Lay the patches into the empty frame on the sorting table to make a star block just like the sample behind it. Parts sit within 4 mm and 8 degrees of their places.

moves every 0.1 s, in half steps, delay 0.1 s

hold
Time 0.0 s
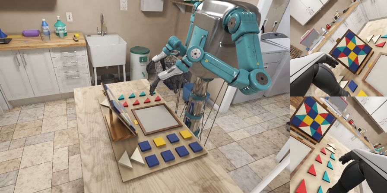C533 R531621523500600501401500486096t515488623i521606624m504606625e596603579 L533602424500600500599500514096t515512623i521394624m504394625e624576410

Re492500506
Re480500514
hold
hold
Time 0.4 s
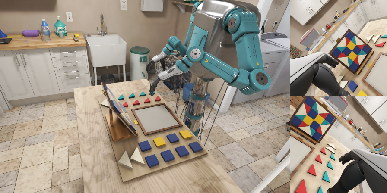C533 R531621523500600501401500486096t515488623i521606624m504606625e594603580 L533602424500600500599500514096t515512623i521394624m504394625e624577410

hold
hold
B500503506
B499508519
B498515535
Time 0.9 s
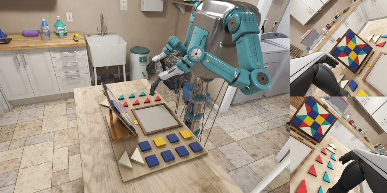C533 R531621521500600501401500484096t515488623i521606624m504606625e593603580 L534602423500600500599500516096t515512623i521394624m504394625e624577409

B496522550
B495527561
B495529566
B495528566
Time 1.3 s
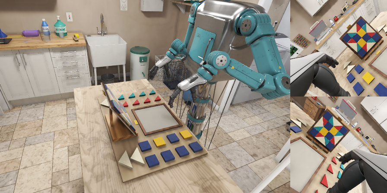C533 R537621498500600501405500469096t515488623i521606624m504606625e589603568 L556602401500600500595500531096t515512623i521394624m504394625e644577403

B496526562
B496523553
B497517540
B498510525
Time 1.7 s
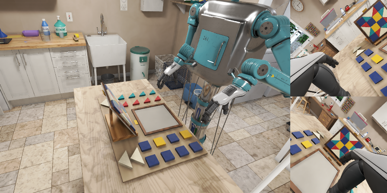C533 R548621473500600501412500453096t515488623i521606624m504606625e586603551 L583602381500600500588500548096t515512623i521394624m504394625e671577399

hold
hold
hold
hold
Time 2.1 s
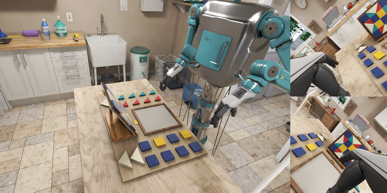C533 R549621470500600501413500450096t515488623i521606624m504606625e586603547 L587602379500600500587500550096t515512623i521394624m504394625e677577399

hold
hold
hold
hold
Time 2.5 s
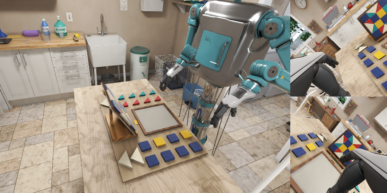C533 R550621470500600501413500450096t515488623i521606624m504606625e586603547 L588602379500600500587500550096t515512623i521394624m504394625e677577399

hold
Li501500500
Li502500500m501500500
Li502500500m502500500
hold
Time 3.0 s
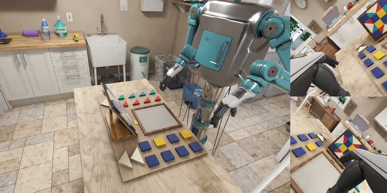C533 R550621470500600501413500450096t515488623i521606624m504606625e586603547 L588602379500600500587500550096t515512623i522395624m504394625e677577399

hold
hold
hold
R496496504500498500500 L494496501t500499500i501503501m500501500
R489488510500492500500 L487492502t500494501i501510501m500507500
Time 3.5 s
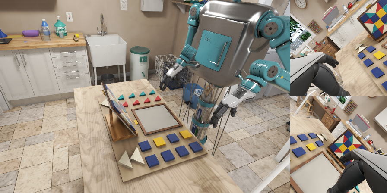C533 R550621470500600501413500450096t515488623i521606624m504606625e586603547 L588602379500600500587500550096t515512623i523395624m506394625e677577399

R472472525500482500500e438494533 L468480507500504500500t500489501i500514501m500512500
R453454541500470500500e394482555 L446468513500506500500t500485501i500512500m500512500
R434436560499460498500e385472569 L424454518500506500500t500488500i500504500m500512500
R424424571499452498500e397464571 L409444519500508500500t500495500i500504500m500505500
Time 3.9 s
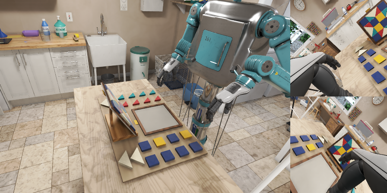C533 R543613476499600501422500437096t515488623i521606624m504606625e574601553 L580597381500600500588500548076t515499625i524409626m506406625e670576397

R419418576499448498500 L405438520500508500500t500497500m500505500
R419416576500446500500 L405438520500508500500t500494500i500503500m500502500
R419414576500446500500 L405438520501508502500t500498500
R419416576500446500500 L407440520499510503500t500495500i500502500m500502500
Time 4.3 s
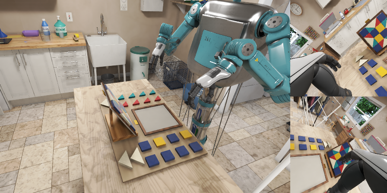C533 R526597492500600501451500413096t515488623i521606624m504606625e554592568 L560584385501600500590499543065t515492624i524412626m506412625e646575393

R419416576499448498500 L417448517498508501500t500502500i500501500m501500500
R421416575499448498500 L433458513500506500500
R422416572500446500500e439414535 L460474509i500499500
R424418571500448500500e441400538 L479488504
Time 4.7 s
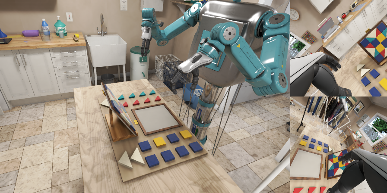C533 R509579508500600500487500401096t515488623i521606624m504606625e540577578 L544574389501600500593499538065t515493624i524413626m507413625e626568393

R433428563500454500500e452404533 L494496501
R447442551498462501500e463416525
R466464530498476501500e479442515
R481482516500488500500e490470507
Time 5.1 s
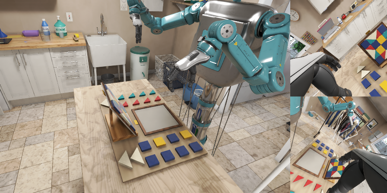C533 R496565520500600499518499402096t515488623i521606624m504606625e529558585 L542573389500600500593500538066t515494624i524413626m507412625e624567394

R494494505e496488502
hold
hold
R500502500
hold
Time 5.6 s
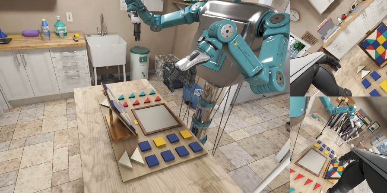C533 R494564522500600500521500402096t515488623i521606624m504606625e528554586 L542573389500600500593500538066t515494624i524413626m507412625e624567394

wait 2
R500504500 L500502500
R500510500e500510500 L500510500e498512501
R500518500e498518501 L500518500e498522501
R500526500e497526499 L498526501500502500500e498530501
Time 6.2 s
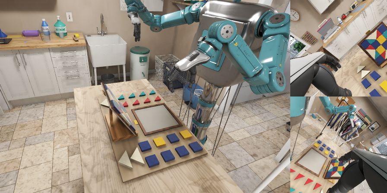C533 R494565522500600500521500402096t515488623i521606624m504606625e528555586 L542574389500600500593500538066t515494624i524413626m507412625e624567394

R500532500e497532499 L497530499e497534499
R500538500e497540499 L500538500e497540499
R500544500e498544501 L500546500e500546500
R500550500e501546502 L500552500e503548501
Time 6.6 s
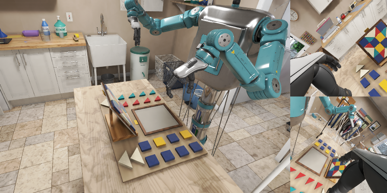C533 R494571522501600500521500402096t515488623i521606624m504606625e528562586 L542581389500600500593500537066t515494624i524413626m507412625e623575394

R500552500e501546502 L500552500e503548501
R500548500e500546500 L500548500e502546499
R500544500e498544501 L500542500e499544498
R500542500e497542499 L500540500e496544497
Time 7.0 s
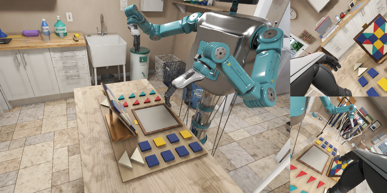C533 R494582522500600500521500402096t515488623i521606624m504606625e528571586 L542592389500600500593500537066t515494624i524413626m507412625e624585394

R500542500e496542500 L499542498e496544497
R500542500e496544500 L500544500e496546497
R498548501e498546501 L500548500e499548498
R498546501e498544501 L500546500e499546498
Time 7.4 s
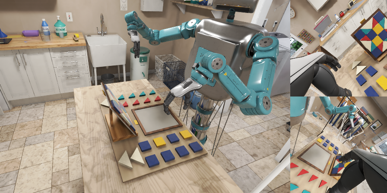C533 R494591522500600500521500402096t515488623i521606624m504606625e528581586 L542601389500600500593500537066t515494624i524413626m507412625e623594394

R500542500e496542500 L500542500e496544497
R500542500e496544500 L500542500e496546497
R500544500e496544500 L500542500e496546497
R500542500502500499500e496542500 L500542500e496544497
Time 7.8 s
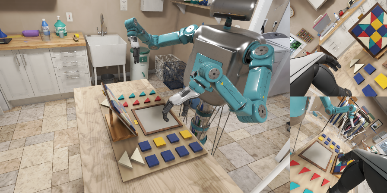C533 R494600522500600500521500402096t515488623i521606624m504606625e527590587 L542610389500600500593500537066t515494624i524413626m507412625e623604393

R500540500e496540500 L500540500e496542496
R499544498e496544502 L499544498e498544496
R499544498e497544504 L499544498e496546497
R500542500e497544504 L500544500e496546496
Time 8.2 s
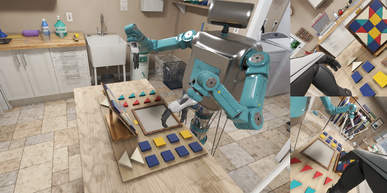C533 R494609522501600501521500402096t515488623i521606624m504606625e527599587 L542619389500600500593500537066t515494624i524413626m507412625e623614392

R500544500e497546504 L501544502e496546496
R500544500e496546502 L500544500e496546496
R500542500e496544502 L500542500e496544496
R500542500e497542504 L500542500e496544496
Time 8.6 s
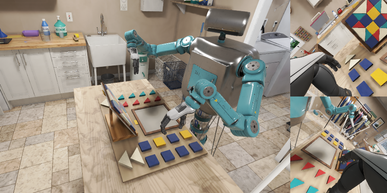C533 R494619522501600500521500402096t515488623i521606624m504606625e526609587 L542628389500600500593500537066t515494624i524413626m507412625e622624392

R500542500e497542504 L500542500e496544496
R500540500e495542503 L500540500e495544494
R500544500e496544504 L500544500e495546494
R500544500e496546504 L500546500e495548494
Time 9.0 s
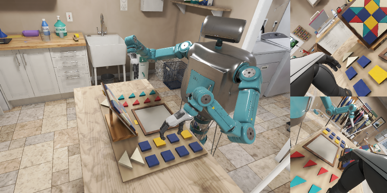C533 R494627522501600500521500402096t515488623i521606624m504606625e525617588 L542637389500600500593500537066t515494624i524413626m507412625e621633391

R500546500e496546504 L500548500e495550494
R500546500e496546504 L500546500e495548494
R500544500e496546504 L500544500e495548494
R500542500e495544503 L500540500e492546493
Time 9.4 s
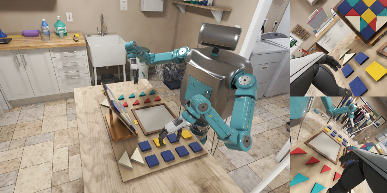C533 R494637522501600501521500402096t515488623i521606624m504606625e524627589 L542647389500600500593500537066t515494624i524413626m507412625e621644389

R500544500e496544504 L500542500e492548493
R500544500e496544506 L500544500e492548493
R500542500e496542506 L500544500e494548492
R500538500e494540505 L500538500e491544491
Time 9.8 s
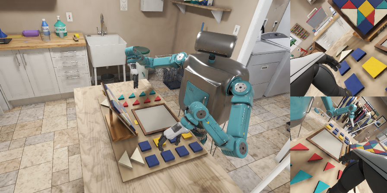C533 R494646522501600500521500402096t515488623i521606624m504606625e523636590 L542656389500600500593500537066t515494624i524413626m507412625e619654388

R500532500e493538504 L500532500e488542490
R501524502e495530503 L500524500e489532492
R501518502e497520504 L500516500e495522494
L503508501e498510496
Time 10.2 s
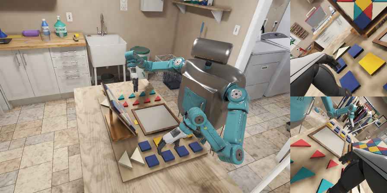C533 R494653522501600500521500402096t515488623i521606624m504606625e521644591 L542663389500600500593500537066t515494624i524413626m507412625e617662386

R502504499500500500500 L503504501
hold
R500502500
hold
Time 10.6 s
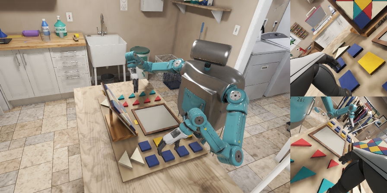C533 R494654522500600500521500402096t515488623i521606624m504606625e521645591 L542663389500600500593500537066t515494624i524413626m507412625e617664385

hold
L499514498500498500500e515498495
L499528498e526496489
L502534499e528502493
L500532500t500497500i500502500m500503500
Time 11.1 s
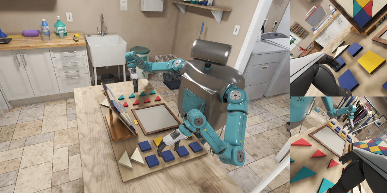C533 R494654522500600500521500402096t515488623i521606624m504606625e521645591 L542666389500600500593500538066t515494624i524413626m507412625e620663384

L500524500t500491500i500508500m500508500
L500512500t500499500i500500499m500501500
Lt500495500i500502500m500502500
Lt500499500i500502500m500502500
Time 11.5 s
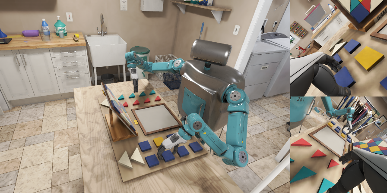C533 R494654522501600500521500402096t515488623i521606624m504606625e521645591 L542671389500600500593500538056t515488624i524417625m507417625e623665385

Lt500496500i500505500m500505500
Lt500496500i500505500m500505500
Lt500496500i500505500m500505500
Lt500498500i500501500m500501500
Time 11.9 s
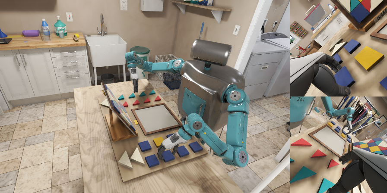C533 R494654522501600500521500402096t515488623i521606624m504606625e521645591 L542671389500600500593500538052t515487625i524420625m507420626e623665385

Lt500493499i500502500m499502499
L500496500t501489499i500503500m499504499
L500486500
L499472503t500489499i499506499m500506499
L500460509i499507499
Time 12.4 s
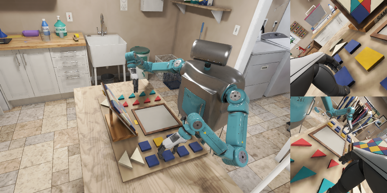C533 R494654522501600500521500402096t515488623i521606624m504606625e521645591 L542670389500600500593500538050t515485624i524420626m506420625e622664384

L498456528e477466485
L494460555m500506499e472456480
L492470582e466452481
L491484603e458452487
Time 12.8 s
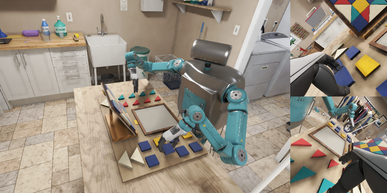C533 R494654522500600500521500402096t515488623i521606624m504606625e521645591 L542661395500600500593500538050t515485624i524421625m506421625e617658382

L490496614e448448495
L489500622e436444503
L489500622e424438513
L489500622e418432523
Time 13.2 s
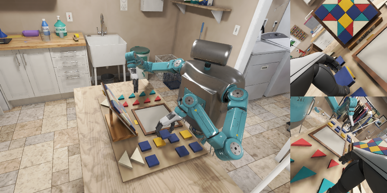C533 R494654522500600500521500402096t515488623i521606624m504606625e521645591 L540659418500600500593500538050t515485624i524421625m506421625e606647381

L489502622e412428535
L489502622e412422548
L489506622e415418563
L489510622e420414573
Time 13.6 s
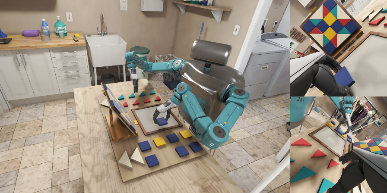C533 R494654522501600501521500402096t515488623i521606624m504606625e521645591 L537660443500600499593500538050t515485624i524421625m506421625e588632388

L490516610e432422579
L493518593e448438575
L495516567e466464557
L497512539e482484536
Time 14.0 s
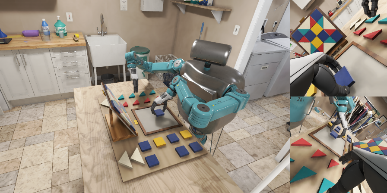C533 R494654522501600500521500402096t515488623i521606624m504606625e521645591 L535663466500600499592500538050t515485624i524421625m506421625e573616404

L497508517
hold
L500502500
hold
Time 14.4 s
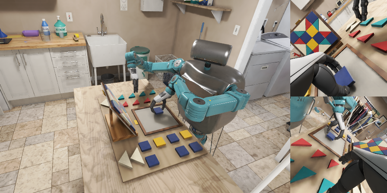C533 R494654522501600500521500402096t515488623i521606624m504606625e521645591 L535664471500600500592500538050t515485624i524421625m506421625e571614409

hold
L502508499
L502516499501502502500
L502520499
L500520500
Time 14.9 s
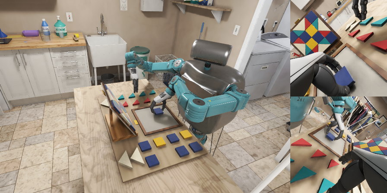C533 R494654522501600500521500402096t515488623i521606624m504606625e521645591 L535666471500600500593500537050t515485624i524421625m506421625e571615408

L500514500
L500508500t501492499i500504500m500504499
L500504500t500497500i500501500m500501500
L500504500t500501500i500499500m500499500
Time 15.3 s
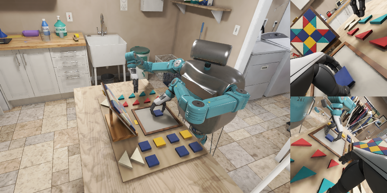C533 R494654522501600500521500402096t515488623i521606624m504606625e521645591 L535669471499600500593501537050t515486624i524421625m506421625e571617408

Lt500501500i500499500m500499500
Lt500502500i500498500m500498500
Lt500502500i500497500m500497500
Lt500506500i500495500m500495500
Lt500505500
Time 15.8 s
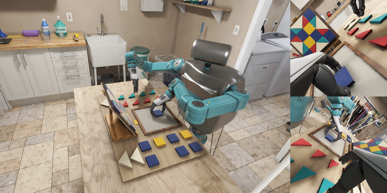C533 R494654522501600500521500402096t515488623i521606624m504606625e521645591 L535670471499600501593501537055t515488625i524418625m506418625e571617408

Lt500503500
hold
L500496500
L500486500
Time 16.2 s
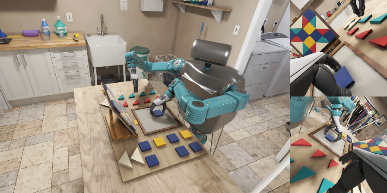C533 R494654522501600500521500402096t515488623i521606624m504606625e521645591 L535670471499600501593500537063t515492625i524414625m507414625e571617408

L499474498500502500500t500501500i500498500m500498500
L499464494500506500500
L500462478500518500500
L499464453500534500500
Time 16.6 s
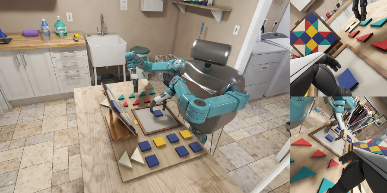C533 R494654522501600500521500402096t515488623i521606624m504606625e521645591 L535664470499600501594501534065t515493625i524413625m507413625e572615407

L497474428499552498500
L497488410499566498500
L497496401500574500500e618510392
L498500398500576500500e615512413
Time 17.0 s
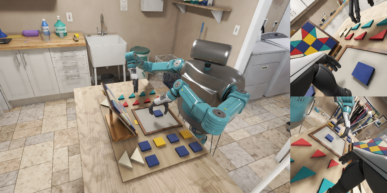C533 R494654522501600500521500402096t515488623i521606624m504606625e521645591 L535659455500600500600500495066t515493625i524413625m507413625e586614389

L497500401498576501500
L497502403498574501500
L497504403500572500500
L497510403500572500500
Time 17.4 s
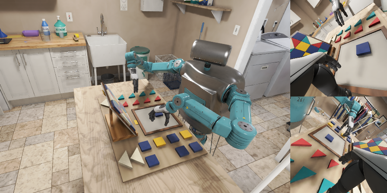C533 R494654522501600500521500402096t515488623i521606624m504606625e521645591 L534659434500600500583500445066t515493625i524413625m507413625e607617374

L497518408500572500500
L497522419500564500500
L498524434498554501500
L500520455498536501500
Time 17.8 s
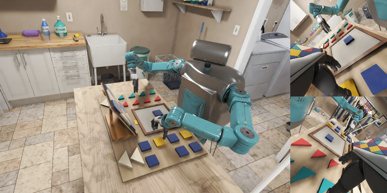C533 R494654522501600500521500402096t515488623i521606624m504606625e521645591 L533663416500600501549501413066t515493625i524413625m507413625e610623373

L500514478498520501500
L500508491
hold
hold
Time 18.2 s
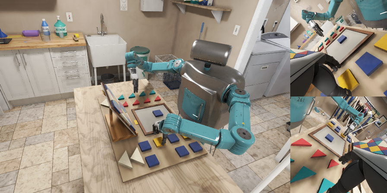C533 R494654522501600500521500402096t515488623i521606624m504606625e521645591 L533666411500600500537500407066t515493625i524413625m507413625e608625374

hold
L500508500
L502518499
L502522499
L500520500t500498500i500503500m500503500
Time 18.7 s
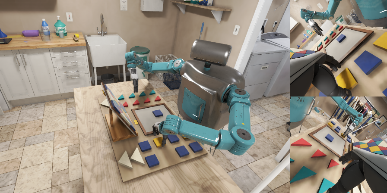C533 R494654522501600500521500402096t515488623i521606624m504606625e521645591 L534668411500600500538500407066t515493625i524413625m507413625e608626374

L500514500t500492500i500508500m500508500
L500508500500502500500t500499500i500501500m500501500
L500504500t500494500i500502500m500502500
Lt500498500i500504500m500504500
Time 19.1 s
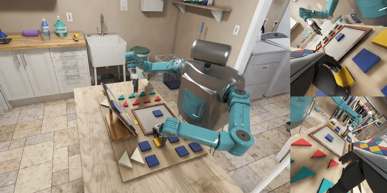C533 R494654522501600500521500402096t515488623i521606624m504606625e521645591 L534671411500600500537500407058t515489625i524417625m507417625e609628374

Lt500496500i500505500
Lt500496500i500505500m500505500
Lt500498500i500501500m500501500
Lt501494499i500502500m500502499
Lt501490499i500503500m500503499
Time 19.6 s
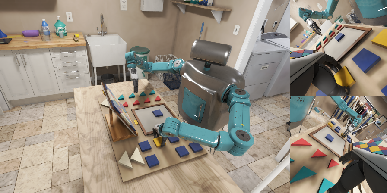C533 R494654522501600500521500402096t515488623i521606624m504606625e521645591 L534671411500600500537500407052t515487625i524421626m507421626e608628374

L500494500t501489499i499504500m500504499
L500486500t500489499i499506499m500506499
L499472503e502482499
L498460510e496476500
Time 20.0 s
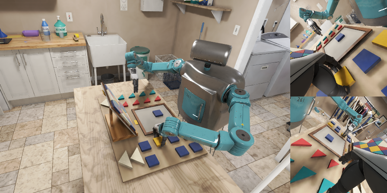C533 R494654522501600500521500402096t515488623i521606624m504606625e521645591 L534669411500600500537500407050t515485624i524420626m507420625e608627374

L496456527e488476504
L488460553
L481470579
L478484598
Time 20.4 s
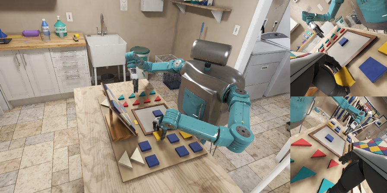C533 R494654522501600500521500402096t515488623i521606624m504606625e521645591 L532661417500600500537500407050t515485624i523421625m507421625e606623375

L475496611e446492531
L476502617e444490535
L476506617e440492541
L475512615e437498549
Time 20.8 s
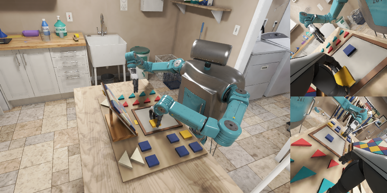C533 R494654522500600500521500402096t515488623i521606624m504606625e521645591 L528659439500600499537499407050t515485624i523421625m507421625e595621381

L475514606e443500551
L481516592e451502549
L486516565
L492512538
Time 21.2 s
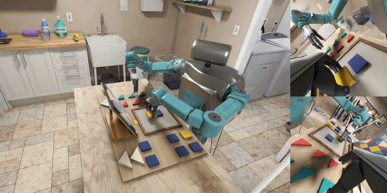C533 R494654522501600500521500402096t515488623i521606624m504606625e521645591 L523662461500600499537499407050t515485624i523421625m507421625e583620392

L496508515
hold
L500502500
hold
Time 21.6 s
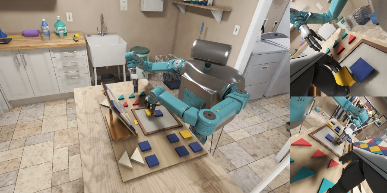C533 R494654522501600500521500402096t515488623i521606624m504606625e521645591 L522664466500600500537500407050t515485624i523421625m507421625e580621395

hold
L502508499501500502500
L502518499502500504500
L502522499
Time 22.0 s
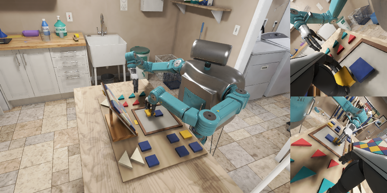C533 R494654522501600500521500402096t515488623i521606624m504606625e521645591 L522665466499600500537500407050t515485624i523421625m507421625e580621394

L502520499
L504514500
L505508502t500492499i500504500m500504499
L504504503t500497500i500501500m500502500
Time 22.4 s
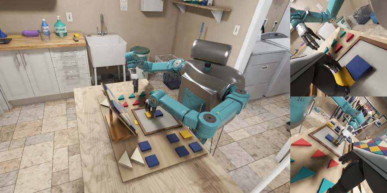C533 R494654522501600500521500402096t515488623i521606624m504606625e521645591 L522669466498600501537501407050t515485624i523421625m507421625e581624393

Lt500501500i500499500m500499500
L500502500t500501500i500499500
Lt500502500i500498500m500498500
Lt500502500i500497500m500497500
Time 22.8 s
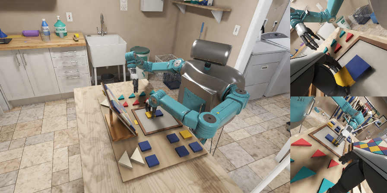C533 R494654522501600500521500402096t515488623i521606624m504606625e521645591 L523669466498600501537501407053t515487625i524419625m507419625e581624393

Lt500505500i500495500m500495500
hold
hold
hold
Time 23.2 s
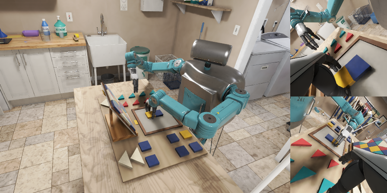C533 R494654522501600500521500402096t515488623i521606624m504606625e521645591 L523669466498600501537501407062t515492625i524415625m507415625e581624393

L500490500
L502480499t500502500i500498500m500498500
L504468494
L510464484
L522464460e526476471
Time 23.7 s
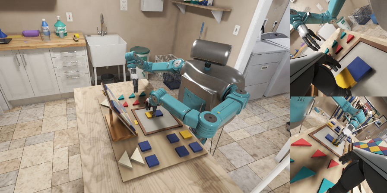C533 R494654522501600500521500402096t515488623i521606624m504606625e521645591 L523666466498600501537501407065t515493625i524413625m507413625e581623393

L539468434499500498500
L552480407
L562492391
L568500381499500498500e600506437
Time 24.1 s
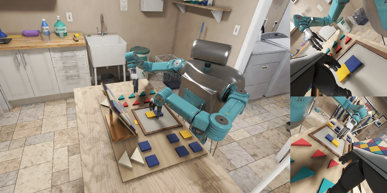C533 R494654522501600500521500402096t515488623i521606624m504606625e521645591 L530659453499600500537501407066t515494625i524413625m507413625e591620384

L570502380e606504445
L570502380e606504454
L569506378501500497500e609506463
L569512378
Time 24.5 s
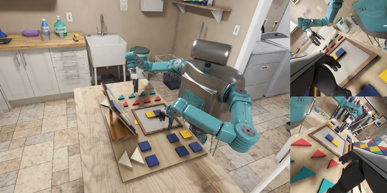C533 R494654522501600500521500402096t515488623i521606624m504606625e521645591 L544659428499600500537501407066t515494625i524413625m507413625e613621372

L566516382
L559524399
L547526416
L530522445
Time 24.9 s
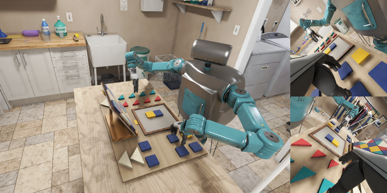C533 R494654522501600500521500402096t515488623i521606624m504606625e521645591 L558662405499600501537501407066t515494625i524413625m507413625e633623368

L515514472499498498500
L504508491
hold
hold
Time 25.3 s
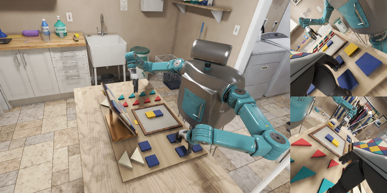C533 R494654522501600500521500402096t515488623i521606624m504606625e521645591 L562666397500600501538501407066t515494625i524413625m507413625e638624368

hold
L500508500
L500518500498502501500
L500522500
L500520500500500500500t500498500i500503500m500503500
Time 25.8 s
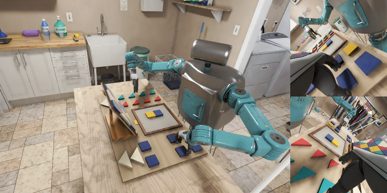C533 R494654522501600500521500402096t515488623i521606624m504606625e521645591 L562667397500600500537500407066t515494625i524413625m507413625e638625368

L500514500t500492500i500508500m500508500
L499508498t501499500i500501500m500501500
Lt501495500i500502500m500502500
L500502500t500499500i500502500m500503500
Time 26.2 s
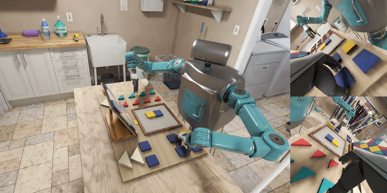C533 R494654522501600500521500402096t515488623i521606624m504606625e521645591 L562670397500600500538500407057t515489625i524418625m507418625e638626368

Lt500496500i500505500m500505500
Lt500496500i500505500m500505500
Lt500496500i500504500m500504500
Lt500498500i500501500m500501500
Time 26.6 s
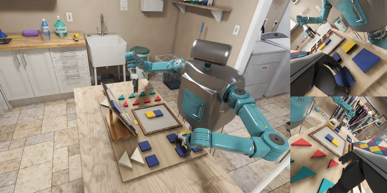C533 R494654522501600500521500402096t515488623i521606624m504606625e521645591 L562671397500600500537500407052t515488625i524421625m507421626e638626368

Lt500494499i500502500m500503499
L500494500t501489499i500504500m500504499
L500484500
L499472503500498500500t500489499i499506499m499507499
L495460507500494500500i499507499e499480498
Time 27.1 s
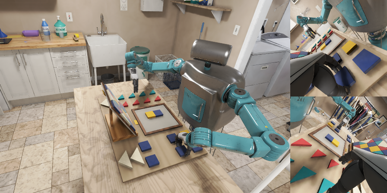C533 R494654522501600500521500402096t515488623i521606624m504606625e521645591 L562669397500600500537500407050t515486624i524421626m507421625e638625368

L487456522500482500500
L474460542500466500500
L461472564500448500500
L447484582500434500500
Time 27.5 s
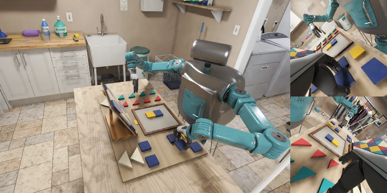C533 R494654522501600500521500402096t515488623i521606624m504606625e521645591 L560661401500600500549500413050t515486624i524422625m506422626e638622368

L444496593500428500500
L444500593501426502500
L445500592501426502500
L444502593501426502500e389480524
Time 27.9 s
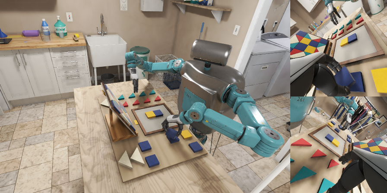C533 R494654522501600500521500402096t515488623i521606624m504606625e521645591 L549659419501600499585499447050t515486624i524422625m506422626e628619368

L442504594501424502500
L440508595501422502500
L443512591501424502500
L451516580501434502500
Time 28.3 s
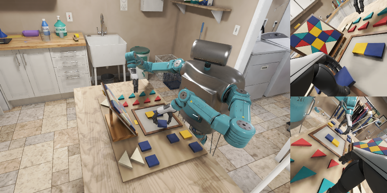C533 R494654522500600501521500402096t515488623i521606624m504606625e521645591 L537660439501600499600499498050t515486624i524422625m506422626e602616377

L462518563501448502500
L477516538501468502500
L488510517501484502500
Le492494511
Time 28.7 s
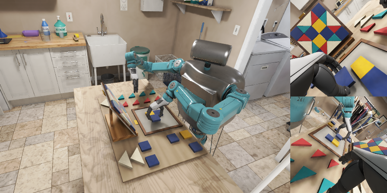C533 R494654522501600500521500402096t515488623i521606624m504606625e521645591 L528663452500600500594500535050t515486624i524422625m506422626e581617393

L499502503
hold
hold
L500508500498502501500
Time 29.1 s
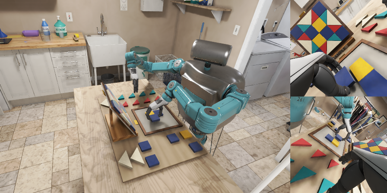C533 R494654522501600500521500402096t515488623i521606624m504606625e521645591 L528664453500600500593500537050t515486624i524422625m506422626e580617394

L500518500498504501500
L501522502498504501500
L500518500
L499512503
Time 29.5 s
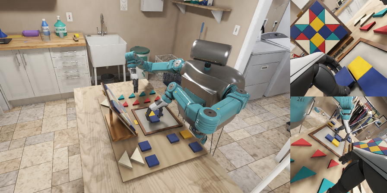C533 R494654522501600500521500402096t515488623i521606624m504606625e521645591 L528667453499600499593501535050t515486624i524422625m506422626e580618394

L497508504t500491499i500504500m500504499
L499506503t500497500i500501500m500502500
Lt500501500i500499500m500499500
L500502500t500501500i500499500m500499500
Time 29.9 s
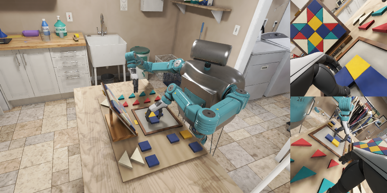C533 R494654522501600500521500402096t515488623i521606624m504606625e521645591 L528669453499600499594501535050t515487624i524422626m506422626e580620395

Lt500502500i500498500m500498500
Lt500502500i500497500m500498500
Lt500505500i500494500m500494500
Lt500504500
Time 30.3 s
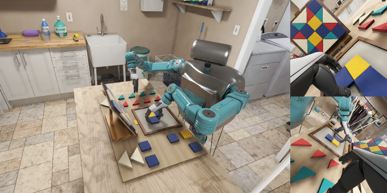C533 R494654522501600500521500402096t515488623i521606624m504606625e521645591 L528669453499600499594501535056t515490625i524419626m506419626e580620395

Lt500502500
hold
L500496500
L500486500
L502474499500502500500t500501500i500498500m500498500
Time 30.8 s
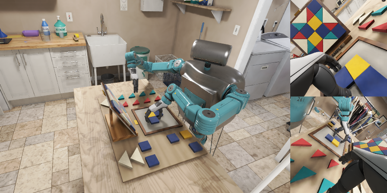C533 R494654522501600500521500402096t515488623i521606624m504606625e521645591 L528669453499600499594501535063t515492625i524415626m506415626e580620395

L507464496500506500500e509474491
L517462489500518500500e525472474
L535466480502534499500
L554476469502552499500
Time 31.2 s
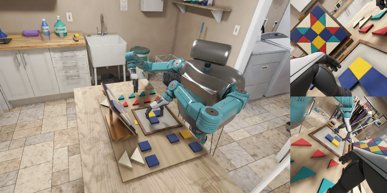C533 R494654522501600500521500402096t515488623i521606624m504606625e521645591 L529663453499600499595501530065t515493625i524413626m506413626e582615392

L567488460502566499500
L576496455499574498500
L580500454499576498500
L580502454501578497500
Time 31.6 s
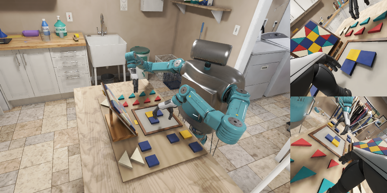C533 R494654522501600500521500402096t515488623i521606624m504606625e521645591 L542659445499600500599501486066t515493625i524413626m506413626e602616377

L578502454502578499500
L577506453500578500500
L577514453499576498500
L571522458501570497500
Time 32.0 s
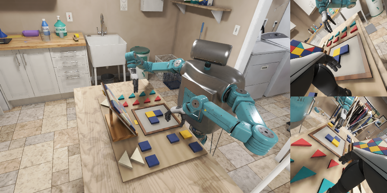C533 R494654522501600500521500402096t515488623i521606624m504606625e522645591 L559660435499600499576500436066t515493625i524413626m506413626e627619368

L561526465501562497500
L545524473501546497500
L526518485501526497500
L512510492499512498500
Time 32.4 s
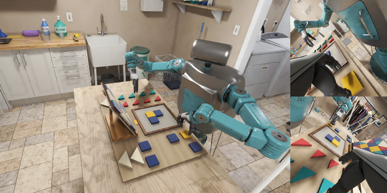C533 R494654522501600500521500402096t515488623i521606624m504606625e521645591 L572664428499600500542500409066t515493625i524413626m506413626e640622368

hold
hold
L500502500500500500500
hold
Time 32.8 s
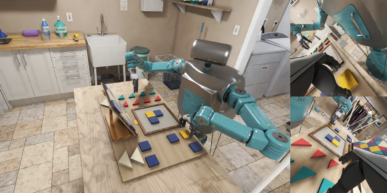C533 R494654522501600500521500402096t515488623i521606624m504606625e521645591 L573666427500600500537500407066t515493625i524413626m506413626e640623368

hold
L500508500
L500518500
L500522500e500500500
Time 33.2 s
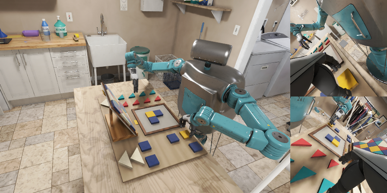C533 R494654522501600500521500402096t515488623i521606624m504606625e521645591 L573666427500600500537500407066t515493625i524413626m506413626e641623368

L500520500t500498500i500502500m500503500
L498514501t500492500i500508500m500508500
L500508500t500499500i500499500m500501500
L500504500t500495500i500502500m500502499
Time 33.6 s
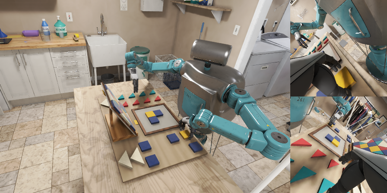C533 R494654522501600500521500402096t515488623i521606624m504606625e521645591 L573670427500600500537500407060t515491625i524415626m506416626e641624368

Lt500499500i500502500m500503500
Lt500496500m500505500
Lt500496500i500505500m500505500
Li500505500m500504500
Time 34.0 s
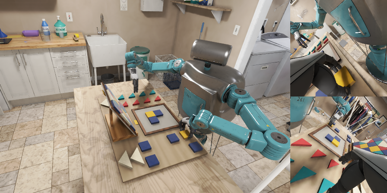C533 R494654522501600500521500402096t515488623i521606624m504606625e521645591 L573671427500600500537500407054t515488625i524418626m506420626e641624368

Lt500499500i500500499m500501500
Lt500495499i500501499m500502499
L500494500t501490499i500502500m500504499
L500484500t501489499i500504500m500505499
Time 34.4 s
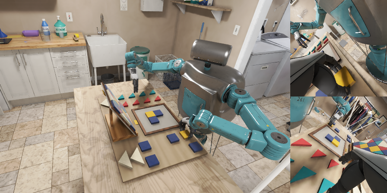C533 R494654522501600500521500402096t515488623i521606624m504606625e521645591 L573671427500600500537500407052t515487625i524420625m506421626e641624368

L499472503t500489499i499506500m500507499
L494460505
L480456519
L461460538
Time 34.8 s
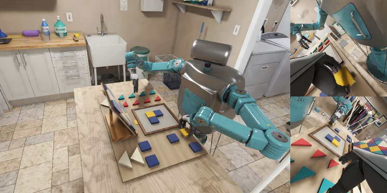C533 R494654522501600500521500402096t515488623i521606624m504606625e521645591 L573665427500600500537500407050t515486624i524421625m506421625e640622368

L442472558
L425486573e385488517
L418500581e378490529
L417510584e381496539
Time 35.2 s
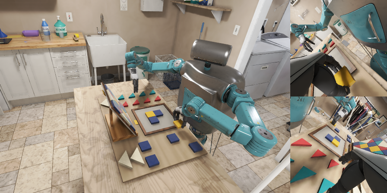C533 R494654522500600500521500402096t515488623i521606624m504606625e521645591 L561659438500600500537500407050t515486624i523421625m506421625e621620369

L423516579e394502546
L433518567e413506546
L451518549e443506533
L471514528
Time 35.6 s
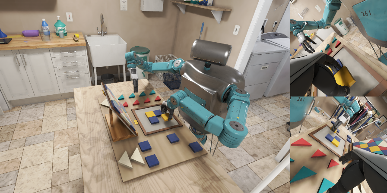C533 R494654522500600500521500402096t515488623i521606624m504606625e521645591 L545662454501600500537499407050t515486624i523421625m506421625e599620378

L487510511
hold
hold
L500500500
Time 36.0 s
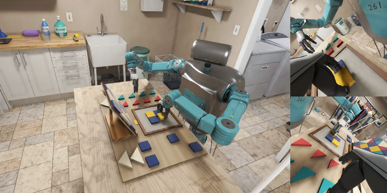C533 R494654522501600500521500402096t515488623i521606624m504606625e521645591 L541664458500600500537500407050t515486624i523421625m506421625e595620381

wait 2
L502504499501502502500
L502508499500504504500
L502510499
L500510500500502500500
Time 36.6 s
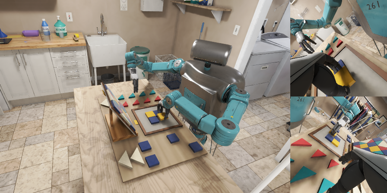C533 R494654522501600500521500402096t515488623i521606624m504606625e521645591 L542665458498600500536501407050t515486624i523421625m506421625e595621381

L496508502
L493506504503500501500
L496504500512500505500
L499506494520500508500t500492499i500504500m500505499
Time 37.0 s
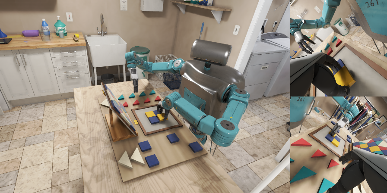C533 R494654522501600500521500402096t515488623i521606624m504606625e521645591 L541667459498600501535501406050t515486624i523421625m506421625e595622381

L502508490523500511500t500497500i500501500m500502500
L503506492522500509500t500501500i500499500m500499500
L503502496513500504500t500501500
Lt500502500i500498500m500498500
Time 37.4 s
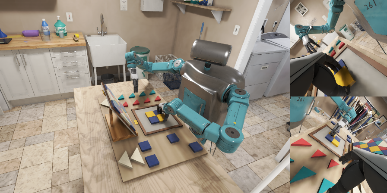C533 R494654522501600500521500402096t515488623i521606624m504606625e521645591 L541668458492598516534518408052t515487625i524420626m506421626e602629378

L500500500t500502500i500497500m500497500
Lt500505500i500494500m500494500
Li500496500
Lt500503500
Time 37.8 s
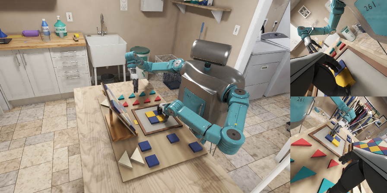C533 R494654522501600500521500402096t515488623i521606624m504606625e521645591 L541668458491598518534520408058t515490625i524417626m506417626e603630377

hold
L500496500
L500488500
L501478497t500501500i500498500m500499500
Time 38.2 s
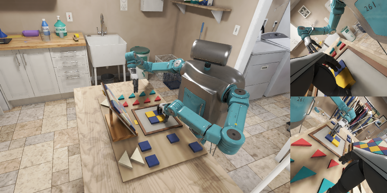C533 R494654522501600500521500402096t515488623i521606624m504606625e521645591 L541667458491598517534519408063t515492625i524415626m506414626e603630377

L502470495496500497500
L507468479491500496500
L513470455487500493500
L522478431485498492500e533468481
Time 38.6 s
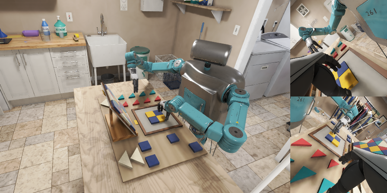C533 R494654522501600500521500402096t515488623i521606624m504606625e521645591 L542661454493599514535515407065t515493625i524413626m506413626e602627377

L528490412482498491500e547472477
L531504402485498492500e557486476
L531514397488498495500e564498477
L530522404494498496500e564506481
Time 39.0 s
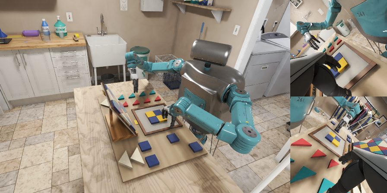C533 R494654522501600500521500402096t515488623i521606624m504606625e521645591 L548660435499600503537503407065t515493625i524413626m506413626e612622372

L527524420496498497500
L520522441
L510518466
L504512485
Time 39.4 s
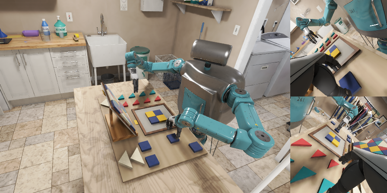C533 R494654522501600500521500402096t515488623i521606624m504606625e521645591 L553665420500600501538501407065t515493625i524413626m506413626e624623369

hold
hold
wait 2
L500508500
L500518500
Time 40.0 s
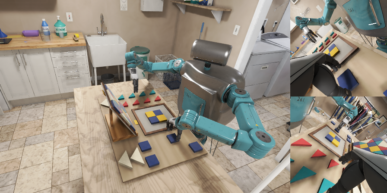C533 R494654522501600500521500402096t515488623i521606624m504606625e521645591 L553666419500600500538500407065t515493625i524413626m506413626e625624369

L500522500
L500520500t500498500i500502500m500503500
L500514500t500492500i500508500m500508500
L500508500t500499500i500500499m500501500
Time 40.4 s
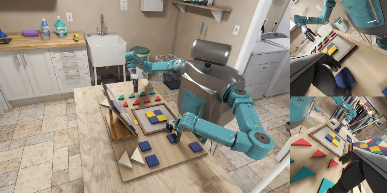C533 R494654522501600500521500402096t515488623i521606624m504606625e521645591 L553670419500600500538500407063t515492625i524414626m506415626e625626369

Lt500495500i500502500m500502500
Lt500499500i500502500m500503500
L500500500t500496500i500505501m500505500
Lt500496500i500505500m500505500
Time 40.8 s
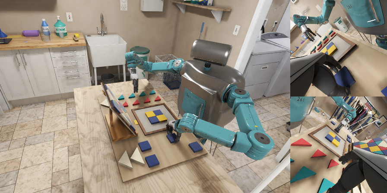C533 R494654522501600500521500402096t515488623i521606624m504606625e521645591 L553671419500600500538500407054t515488625i524418625m506419626e625626369

Lt500501500i500505500m500501500
Lt500497499i500501499m500502499
Lt501492499i500502500m500504499
L500494500t501488499i500502500m500505499
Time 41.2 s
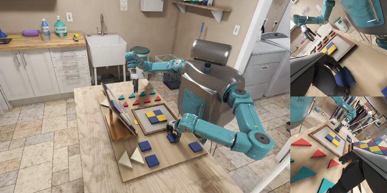C533 R494654522501600500521500402096t515488623i521606624m504606625e521645591 L553671419500600500538500407052t515488624i524421625m506421625e625626369

L500486500i500503500
L499472503t500489499i499506499m500507499
L498460510
L496456529
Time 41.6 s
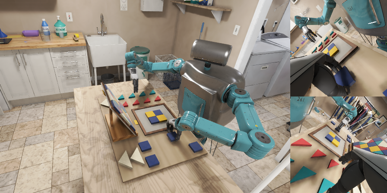C533 R494654522501600500521500402096t515488623i521606624m504606625e521645591 L553667419500600500538500407050t515486624i524421625m506422625e625625369

L491460554e467476505
L487472582
L485486604
L485496617
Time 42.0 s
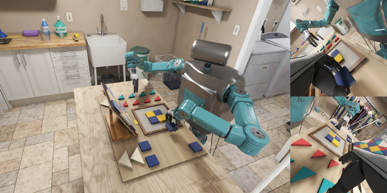C533 R494654522501600500521500402096t515488623i521606624m504606625e521645591 L551660432500600500538500407050t515486624i523421625m506422626e618621370

L483500623500500500500e413486537
L483500623e409482546
L483502623e409484554
L483506623e409490563
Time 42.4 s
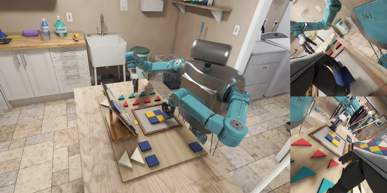C533 R494654522500600500521500402096t515488623i521606624m504606625e521645591 L548659458500600499538499407050t515486624i523421625m506422626e601618377

L482510621e414492570
L484516611e424496571
L485516595
L489516568
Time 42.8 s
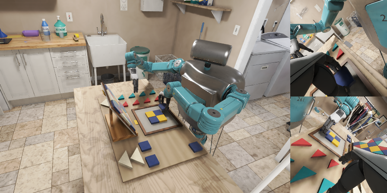C533 R494654522501600500521500402096t515488623i521606624m504606625e521645591 L544662482501600499537499407050t515486624i523421625m506422626e582616392

L495514538
L497508517
hold
hold
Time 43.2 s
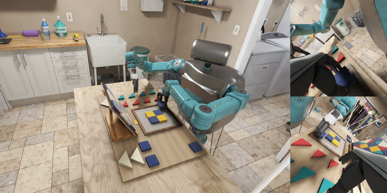C533 R494654522501600500521500402096t515488623i521606624m504606625e521645591 L543664490500600500538500407050t515486624i523421625m506422626e576617399

hold
L500510500499504503500
L500516500497506504500
L499516498
L496512497498502501500
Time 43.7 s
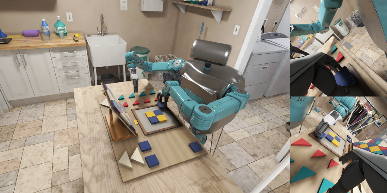C533 R494654522501600500521500402096t515488623i521606624m504606625e521645591 L543666490499600499536500407050t515486624i523421625m506422626e576618400

L498510496
L500510500t500492499i500503500m500505499
L501508502t500497500i500501500m500502500
L501506502t500501500i500499500m500499500
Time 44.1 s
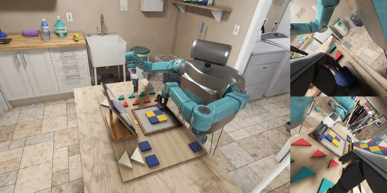C533 R494654522501600500521500402096t515488623i521606624m504606625e521645591 L543668489498600498535499406050t515486624i523421625m506422626e576619400

Lt500501500i500499500m500499500
L500502500t500502500i500498500m500498500
Lt500502500i500497500m500497500
Lt500505500i500494500m500493500
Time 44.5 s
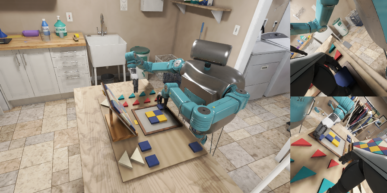C533 R494654522501600500521500402096t515488623i521606624m504606625e521645591 L543669489498600498535499406053t515488624i524420625m506420626e576620400

Lt500504500
Li500497500m500494500
Lm500496499
L500496500
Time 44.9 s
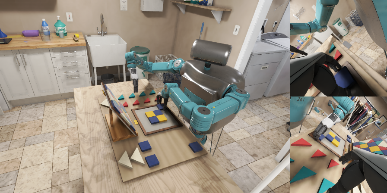C533 R494654522501600500521500402096t515488623i521606624m504606625e521645591 L543669489498600498535499406063t515492624i524414625m506414626e576620400

L500488500m500500499
L499476498t500501500i500498500m500501500
L498466492
L490462471i500499500
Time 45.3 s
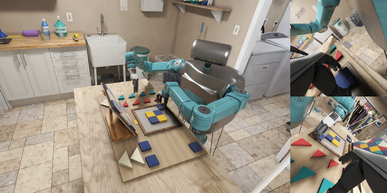C533 R494654522501600500521500402096t515488623i521606624m504606625e521645591 L543667489498600498535499406065t515493624i524414625m506412625e576619400

L483466444502500499500
L473476415
L466488392501498497500
L462496378501498497500e549510451
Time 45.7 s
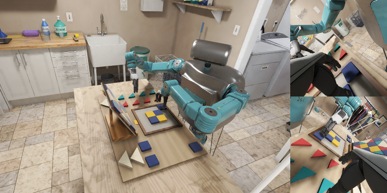C533 R494654522501600500521500402096t515488623i521606624m504606625e521645591 L540660479499600499535500406066t515493624i524413625m506413625e581617393

L460500375e549510455
L460500375e541512466
L460500375e534512474
L460500375500498500500e526508480
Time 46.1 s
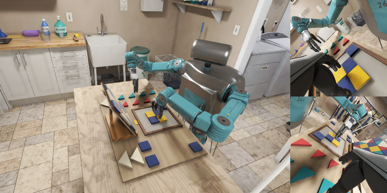C533 R494654522501600500521500402096t515488623i521606624m504606625e521645591 L531659453500600500536500407066t515493624i524413625m506413625e591620384

L462504374e518506487
L462508374
L461514377
L463520386
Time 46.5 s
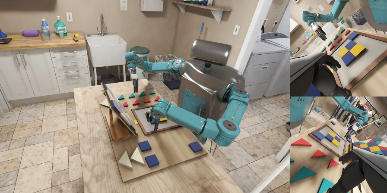C533 R494654522501600500521500402096t515488623i521606624m504606625e521645591 L523660426500600501536501407066t515493624i524413625m506413625e595622381

L468524404498498501500
L477524431
L487518460
L494510483
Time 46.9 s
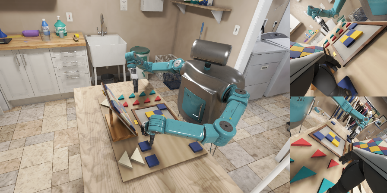C533 R494654522501600500521500402096t515488623i521606624m504606625e521645591 L517664406500600501537501407066t515493624i524413625m506413625e593624383

L497504495497500499500
hold
hold
hold
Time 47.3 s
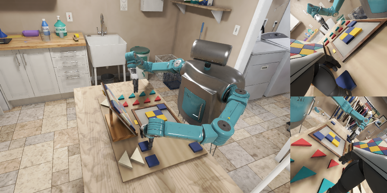C533 R494654522501600500521500402096t515488623i521606624m504606625e521645591 L516666404500600500537500407066t515493624i524413625m506413625e591624384

hold
L500508500
L500518500
L500522500
L500520500t500497500i500503500m500503500
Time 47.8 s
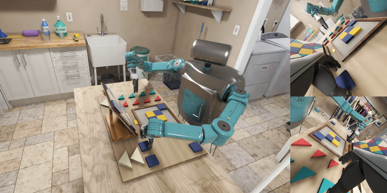C533 R494654522501600500521500402096t515488623i521606624m504606625e521645591 L516667404500600500537500407066t515493624i524413625m506413625e592625384

L500514500t500492500i500508500m500508500
L500508500t500499500i500501500m500501500
L500504500t500495500i500502500m500502500
Li500504500m500504500
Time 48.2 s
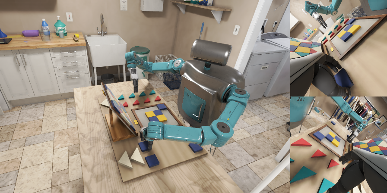C533 R494654522501600500521500402096t515488623i521606624m504606625e521645591 L516670404500600500537500407056t515489625i524418625m506418625e592627384

Li500505500m500505500
Lt500496500i500505500m500505500
Lt500498500i500501500m500499500
Lt500494500i500502500m500501500
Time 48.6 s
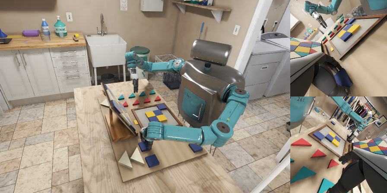C533 R494654522501600500521500402096t515488623i521606624m504606625e521645591 L516671404500600500537500407052t515487625i524421626m506421625e592627384

Lt501490499i500503500m500503500
L500494500t501489498i500504499m500505499
L500486500t501489498i499506499m500506499
L502472504t501490499i499507499e503480496
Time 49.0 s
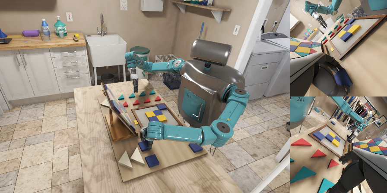C533 R494654522501600500521500402096t515488623i521606624m504606625e521645591 L516670404500600500537500407050t515485624i524420625m507420625e592627384

L503460510
L507456528
L514460555
L520470584
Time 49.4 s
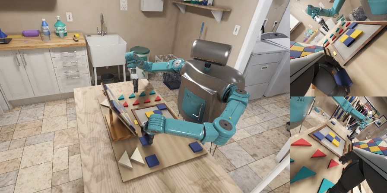C533 R494654522501600500521500402096t515488623i521606624m504606625e521645591 L517662408500600500537500407050t515486624i524421625m507421625e592623383

L520484608
L517496623e492494506
L509500630e478492518
L495500630e460492531
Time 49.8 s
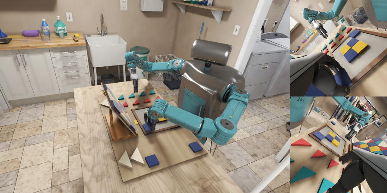C533 R494654522501600500521500402096t515488623i521606624m504606625e521645591 L521659431500600499537499407050t515486624i524421625m507421625e593621382

L484502629e445494547
L469506625e438496560
L457508620e436498572
L451516607e437502580
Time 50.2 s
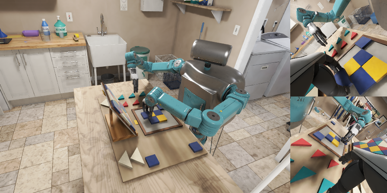C533 R494654522501600500521500402096t515488623i521606624m504606625e521645591 L516660458501600500537499407050t515486624i524421625m507421625e582619392

L450518588501500502500e449504577
L461516560
L474512533
L487508513
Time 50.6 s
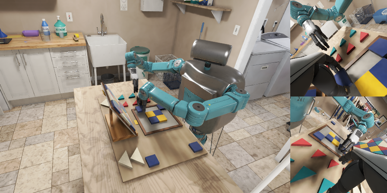C533 R494654522500600500521500402096t515488623i521606624m504606625e521645591 L507663474500600500537500407050t515486624i524421625m507421625e571620408

hold
hold
hold
L501510497
L501518497502502499500
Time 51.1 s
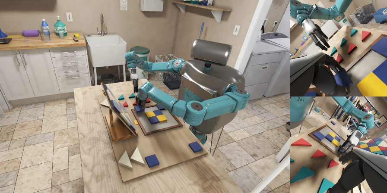C533 R494654522501600500521500402096t515488623i521606624m504606625e521645591 L506664475500600500537500407050t515486624i524421625m507421625e570621410

L504518498
L504512500
L503510501
L500510500t500491499i500504500m500504499
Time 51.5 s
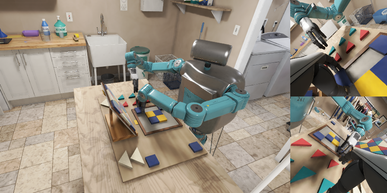C533 R494654522501600500521500402096t515488623i521606624m504606625e521645591 L507667475500600501536501407050t515486624i524421625m507421625e570623409

L497510499t500497500i500501500m500501500
L498508501t500501500i500499500m500499500
Lt500501500i500499500m500499500
Lt500502500i500498500m500498500
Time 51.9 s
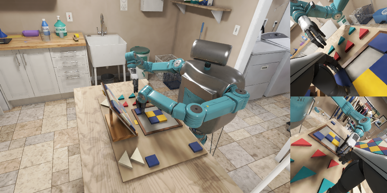C533 R494654522501600500521500402096t515488623i521606624m504606625e521645591 L507669475500600501536501407052t515487624i524420625m507420625e570624409

Lt500502500i500498500m500497500
Lt500505500i500495500m500495500
hold
hold
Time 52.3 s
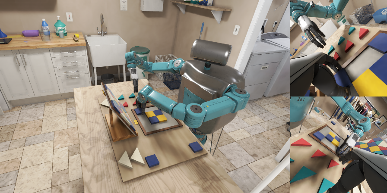C533 R494654522501600500521500402096t515488623i521606624m504606625e521645591 L507669475500600501536501407057t515489624i524417625m507417625e570624409

hold
L500492500
L501482497t500502500i500498500m500498500
L504470496
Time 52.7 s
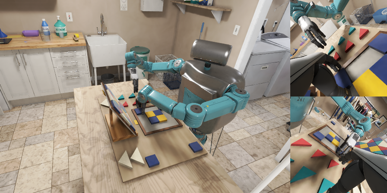C533 R494654522501600500521500402096t515488623i521606624m504606625e521645591 L507668475500600501536501407063t515492624i524414625m507414625e570624409

L513462489
L532462471e521476461
L553470449e538478437
L573482430
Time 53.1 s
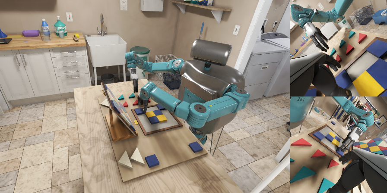C533 R494654522501600500521500402096t515488623i521606624m504606625e521645591 L511661471500600501536500407066t515494624i524413625m507413625e572620405

L587492419500500500500
L595500412
L597502412e598504415
L596500410499500498500e604498426
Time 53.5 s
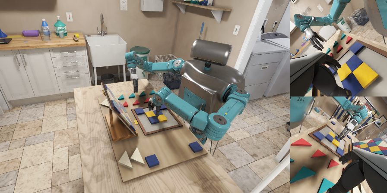C533 R494654522501600500521500402096t515488623i521606624m504606625e521645591 L529659454499600501537501407066t515494624i524413625m507413625e588620387

L596500410
L598500409
L598502411
L597504412
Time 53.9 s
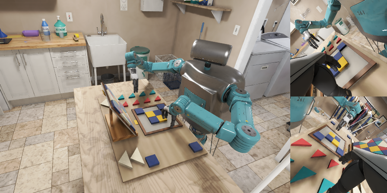C533 R494654522501600500521500402096t515488623i521606624m504606625e521645591 L550659435499600500537501407066t515494624i524413625m507413625e611621373

L596506410499500498500e630498478
L596512410e631496490
L593518413
L582522423
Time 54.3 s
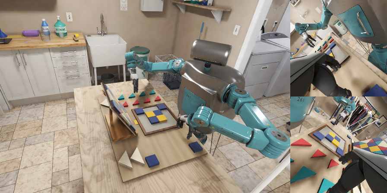C533 R494654522501600500521500402096t515488623i521606624m504606625e521645591 L569661417499600500537500407066t515494624i524413625m507413625e638621368

L567524437499498498500
L542520459
L521516479
L507508492
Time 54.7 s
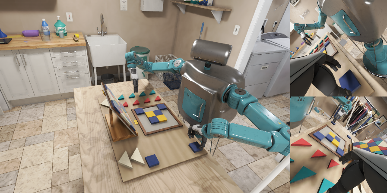C533 R494654522501600500521500402096t515488623i521606624m504606625e521645591 L582665405499600500538500407066t515494624i524413625m507413625e657621370

hold
hold
hold
L498510501
L500518500
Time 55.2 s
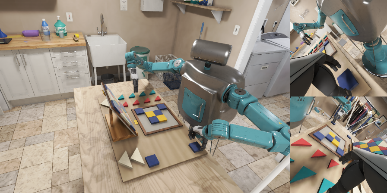C533 R494654522501600500521500402096t515488623i521606624m504606625e521645591 L582666405500600500538500407066t515494624i524413625m507413625e658621370

L500522500502502499500
L500520500t500497500i500503500m500503500
L500514500500500500500t500492500i500509500m500508500
L500508500t500498500i500501500m500501500
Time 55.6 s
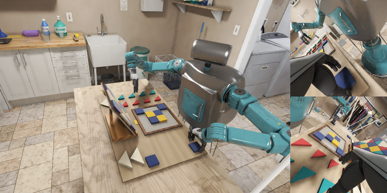C533 R494654522501600500521500402096t515488623i521606624m504606625e521645591 L582670405500600501537500407063t515493624i524414625m507414625e657622370

Lt500494500i500502500m500502500
Lt500497500i500504500m500504500
Lt500496500i500505500
Lt500496500i500505500m500505500
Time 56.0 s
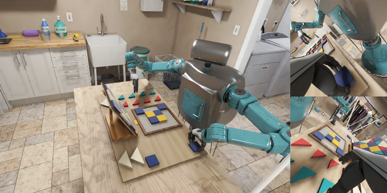C533 R494654522501600500521500402096t515488623i521606624m504606625e521645591 L582671405500600500537500407053t515487624i524420625m507419625e658622370

Lt500498500i500501500m499500500
Lt501493499i500502499m500501499
Lt501489499i499503500m500503499
L500494500i499504500m500504499
L500486500t500490499i499506500m500506499
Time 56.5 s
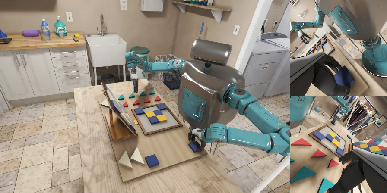C533 R494654522501600500521500402096t515488623i521606624m504606625e521645591 L582671405500600500537500407050t515485624i524420625m507420625e658622370

L499472503t500490499i500507499
L496460509
L485456528
L472460556
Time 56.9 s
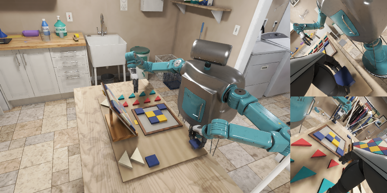C533 R494654522501600500521500402096t515488623i521606624m504606625e521645591 L581664406500600500538500407050t515485624i524421625m507421625e657621370

L458472586e427496487
L444488608e398496488
L437500621e379500495
L437510625e369504505
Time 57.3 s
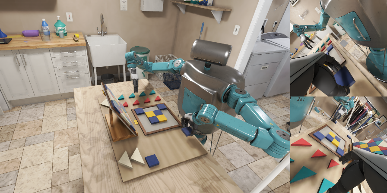C533 R494654522501600500521500402096t515488623i521606624m504606625e521645591 L572660425500600500537499407050t515485624i524421625m507421625e643621368

L443516618e374504516
L450520601
L462516572
L480514541
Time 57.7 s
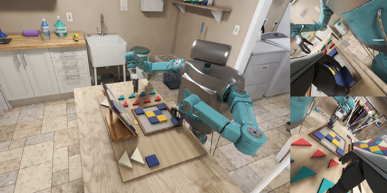C533 R494654522501600501521500402096t515488623i521606624m504606625e521645591 L560663448501600500537499407050t515485624i524421625m507421625e616621371

L491508518
hold
L498502501
hold
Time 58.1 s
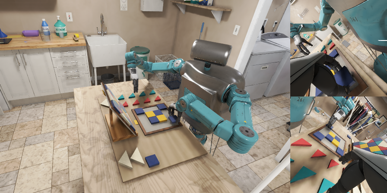C533 R494654522501600500521500402096t515488623i521606624m504606625e521645591 L559664452500600500537500407050t515485624i524421625m507421625e610622373

hold
L499508498498498501500
L499516498497498504500
L500518500
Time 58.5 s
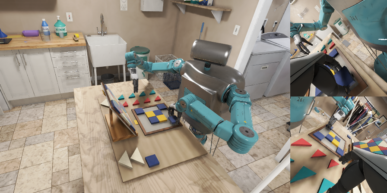C533 R494654522501600500521500402096t515488623i521606624m504606625e521645591 L558665451500600499538500408050t515485624i524421625m507421625e610622373

L498514501498500501500
L498510501
L498510501t501492499i499504500m500504500
L502508499t500497500i500501500m500501500
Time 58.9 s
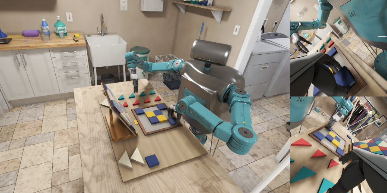C533 R494654522501600500521500402096t515488623i521606624m504606625e521645591 L558668451499600498538499408050t515485624i524421625m507421625e610624373

L502506499t500501500i500499500m500499500
Lt500501500i500499500m500499500
Lt500502500i500498500m500498500
Lt500502500i500498500m500497500
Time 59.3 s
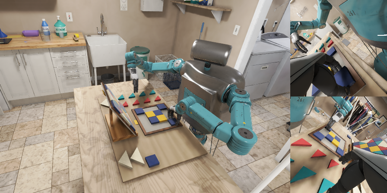C533 R494654522501600500521500402096t515488623i521606624m504606625e521645591 L558669451499600498538499408053t515487624i524419625m507419625e610625373

Lt500505500i500495500m500495500
hold
hold
hold
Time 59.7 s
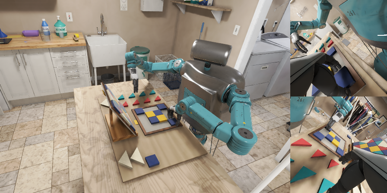C533 R494654522501600500521500402096t515488623i521606624m504606625e521645591 L558669451499600498538499408062t515492625i524415625m507414625e610625373

L500492500
L499482498t500502500i500498500m500498500
L496470493
L492462484
L479464459502500499500
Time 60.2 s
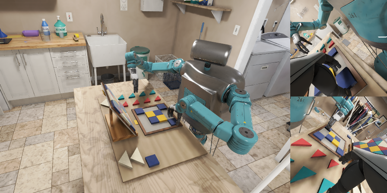C533 R494654522501600500521500402096t515488623i521606624m504606625e521645591 L558666451499600498538499408065t515493625i524413625m507413625e610623373

L466470432
L453482405501500497500e521494494
L445492389e513498496
L438498381e504504498
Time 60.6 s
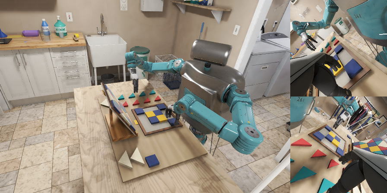C533 R494654522501600500521500402096t515488623i521606624m504606625e521645591 L552659438499600499538500408066t515494625i524413625m507412625e614621371

L437502377500500500500e490506503
L437502377e479502508
L439504378e464500513
L439510378e453502519
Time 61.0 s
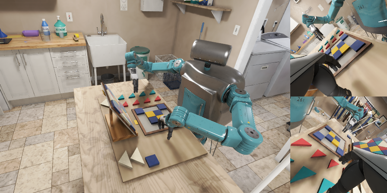C533 R494654522500600500521500402096t515488623i521606624m504606625e521645591 L539659412500600500538500408066t515494625i524413625m507412625e613622372

L439518383e437500527
L446524397e431500532
L456524417498502501500e432496538
L471522447
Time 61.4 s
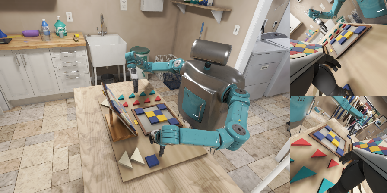C533 R494654522500600500521500402096t515488623i521606624m504606625e521645591 L527662388500600501538501407066t515494625i524413625m507412625e601622377

L485516474
L493508490
hold
hold
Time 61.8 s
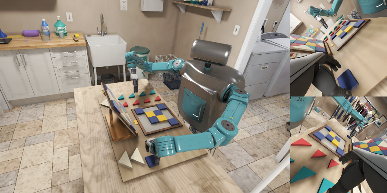C533 R494654522500600500521500402096t515488623i521606624m504606625e521645591 L523666381500600501537501407066t515494625i524413625m507412625e594622382

L500500500
hold
L500504500
L500512500
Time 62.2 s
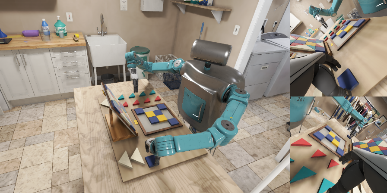C533 R494654522501600500521500402096t515488623i521606624m504606625e521645591 L523666381500600500537500407066t515494625i524413625m507412625e594622382

L500520500
L500522500
L500518500t500495500i500506500m499506500
L500512500t500489500i500511500m499511500
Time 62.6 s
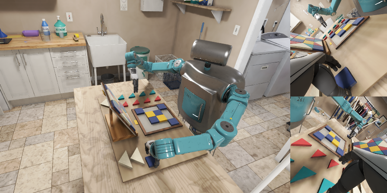C533 R494654522501600500521500402096t515488623i521606624m504606625e521645591 L523670381500600500537500407066t515494625i524413625m507413625e594624382

Lt501496500i500501500m500502500
L500502500i500501500m500501500
Lt500501500i500501500m500501500
Lt500495500i499505500m500505500
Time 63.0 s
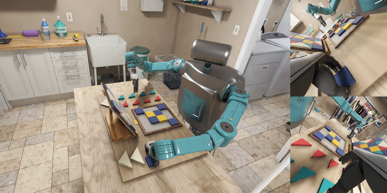C533 R494654522501600500521500402096t515488623i521606624m504606625e521645591 L523671381500600500537500407055t515488625i524418625m506418625e594625382

Lt500491499i499506499m500506499
Lt500501500i500504500m500501500
Lt500497500i500501500m500502500
L500498500t500493499i500503500m500503499
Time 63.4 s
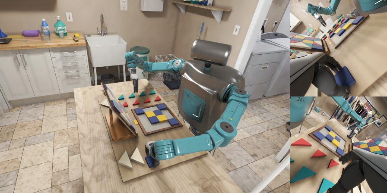C533 R494654522501600500521500402096t515488623i521606624m504606625e521645591 L523671381500600500537500407052t515488625i524422625m506421625e594625382

L500490500t501488499i500504500m500505499
L501478502
L501466506t501488499i500506499m500506499
L498456514i499506499
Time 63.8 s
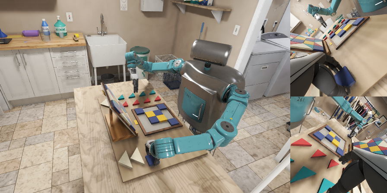C533 R494654522501600500521500402096t515488623i521606624m504606625e521645591 L523668381500600500537500407050t515486624i524421626m506421625e594624382

L496456538
L496464564499500498500e515486490
L494480590e518492491
L493492606
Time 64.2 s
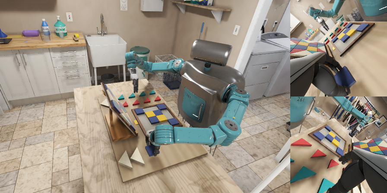C533 R494654522501600500521500402096t515488623i521606624m504606625e521645591 L522660391500600499537499407050t515486624i524422625m506422625e596621380

L493500615
L494502617
L494508617e485504510
L494514613e480502514
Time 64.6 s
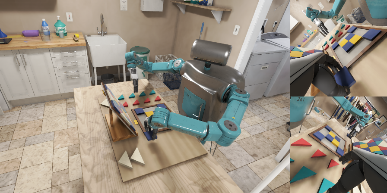C533 R494654522501600500521500402096t515488623i521606624m504606625e521645591 L521660415501600499537499407050t515486624i524422625m506422625e596621380

L493518597
L495518579
L496514551
L497510526
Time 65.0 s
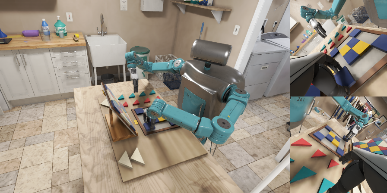C533 R494654522501600500521500402096t515488623i521606624m504606625e521645591 L520663434501600499537499407050t515486624i524422625m506422625e591622384

L500506509
hold
hold
hold
L501508497499500503500
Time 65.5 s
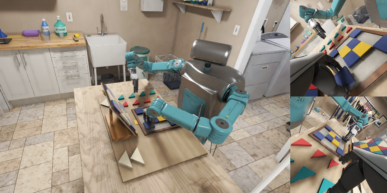C533 R494654522501600500521500402096t515488623i521606624m504606625e521645591 L519664436500600499537499407050t515486624i524422625m506422625e590623385

L503516496
L504516500
L504512504
L502510504
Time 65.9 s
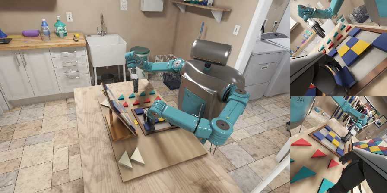C533 R494654522501600500521500402096t515488623i521606624m504606625e521645591 L520666436499600499537500407050t515486624i524422625m506422625e591624384

L501510502t500491499i500504499m500504499
L500510500t500497500i500501500m500501500
L499508498t500501500i500499500m500499500
Lt500501500i500499500m500499500
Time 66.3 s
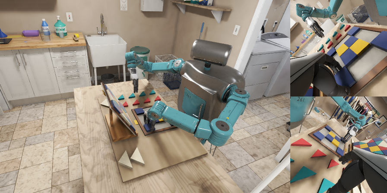C533 R494654522501600500521500402096t515488623i521606624m504606625e521645591 L520669436499600499537499407050t515487624i524421625m506421625e591625384

Lt500502500i500498500m500498500
Lt500502500i500497500m500498500
Lt500505500i500494500m500494500
Lt500504500
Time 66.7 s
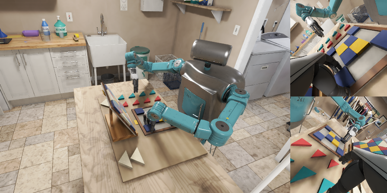C533 R494654522501600500521500402096t515488623i521606624m504606625e521645591 L520669436499600499537499407056t515489625i524418625m507419625e591626384

hold
hold
hold
Ri501500500
Ri502500500m501500500
Ri502500500m502500500
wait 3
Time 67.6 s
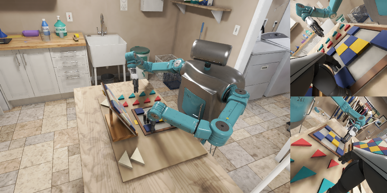C533 R494654522501600500521500402096t515488623i523606624m506606625e521645591 L520669436499600499537499407063t515493625i524414625m507414625e591626384

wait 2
R501502497498496501500t500505501i501491501m500494500 L500492500
R503502492498490501500t500510501i501486501m500489500 L500482500
R505506479500476500500t500512501i500486500m500488500 L503468496
R508508467501458502500t500513500i500489500m500488500e471502456 L507460487e507474492
R511512454501442502500t500512500i500488500m500488500e463488449 L518456469500496500500
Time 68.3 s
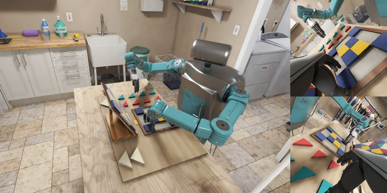C533 R495655520500600500529500404082t515497624i524592625m506596625e520646588 L520665436499600499537499407063t515493625i524414625m507414625e591624384

R513518446501432502500t500512500i500487500m500488500e460478442 L530456452500494500500
R515526441498426501500t500512500i500495500m500488500e459478436 L542460432502492499500
R515532441498428501500t500504500i500496500m501495500e463480431 L549466420502490499500
R513534449500436500500t500503500i500498500m501495500e471480436 L555472412501488497500
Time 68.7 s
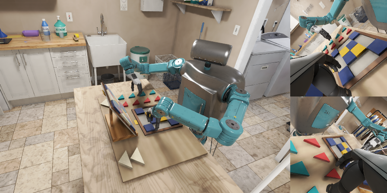C533 R497658509500600500569500428053t515512624i524578625m506581625e512643576 L526656426499600499541500409064t515493625i524414625m507414625e599619378

R511532459500448500500t500503500m500497500e479480448 L555472412499488498500
R507526474500468500500t500502500m500498500e487486469 L555474412500490500500
R503518487499484503500t500510499i499494500m500495499e494494487 L552474416500490500500
Rt500501500i500499500m500499500e498498496 L546478426499490498500
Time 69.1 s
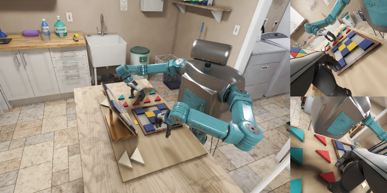C533 R499665501500600500591500458046t515516624i524577625m506577625e507639565 L537651408499600500548500412064t515493625i524414625m507414625e614617371

R500502500500498500500i500501500 L537480439499492498500
Rt500497500m500502500 L525488461
Rm500501500 L513496480
L504498494
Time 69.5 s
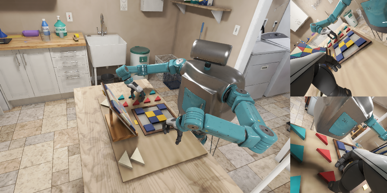C533 R499666500500600500592500461043t515518624i524576625m507576625e507639565 L545647395500600500553500415064t515493625i524414625m507414625e624616369

R500500500
hold
hold
R501508502
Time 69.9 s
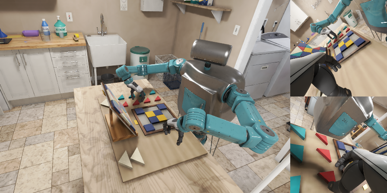C533 R499666500500600500592500461044t515517624i524576625m507576625e507639565 L546646394500600499553500415064t515493625i524414625m507414625e624616369

R501518502
R499522503
R500522500t500503500i500497500m500497500
R500516500t500508500i500492500m500492500
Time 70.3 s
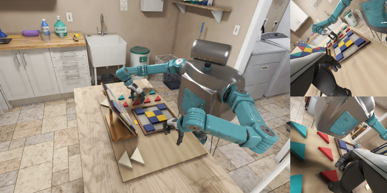C533 R499669500500600500592500461044t515517624i524576625m507576625e507640565 L546646394500600499553499415064t515493625i524414625m507414625e624616369

R500508500t500501500i500499500m500499500
Rt500505499i500498499m500498499
R500502500t500502500i500496500m500496500
Rt500503500i500496500m500496500
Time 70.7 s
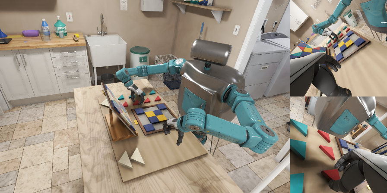C533 R499671500500600500592500461034t515523624i524572625m507572625e508641566 L546646394500600499553499415064t515493625i524414625m507414625e624616369

R500500500t500503501i500496501m500496501
Rt500499500i500499500m499500500
Rt500504499i500498499m500499499
Rt500506499i500497499m500498499
Rt500504499i500499499m500499499
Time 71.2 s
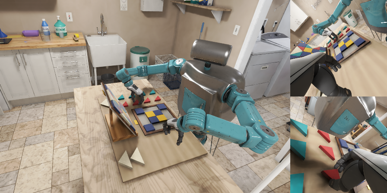C533 R499671500500600500592500461030t515524624i524569625m506568625e508641566 L546646394500600499553499415064t515493625i524414625m507414625e624616369

R500500500502502499500t500504500i499498500m500498500
Rt501505499i499497499m500497499
Rt501506499i499496499
hold
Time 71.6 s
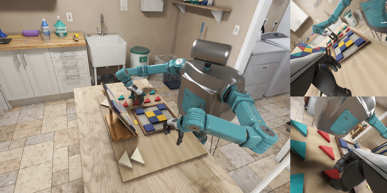C533 R499671500500600501592500460028t515525624i524569625m506568625e508641566 L546646394500600499553499415064t515493625i524414625m507414625e624616369

Rt501507499i500496500m500497500
hold
R500498500i500495499m500496499
R500490500t501508499i499494499m500495499
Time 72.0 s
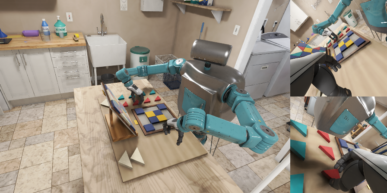C533 R499671500500600501592500460027t515525624i524568626m506567625e508641566 L546646394500600499553499415064t515493625i524414625m507414625e624616369

R500480500t501509498
R503466496500504500500
R505456493500510500500t501510498
R509456482500526500500
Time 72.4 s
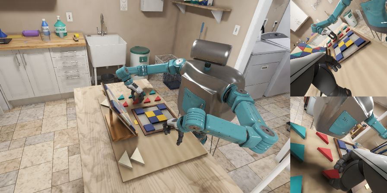C533 R500667500500600501591500459027t515525624i524567626m506566625e507640565 L546646394500600499553499415064t515493625i524414625m507414625e624616369

R514462470500544500500
R521476461500562500500e504492527
R526490454500576500500t501510497m500495498e508496534
R526500449497582499500t501511497i499494498e509500531 L500500500
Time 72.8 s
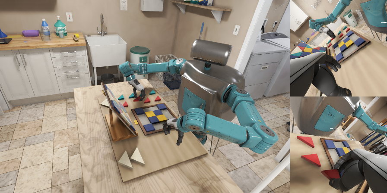C533 R502659494500600501576501435027t516525624i524567626m506566625e507637567 L546646394500600499553499415064t515493625i524414625m507414625e624616369

R528502448497582499500
R530500447499582498500
R530500447499582498500
R529500445499582498500
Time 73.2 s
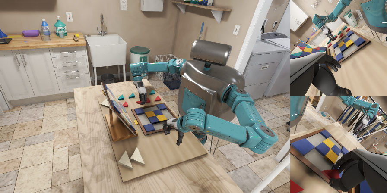C533 R508659484500600501526501404026t516525624i524567625m506566625e508637571 L546646394500600499553499415064t515493625i524414625m507414625e624617369

R530502447499582498500
R530500447499584498500
R529500445500584500500
R527500446498584501500
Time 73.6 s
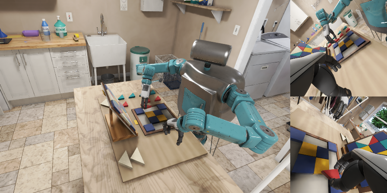C533 R514660473500600501468501405026t516525624i524567625m506566625e505637562 L546646394500600499553499415064t515493625i524414625m507414625e624617369

R527500446499584498500e497486377
R529500445499584498500e502454374
R529500445500582500500e509426375
R530502447500582500500e522416377
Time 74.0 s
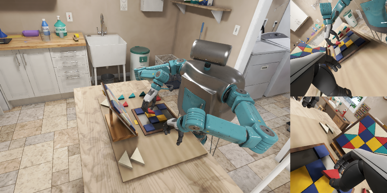C533 R520659461501600500420501440026t516525624i524567625m506566625e504633536 L546646394500600499553499415064t515493625i524414625m507414625e624616369

R528504448502584499500e537418381
R528510448502584499500e551420387
R528514448500580500500e561432398
R524516454498570501500e559454417
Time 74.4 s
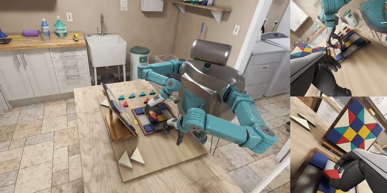C533 R526660450500600501400500496026t516525624i524567625m506566625e511616512 L546646394500600499553499415064t515493625i524414625m507414625e624616369

R520516463498558501500e551476437
R511516477499538498500e535492458
R505512488499518498500
R503506496
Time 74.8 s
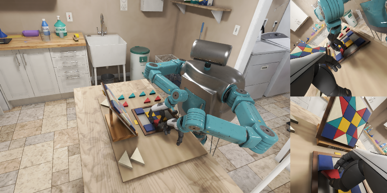C533 R529664443500600501407499537026t516525624i524567625m506566625e522610497 L546647394500600499553499415064t515493625i524414625m507414625e624616369

hold
R500500500500500500500
R500500500
hold
R498500501
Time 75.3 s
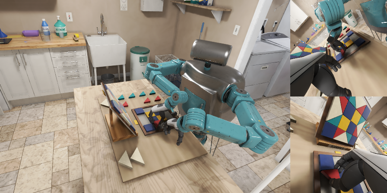C533 R530664442500600500408500539026t516525624i524567625m506566625e522610497 L546646394500600499553499415064t515493625i524414625m507414625e624616369

R496502504498498496500
R494506505500498496500
R496510504
R496510502
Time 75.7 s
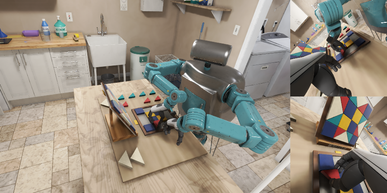C533 R529665443502600500408502539026t516525624i524567625m506566625e521610498 L546646394500600499553499415064t515493625i524414625m507414625e624616369

R496506502
R498504501502500508500
R504506498508500521500e527486473
R509508496513500531500t500506499i500498500m500498499e545474460
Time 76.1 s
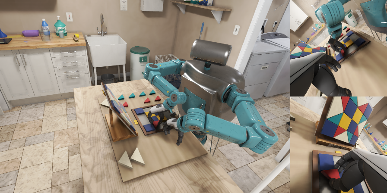C533 R528667443498600501408498539026t516525624i524567625m506566625e521611498 L546646394500600499553499415064t515493625i524414625m507414625e624616369

R512508496514500533500t499500500i500499500m500499500e554470455
R508506498510500524500t500499500i500501500m500501500e543480465
R504502498505500511500t500498500i500501500m500502500
Rt500498500i500503500m500503500
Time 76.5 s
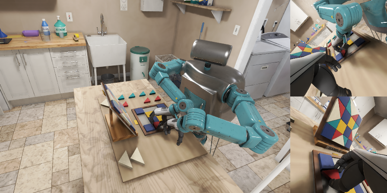C533 R529668443479597510410476537029t515523624i524568625m506567625e530606490 L546647394500600499553499415064t515493625i524414625m507414625e624616369

Rt500498500i500503500m500503500
Rt500496500i500505500m500506500
hold
Rm500504500
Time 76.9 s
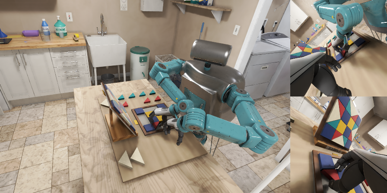C533 R529668443478597510410476538037t515520624i524573625m506572625e531606489 L546646394500600499553499415064t515493625i524414625m507414625e624616369

hold
R500492500
R500484500t500498500i500502500m500502500
R497474504498496496500
R494468510498490492500m500501500
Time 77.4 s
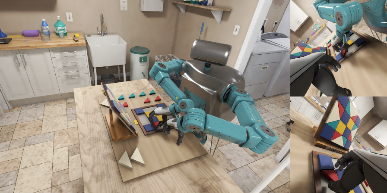C533 R529666443479597510410476538041t515519624i524575625m506575625e531605489 L546646394500600499553499415064t515493625i524414625m507414625e624616369

R487468527499474485500e451476554
R477472543498456479500e426484584
R470482560497438477500e411484618
R467492572496426478500e414484646
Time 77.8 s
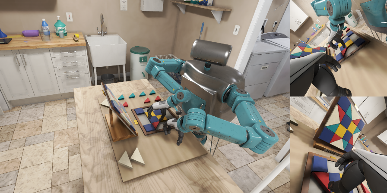C533 R527660448487599506403486521044t515517624i524576626m506576625e522601500 L546646394500600500553500415064t515493625i524414625m507414625e624616369

R470498578496418482500
R472498579496418488500
R474500578499418494500
R474500578499418498500e486520677
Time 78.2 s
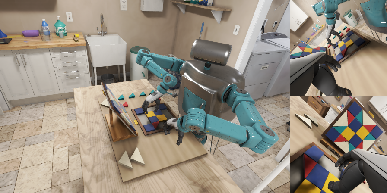C533 R521659463499600500406499465044t515517624i524576626m506576625e506600532 L546646394500600500553500415064t515493625i524414625m507414625e624616369

R475498580500418500500
R478498580501418502500
R481500579500420500500
R481500574500424500500
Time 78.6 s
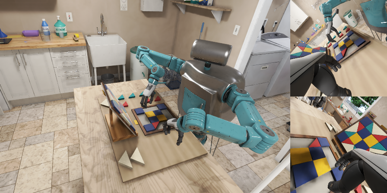C533 R517659479500600500442500419044t515517624i524576626m506576625e506605569 L546646394500600500553500415064t515493625i524414625m507414625e624616369

R480498572500426500500
R482498572499426503500
R486500574499424503500
R488502575501422502500
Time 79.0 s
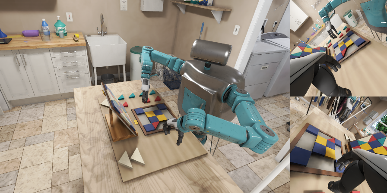C533 R513659495500600500492500400044t515517624i524576626m506576625e516612591 L546646394500600500553500415064t515493625i524414625m507414625e624616369

R489502577501418502500
R490502579501416502500
R494508581503416501500e502500504
R495514580503416501500
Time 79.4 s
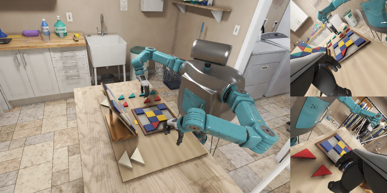C533 R511659511499600499547499412044t515517624i524576626m506576625e521615598 L546646394500600499553500415064t515493625i524414625m507414625e624616369

R497520575503422501500
R496524564503434501500
R499524547503452501500
R500520527504470500500
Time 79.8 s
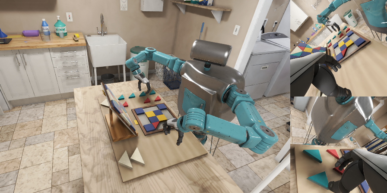C533 R510663526500600498586499448044t515517624i524576626m506576625e521616598 L546646394500600499553499415064t515493625i524414625m507414625e624617369

R500512513504486500500
R500506504503494501500
hold
R500500500
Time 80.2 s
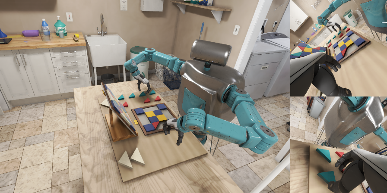C533 R510666530500600500592500461044t515517624i524576626m506576625e521617597 L546646394500600499553499415064t515493625i524414625m507414625e624617369

hold
R500500500
R500508500
R499518503
R499522503
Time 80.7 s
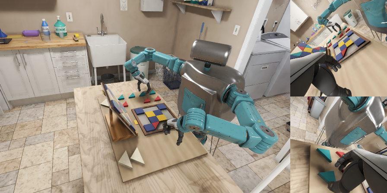C533 R510666530500600500592500461044t515517624i524576626m506576625e520617597 L546646394500600499553499415064t515493625i524414625m507414625e624617369

R498522501t500503500i500497500m500497500
R500516500t500509500i500491500m500492500
R500508500t500502500i500499500m500499500
Rt500506499i499497499m500498499
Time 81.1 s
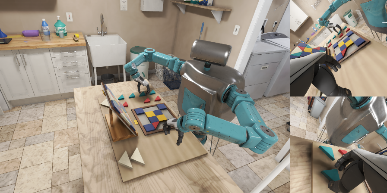C533 R510671531500600500592500461037t515520624i524573626m506573625e520618597 L546646394500600499553499415064t515493625i524414625m507414625e624617369

Rt500503500i500495500m500496500
Ri500495500m500495500
Rt500499500i500496500m500496500
R500502500t500501500i499499500m500500499
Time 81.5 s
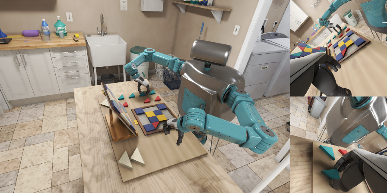C533 R510671531500600500592500461029t515524624i524568626m506569625e520618597 L546646394500600499553499415064t515493625i524414625m507414625e624617369

Rt500506499i499498499m500499499
Rt501511498i499496499m500497499
R500500500t501510498
R500498500i500495499m500496499
R500490500
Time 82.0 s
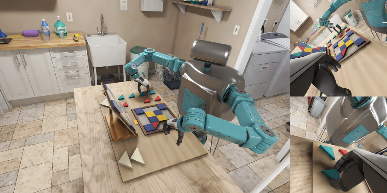C533 R510671531500600500592500461027t515526624i524568625m506568625e520618597 L546646394500600499553499415064t515493625i524414625m507414625e624617369

R500478500500502500500t501506499i500496499m500497499
R498466496500506500500
R496456493500512500500
R488456481500530500500
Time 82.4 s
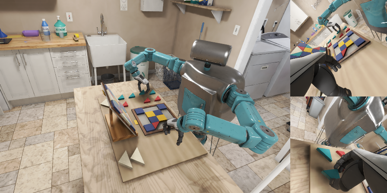C533 R510666530500600500591500458027t515525624i524567625m506568625e521617597 L546646394500600499553499415064t515493625i524414625m507414625e624617369

R482464469500550500500e504484504
R477478458499568498500
R474490448499582498500
R474498444499588498500
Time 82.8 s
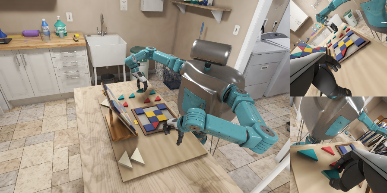C533 R506659523500600500568500427027t515525624i524567625m506567625e522615598 L546646394500600499553499415064t515493625i524414625m507414625e624616369

R478500442500590500500t500508498i499496499
R483500439500592500500t501510498i499495499m500496499
R489500438498592501500
R496502439498586501500t501510498i499494499
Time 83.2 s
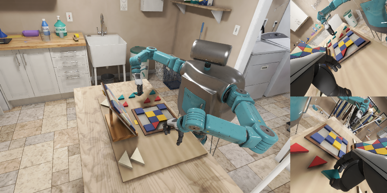C533 R501659511500600501509501400027t515526624i524567625m506567625e523615600 L546646394500600499553499415064t515493625i524414625m507414625e624616369

R505502442500582500500
R513502445500580500500e467476461
R519500448500580500500e459472440
R526500449500582500500e448476419
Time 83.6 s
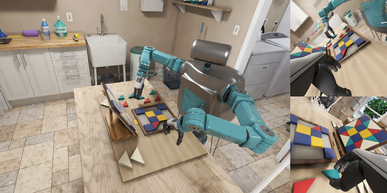C533 R503659499500600502452502412026t515526624i524567625m506567625e518612594 L546646394500600499553499415064t515493625i524414625m507414625e624616369

R535502449497586499500e443476390
R541502453497590499500e446468361
R548500458500592500500e455466342
R554498464500592500500e473462335
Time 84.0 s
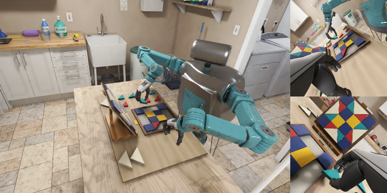C533 R510660489501600500410501457026t515526624i524567625m506567625e507607573 L546647394500600499553499415064t515493625i524414625m507414625e624617369

R558500469500592500500e500440335
R559502475502586499500e527422348 Le500498500
R561500479502574499500e544422373
R562500480500556500500e552430398
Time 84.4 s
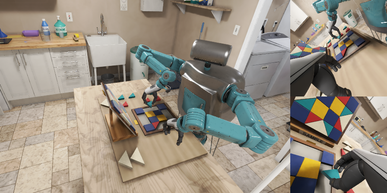C533 R522659483500600500402500518026t515526624i524567625m506567625e506595539 L546646394500600499553499415064t515493625i524414625m507414625e624616369

R561502483500534500500e555436421
R562504485502516499500e552452434
R562510489t501508498i499495499
R558514491499502498500t501507498i499496499m500497499
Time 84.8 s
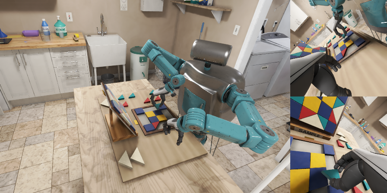C533 R535660479499600501408499539026t515526624i524567625m506567625e517582521 L546646394500600499553499415064t515493625i524414625m507414625e624616369

R550518493
R538516495
R523514497t500507499
R511508499
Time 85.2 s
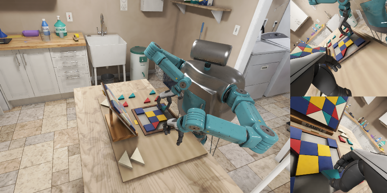C533 R544663478500600500408500539027t515525624i524567625m506567625e522582512 L546646394500600499553499415064t515493625i524414625m507414625e624616369

R502504499
hold
hold
R496502500502502499500
R493506499
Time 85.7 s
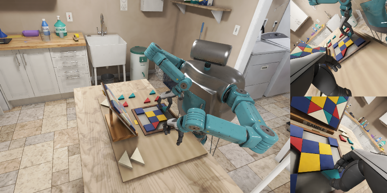C533 R545664478500600500408500539027t515525624i524567625m506567625e522583510 L546646394500600499553499415064t515493625i524414625m507414625e624616369

R496510500502502499500
R498512501
R496508502
R493504504501500502500
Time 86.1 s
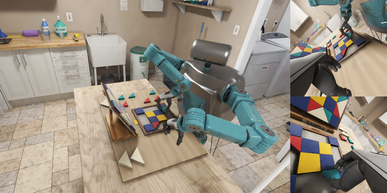C533 R544666478501600501409500540027t515525624i524567625m506567625e522584510 L546646394500600499553499415064t515493625i524414625m507414625e624616369

R499504503506498513500e529480477
R508506498510498524500t501506499i500497500m500498500e595436444
R512506496512500528500t500502500i500499500m500499500e632422434
R508506498511502526500t500499500i500501500m500501500e626444444
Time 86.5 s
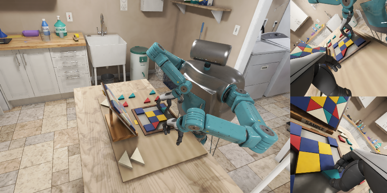C533 R543667478492600505408491539027t515525624i524567626m506567625e530579505 L546646394500600499553499415064t515493625i524414625m507414625e624616369

R504504498506502517500t500499500e575476467
Rt500498500i500502500m500502500
R500500500t500498500i500503500m500503500
Rt500495500i500506500m500506500
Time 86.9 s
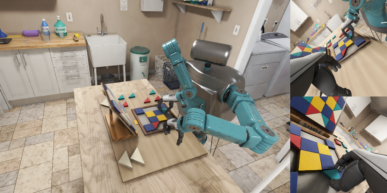C533 R544668478480597510411477540030t515524624i524569626m506569625e547572497 L546647394500600499553499415064t515493625i524414625m507414625e624616369

hold
hold
hold
R500492500
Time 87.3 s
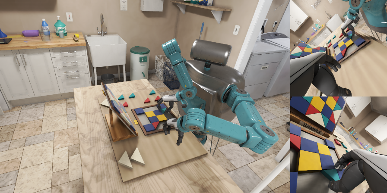C533 R544668478480597510411478540041t515519624i524575626m506575625e547572497 L546646394500600499553499415064t515493625i524414625m507414625e624616369

R500484500499498498500t501498500i500501500m500502500e484498513
R496474500500496496500e463500525
R490470503500490491500e444502539
R474470506497472486500e420506564
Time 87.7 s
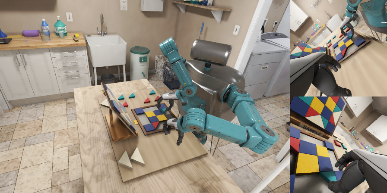C533 R544664478482598509410480538043t515517624i524576626m506576625e543572500 L546646394500600499553500415064t515493625i524414625m507414625e624616369

R457474508497454481500e410504592
R442484513496438479500
R434494515496426479500
R432498516496418484500
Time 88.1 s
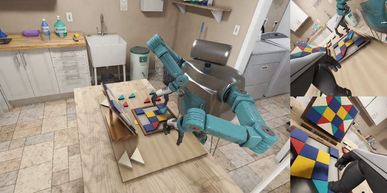C533 R535659480493600503400493503044t515517624i524576626m506577625e526572518 L546647394500600500553500415064t515493625i524414625m507414625e624616369

R431498519496416488500e444534675
R433498522497416495500e465546676
R434496524497418499500e486554668
R436498525498420501500e503556648
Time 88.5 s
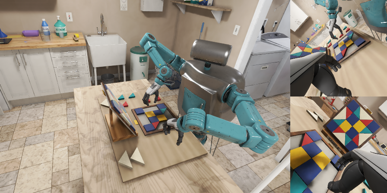C533 R521659484501600501416501446044t515517624i524576626m506577625e514579553 L546646394500600500553500415064t515493625i524414625m507414625e624616369

R437498527498424501500e515552624
R444498526498428501500
R450498525499434503500e512550570
R453498526499438503500e504562554
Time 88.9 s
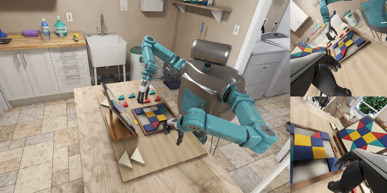C533 R509659490501600501455501411044t515517624i524576626m506577625e516590580 L546646394500600499553500415064t515493625i524414625m507414625e624616369

R454498529499438503500e499568538
R456498533499436503500e496568529
R457500539499430503500e494562514 Le500498500
R457502548498422501500e491550500
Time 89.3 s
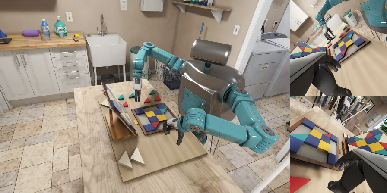C533 R500659496500600501498501400044t515517624i524576626m506577625e516603588 L546646394500600499553499415064t515493625i524414625m507414625e624616369

R461502555498418501500e486528485
R467502559501416502500e484512477
R475506562501416502500e480508470
R483514564501416502500e484504472
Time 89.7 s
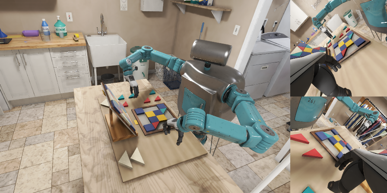C533 R492659508501600500553500415044t515517624i524576626m506577625e514610587 L546646394500600499553499415064t515493625i524414625m507414625e624616369

R490522561501422502500
R495524554501432502500
R500524540501450502500
R500518522503472501500
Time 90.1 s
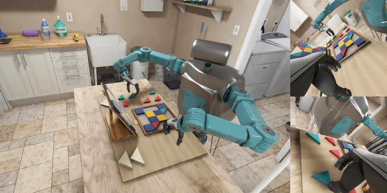C533 R490664520501600499588499453044t515517624i524576626m506577625e511612582 L546646394500600499553499415064t515493625i524414625m507414625e624616369

R500512509503488501500
hold
R500502500501498502500
hold
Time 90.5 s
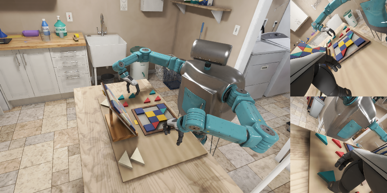C533 R490666522501600500592499461044t515517624i524576626m506577625e510613581 L546646394500600499553499415064t515493625i524414625m507414625e624616369

hold
R501508502
R501518502
R499524503
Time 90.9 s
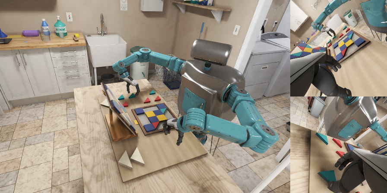C533 R490667522500600500592500461044t515517624i524576626m506577625e510613581 L546646394500600499553499415064t515493625i524414625m507414625e624616369

R499522503t500504500i500496500m500498500
R500514500t500509500i500494500m500492500
R500508500t500511500i500494500m500489500
Rt500505500i500494500m500495500
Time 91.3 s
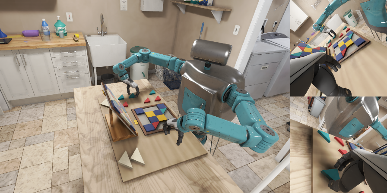C533 R490671523500600500592500461034t515523625i524571626m506572625e510615582 L546646394500600499553499415064t515493625i524414625m507414625e624616369

Rt500501500i500495500m500496500
Rt500503499i499497499m500500499
Rt500508498i499497499m500498499
hold
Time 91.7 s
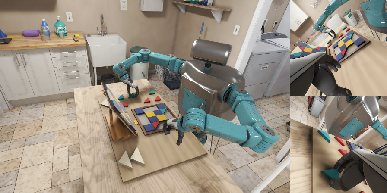C533 R490671523500600500592500461028t515525625i524568626m506568625e510615582 L546646394500600499553499415064t515493625i524414625m507414625e624616369

Ri499496499m500497499
Rt501507499i499495499
R500496500
R500486500
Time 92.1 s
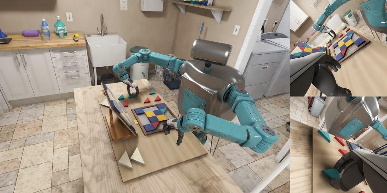C533 R490671523500600500592500461027t515526624i524569626m506568625e510615582 L546646394500600499553499415064t515493625i524414625m507414625e624616369

R503472496
R507460492501496502500e496478493
R519456475500484500500
R539458452500470500500
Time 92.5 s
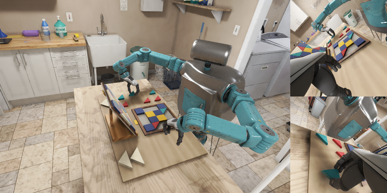C533 R491665521499600500593501463027t515526624i524569626m506568625e510613581 L546647394500600499553499415064t515493625i524414625m507414625e624616369

R557470427500456500500
R573486408502444499500
R580496395501436497500e471484385
R584500391499434498500t501508498e480484374
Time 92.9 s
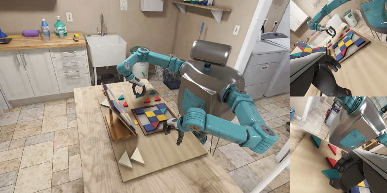C533 R503659505500600501600500497027t515526624i524569626m506568625e506609569 L546646394500600499553499415064t515493625i524414625m507414625e624616369

R587502392498434501500t501509498i500494499m500497500e490486364
R585502393500434500500t501510497m500496499e502496356
R584502391499434498500e517500351
R584502391499434498500t501511498i499493499m500495499e534502349
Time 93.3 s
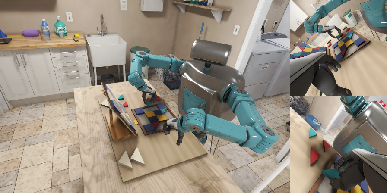C533 R521659482500600501590500544027t515526624i525568626m507568625e503606541 L546647394500600499553499415064t515493625i524414625m507414625e624616369

R585506393498434501500e552504349
R585512393498436501500e570508353
R578516401497440499500e580512369
R567518415499448498500e581516393
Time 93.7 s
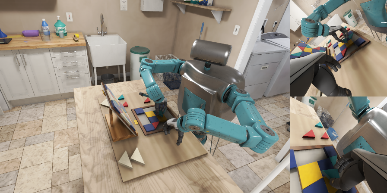C533 R538661460500600501560499580026t515526625i525568626m507567625e514608509 L546646394500600499553499415064t515493625i524414625m507414625e624616369

R548516440498462501500t501510497e564514426
R528514466498478501500t501509498i499494498m500497499e538508461
R511508486t501508498i499495498
R503504496500498500500t502510498m500496499
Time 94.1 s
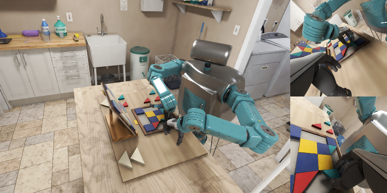C533 R547664449500600501539499592026t515526624i525568626m507567625e527610492 L546646394500600499553499415064t515493625i524414625m507414625e624616369

Rt502511497i499494498
hold
R500500500498500501500
hold
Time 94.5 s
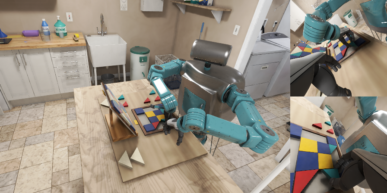C533 R547664448500600501539499592026t516526624i525568625m507567625e528611491 L546646394500600499553499415064t515493625i524414625m507414625e624616369

hold
R498502501496498497500
R495504503496494496500
R496508502
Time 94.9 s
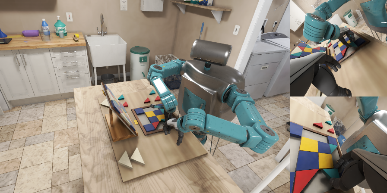C533 R547665448501600499538501593026t516526624i525568625m507567625e527610492 L546646394500600499553499415064t515493625i524414625m507414625e624616369

R498510501497498499500
R500510504
R500506509502500499500
R500504504511500495500
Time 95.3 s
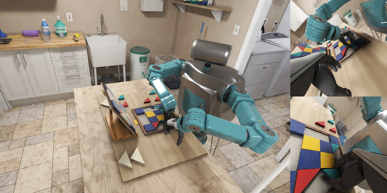C533 R546666449502600497536502593026t516526624i525568625m507567625e526611493 L546646394500600499553499415064t515493625i524414625m507414625e624616369

R499504498519500493500t500508498i499495499e529504472
R499508494522500491500t500503500i500498500m500499500e545486464
R497506495521500492500t500499500i500501500m500501500e555470462
R497502495t500499500i500501500m500502500
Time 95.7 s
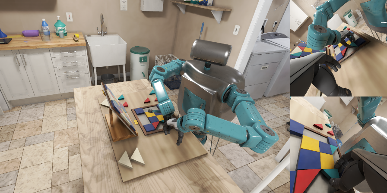C533 R546668449507599511536487592028t516525624i525568625m507567626e531611489 L546647394500600499553499415064t515493625i524414625m507414625e624616369

Rt500499500i500502500m500502500
Rt500498500i500503500m500503500
R498500501500500500500t500495500i500506500m500506500
Ri499504500
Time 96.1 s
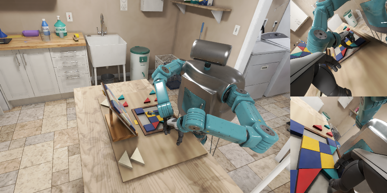C533 R546668449509599513536484592032t516523624i525571625m507570626e535609485 L546646394500600499553499415064t515493625i524414625m507414625e624616369

hold
hold
R500492500e504486500
R500484500t500498500i500501500m500502500
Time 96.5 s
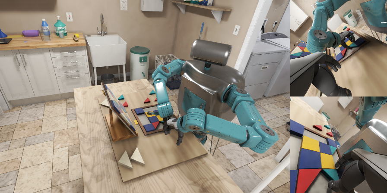C533 R546667449509599514536484592040t516520624i524575625m507575626e535609486 L546646394500600499553499415064t515493625i524414625m507414625e624616369

R501474506499504503500
R499470516496510504500i500501500e468482525
R495470540493526508500i500501500e434476560
R493474566492544511500e407478596
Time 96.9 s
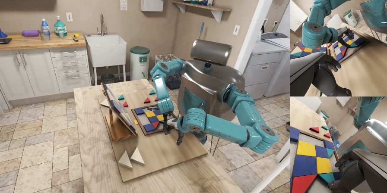C533 R546662451507599511541487590043t515518624i524576626m507577626e533605488 L546646394500600500553500415064t515493625i524414625m507414625e624616369

R487482591490562512500e394480629
R486490607492574511500e401478656
R487496618495580507500e422472671
R488498620496582504500e444478680
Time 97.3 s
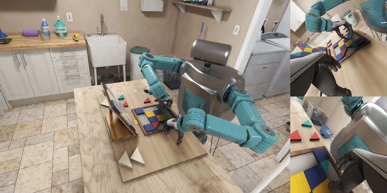C533 R543659470501600502577498564043t515518624i524576626m507577626e513600513 L546646394500600500553500415064t515493625i524414625m507414625e624616369

R487500618498582501500e465486690
R486504619499582498500e491498692
R486512619501582497500e512514695
R486518614502578499500e535528691
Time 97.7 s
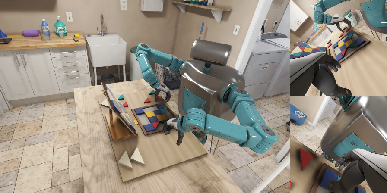C533 R541660495499600499600501510044t515518624i524576626m507577626e506596551 L546647394500600500553500415064t515493625i524414625m507414625e624616369

R489520599502568499500e550536663
R493522580501554497500e554542632
R494520550501534497500
R496514524502518499500
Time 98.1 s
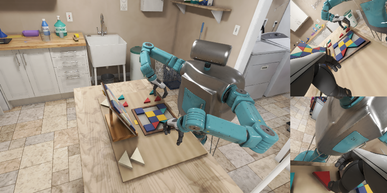C533 R539664514500600499594500465044t516518624i524576626m507577626e515604587 L546646394500600500553500415064t515493625i524414625m507414625e624616369

R499508507
hold
R500500500500500500500
hold
hold
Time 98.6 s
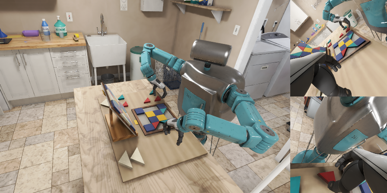C533 R539666516500600500592500461044t516518624i524576626m507577626e518606592 L546646394500600499553499415064t515493625i524414625m507414625e624616369

R498510501
R496518502
R496522502
R498520501t500503500i500497500m500496500
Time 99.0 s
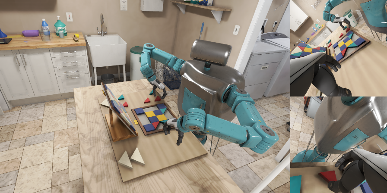C533 R539668516500600500592500461044t516518624i524576626m507577626e518607592 L546646394500600499553499415064t515493625i524414625m507414625e624616369

R500516500t500509500i500491500m500491500
R500510500t500502500i500499500m500499500
Rt500506499i500497499m500497499
Rt499503500i500495500m500495500
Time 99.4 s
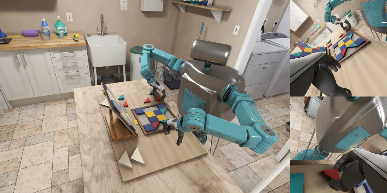C533 R538671516500600500592500461032t516523624i524571626m507571626e517608591 L546646394500600499553499415064t515493625i524414625m507414625e624616369

Ri500495500m500495500
Rt500498500i500499500m500495500
Rt501503499m500500499
Rt501508498i499499499m500499498
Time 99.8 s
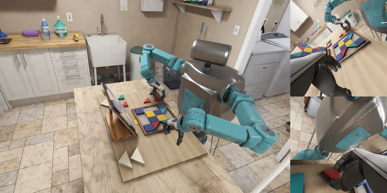C533 R538671516500600500592500461029t515524625i524568626m507568626e517608592 L546646394500600499553499415064t515493625i524414625m507414625e624616369

Ri499498499m500499499
Rt500504500i500499500m500499500
Rt500504500i500498500m500498500
Rt500505499i500497500m499497499
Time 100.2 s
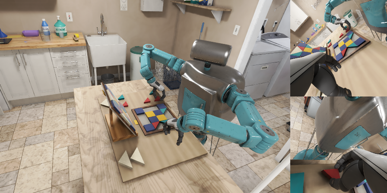C533 R538671516500600500592500461028t516526624i524569625m507569625e517608592 L546646394500600499553499415064t515493625i524414625m507414625e624616369

hold
Rt500507498i499495499m500495499
hold
hold
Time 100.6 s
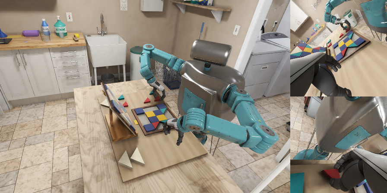C533 R538671516500600500592500461027t515526624i524569625m506568625e517608592 L546646394500600499553499415064t515493625i524414625m507414625e624616369

R500490500t500508499
R500478500
R500464496501502502500t500509498
R497456486502510499500
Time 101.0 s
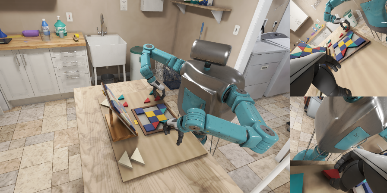C533 R538669516500600500592500461027t515526624i524568625m507568625e517608592 L546646394500600499553499415064t515493625i524414625m507414625e624616369

R491458464502526499500e497472490
R485464443500542500500t501509498
R485478420500560500500
R488492405500572500500t501510498i499495499m500495498
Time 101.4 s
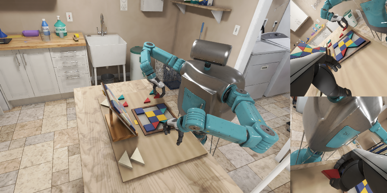C533 R537660509500600501584501445027t515526624i524568625m507568625e517603589 L546646394500600499553499415064t515493625i524414625m507414625e624616369

R497500399500576500500e484446441
R506500401497574499500e491426428
R514500417497562499500e505410420
R518502437498550501500e518404420
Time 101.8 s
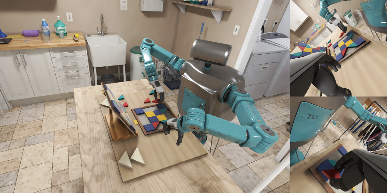C533 R535659489500600502545502411027t515526624i524568625m507568625e514592577 L546646394500600499553499415064t515493625i524414625m507414625e624616369

R519502448498542501500e526414418
R523504453500540500500e518442424
R529508454502540499500e498482429
R530508454499542498500e478520437
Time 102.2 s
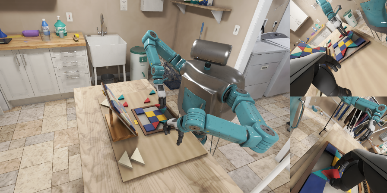C533 R539660477499600501513501401027t515526624i524568625m507567625e517575560 L546646394500600499553499415064t515493625i524414625m507414625e624616369

R532508453497544499500e469540433
R535510454498546501500e476538416
R543514452500548500500
R542514459499544498500
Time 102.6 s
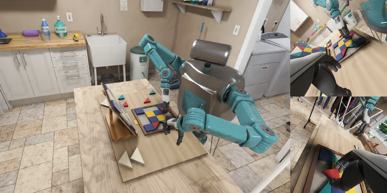C533 R546662467499600501482501402027t515526624i524568625m507567625e513580545 L546646394500600499553499415064t515493625i524414625m507414625e624616369

R530512474499530498500
R513508489497514499500
hold
R501502502
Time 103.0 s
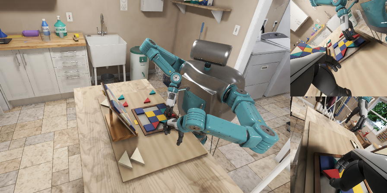C533 R552664461500600500461500408027t515526624i524568625m507567625e514582529 L546646394500600499553499415064t515493625i524414625m507414625e624616369

hold
hold
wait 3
R498500501
hold
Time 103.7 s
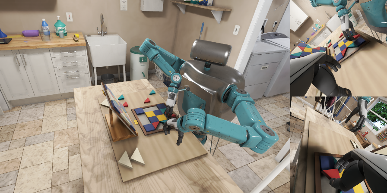C533 R552664461500600500461500408027t515526624i524568625m507567625e514582529 L546646394500600499553499415064t515493625i524414625m507414625e624616369

hold
hold
Re496508500
Re483532502
Re471554505
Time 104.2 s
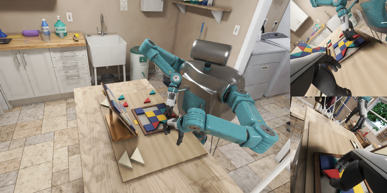C533 R552664461500600500461500408027t515526624i524568625m507567625e514583529 L546646394500600499553499415064t515493625i524414625m507414625e624616369

Re470568504
Re473568504
Re477570503
R498502501501500502500e486556498
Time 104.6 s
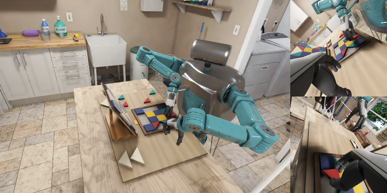C533 R552664461500600500461500408027t515526624i524568625m507567625e508595530 L546646394500600499553499415064t515493625i524414625m507414625e624616369

R498506501503500501500e494530496
R498508501e499508498
R501510502e501506497
R499510498e497508499
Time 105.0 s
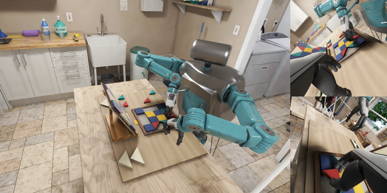C533 R552666462500600501461501408027t515526624i524568625m507567625e506603530 L546646394500600499553499415064t515493625i524414625m507414625e624616369

R496506493e500508496
R496504491498500501500e500510496
R501502497493500504500e497518499
R501502502491500504500t500505499i500498500m500498500e494520505
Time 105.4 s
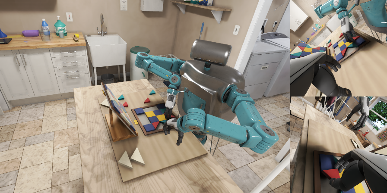C533 R551667460499600500461500408027t515526624i524568625m507568625e505605530 L546646394500600499553499415064t515493625i524414625m507414625e624616369

R501500502t501500500i500499500m500499500
R500500500498500501500t500499500i500501500m500501500
Rt500498500i500502500m500502500
Rt500498500i500503500m500503500
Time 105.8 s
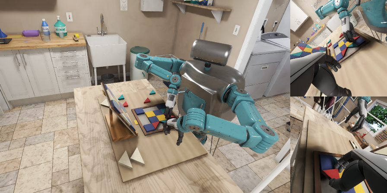C533 R551667461497600497461496408029t515524624i524569625m506569625e505607530 L546646394500600499553499415064t515493625i524414625m507414625e624616369

Rt500498500i500503500m500503500
Rt500495500i500504500m500505500
hold
hold
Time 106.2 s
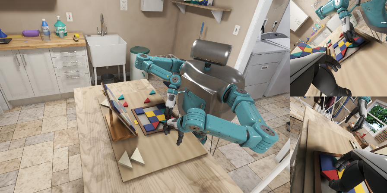C533 R551667461497600497461496408037t515521624i524573626m507573625e505607530 L546646394500600499553499415064t515493625i524414625m507414625e624616369

R500492500
R498486501t500498500i500502500m500501500
R494476501500496500500m500502500
R483470506502490499500
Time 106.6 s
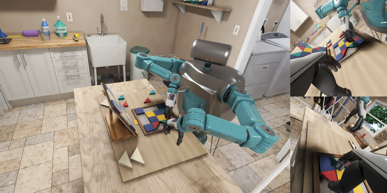C533 R551665461497600497461496408042t515518624i524575626m507575626e505606531 L546646394500600499553499415064t515493625i524414625m507414625e624616369

R457470517504474498500m500501500
R434478529505458497500e492492618
R417486535505450497500e500494625
R411492536504446498500e507502613
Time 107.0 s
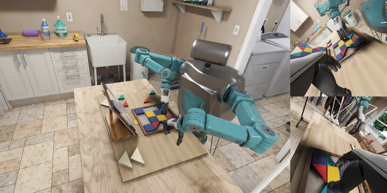C533 R541660465499600500482500402044t515518624i524576626m507577626e504604546 L546646394500600499553500415064t515493625i524414625m507414625e624616369

R411496536502444499500
R409498537502444499500
R410500538502444499500e504526540
R404500541500440500500e501528520
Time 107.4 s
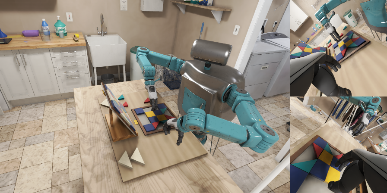C533 R522659473501600502521502402044t515518624i524576626m507577626e505606565 L546646394500600499553500415064t515493625i524414625m507414625e624616369

R397502545500434500500e496532500
R390506548500428500500e491532478
R384514549498424501500e486524449
R385520548498424501500
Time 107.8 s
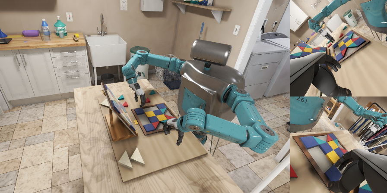C533 R500660483501600503564501423044t515518624i524576626m507577626e505613566 L546646394500600499553499415064t515493625i524414625m507414625e624616369

R399524544500432500500
R421526535501448502500
R453520521501466502500
R479514511504482503500
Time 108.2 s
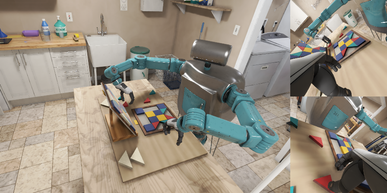C533 R481664492502600501590499456044t515518624i524576626m507577626e502617552 L546647394500600499553499415064t515493625i524414625m507414625e624616369

R493508504
hold
hold
hold
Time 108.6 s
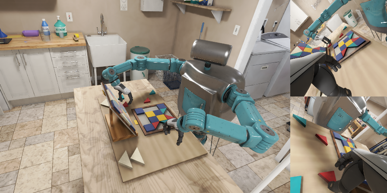C533 R479666493501600503592500461044t515518624i524576626m507577626e502618548 L546646394500600499553499415064t515493625i524414625m507414625e624616369

hold
R500508500498500501500
R500518500
R499524503498500501500
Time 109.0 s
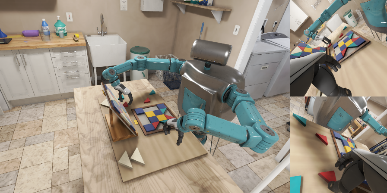C533 R480667493501600502592500461044t515518624i524576626m507577626e502618549 L546646394500600499553499415064t515493625i524414625m507414625e624616369

R498522501t500503500i500497500m500497500
R500514500t500509500i500491500m500491500
R500508500t500502500i500499500m500499500
Rt500506499i499497499m500497499
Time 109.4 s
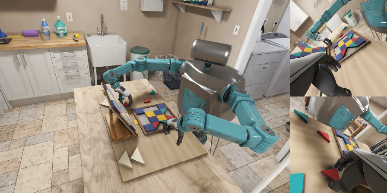C533 R479670493500600502592500461034t515522624i524571626m507571626e502620549 L546646394500600499553499415064t515493625i524414625m507414625e624616369

R500502500t500503500i500495500m500495500
Rt500504500i500495500m500495500
Rt500498500i500501500m500495500
Rt500503499i500500499m500500499
Rt501507498i499497499m500499499
Ri500497500
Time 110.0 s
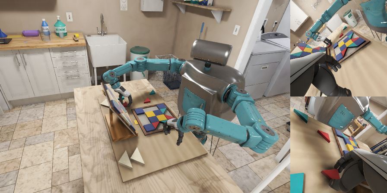C533 R479671493500600502592500461030t515523624i524570625m507568625e502620549 L546646394500600499553499415064t515493625i524414625m507414625e624616369

Rt500504500i500498500
R500500500498500501500t500504499
Rt500505499i499497499m500498499
hold
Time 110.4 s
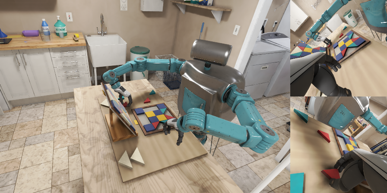C533 R479671493500600501592500461028t515525624i524569625m507568625e502620549 L546646394500600499553499415064t515493625i524414625m507414625e624616369

Rt500506499i499496499m500497499
hold
Rt500507499
R500498500
R500490500
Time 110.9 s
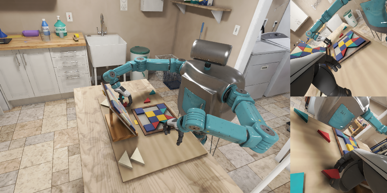C533 R479671493500600501592500461028t515526624i524569625m507568625e502620550 L546646394500600499553499415064t515493625i524414625m507414625e624616369

R500478500500498500500
R504464500500496500500e499478498
R511456499500490500500e502474499
R525458496500474500500e499476489
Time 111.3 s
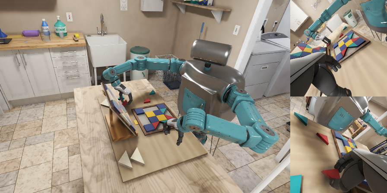C533 R480665493500600501593500463028t515526624i524569625m507568625e502618550 L546646394500600499553499415064t515493625i524414625m507414625e624616369

R543464492499456498500
R558480482500440500500
R565490474500428500500
R567498464500424500500e505486439
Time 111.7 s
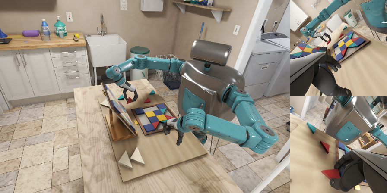C533 R489659490500600500600500497028t515526624i524569625m507568625e502614546 L546646394500600499553499415064t515493625i524414625m507414625e624616369

R564502454500422500500e512468429
R559502448500422500500t501508498i500495499m500496499e519458417
R554504442499422498500t501509498e527462411
R545508437500422500500e537464403
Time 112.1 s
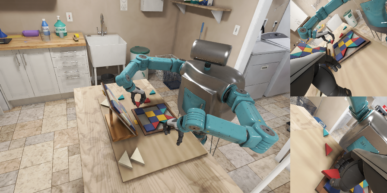C533 R502659480500600500586500551027t515526624i524568625m507568625e504609532 L546646394500600499553499415064t515493625i524414625m507414625e624616369

R540514437500424500500t501510498i499495499e539482409
R531516442498434501500e535500422
R523518453498446501500e530504440
R513516469500466500500
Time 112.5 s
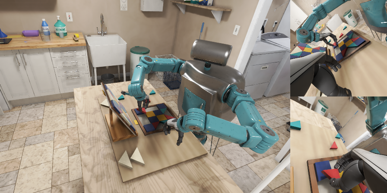C533 R510662468500600500550500587027t515526624i524568625m507568625e512605513 L546646394500600499553499415064t515493625i524414625m507414625e624616369

R507510483500482500500
R502506495
hold
R500500500
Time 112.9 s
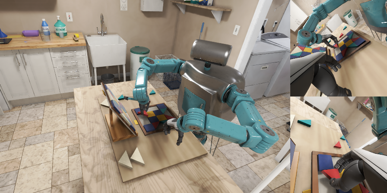C533 R511664465500600501539499592027t515526624i524568625m507568625e515606507 L546646394500600499553499415064t515493625i524414625m507414625e624616369

hold
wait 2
R496504502499500503500
R495508503498500505500
R496510502
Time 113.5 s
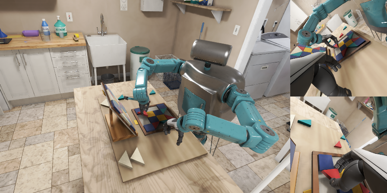C533 R511664465499600500539501592027t515526624i524568625m507568625e515606507 L546646394500600499553499415064t515493625i524414625m507414625e624616369

R498510501
R504508503
R504504504
R504502503507500496500
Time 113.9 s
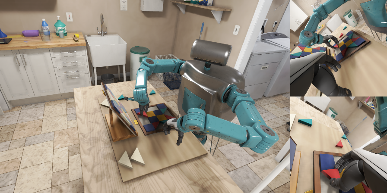C533 R511666465498600500539501592027t515526624i524568625m507568625e514607508 L546646394500600499553499415064t515493625i524414625m507414625e624616369

R499504498515500495500t501507498i499496499e524496463
R500508496519500493500t500502500i500499500m500499500e539484447
R497504495517500494500t500499500i500501500m500501500e544480449
R497500495t500499500m500502500
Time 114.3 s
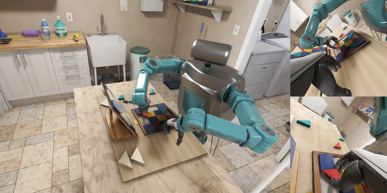C533 R511667465502599510539490592028t515525624i524569625m507568625e518606503 L546646394500600499553499415064t515493625i524414625m507414625e624616369

Rt500499500i500502500m500502500
Rt500498500i500503500m500503500
Rt500495500i500505500m500505500
hold
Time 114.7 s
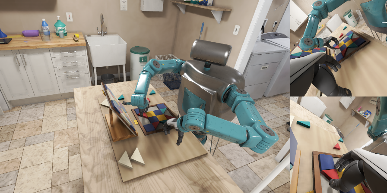C533 R511667465503599512539488591033t515524624i524572625m507571625e522605498 L546646394500600499553499415064t515493625i524414625m507414625e624616369

Ri500502500
hold
R500498500
R500490500t500499500e505488497
R497482504500502500500t500498500i500501500m500502500
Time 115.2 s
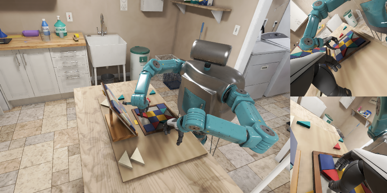C533 R511667465503599512539488591040t515520624i524575625m507575625e522605499 L546646394500600499553499415064t515493625i524414625m507414625e624616369

R495472507496506502500
R486470521495518503500
R469472540491534504500e456484564
R453480559489552505500e439498593
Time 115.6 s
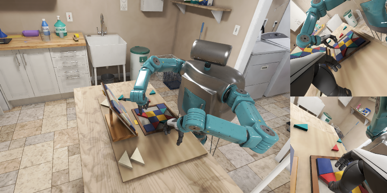C533 R509662467502599510544490589043t515518624i524576625m507577625e520600502 L546646394500600499553500415064t515493625i524414625m507414625e624616369

R439490575489566505500
R432498583493576504500
R429498587495578503500
R429500587496578502500e473502603
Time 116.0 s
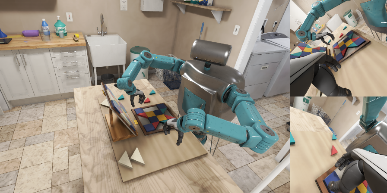C533 R498659481501600502579498562043t515518624i524576625m507577625e509600523 L546647394500600500553500415064t515493625i524414625m507414625e624616369

R429502587498578501500e484502597
R430506584500578500500e486520592
R430512584500578500500
R434520578500572500500
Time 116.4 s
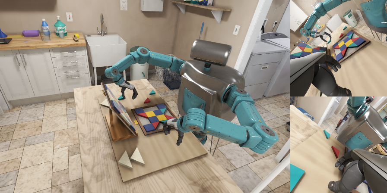C533 R483660499500600500600500509043t515518624i524576625m507577625e504602544 L546646394500600500553500415064t515493625i524414625m507414625e624616369

R444524566500560500500
R461522548502544499500
R478518527500524500500
R490510512500510500500
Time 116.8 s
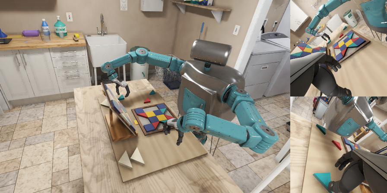C533 R472664513500600500594500465043t515518624i524576625m507577625e503607557 L546646394500600499553500415064t515493625i524414625m507414625e624616369

hold
R500502500
hold
hold
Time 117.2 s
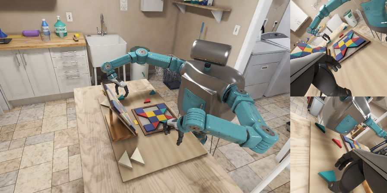C533 R470666515500600500592499461043t515518624i524576625m507577625e504608558 L546646394500600499553499415064t515493625i524414625m507414625e624616369

hold
hold
R500508500
R501516502501500502500
R501522502
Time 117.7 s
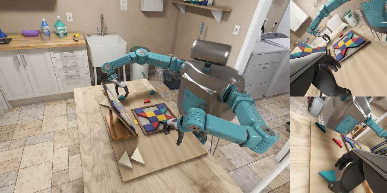C533 R471667515500600500592500461043t515518624i524576625m507577625e503609558 L546646394500600499553499415064t515493625i524414625m507414625e624616369

R500520500t500503500i500498500m500497500
R500516500t500508500i500492500m500492500
R500508500t501501500i500498500m500498500
Rt501505500i499498500m500498500
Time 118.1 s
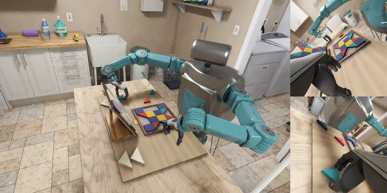C533 R471671515500600500592500461034t515522624i524571625m507572625e503610558 L546646394500600499553499415064t515493625i524414625m507414625e624616369

Rt500501500i500498500m500498500
Rt500504500i500495500m500495500
Rt500504500m500495500
Rt500501500i500499500m499500500
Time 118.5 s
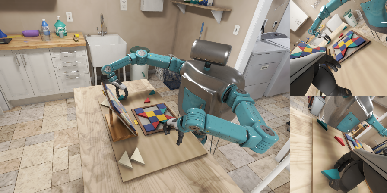C533 R471671515500600500592500461030t515524624i524569625m507569625e503610559 L546646394500600499553499415064t515493625i524414625m507414625e624616369

Rt500504499i499499499m500500499
Rt501508498i499497499m500498499
Rt501509498i499496499m500497499
Ri500494499m500496499
hold
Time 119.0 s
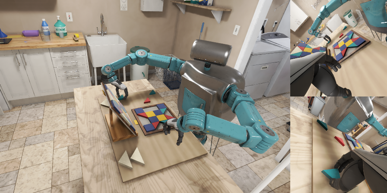C533 R471671515500600500592500461028t515526624i524569625m506568625e503610559 L546646394500600499553499415064t515493625i524414625m507414625e624616369

hold
R500492500t500506499i499496499m500498499
R499480498
R504464496
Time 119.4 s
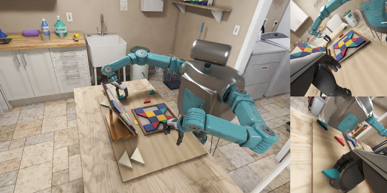C533 R471670515500600500592500461027t515526624i524568625m507568625e503610559 L546646394500600499553499415064t515493625i524414625m507414625e624616369

R512456487m500498500
R529456472499502498500
R548464454
R565478434
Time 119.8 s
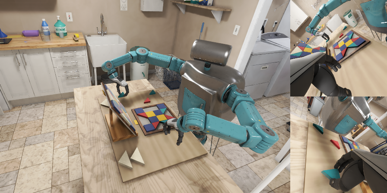C533 R473662512500600500592500461028t515526624i524568625m507568625e504607560 L546646394500600499553499415064t515493625i524414625m507414625e624616369

R577490421e501478488
R581496411e499492480
R579498407t501508498i499495499m500496499
R575500404499500498500t501510498
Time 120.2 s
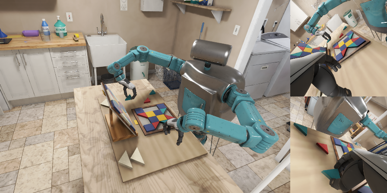C533 R488659496500600500592500460028t515526624i524568625m507568625e504603558 L546646394500600499553499415064t515493625i524414625m507414625e624616369

R572500402
R568500399i499494499e499492427
R564504396
R560508396e504512413
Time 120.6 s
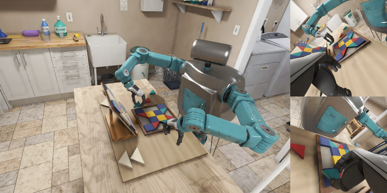C533 R503659475500600501592500461027t515526624i524569625m507568625e504603546 L546646394500600499553499415064t515493625i524414625m507414625e624616369

R554512397
R546516408
R536516424t501508498
R521514452t501510498m499496499
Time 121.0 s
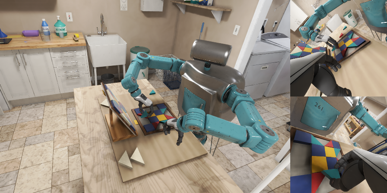C533 R514662454500600500592500461027t515526624i524568625m507568625e506606528 L546646394500600499553499415064t515493625i524414625m507414625e624616369

R508510476t501508499i500495499
R502506490t501506499i500496499m500497499
hold
R500500500
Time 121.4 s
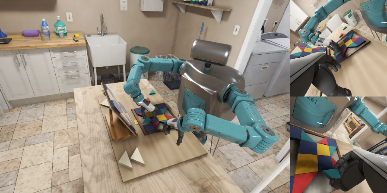C533 R517664447500600500592500460027t515526624i524568625m506567625e507608522 L546646394500600499553499415064t515493625i524414625m507414625e624616369

Rm500498499
hold
R498502501
R499508503504498503500
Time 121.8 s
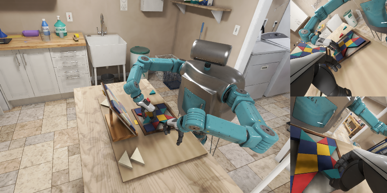C533 R517664447500600500592500460027t515525624i524568625m506567625e507608522 L546646394500600499553499415064t515493625i524414625m507414625e624616369

R499512503504498504500
R500514500
R502510499
R505506497
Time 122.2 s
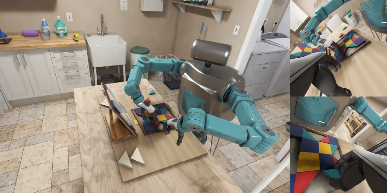C533 R517666448498600502592503461027t515525624i524568625m506567625e507609521 L546646394500600499553499415064t515493625i524414625m507414625e624616369

R504504498498500492500
R496504502491500478500
R488506504487500469500t500504500i499498500m500499500e491558513
R487508506486500467500t500499500i500499500m500499500e493566513
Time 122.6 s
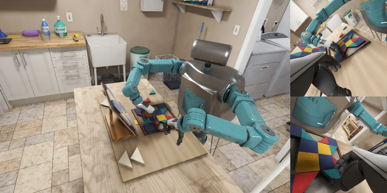C533 R518667447508600498592492461027t515525624i524568625m506567625e507612522 L546646394500600499553500415064t515493625i524414625m507414625e624616369

R491506504490500476500i500501500m500501500e497552508
R496504502495500489500t500499500i500502500m500502500e499524503
Rt500498500i500503500m500503500
Rt500497500i500503500m500503500
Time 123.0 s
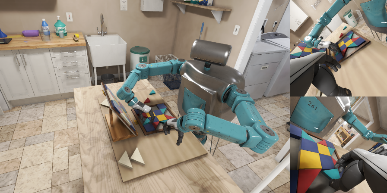C533 R517668448522597492590477463031t515523625i524570625m506569625e506622523 L546646394500600499553499415064t515493625i524414625m507414625e624616369

Rt500495500i500504500m500505500
hold
Rt500498500
R500498500
hold
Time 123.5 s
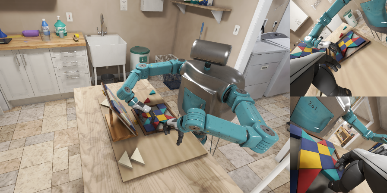C533 R517668448522597492590477463040t515519625i524574626m506574625e506622523 L546646394500600499553499415064t515493625i524414625m507414625e624616369

hold
R500498500
hold
hold
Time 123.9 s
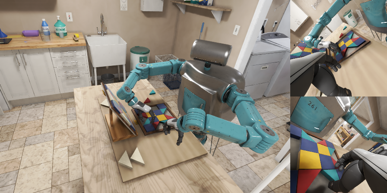C533 R517668448522597492590477463040t515519625i524574626m506574625e506622523 L546646394500600499553499415064t515493625i524414625m507414625e624616369

hold
R500492500
R500484500t500498500i500502500m500502500
R503474505502500504500
R504468516504500507500
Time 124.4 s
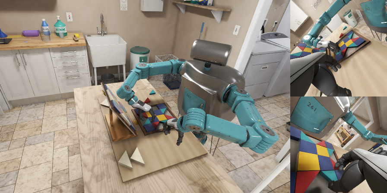C533 R517666448521597492590477463042t515518625i524575626m506575625e506621523 L546646394500600499553499415064t515493625i524414625m507414625e624616369

R508466543506500513500
R513470572506500517500
R518482603508500521500e485460608
R520494622508500521500e492464623
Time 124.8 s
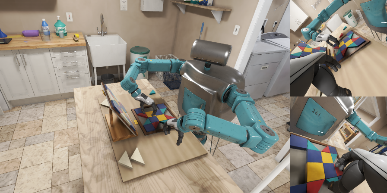C533 R518659459511599496592488462044t515517625i524576626m506576625e503615533 L546646394500600500553500415064t515493625i524414625m507414625e624616369

R520498631507500514500e502476629
R520500633504500509500e512490626
R520500633504500504500e523496632
R520502633e534504626
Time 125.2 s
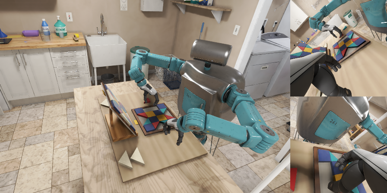C533 R522659486500600499592499461044t515517625i524576626m506576625e504610559 L546646394500600500553500415064t515493625i524414625m507414625e624616369

R518502634
R517504637
R516512635
R516518631502500499500
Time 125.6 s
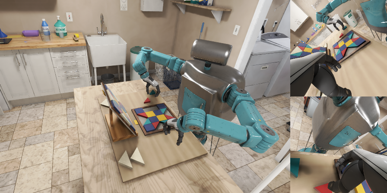C533 R526659514500600499592500461044t515517625i524576626m506576625e513612586 L546646394500600500553500415064t515493625i524414625m507414625e624616369

R514522614
R512524592
R507522559
R504516531
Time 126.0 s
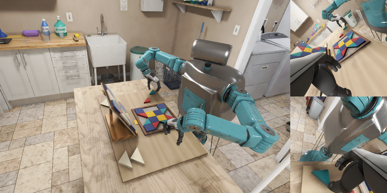C533 R529664536500600499592499460044t515517625i524576626m506576625e530617606 L546646394500600500553500415064t515493625i524414625m507414625e624616369

hold
R500502504
R498500501
hold
hold
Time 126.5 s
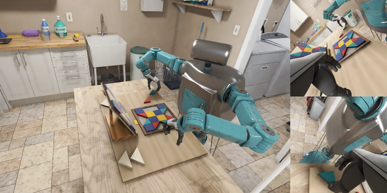C533 R530665538501600500592499461044t515517625i524576626m506576625e533618609 L546646394500600499553499415064t515493625i524414625m507414625e624616369

hold
hold
R500502500
hold
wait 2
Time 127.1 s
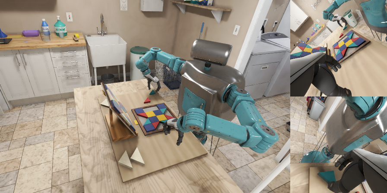C533 R530666538501600500592499461044t515517625i524576626m506576625e533618608 L546646394500600499553499415064t515493625i524414625m507414625e624616369

R498510501501500502500
R498518501
R501522502
R500522500t500504500i499497500m500498500
R500516500t500506500i499491500m500492500
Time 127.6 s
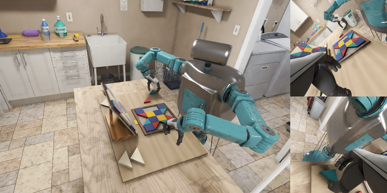C533 R529669538500600501592500461044t515517625i524576626m506576625e533619608 L546646394500600499553499415064t515493625i524414625m507414625e624616369

R500508500t500506500i500492500m500489500
Rt500505500i500494500m500495500
Rt500505500i500496500m500496500
Rt500502499i500498499m500499499
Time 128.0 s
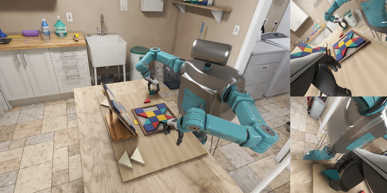C533 R530671538500600501592500461030t515523625i524568626m506568625e533619608 L546646394500600499553499415064t515493625i524414625m507414625e624616369

Rt501506498i500497499m500497499
Rt501510498i499495499m500496499
Rt501511498i499495499m500496499
Ri499494499m500495499
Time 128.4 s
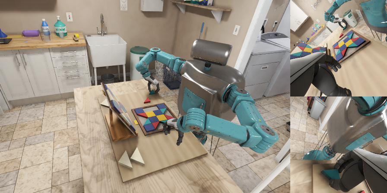C533 R530671538500600501592500461027t515525624i524567625m506567625e533619608 L546646394500600499553499415064t515493625i524414625m507414625e624616369

R500496500t501510498
R500486500i499493499
R501472497
R498458492500504500500
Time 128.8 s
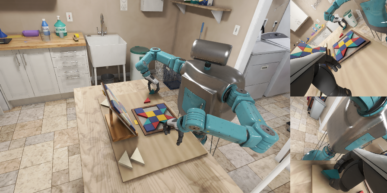C533 R529669538500600500592500461027t515525624i524567626m506566625e533619609 L546646394500600499553499415064t515493625i524414625m507414625e624616369

R495456476500518500500
R490460453499536498500
R484470428499552498500
R480484407500566500500
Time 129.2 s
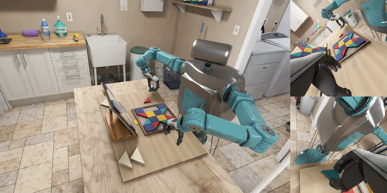C533 R528660531500600500583500445027t515525624i524567626m506566625e531618607 L546646394500600499553499415064t515493625i524414625m507414625e624616369

R478496397500574500500
R478500393497578499500e463482467
R477500391497580499500e461478457
R477500391498580501500
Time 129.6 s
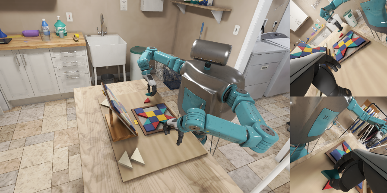C533 R523659510500600501544501410027t515525624i524567626m506566625e524615601 L546647394500600499553499415064t515493625i524414625m507414625e624616369

R478506393498578501500
R480512392497578499500
R481516400497572499500
R484518414498562501500e457476405
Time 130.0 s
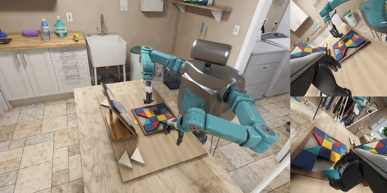C533 R518661488501600501489501401027t515525624i524567626m506566625e513610586 L546646394500600499553499415064t515493625i524414625m507414625e624616369

R487518437498546501500e471488423
R491514464498528501500e484494454
R496510484e493502477
R497504495499504503500
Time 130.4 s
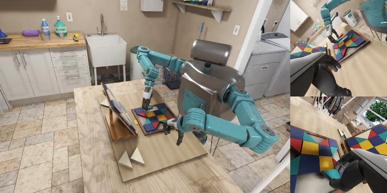C533 R516664476501600500461500408027t515525624i524567626m506566625e506607570 L546647394500600499553499415064t515493625i524414625m507414625e624616369

hold
hold
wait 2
R499506503500498500500
R498512505501496502500
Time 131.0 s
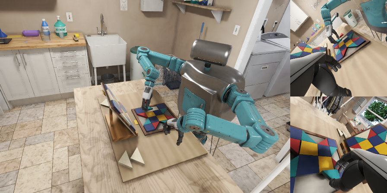C533 R516664476500600500461499408027t515525624i524567626m506566625e506607569 L546646394500600499553499415064t515493625i524414625m507414625e624616369

R497514504
R500512500
R499508494
R498504492498500501500
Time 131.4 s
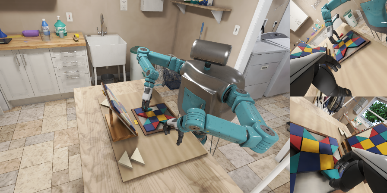C533 R515666477499600500462499407027t515525624i524567626m506566625e506609570 L546646394500600499553499415064t515493625i524414625m507414625e624616369

R497504499486500507500
R502506508472500512500t500508499i499495499m500496499
R504508513468500512500t500503500i500498500m500499500
R505506511470500512500t500499500i500501500m500501500
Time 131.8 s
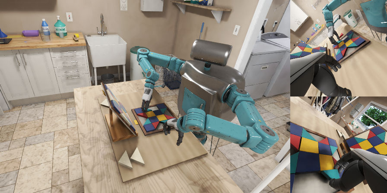C533 R515668476495599490462489408027t515524624i524567626m506566625e507612573 L546646394500600500553500415064t515493625i524414625m507414625e624616369

R503504505482500509500i500502500m500502500
Rt500498500i500502500m500502500
R500500500t500498500i500503500m500503500
Rt500495500i500507500m500507500
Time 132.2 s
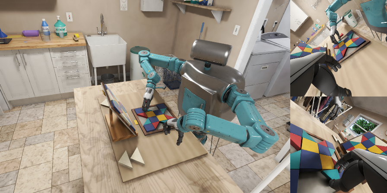C533 R515668477488597477464474410031t515523625i524569626m506568626e509618580 L546646394500600499553500415064t515493625i524414625m507414625e624616369

hold
Rt500498500
Ri500501499
R500496500
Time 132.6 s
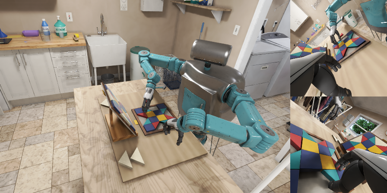C533 R516668477489597477464474410041t515519625i524575626m506575626e509618580 L546646394500600499553499415064t515493625i524414625m507414625e624616369

R500488500
R498478501502498499500t500499500i500501500m500502500
R499468503505494497500
R501466511514484497500
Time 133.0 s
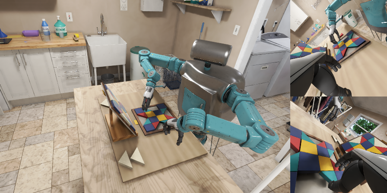C533 R515665477489597478465475410042t515518625i524575625m506576626e509617580 L546646394500600499553499415064t515493625i524414625m507414625e624616369

R502468521521468498500
R501476533523450497500
R502488539523438497500
R503494546521432496500
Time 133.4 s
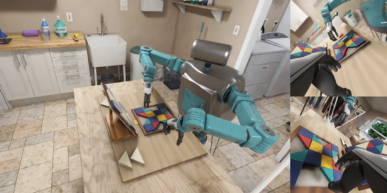C533 R516660483495599490490490401043t515518625i524576625m506577626e511609583 L546646394500600499553500415064t515493625i524414625m507414625e624616369

R504498549516426496500
R506500553510422497500e502508504
R507504555506420499500e500510504
R507506555503422501500e497514499
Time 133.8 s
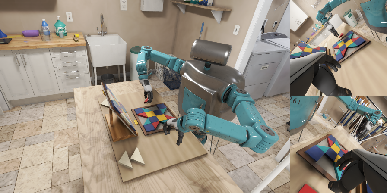C533 R517659494500600499541499409043t515518625i524576625m506577626e513610585 L546646394500600499553499415064t515493625i524414625m507414625e624616369

R507514555500422500500e495516494
R506522553500426500500e494514492
R507526546503436501500e492512488
R506526535503450501500e492510488
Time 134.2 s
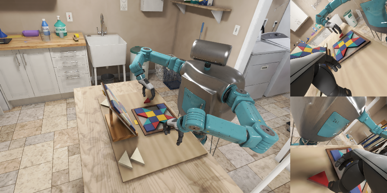C533 R518662505500600499582499443043t515518625i524576625m506577626e512612585 L546646394500600499553499415064t515493625i524414625m507414625e624616369

R502520521502470499500e494504487
R501514511502486499500
R502506504501494502500
R500502500
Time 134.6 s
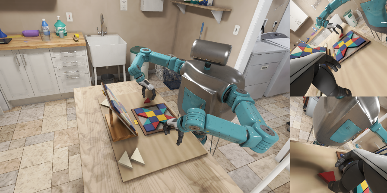C533 R519666509501600500592499460043t515518625i524576625m506577626e511614583 L546646394500600499553499415064t515493625i524414625m507414625e624616369

R499500498500500500500
hold
hold
R498508501
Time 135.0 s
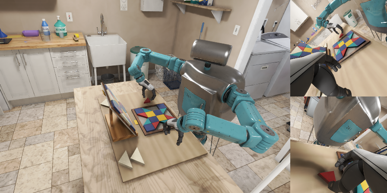C533 R519666508500600500592499461043t515518625i524576625m506577626e511614583 L546646394500600499553499415064t515493625i524414625m507414625e624616369

R498516501
R500522500
R500522500t500503500i500498500m500498500
R500516500t500506500i500493500m500492500
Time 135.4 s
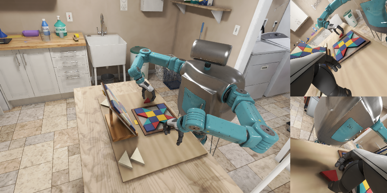C533 R519669509501600500592499460043t515518625i524576625m506577626e511615583 L546646394500600499553499415064t515493625i524414625m507414625e624616369

R500510500i500490500m500489500
Rt500505500i500495500m500494500
Rt500505500i500495500m500495500
Rt500502499i500499499m500498499
Rt501506498i499497499m500496498
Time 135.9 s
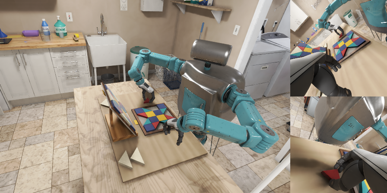C533 R519671509500600500592500460029t515524625i524568626m506568626e511616583 L546646394500600499553499415064t515493625i524414625m507414625e624616369

Rt501510498i499496499m500495498
hold
Rt501510498i499495499
R500496500t501510498i499494499m500494499
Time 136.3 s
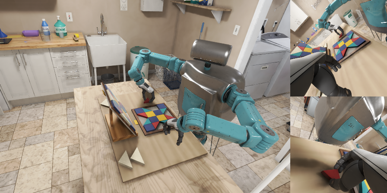C533 R519671509500600500592500460027t515525624i524567625m506567625e511616583 L546646394500600499553499415064t515493625i524414625m507414625e624616369

R500486500m500494498
R501474497
R504462494
R509456482
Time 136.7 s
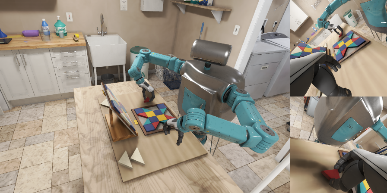C533 R519668508500600500592500460027t515525624i524567625m507566625e511615583 L546646394500600499553499415064t515493625i524414625m507414625e624616369

R521460462
R534472443e480478452
R545492424e475480432
R547508419e475490423
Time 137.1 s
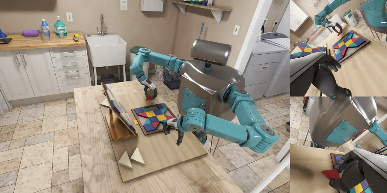C533 R523660501500600500592500460026t515525624i524566625m507566625e508611577 L546646394500600499553499415064t515493625i524414625m507414625e624616369

R544516427500500500500e479498428
R534516443e487500442
R521514465t500511498
R508510485
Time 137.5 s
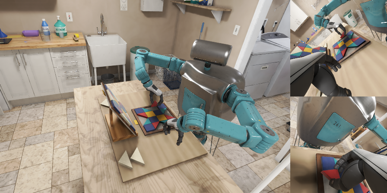C533 R532663486500600501592500461026t515525624i524566625m507566625e504610562 L546646394500600499553499415064t515493625i524414625m507414625e624616369

R503506496
hold
hold
R499504498501498502500
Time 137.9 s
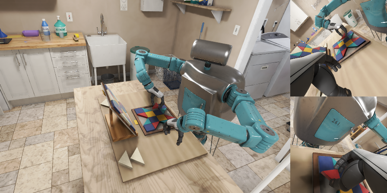C533 R533664484500600500592500460027t515525625i524566625m507566625e504610560 L546646394500600499553499415064t515493625i524414625m507414625e624616369

R497510499
R498512501501498502500
R500512500
R505508497
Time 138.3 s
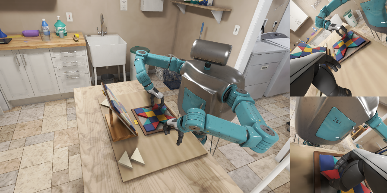C533 R532666484499600501592501462027t515525625i524566625m507566625e503611560 L546646394500600499553499415064t515493625i524414625m507414625e624616369

R510504493499500498500
R503504496495500485500
R494506501488500472500t500508498i500496499m500497499
R487508504486500467500t500503500i500499500m500499500
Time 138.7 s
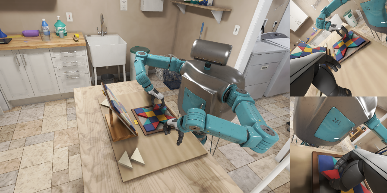C533 R534667483506600498592494462027t515525625i524566625m507566625e503613559 L546646394500600499553500415064t515493625i524414625m507414625e624616369

R488506504488500470500t500499500i500501500m500501500
R492504502491500482500t500499500i500502500m500501500
Rt500498500i500502500m500502500
R500500500t500498500i500503500m500502500
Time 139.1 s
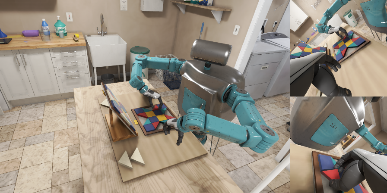C533 R532668483523597490590475463030t515523625i524568626m507568626e504621563 L546646394500600499553499415064t515493625i524414625m507414625e624616369

Rt500495500i499506500m500507500
hold
Rt501498500i500504500
hold
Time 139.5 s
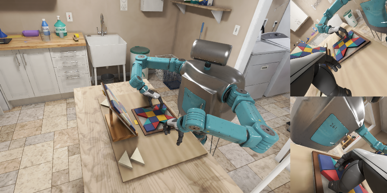C533 R532668483523597490590475463041t515518625i524574626m507574626e504621563 L546646394500600499553499415064t515493625i524414625m507414625e624616369

R500496500
R500488500
R498478501503502501500t500496500i500504500m500504500e500480504
R494470505504506504500t500490500i500510500m500510500
R475466513510520511500
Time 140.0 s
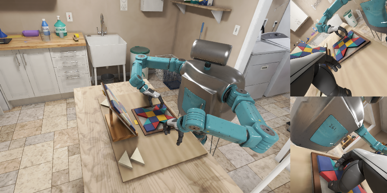C533 R532666483522597491590476462043t515518625i524576626m507576626e504619563 L546646394500600499553499415064t515493625i524414625m507414625e624616369

R447468524514538515500
R417476535517556516500
R394488544515572517500
R379496545514584515500e533480575
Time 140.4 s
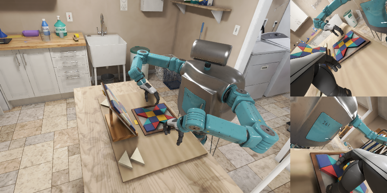C533 R522660488511599496579489439060t515509625i524584626m507585626e506613572 L546646394500600499553500415064t515493625i524414625m507414625e624616369

R371500542511588513500e530486561
R368500535506586508500e523490542
R366500527503586505500
R362500520501588502500
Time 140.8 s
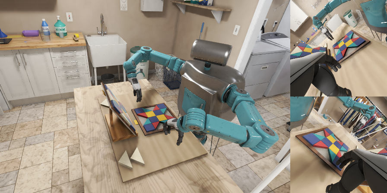C533 R495659497501600500529500404061t515509625i524585626m507585626e512610584 L546646394500600499553500415064t515493625i524414625m507414625e624616369

R362502511500588500500
R363508499500586500500
R364516487501586502500e476482447
R376522479501580502500e473478433
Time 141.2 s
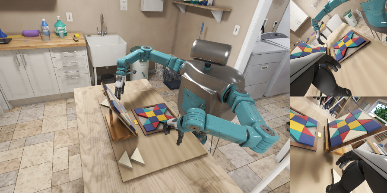C533 R467660500501600500467500406061t515509625i524585626m507585626e511609583 L546646394500600499553499415064t515493625i524414625m507414625e624616369

R394524472501568502500
R425522475501550502500
R457520481501530502500
R483514488
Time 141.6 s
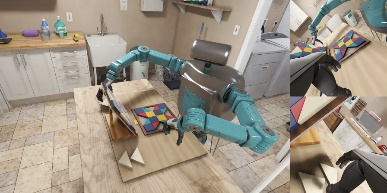C533 R444664496501600500426501433061t515509625i524585626m507585626e506606569 L546646394500600499553499415064t515493625i524414625m507414625e624616369

R496508496501504502500
R499502498
hold
hold
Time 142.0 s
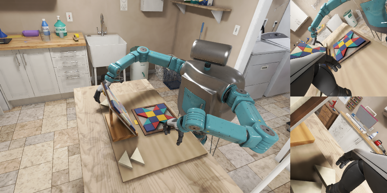C533 R442666495500600501422500437061t515509625i524585626m507585626e505607566 L546646394500600499553499415064t515493625i524414625m507414625e624616369

R502508499
R500518500497498499500
R500524500
R500520500500500500500t500502500i500498500m500497500
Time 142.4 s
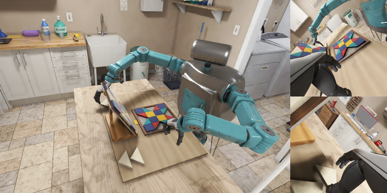C533 R442667495500600500422500437061t515509625i524585626m507585626e505608566 L546646394500600499553499415064t515493625i524414625m507414625e624616369

R500514500t500507500i500492500m500495500
R500508500t500510500i500494500m500495500
Rt500504500i500495500m500494500
Rt500503500i500496500m500494500
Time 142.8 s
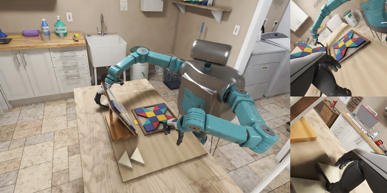C533 R442670495500600500422500437050t515514625i524579626m507580626e505609566 L546646394500600499553499415064t515493625i524414625m507414625e624616369

Rt500502499i500498499m500499499
Rt500507499i499497500m500499499
Rt501511498i499496499m500498499
Rm500497499
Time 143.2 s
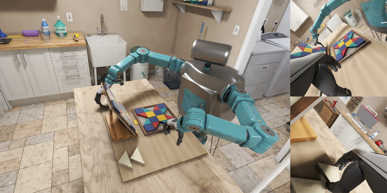C533 R442671495500600500422500437047t515516624i524577625m507578625e505609566 L546646394500600499553499415064t515493625i524414625m507414625e624616369

Rt501510499i500493499m500494499
R500496500
R500486500
R503472501500498500500t501511498i499492499
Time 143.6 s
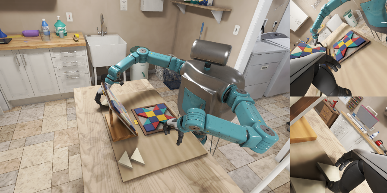C533 R442670495500600500422500437044t515517624i525577625m506576625e505609566 L546646394500600499553499415064t515493625i524414625m507414625e624616369

R508460503500496500500
R527456509500486500500t501507499i499494500m500499500
R551460517500470500500
R577470520500456500500e525492564
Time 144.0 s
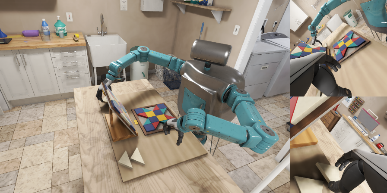C533 R446662496500600500427500431043t515518624i525577626m506575625e506607569 L546646394500600500553500415064t515493625i524414625m507414625e624616369

R601484519500444500500
R615494512500436500500
R620500503500432500500
R622502493499432498500
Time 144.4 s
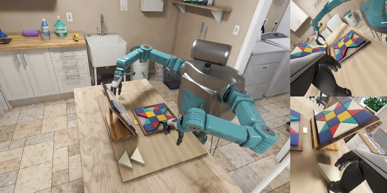C533 R467659499499600500461500408043t515518624i525577626m506576625e511607582 L546646394500600500553500415064t515493625i524414625m507414625e624616369

R622502484499432498500e507504514
R620502476500432500500
R618502468502432499500
R617506462501434497500t501506500
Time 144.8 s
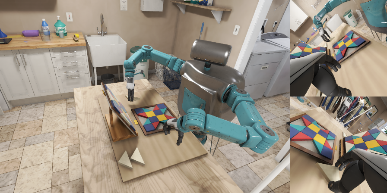C533 R492659495499600500508500400043t515518624i525577626m506576625e513609586 L546646394500600499553499415064t515493625i524414625m507414625e624616369

R617512457501434497500i498494499
R606516456499438498500
R588516461499448498500t502506499i499495499e477496445
R564516471499462498500t502505499m501500500
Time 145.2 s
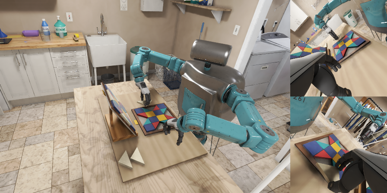C533 R514662486500600500551500414044t515517625i524576626m506575625e509610578 L546646394500600499553499415064t515493625i524414625m507414625e624616369

R536512482500478500500t501505499
R514508493500490500500t500506499
R504504498t500508499i499494499m500499500
hold
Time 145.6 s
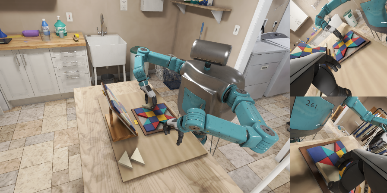C533 R521664483500600500563500423044t515517624i524577626m507575625e506609571 L546646394500600499553499415064t515493625i524414625m507414625e624616369

Rt501508499
hold
hold
R501506502498506501500
R501512502496512502500
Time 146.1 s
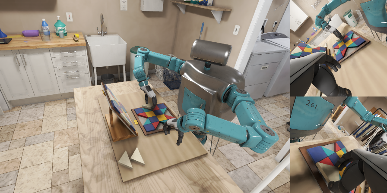C533 R521664483500600500563500422044t515517624i524576626m507575625e506609571 L546646394500600499553499415064t515493625i524414625m507414625e624616369

R501516502496510502500
R502514499
R504508494
R504504491
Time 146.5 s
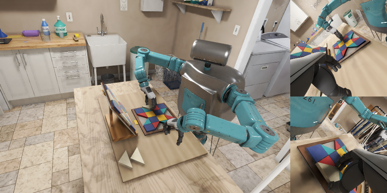C533 R521667483499600498559499419044t515517624i524576626m507575625e507610573 L546646394500600499553499415064t515493625i524414625m507414625e624616369

R503502496494500496500
R499504503487500496500t501506500i499495500
R496504506484500495500t500502500i500498500
R496502506486500494500t500499500i500501500m500501500
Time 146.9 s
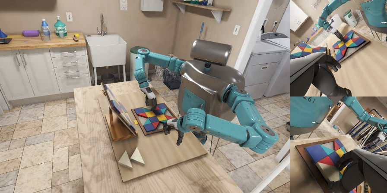C533 R522668483501600492559493419044t515517625i524577626m507575625e507612574 L546646394500600499553499415064t515493625i524414625m507414625e624616369

R497500504t500499500m500502500
R499500503497500499500t500498500i500502500m500503500
Rt500497500i500502500m500503500
Rt500494500i500505500m500506500
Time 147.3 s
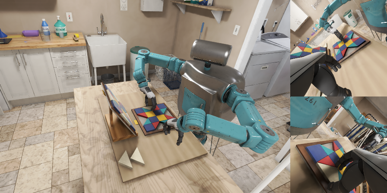C533 R522668483503599487558487420048t515515625i525578626m507578625e508615577 L546646394500600499553499415064t515493625i524414625m507414625e624616369

Rt500494500i499506500m500506500
hold
hold
R500494500
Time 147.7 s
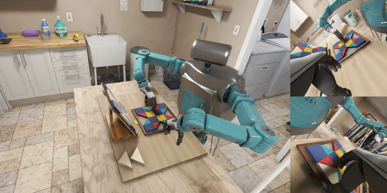C533 R522668483503599487558487420060t515509625i524584626m507584625e508615577 L546646394500600499553499415064t515493625i524414625m507414625e624616369

R500484500
R495474503502504499500
R487468504504512500500
R464470513509530500500
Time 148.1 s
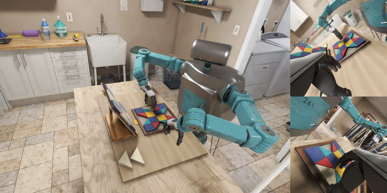C533 R521664483503599488557488418060t515509625i524585626m507584625e508614578 L546646394500600499553499415064t515493625i524414625m507414625e624616369

R443474524513548498500e517474530
R418484532514568497500e522474540
R400494537514582497500e522482536
R391498537511588499500e519488529
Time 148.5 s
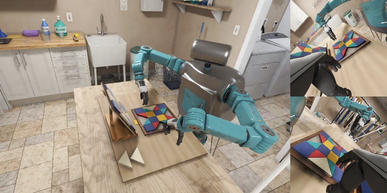C533 R507660489501600496521496402060t515509625i524585626m507584625e512609583 L546647394500600499553500415064t515493625i524414625m507414625e624616369

R390500535506590499500e514490520
R389502529504592500500e506492508
R385504526502592499500e496490493
R385510520500590500500
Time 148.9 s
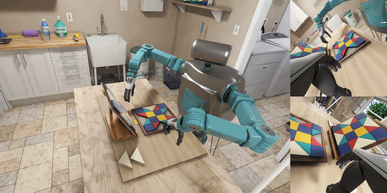C533 R484660496501600500457500410060t515509625i524585626m507584625e515607587 L546647394500600499553499415064t515493625i524414625m507414625e624616369

R388518513501588502500
R403526506501578502500
R420526502501562502500
R448522499500540500500
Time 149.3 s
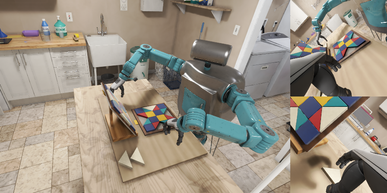C533 R462663499500600499414500449060t515509625i524585626m507584625e511606581 L546646394500600499553499415064t515493625i524414625m507414625e624616369

R472516498500522500500
R490510498
hold
hold
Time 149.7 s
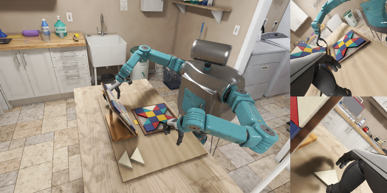C533 R457666499500600499407500463060t515509625i524585626m507584625e508606575 L546646394500600499553499415064t515493625i524414625m507414625e624616369

hold
R501510502
R502518504
R500522504502500499500e499500498
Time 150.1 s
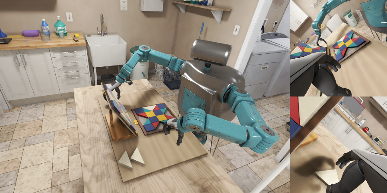C533 R457667499500600500407500462060t515509625i524585626m507584625e508607575 L546646394500600499553499415064t515493625i524414625m507414625e624616369

R501518502t500504500i500498500m500497500
R499512498t500509500i500493500m500492500
R499508498t500511500i500489500m500490500
R500504500t500504500i500494500m500495500
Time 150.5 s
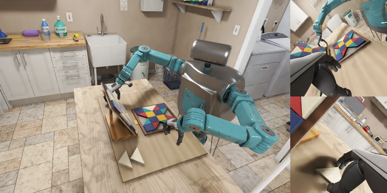C533 R457671499500600500407501462050t515515625i524580626m507579625e508607575 L546646394500600499553499415064t515493625i524414625m507414625e624616369

Rt500499500i500495500m500499500
Rt501503499i500499499m500499499
Rt501508499i500497499m500497499
Rt501512498i500497499m500496499
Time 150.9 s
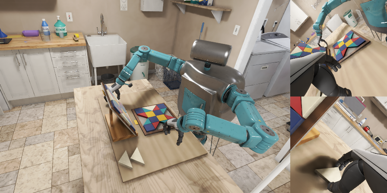C533 R457671499500600500407500462045t515516624i524576625m507576625e508607575 L546646394500600499553499415064t515493625i524414625m507414625e624616369

Rt501510499i499496500
Rt500510498i499494499m500494499
R500494500t500510499
R500484500
R500472500
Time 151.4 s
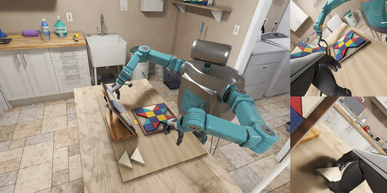C533 R457671500500600500407501462043t515518624i524576625m507575625e508607575 L546646394500600499553499415064t515493625i524414625m507414625e624616369

R504460500500494500500
R516456501501482502500
R532458502499464503500
R550472502498446501500
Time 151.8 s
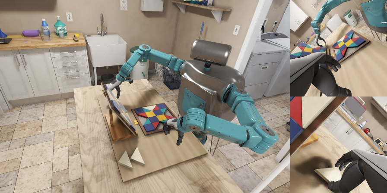C533 R458663500500600501410500457043t515517624i524575625m507575625e509605577 L546646394500600499553499415064t515493625i524414625m507414625e624616369

R562486503500430500500e520506544
R569496499500422500500e518508536
R571498494500418500500e513512525
R572500488500418500500e504510512
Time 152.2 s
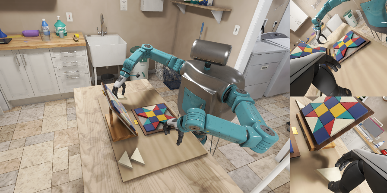C533 R470659500500600500438500421043t515517624i524575625m507575625e513606585 L546646394500600499553500415064t515493625i524414625m507414625e624616369

R572502484500416500500
R569500477500416500500
R567500473500416500500
R564502466502418499500
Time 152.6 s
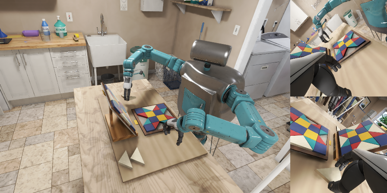C533 R485659496499600500494500400043t515517624i524575625m507575625e513609586 L546646394500600499553499415064t515493625i524414625m507414625e624616369

R560502459502418499500e470498435
R556502452500416500500
R552500447500416500500
R545504442500418500500
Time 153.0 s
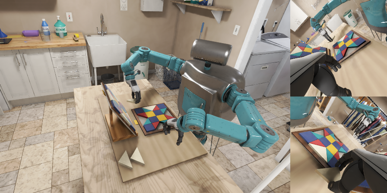C533 R498659488499600500551501414043t515517624i524575625m507575625e507609573 L546646394500600499553499415064t515493625i524414625m507414625e624615369

R538502437500418500500e478504384
R532502435500418500500e488500372
R527502433500418500500e500502366
R522504431498418501500e513506355
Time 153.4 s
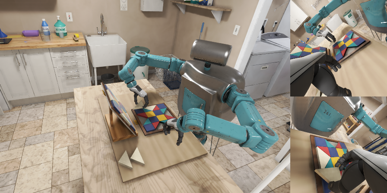C533 R506660475500600500591500458043t515517624i524575625m507575625e502610549 L546647394500600499553499415064t515493625i524414625m507414625e624616369

R518512428498418501500e530510353
R512518434499426503500
R507522443499436503500
R505518460501454502500
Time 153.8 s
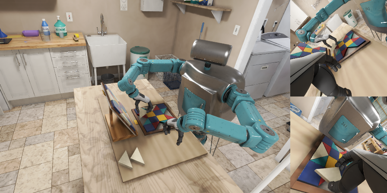C533 R510661461500600500599500515043t515517624i524575625m507575625e508612519 L546646394500600499553499415064t515493625i524414625m507414625e624616369

R502514477501472502500
R499508489499488503500
hold
hold
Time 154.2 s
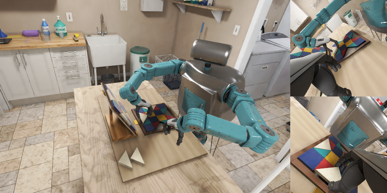C533 R511664455500600500593500538043t515517624i524575625m507575625e514615506 L546646394500600499553499415064t515493625i524414625m507414625e624616369

hold
R500502500498500505500
R501504502496502509500
R501508502
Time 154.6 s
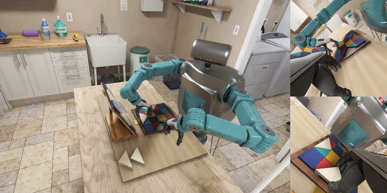C533 R510665455497600499593503538043t515517624i524575625m507575625e514614507 L546646394500600499553499415064t515493625i524414625m507414625e624616369

R501510502
R504508500
R507504501
R504504500504500494500
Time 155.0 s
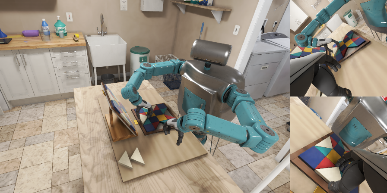C533 R511666455496600498593505537043t515517624i524575625m507575625e513615509 L546646394500600499553499415064t515493625i524414625m507414625e624616369

R497504499507500487500t501508499i500497500m500497500
R496506497505500484500t500503500i500499500m500499500
R496506497504500487500t500499500i500501500m500501500
R497502499503498492500t500499500
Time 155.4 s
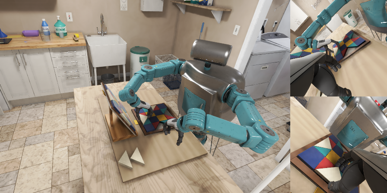C533 R511667455504600501593495537044t515517625i524576625m507576625e515617506 L546646394500600499553499415064t515493625i524414625m507414625e624616369

Rt500498500i500502500m500502500
Rt500498500i500502500m500502500
Rt500494500i500506500m500506500
Rt500495500i500505500
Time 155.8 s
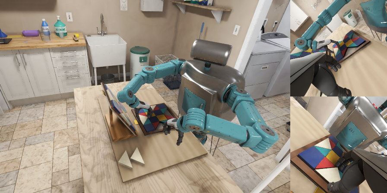C533 R511667455507600502592493538049t515514625i524578625m507578625e516618503 L546646394500600499553499415064t515493625i524414625m507414625e624616369

Rt500497500
hold
R500496500 L497500499500498500500t500499500i500501500m500501500
R500490500 L492502497500494500500
R500480504500504500500 L473506491500484500500
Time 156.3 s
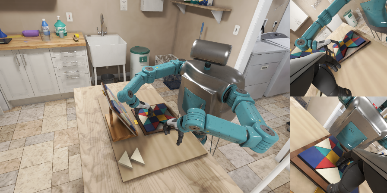C533 R511667455506600502592493537057t514511625i524582625m507582625e516618503 L546646394500600499553499415063t515493625i524414625m507414625e624616369

R498472510501508502500 L447512484500470500500
R491464527500520504500e466470553 L420520478501456502500
R485462550500538504500e448466597 L398524470501444502500
R479464580500558504500e439468642 L386528468500436500500
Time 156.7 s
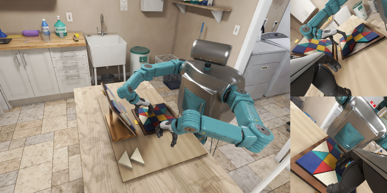C533 R510662457505600502595495531057t514511625i524583625m507582625e513614508 L536649391500600500569500428062t515492625i524415625m507415625e619616370

R475470602500574504500 L378528467500432500500
R472474614500584504500 L378532467498432501500
R471476617499588503500e494486693 L380540466498432501500
R469476618500588500500e519488685 L390546468499438503500
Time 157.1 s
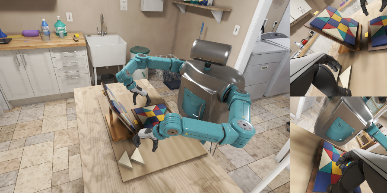C533 R505655477500600501598500482057t514511625i524583625m507582625e503609543 L511655384501600501594499467062t515492625i524415625m507415625e603616376

R469476618500588500500 L405546471497446504500
R469478618502586499500 L431538478496460502500
R469478616501586497500 L459526489498476501500
R473478607499580498500 L481514494
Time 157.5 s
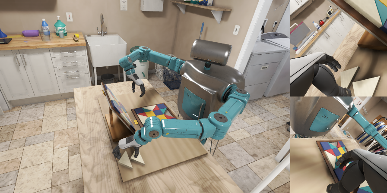C533 R499651501499600500569501427057t514511625i524583625m507582625e510608579 L492664379501600501600499504062t515492625i524415625m507415625e587618387

R477482592500568500500 L494506496498496501500
R484488566502548499500
R489492537502528499500
R495496516502512499500
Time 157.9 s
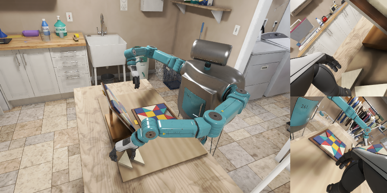C533 R495647520500600500526500403057t514511625i524583625m507582625e524613600 L489666378500600500600500509062t515492625i524415625m507415625e584619390

R498500505500504500500
hold
hold
hold
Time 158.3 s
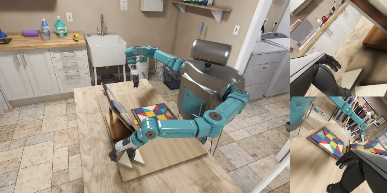C533 R494647522500600500520500402057t514511625i524583625m507582625e525613602 L489666378500600500600500509062t515492625i524415625m507415625e584619390

R501500493
R505504484
R513510460503500501500
R522516433504500500500e469482464
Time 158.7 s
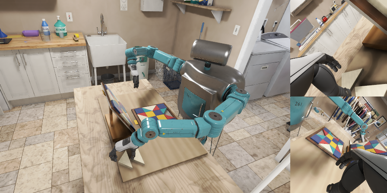C533 R495647520500600500520500402057t514511625i524583625m507582625e525613601 L489666378500600500600500509062t515492625i524415625m507415625e584619390

R530520404504500500500e454474445
R537524386504500500500e447472426
R539528377505500502500e446474413
R539528377505500502500e448476401
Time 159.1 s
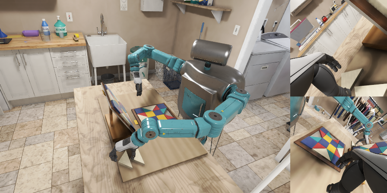C533 R501652499500600505520505402057t514511625i524583625m507582625e516609590 L489666378500600500600500509062t515492625i524415625m507415625e584619390

R542532378504500500500e454478391
R539538380504500500500e462484383
R535538395503500501500e473490393
R527536415503500501500
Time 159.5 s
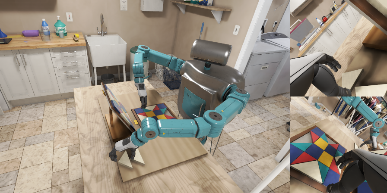C533 R509659475499600509521509403057t514511625i524583625m507583625e506604567 L489666378500600500600500509062t515492625i524415625m507415625e584619390

R517524445
R509516473
R503514492
R501514497
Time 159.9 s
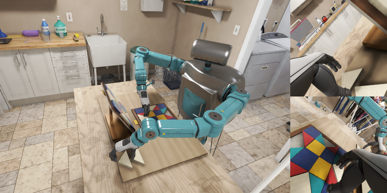C533 R512664465498599510521510403057t514511625i524583625m507583625e504604554 L489666378500600500600500509062t515492625i524415625m507415625e584619390

R500512500
R500510500
R498508501
R500506500
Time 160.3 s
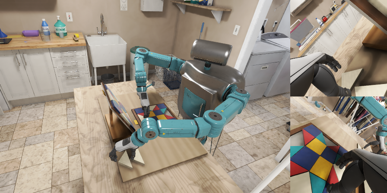C533 R512666464498600510521510403057t514511625i524583625m507583625e504605554 L489666378500600500600500509062t515492625i524415625m507415625e584619390

R500504500
R500504500
hold
hold
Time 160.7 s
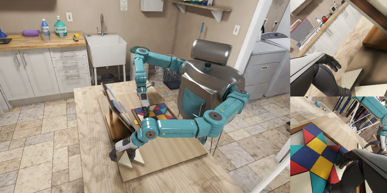C533 R512667464498600510521510403057t514511625i524583625m507582625e503606553 L489666378500600500600500509062t515492625i524415625m507415625e584619390

R500494500
R501486502m500501500
R499476507
R495468516497500499500
R485462541493500499500e509492554
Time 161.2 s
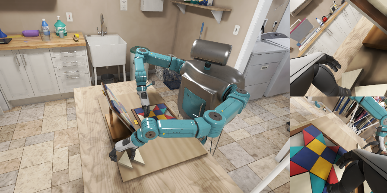C533 R512664465498600510521510403057t514510625i524583625m507583625e504605554 L489666378500600500600500509062t515492625i524415625m507415625e584619390

R476460568491500500500e516496586
R468464597493500499500e525506604
R462468613492500497500
R460472621
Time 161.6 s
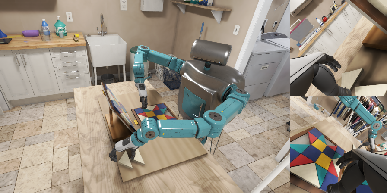C533 R508656478499600504521504402057t515510625i524583625m507583625e507604570 L489666378500600500600500509062t515492625i524415625m507415625e584619390

R461474623496500500500
R461474623
R461474620
R465478605
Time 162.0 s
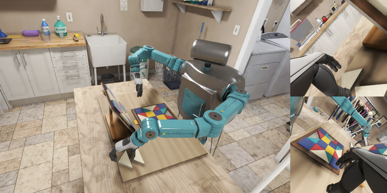C533 R500651503499600500521500402057t515510625i524583625m507583625e517610592 L489666378500600500600500509062t515492625i524415625m507415625e584619390

R472482583
R481488552
R489494528
R495498512
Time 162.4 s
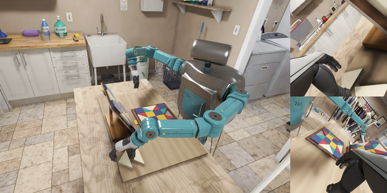C533 R494647521500600500521500402057t515510625i524583625m507583625e525613601 L489666378500600500600500509062t515492625i524415625m507415625e584619390

hold
hold
hold
L500508500
L502518499
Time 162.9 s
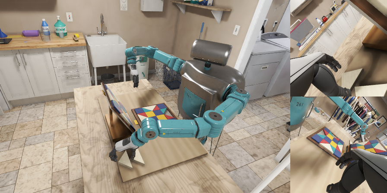C533 R494646522500600500521500402057t515510625i524583625m507583625e525613602 L489666378500600500600500509062t515492625i524415625m507415625e584619390

L502522499
L499520498t500498500i500503500m500503500
L500514500t500492500i500505500m500505500
L500508500t500490500i500505500m500505500
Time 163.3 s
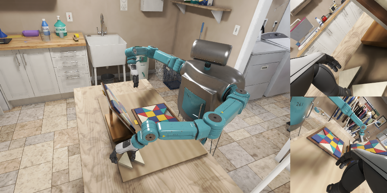C533 R494646522500600500521500402057t515510625i524583625m507583625e525613602 L490670378500600500600500509061t515491625i524416625m507416625e584621390

L500504500t500496500i500505500m500505500
Lt500497500i500505500m500505500
Lt500500499i500501500m500501500
Lt500495499m500501499
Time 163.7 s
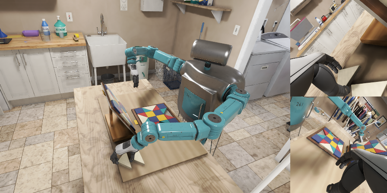C533 R494646522500600500521500402057t515510625i524583625m507583625e525613602 L489671378500600500600500509049t515485625i524421625m506422625e584621390

Lt501491499i499502500m500502499
Lt501490499i499504500m500504499
hold
L500496500t501491499i500507499m500506499
L500486500t501490499
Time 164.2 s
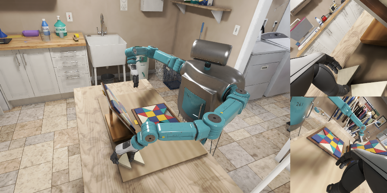C533 R494647522500600500521500402057t515510625i524583625m507583625e525613602 L489671378500600500600500509046t515482624i524421626m506423625e584621390

L503472501500502500500
L508458503500506500500
L525454510501514502500e529474472
L549460522500528500500
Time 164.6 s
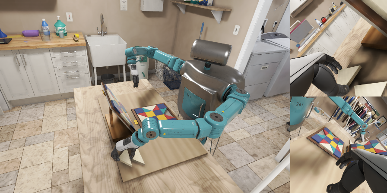C533 R494647522500600500521500402057t515510625i524583625m507583625e525613602 L491664378500600500600500506045t515483624i524422625m506424625e585619389

L572472540500544500500
L585486558500558500500
L590496573500564500500
L588500586502566499500e556510470
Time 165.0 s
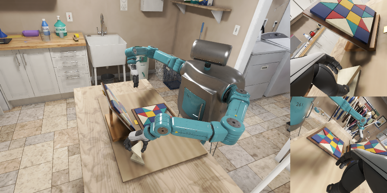C533 R494646522500600500521500402057t515510625i524583625m507583625e525614602 L506659388499600499596501473045t515483624i524422625m506424625e598617379

L582502593502568499500e539508480
R500500500 L576502598501568497500e521510489
L567502603501568497500e505512497
L560502606502568499500e491510504
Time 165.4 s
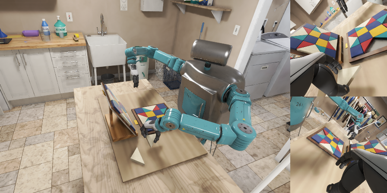C533 R494647522500600500521500402057t515510625i524583625m507583625e525614602 L522659407499600499573500432045t515483624i524422625m506424625e607619374

L555506611502568499500
L552512613501568497500
L543516604501562497500
L533518589502554499500
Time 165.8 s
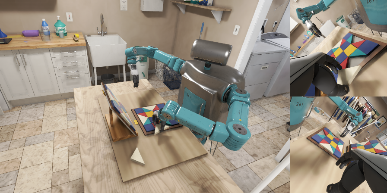C533 R494646522500600500521500402057t515510625i524583625m507583625e525613602 L534661429499600499533500406045t515483624i524422625m506424625e604622376

L523516564502538499500
L512512538500522500500
L506508517500510500500
hold
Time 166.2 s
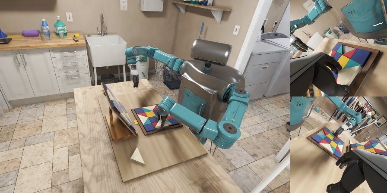C533 R494646522500600500521500402057t515510625i524583625m507583625e525613602 L538664441499600500509500400045t515483624i524422625m506424625e597625380

hold
hold
L502504499500496496500e501492497
L504510498499492494500
L502512499
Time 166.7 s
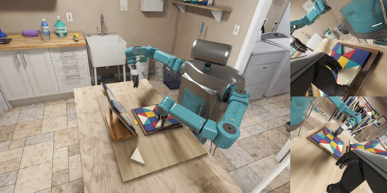C533 R494647522500600500521500402057t515510625i524583625m507583625e525613602 L538664442500600500509500400045t515483624i524422625m506424625e596625380

L500512500
L498508505
L497504508
L499504503508498503500
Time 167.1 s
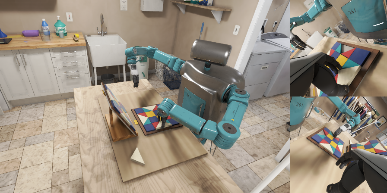C533 R494646522500600500521500402057t515510625i524583625m507583625e525614602 L538667442502600500512499401045t515483624i524422625m506424625e597625380

L503506496517498507500t501492499i499505500m500502500
L503506492520500508500t500497500i500502500m500501500
L503504492517500507500t500501500i500499500m500499500
L502502495511500504500t500501500i500499500m500499500
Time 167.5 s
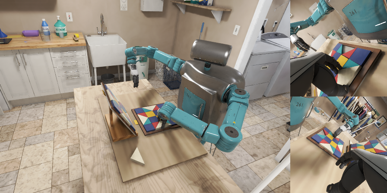C533 R494646522500600500521500402057t515510625i524583625m507583625e525614602 L538668442498600509513509401045t515483624i525422625m506424625e600629378

Lt500502500i500498500m500498500
Lt500502500i500498500m500497500
Lt500506500i500494500m500493500
Lt500506500i499495500
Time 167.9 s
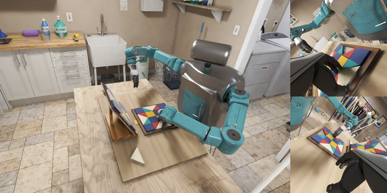C533 R494646522500600500521500402057t515510625i524583625m507583625e525614602 L538668441497599514512514402050t515485624i525420625m506422625e602631378

Li499498500
hold
L500496500
L500490500
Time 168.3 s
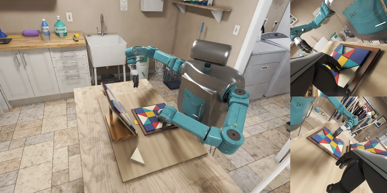C533 R494646522500600500521500402057t515510625i524583625m507583625e525614602 L538668441497599513512514402060t515491624i524416625m506416625e602631378

L499480498500498500500
L496470493497494499500
L488466477494480496500
L479470454490460494500
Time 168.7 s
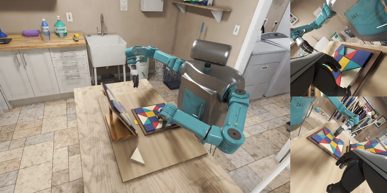C533 R494646522500600500521500402057t515510625i524583625m507583625e525614602 L538664441497599513514513402060t515491624i524416625m506416625e602629377

L470480430489438492500e533462481
L460490411489422492500e539462480
L453496401490414494500e538468483
L447500399491410496500e528474488
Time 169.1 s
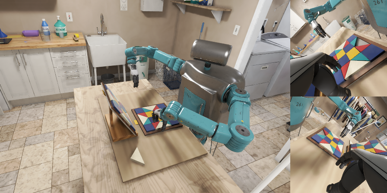C533 R494646522500600500521500402057t515510625i524583625m507583625e525613602 L532660427499600505552504415060t515491624i524416625m506416625e607621374

L441500400495408498500e511476495
Re498498501 L437502402497408499500
L434506403498408501500
L429512408498408501500
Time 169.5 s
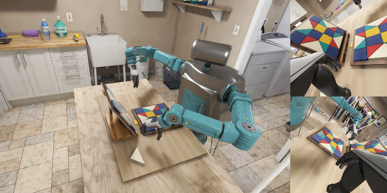C533 R494647522500600500521500402057t515510625i524583625m507583625e525613602 L520660406501600501594500465060t515491624i524416625m506416625e610616373

L433522419498416501500
L437526433498428501500
L453524454498446501500
L472518476498468501500
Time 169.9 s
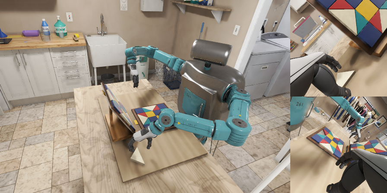C533 R494647522500600500521500402057t515510625i524583625m507583625e525613602 L507663389500600501597500524060t515491624i524416625m506416625e601616377

L488514490498486501500
hold
hold
hold
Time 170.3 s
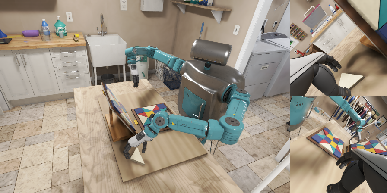C533 R494646522500600500521500402057t515510625i524583625m507583625e525613602 L503666385500600500592500538060t515491624i524416625m506416625e598617379

L500500500
L500502500
L499508498
L501516497
L502520499
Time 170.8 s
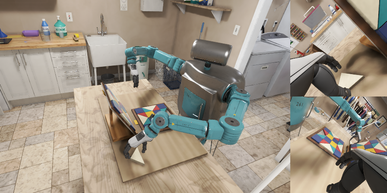C533 R494646522500600500521500402057t515510625i524583625m507583625e525613602 L503666385500600500593500538060t515491624i524416625m506416625e598617379

L502520499t500496500i500503500m500503500
L500516500t500491500i500508500m500508500
Lt500498500i500501500m500501500
Lt501494500i500502500m500502500
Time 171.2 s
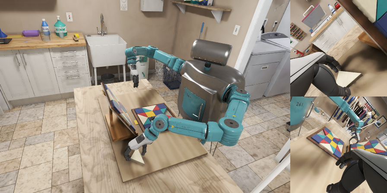C533 R494646522500600500521500402057t515510625i524583625m507583625e525613602 L503670385500600500593500538054t515487625i524419625m506419625e598619379

L500500500t500497500i500504500m500504500
Lt500496500m500505500
Lt500496500i500505500m500505500
Lt500497500i500501500m500500499
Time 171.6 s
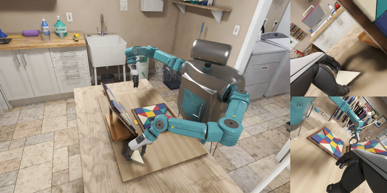C533 R494646522500600500521500402057t515510625i524583625m507583625e525613602 L503671385500600500593500538046t515484625i524423626m506423625e598619379

Lt501493499i500502499m500502499
Lt501489498i499504499m500503499
L500496500m500504499
L500486500t500490498i499506499m500506499
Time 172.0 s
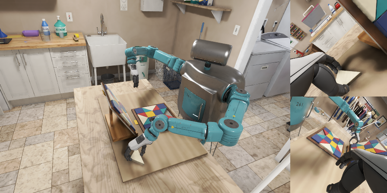C533 R494646522500600500521500402057t515510625i524583625m507583625e525613602 L503671385500600500593500538043t515481624i524423625m506423625e598619379

L502472504e502478499
L504460509
L513456525
L526460547
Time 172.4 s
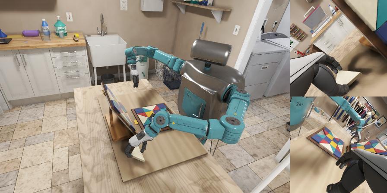C533 R494646522500600500521500402057t515510625i524583625m507583625e525613602 L504664386500600500593501538043t515482624i524424625m506424625e598616379

L541470573
L554486594
L559496605e509488496
L561500608e496484504
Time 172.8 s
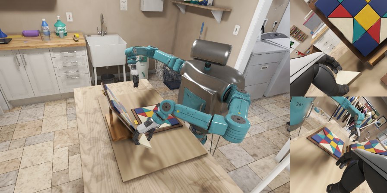C533 R494646522500600500521500402057t515510625i524583625m507583625e525613602 L513659402499600500593501538043t515482624i524424625m506424625e601612377

L562500610
L563500612
L563500612
L560500611e457486530
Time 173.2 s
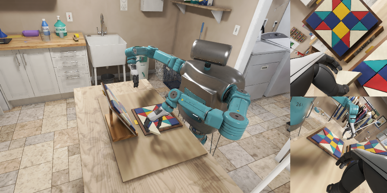C533 R494646522500600500521500402057t515510625i524583625m507583625e525613602 L526659425499600499593501538043t515482624i524424625m506424625e599610379

L560500611e448484539
L562502610e440486550
L561506608501500497500e435488562
L561510608e430490575
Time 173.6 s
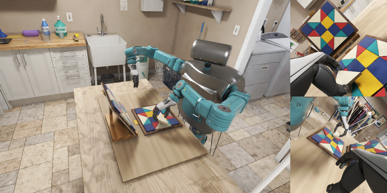C533 R494647522500600500521500402057t515510625i524583625m507583625e525613602 L539659448499600500593501538043t515482624i524424625m506424625e589607387

L557514601e433498580
L548518588e444486577
L533516562e464476563
L520512535e481480538
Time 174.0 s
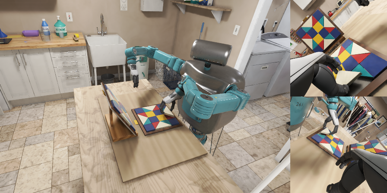C533 R494647522500600500521500402057t515510625i524583625m507583625e525613602 L550662468500600500593500538043t515482624i524424625m506424625e575605403

L510508515e491498513
Le496506502
hold
hold
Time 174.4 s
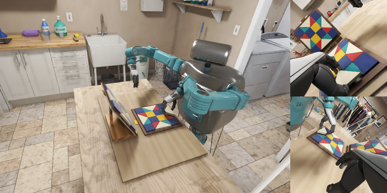C533 R494647522500600500521500402057t515510625i524583625m507583625e525613602 L552664471500600500593500538043t515482624i524424625m506424625e572603409

L502506499
L504510500499500498500
L504512500
L500512500
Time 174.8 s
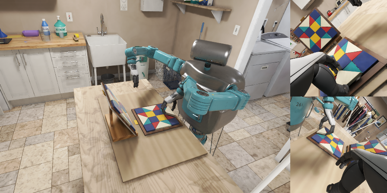C533 R494646522500600500521500402057t515510625i524583625m507583625e525613602 L552665471501600500593499538043t515482624i524424625m506424625e572604409

L495510498
L491504496t501492499i500504500m500504499
L494502496497500504500t500497500i500501500m500501500
Lt500501500i500499500m500499500
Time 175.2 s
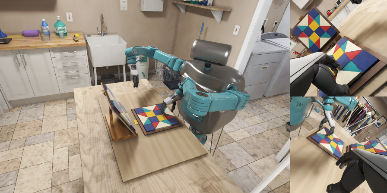C533 R494646522500600500521500402057t515510625i524583625m507583625e525613602 L551667471501600499593499538043t515482624i524424625m506424625e572605409

L501500502497502504500t500501500i500499500m500499500
Lt500502500i500498500m500498500
L500500500500500500500t500502500i500497500m500497500
Lt500505500i500495500m500495500
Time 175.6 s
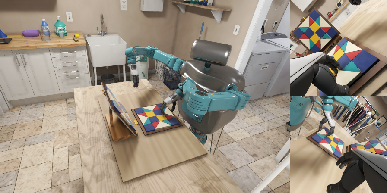C533 R494646522500600500521500402057t515510625i524583625m507583625e525613602 L551667471499600498593502537047t515484624i524422625m506422625e572605410

Lt500505500
hold
hold
L500494500
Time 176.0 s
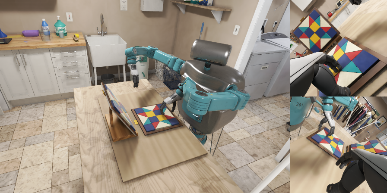C533 R494646522500600500521500402057t515510625i524583625m507583625e525613602 L551667471499600498593502537056t515489624i524418625m506417625e572605409

L501486497t500502500i500498500m500498500
L500476491t500508500i500492500m500493500
L498468483500502500500t500509500i500491500m500491500
L496464457502506499500e540476442
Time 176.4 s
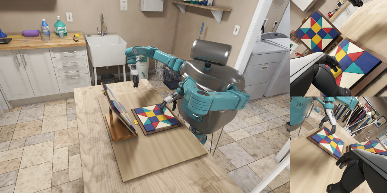C533 R494646522500600500521500402057t515510625i524583625m507583625e525613602 L551663469499600498593502537066t515493624i524413625m506413625e572604408

L493464428504510498500
L491470397503514496500
L490474377503516496500
L490478369502516499500
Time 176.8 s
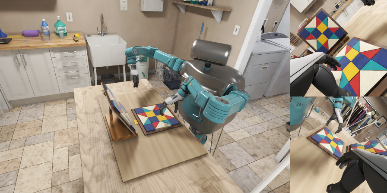C533 R494646522500600500521500402057t515510625i524583625m507583625e525613602 L550656453501600500596499530075t515498624i524409625m506408625e585601392

L491480366500516500500e640522414
L489480367500518500500e638520436
L489478367500518500500e627522454
L489478367500518500500e608524471
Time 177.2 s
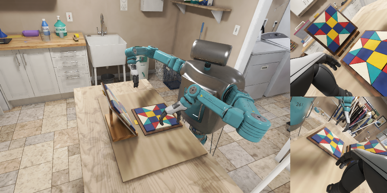C533 R494647522500600500521500402057t515510625i524583625m507583625e525613602 L547652425501600501598499517075t515498624i524409625m506408625e614605373

L489480371498516501500e584516485
L491482388498514501500
L495484409498512501500
L497492441499508498500
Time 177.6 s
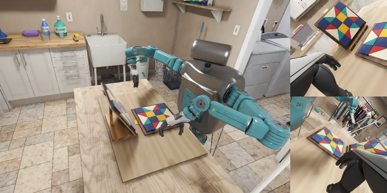C533 R494646522500600500521500402057t515510625i524583625m507583625e525613602 L545648400501600501600499507075t515498624i524409625m506408625e633609368

L496496470
L497498490498502501500
hold
hold
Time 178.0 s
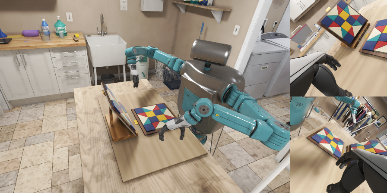C533 R494646522500600500521500402057t515510625i524583625m507583625e525613602 L545647394501600501600499504075t515498624i524409625m506408625e636610368

hold
hold
hold
hold
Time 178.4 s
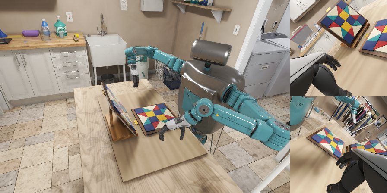C533 R494646522500600500521500402057t515510625i524583625m507583625e525613602 L545647394501600501600499504075t515498624i524409625m506408625e636610368

hold
hold
hold
hold
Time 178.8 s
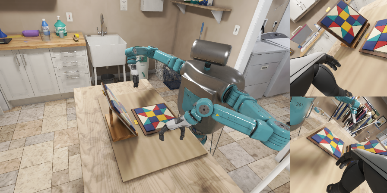C533 R494646522500600500521500402057t515510625i524583625m507583625e525613602 L545647394501600500600499504075t515498624i524409625m506408625e636610368

done
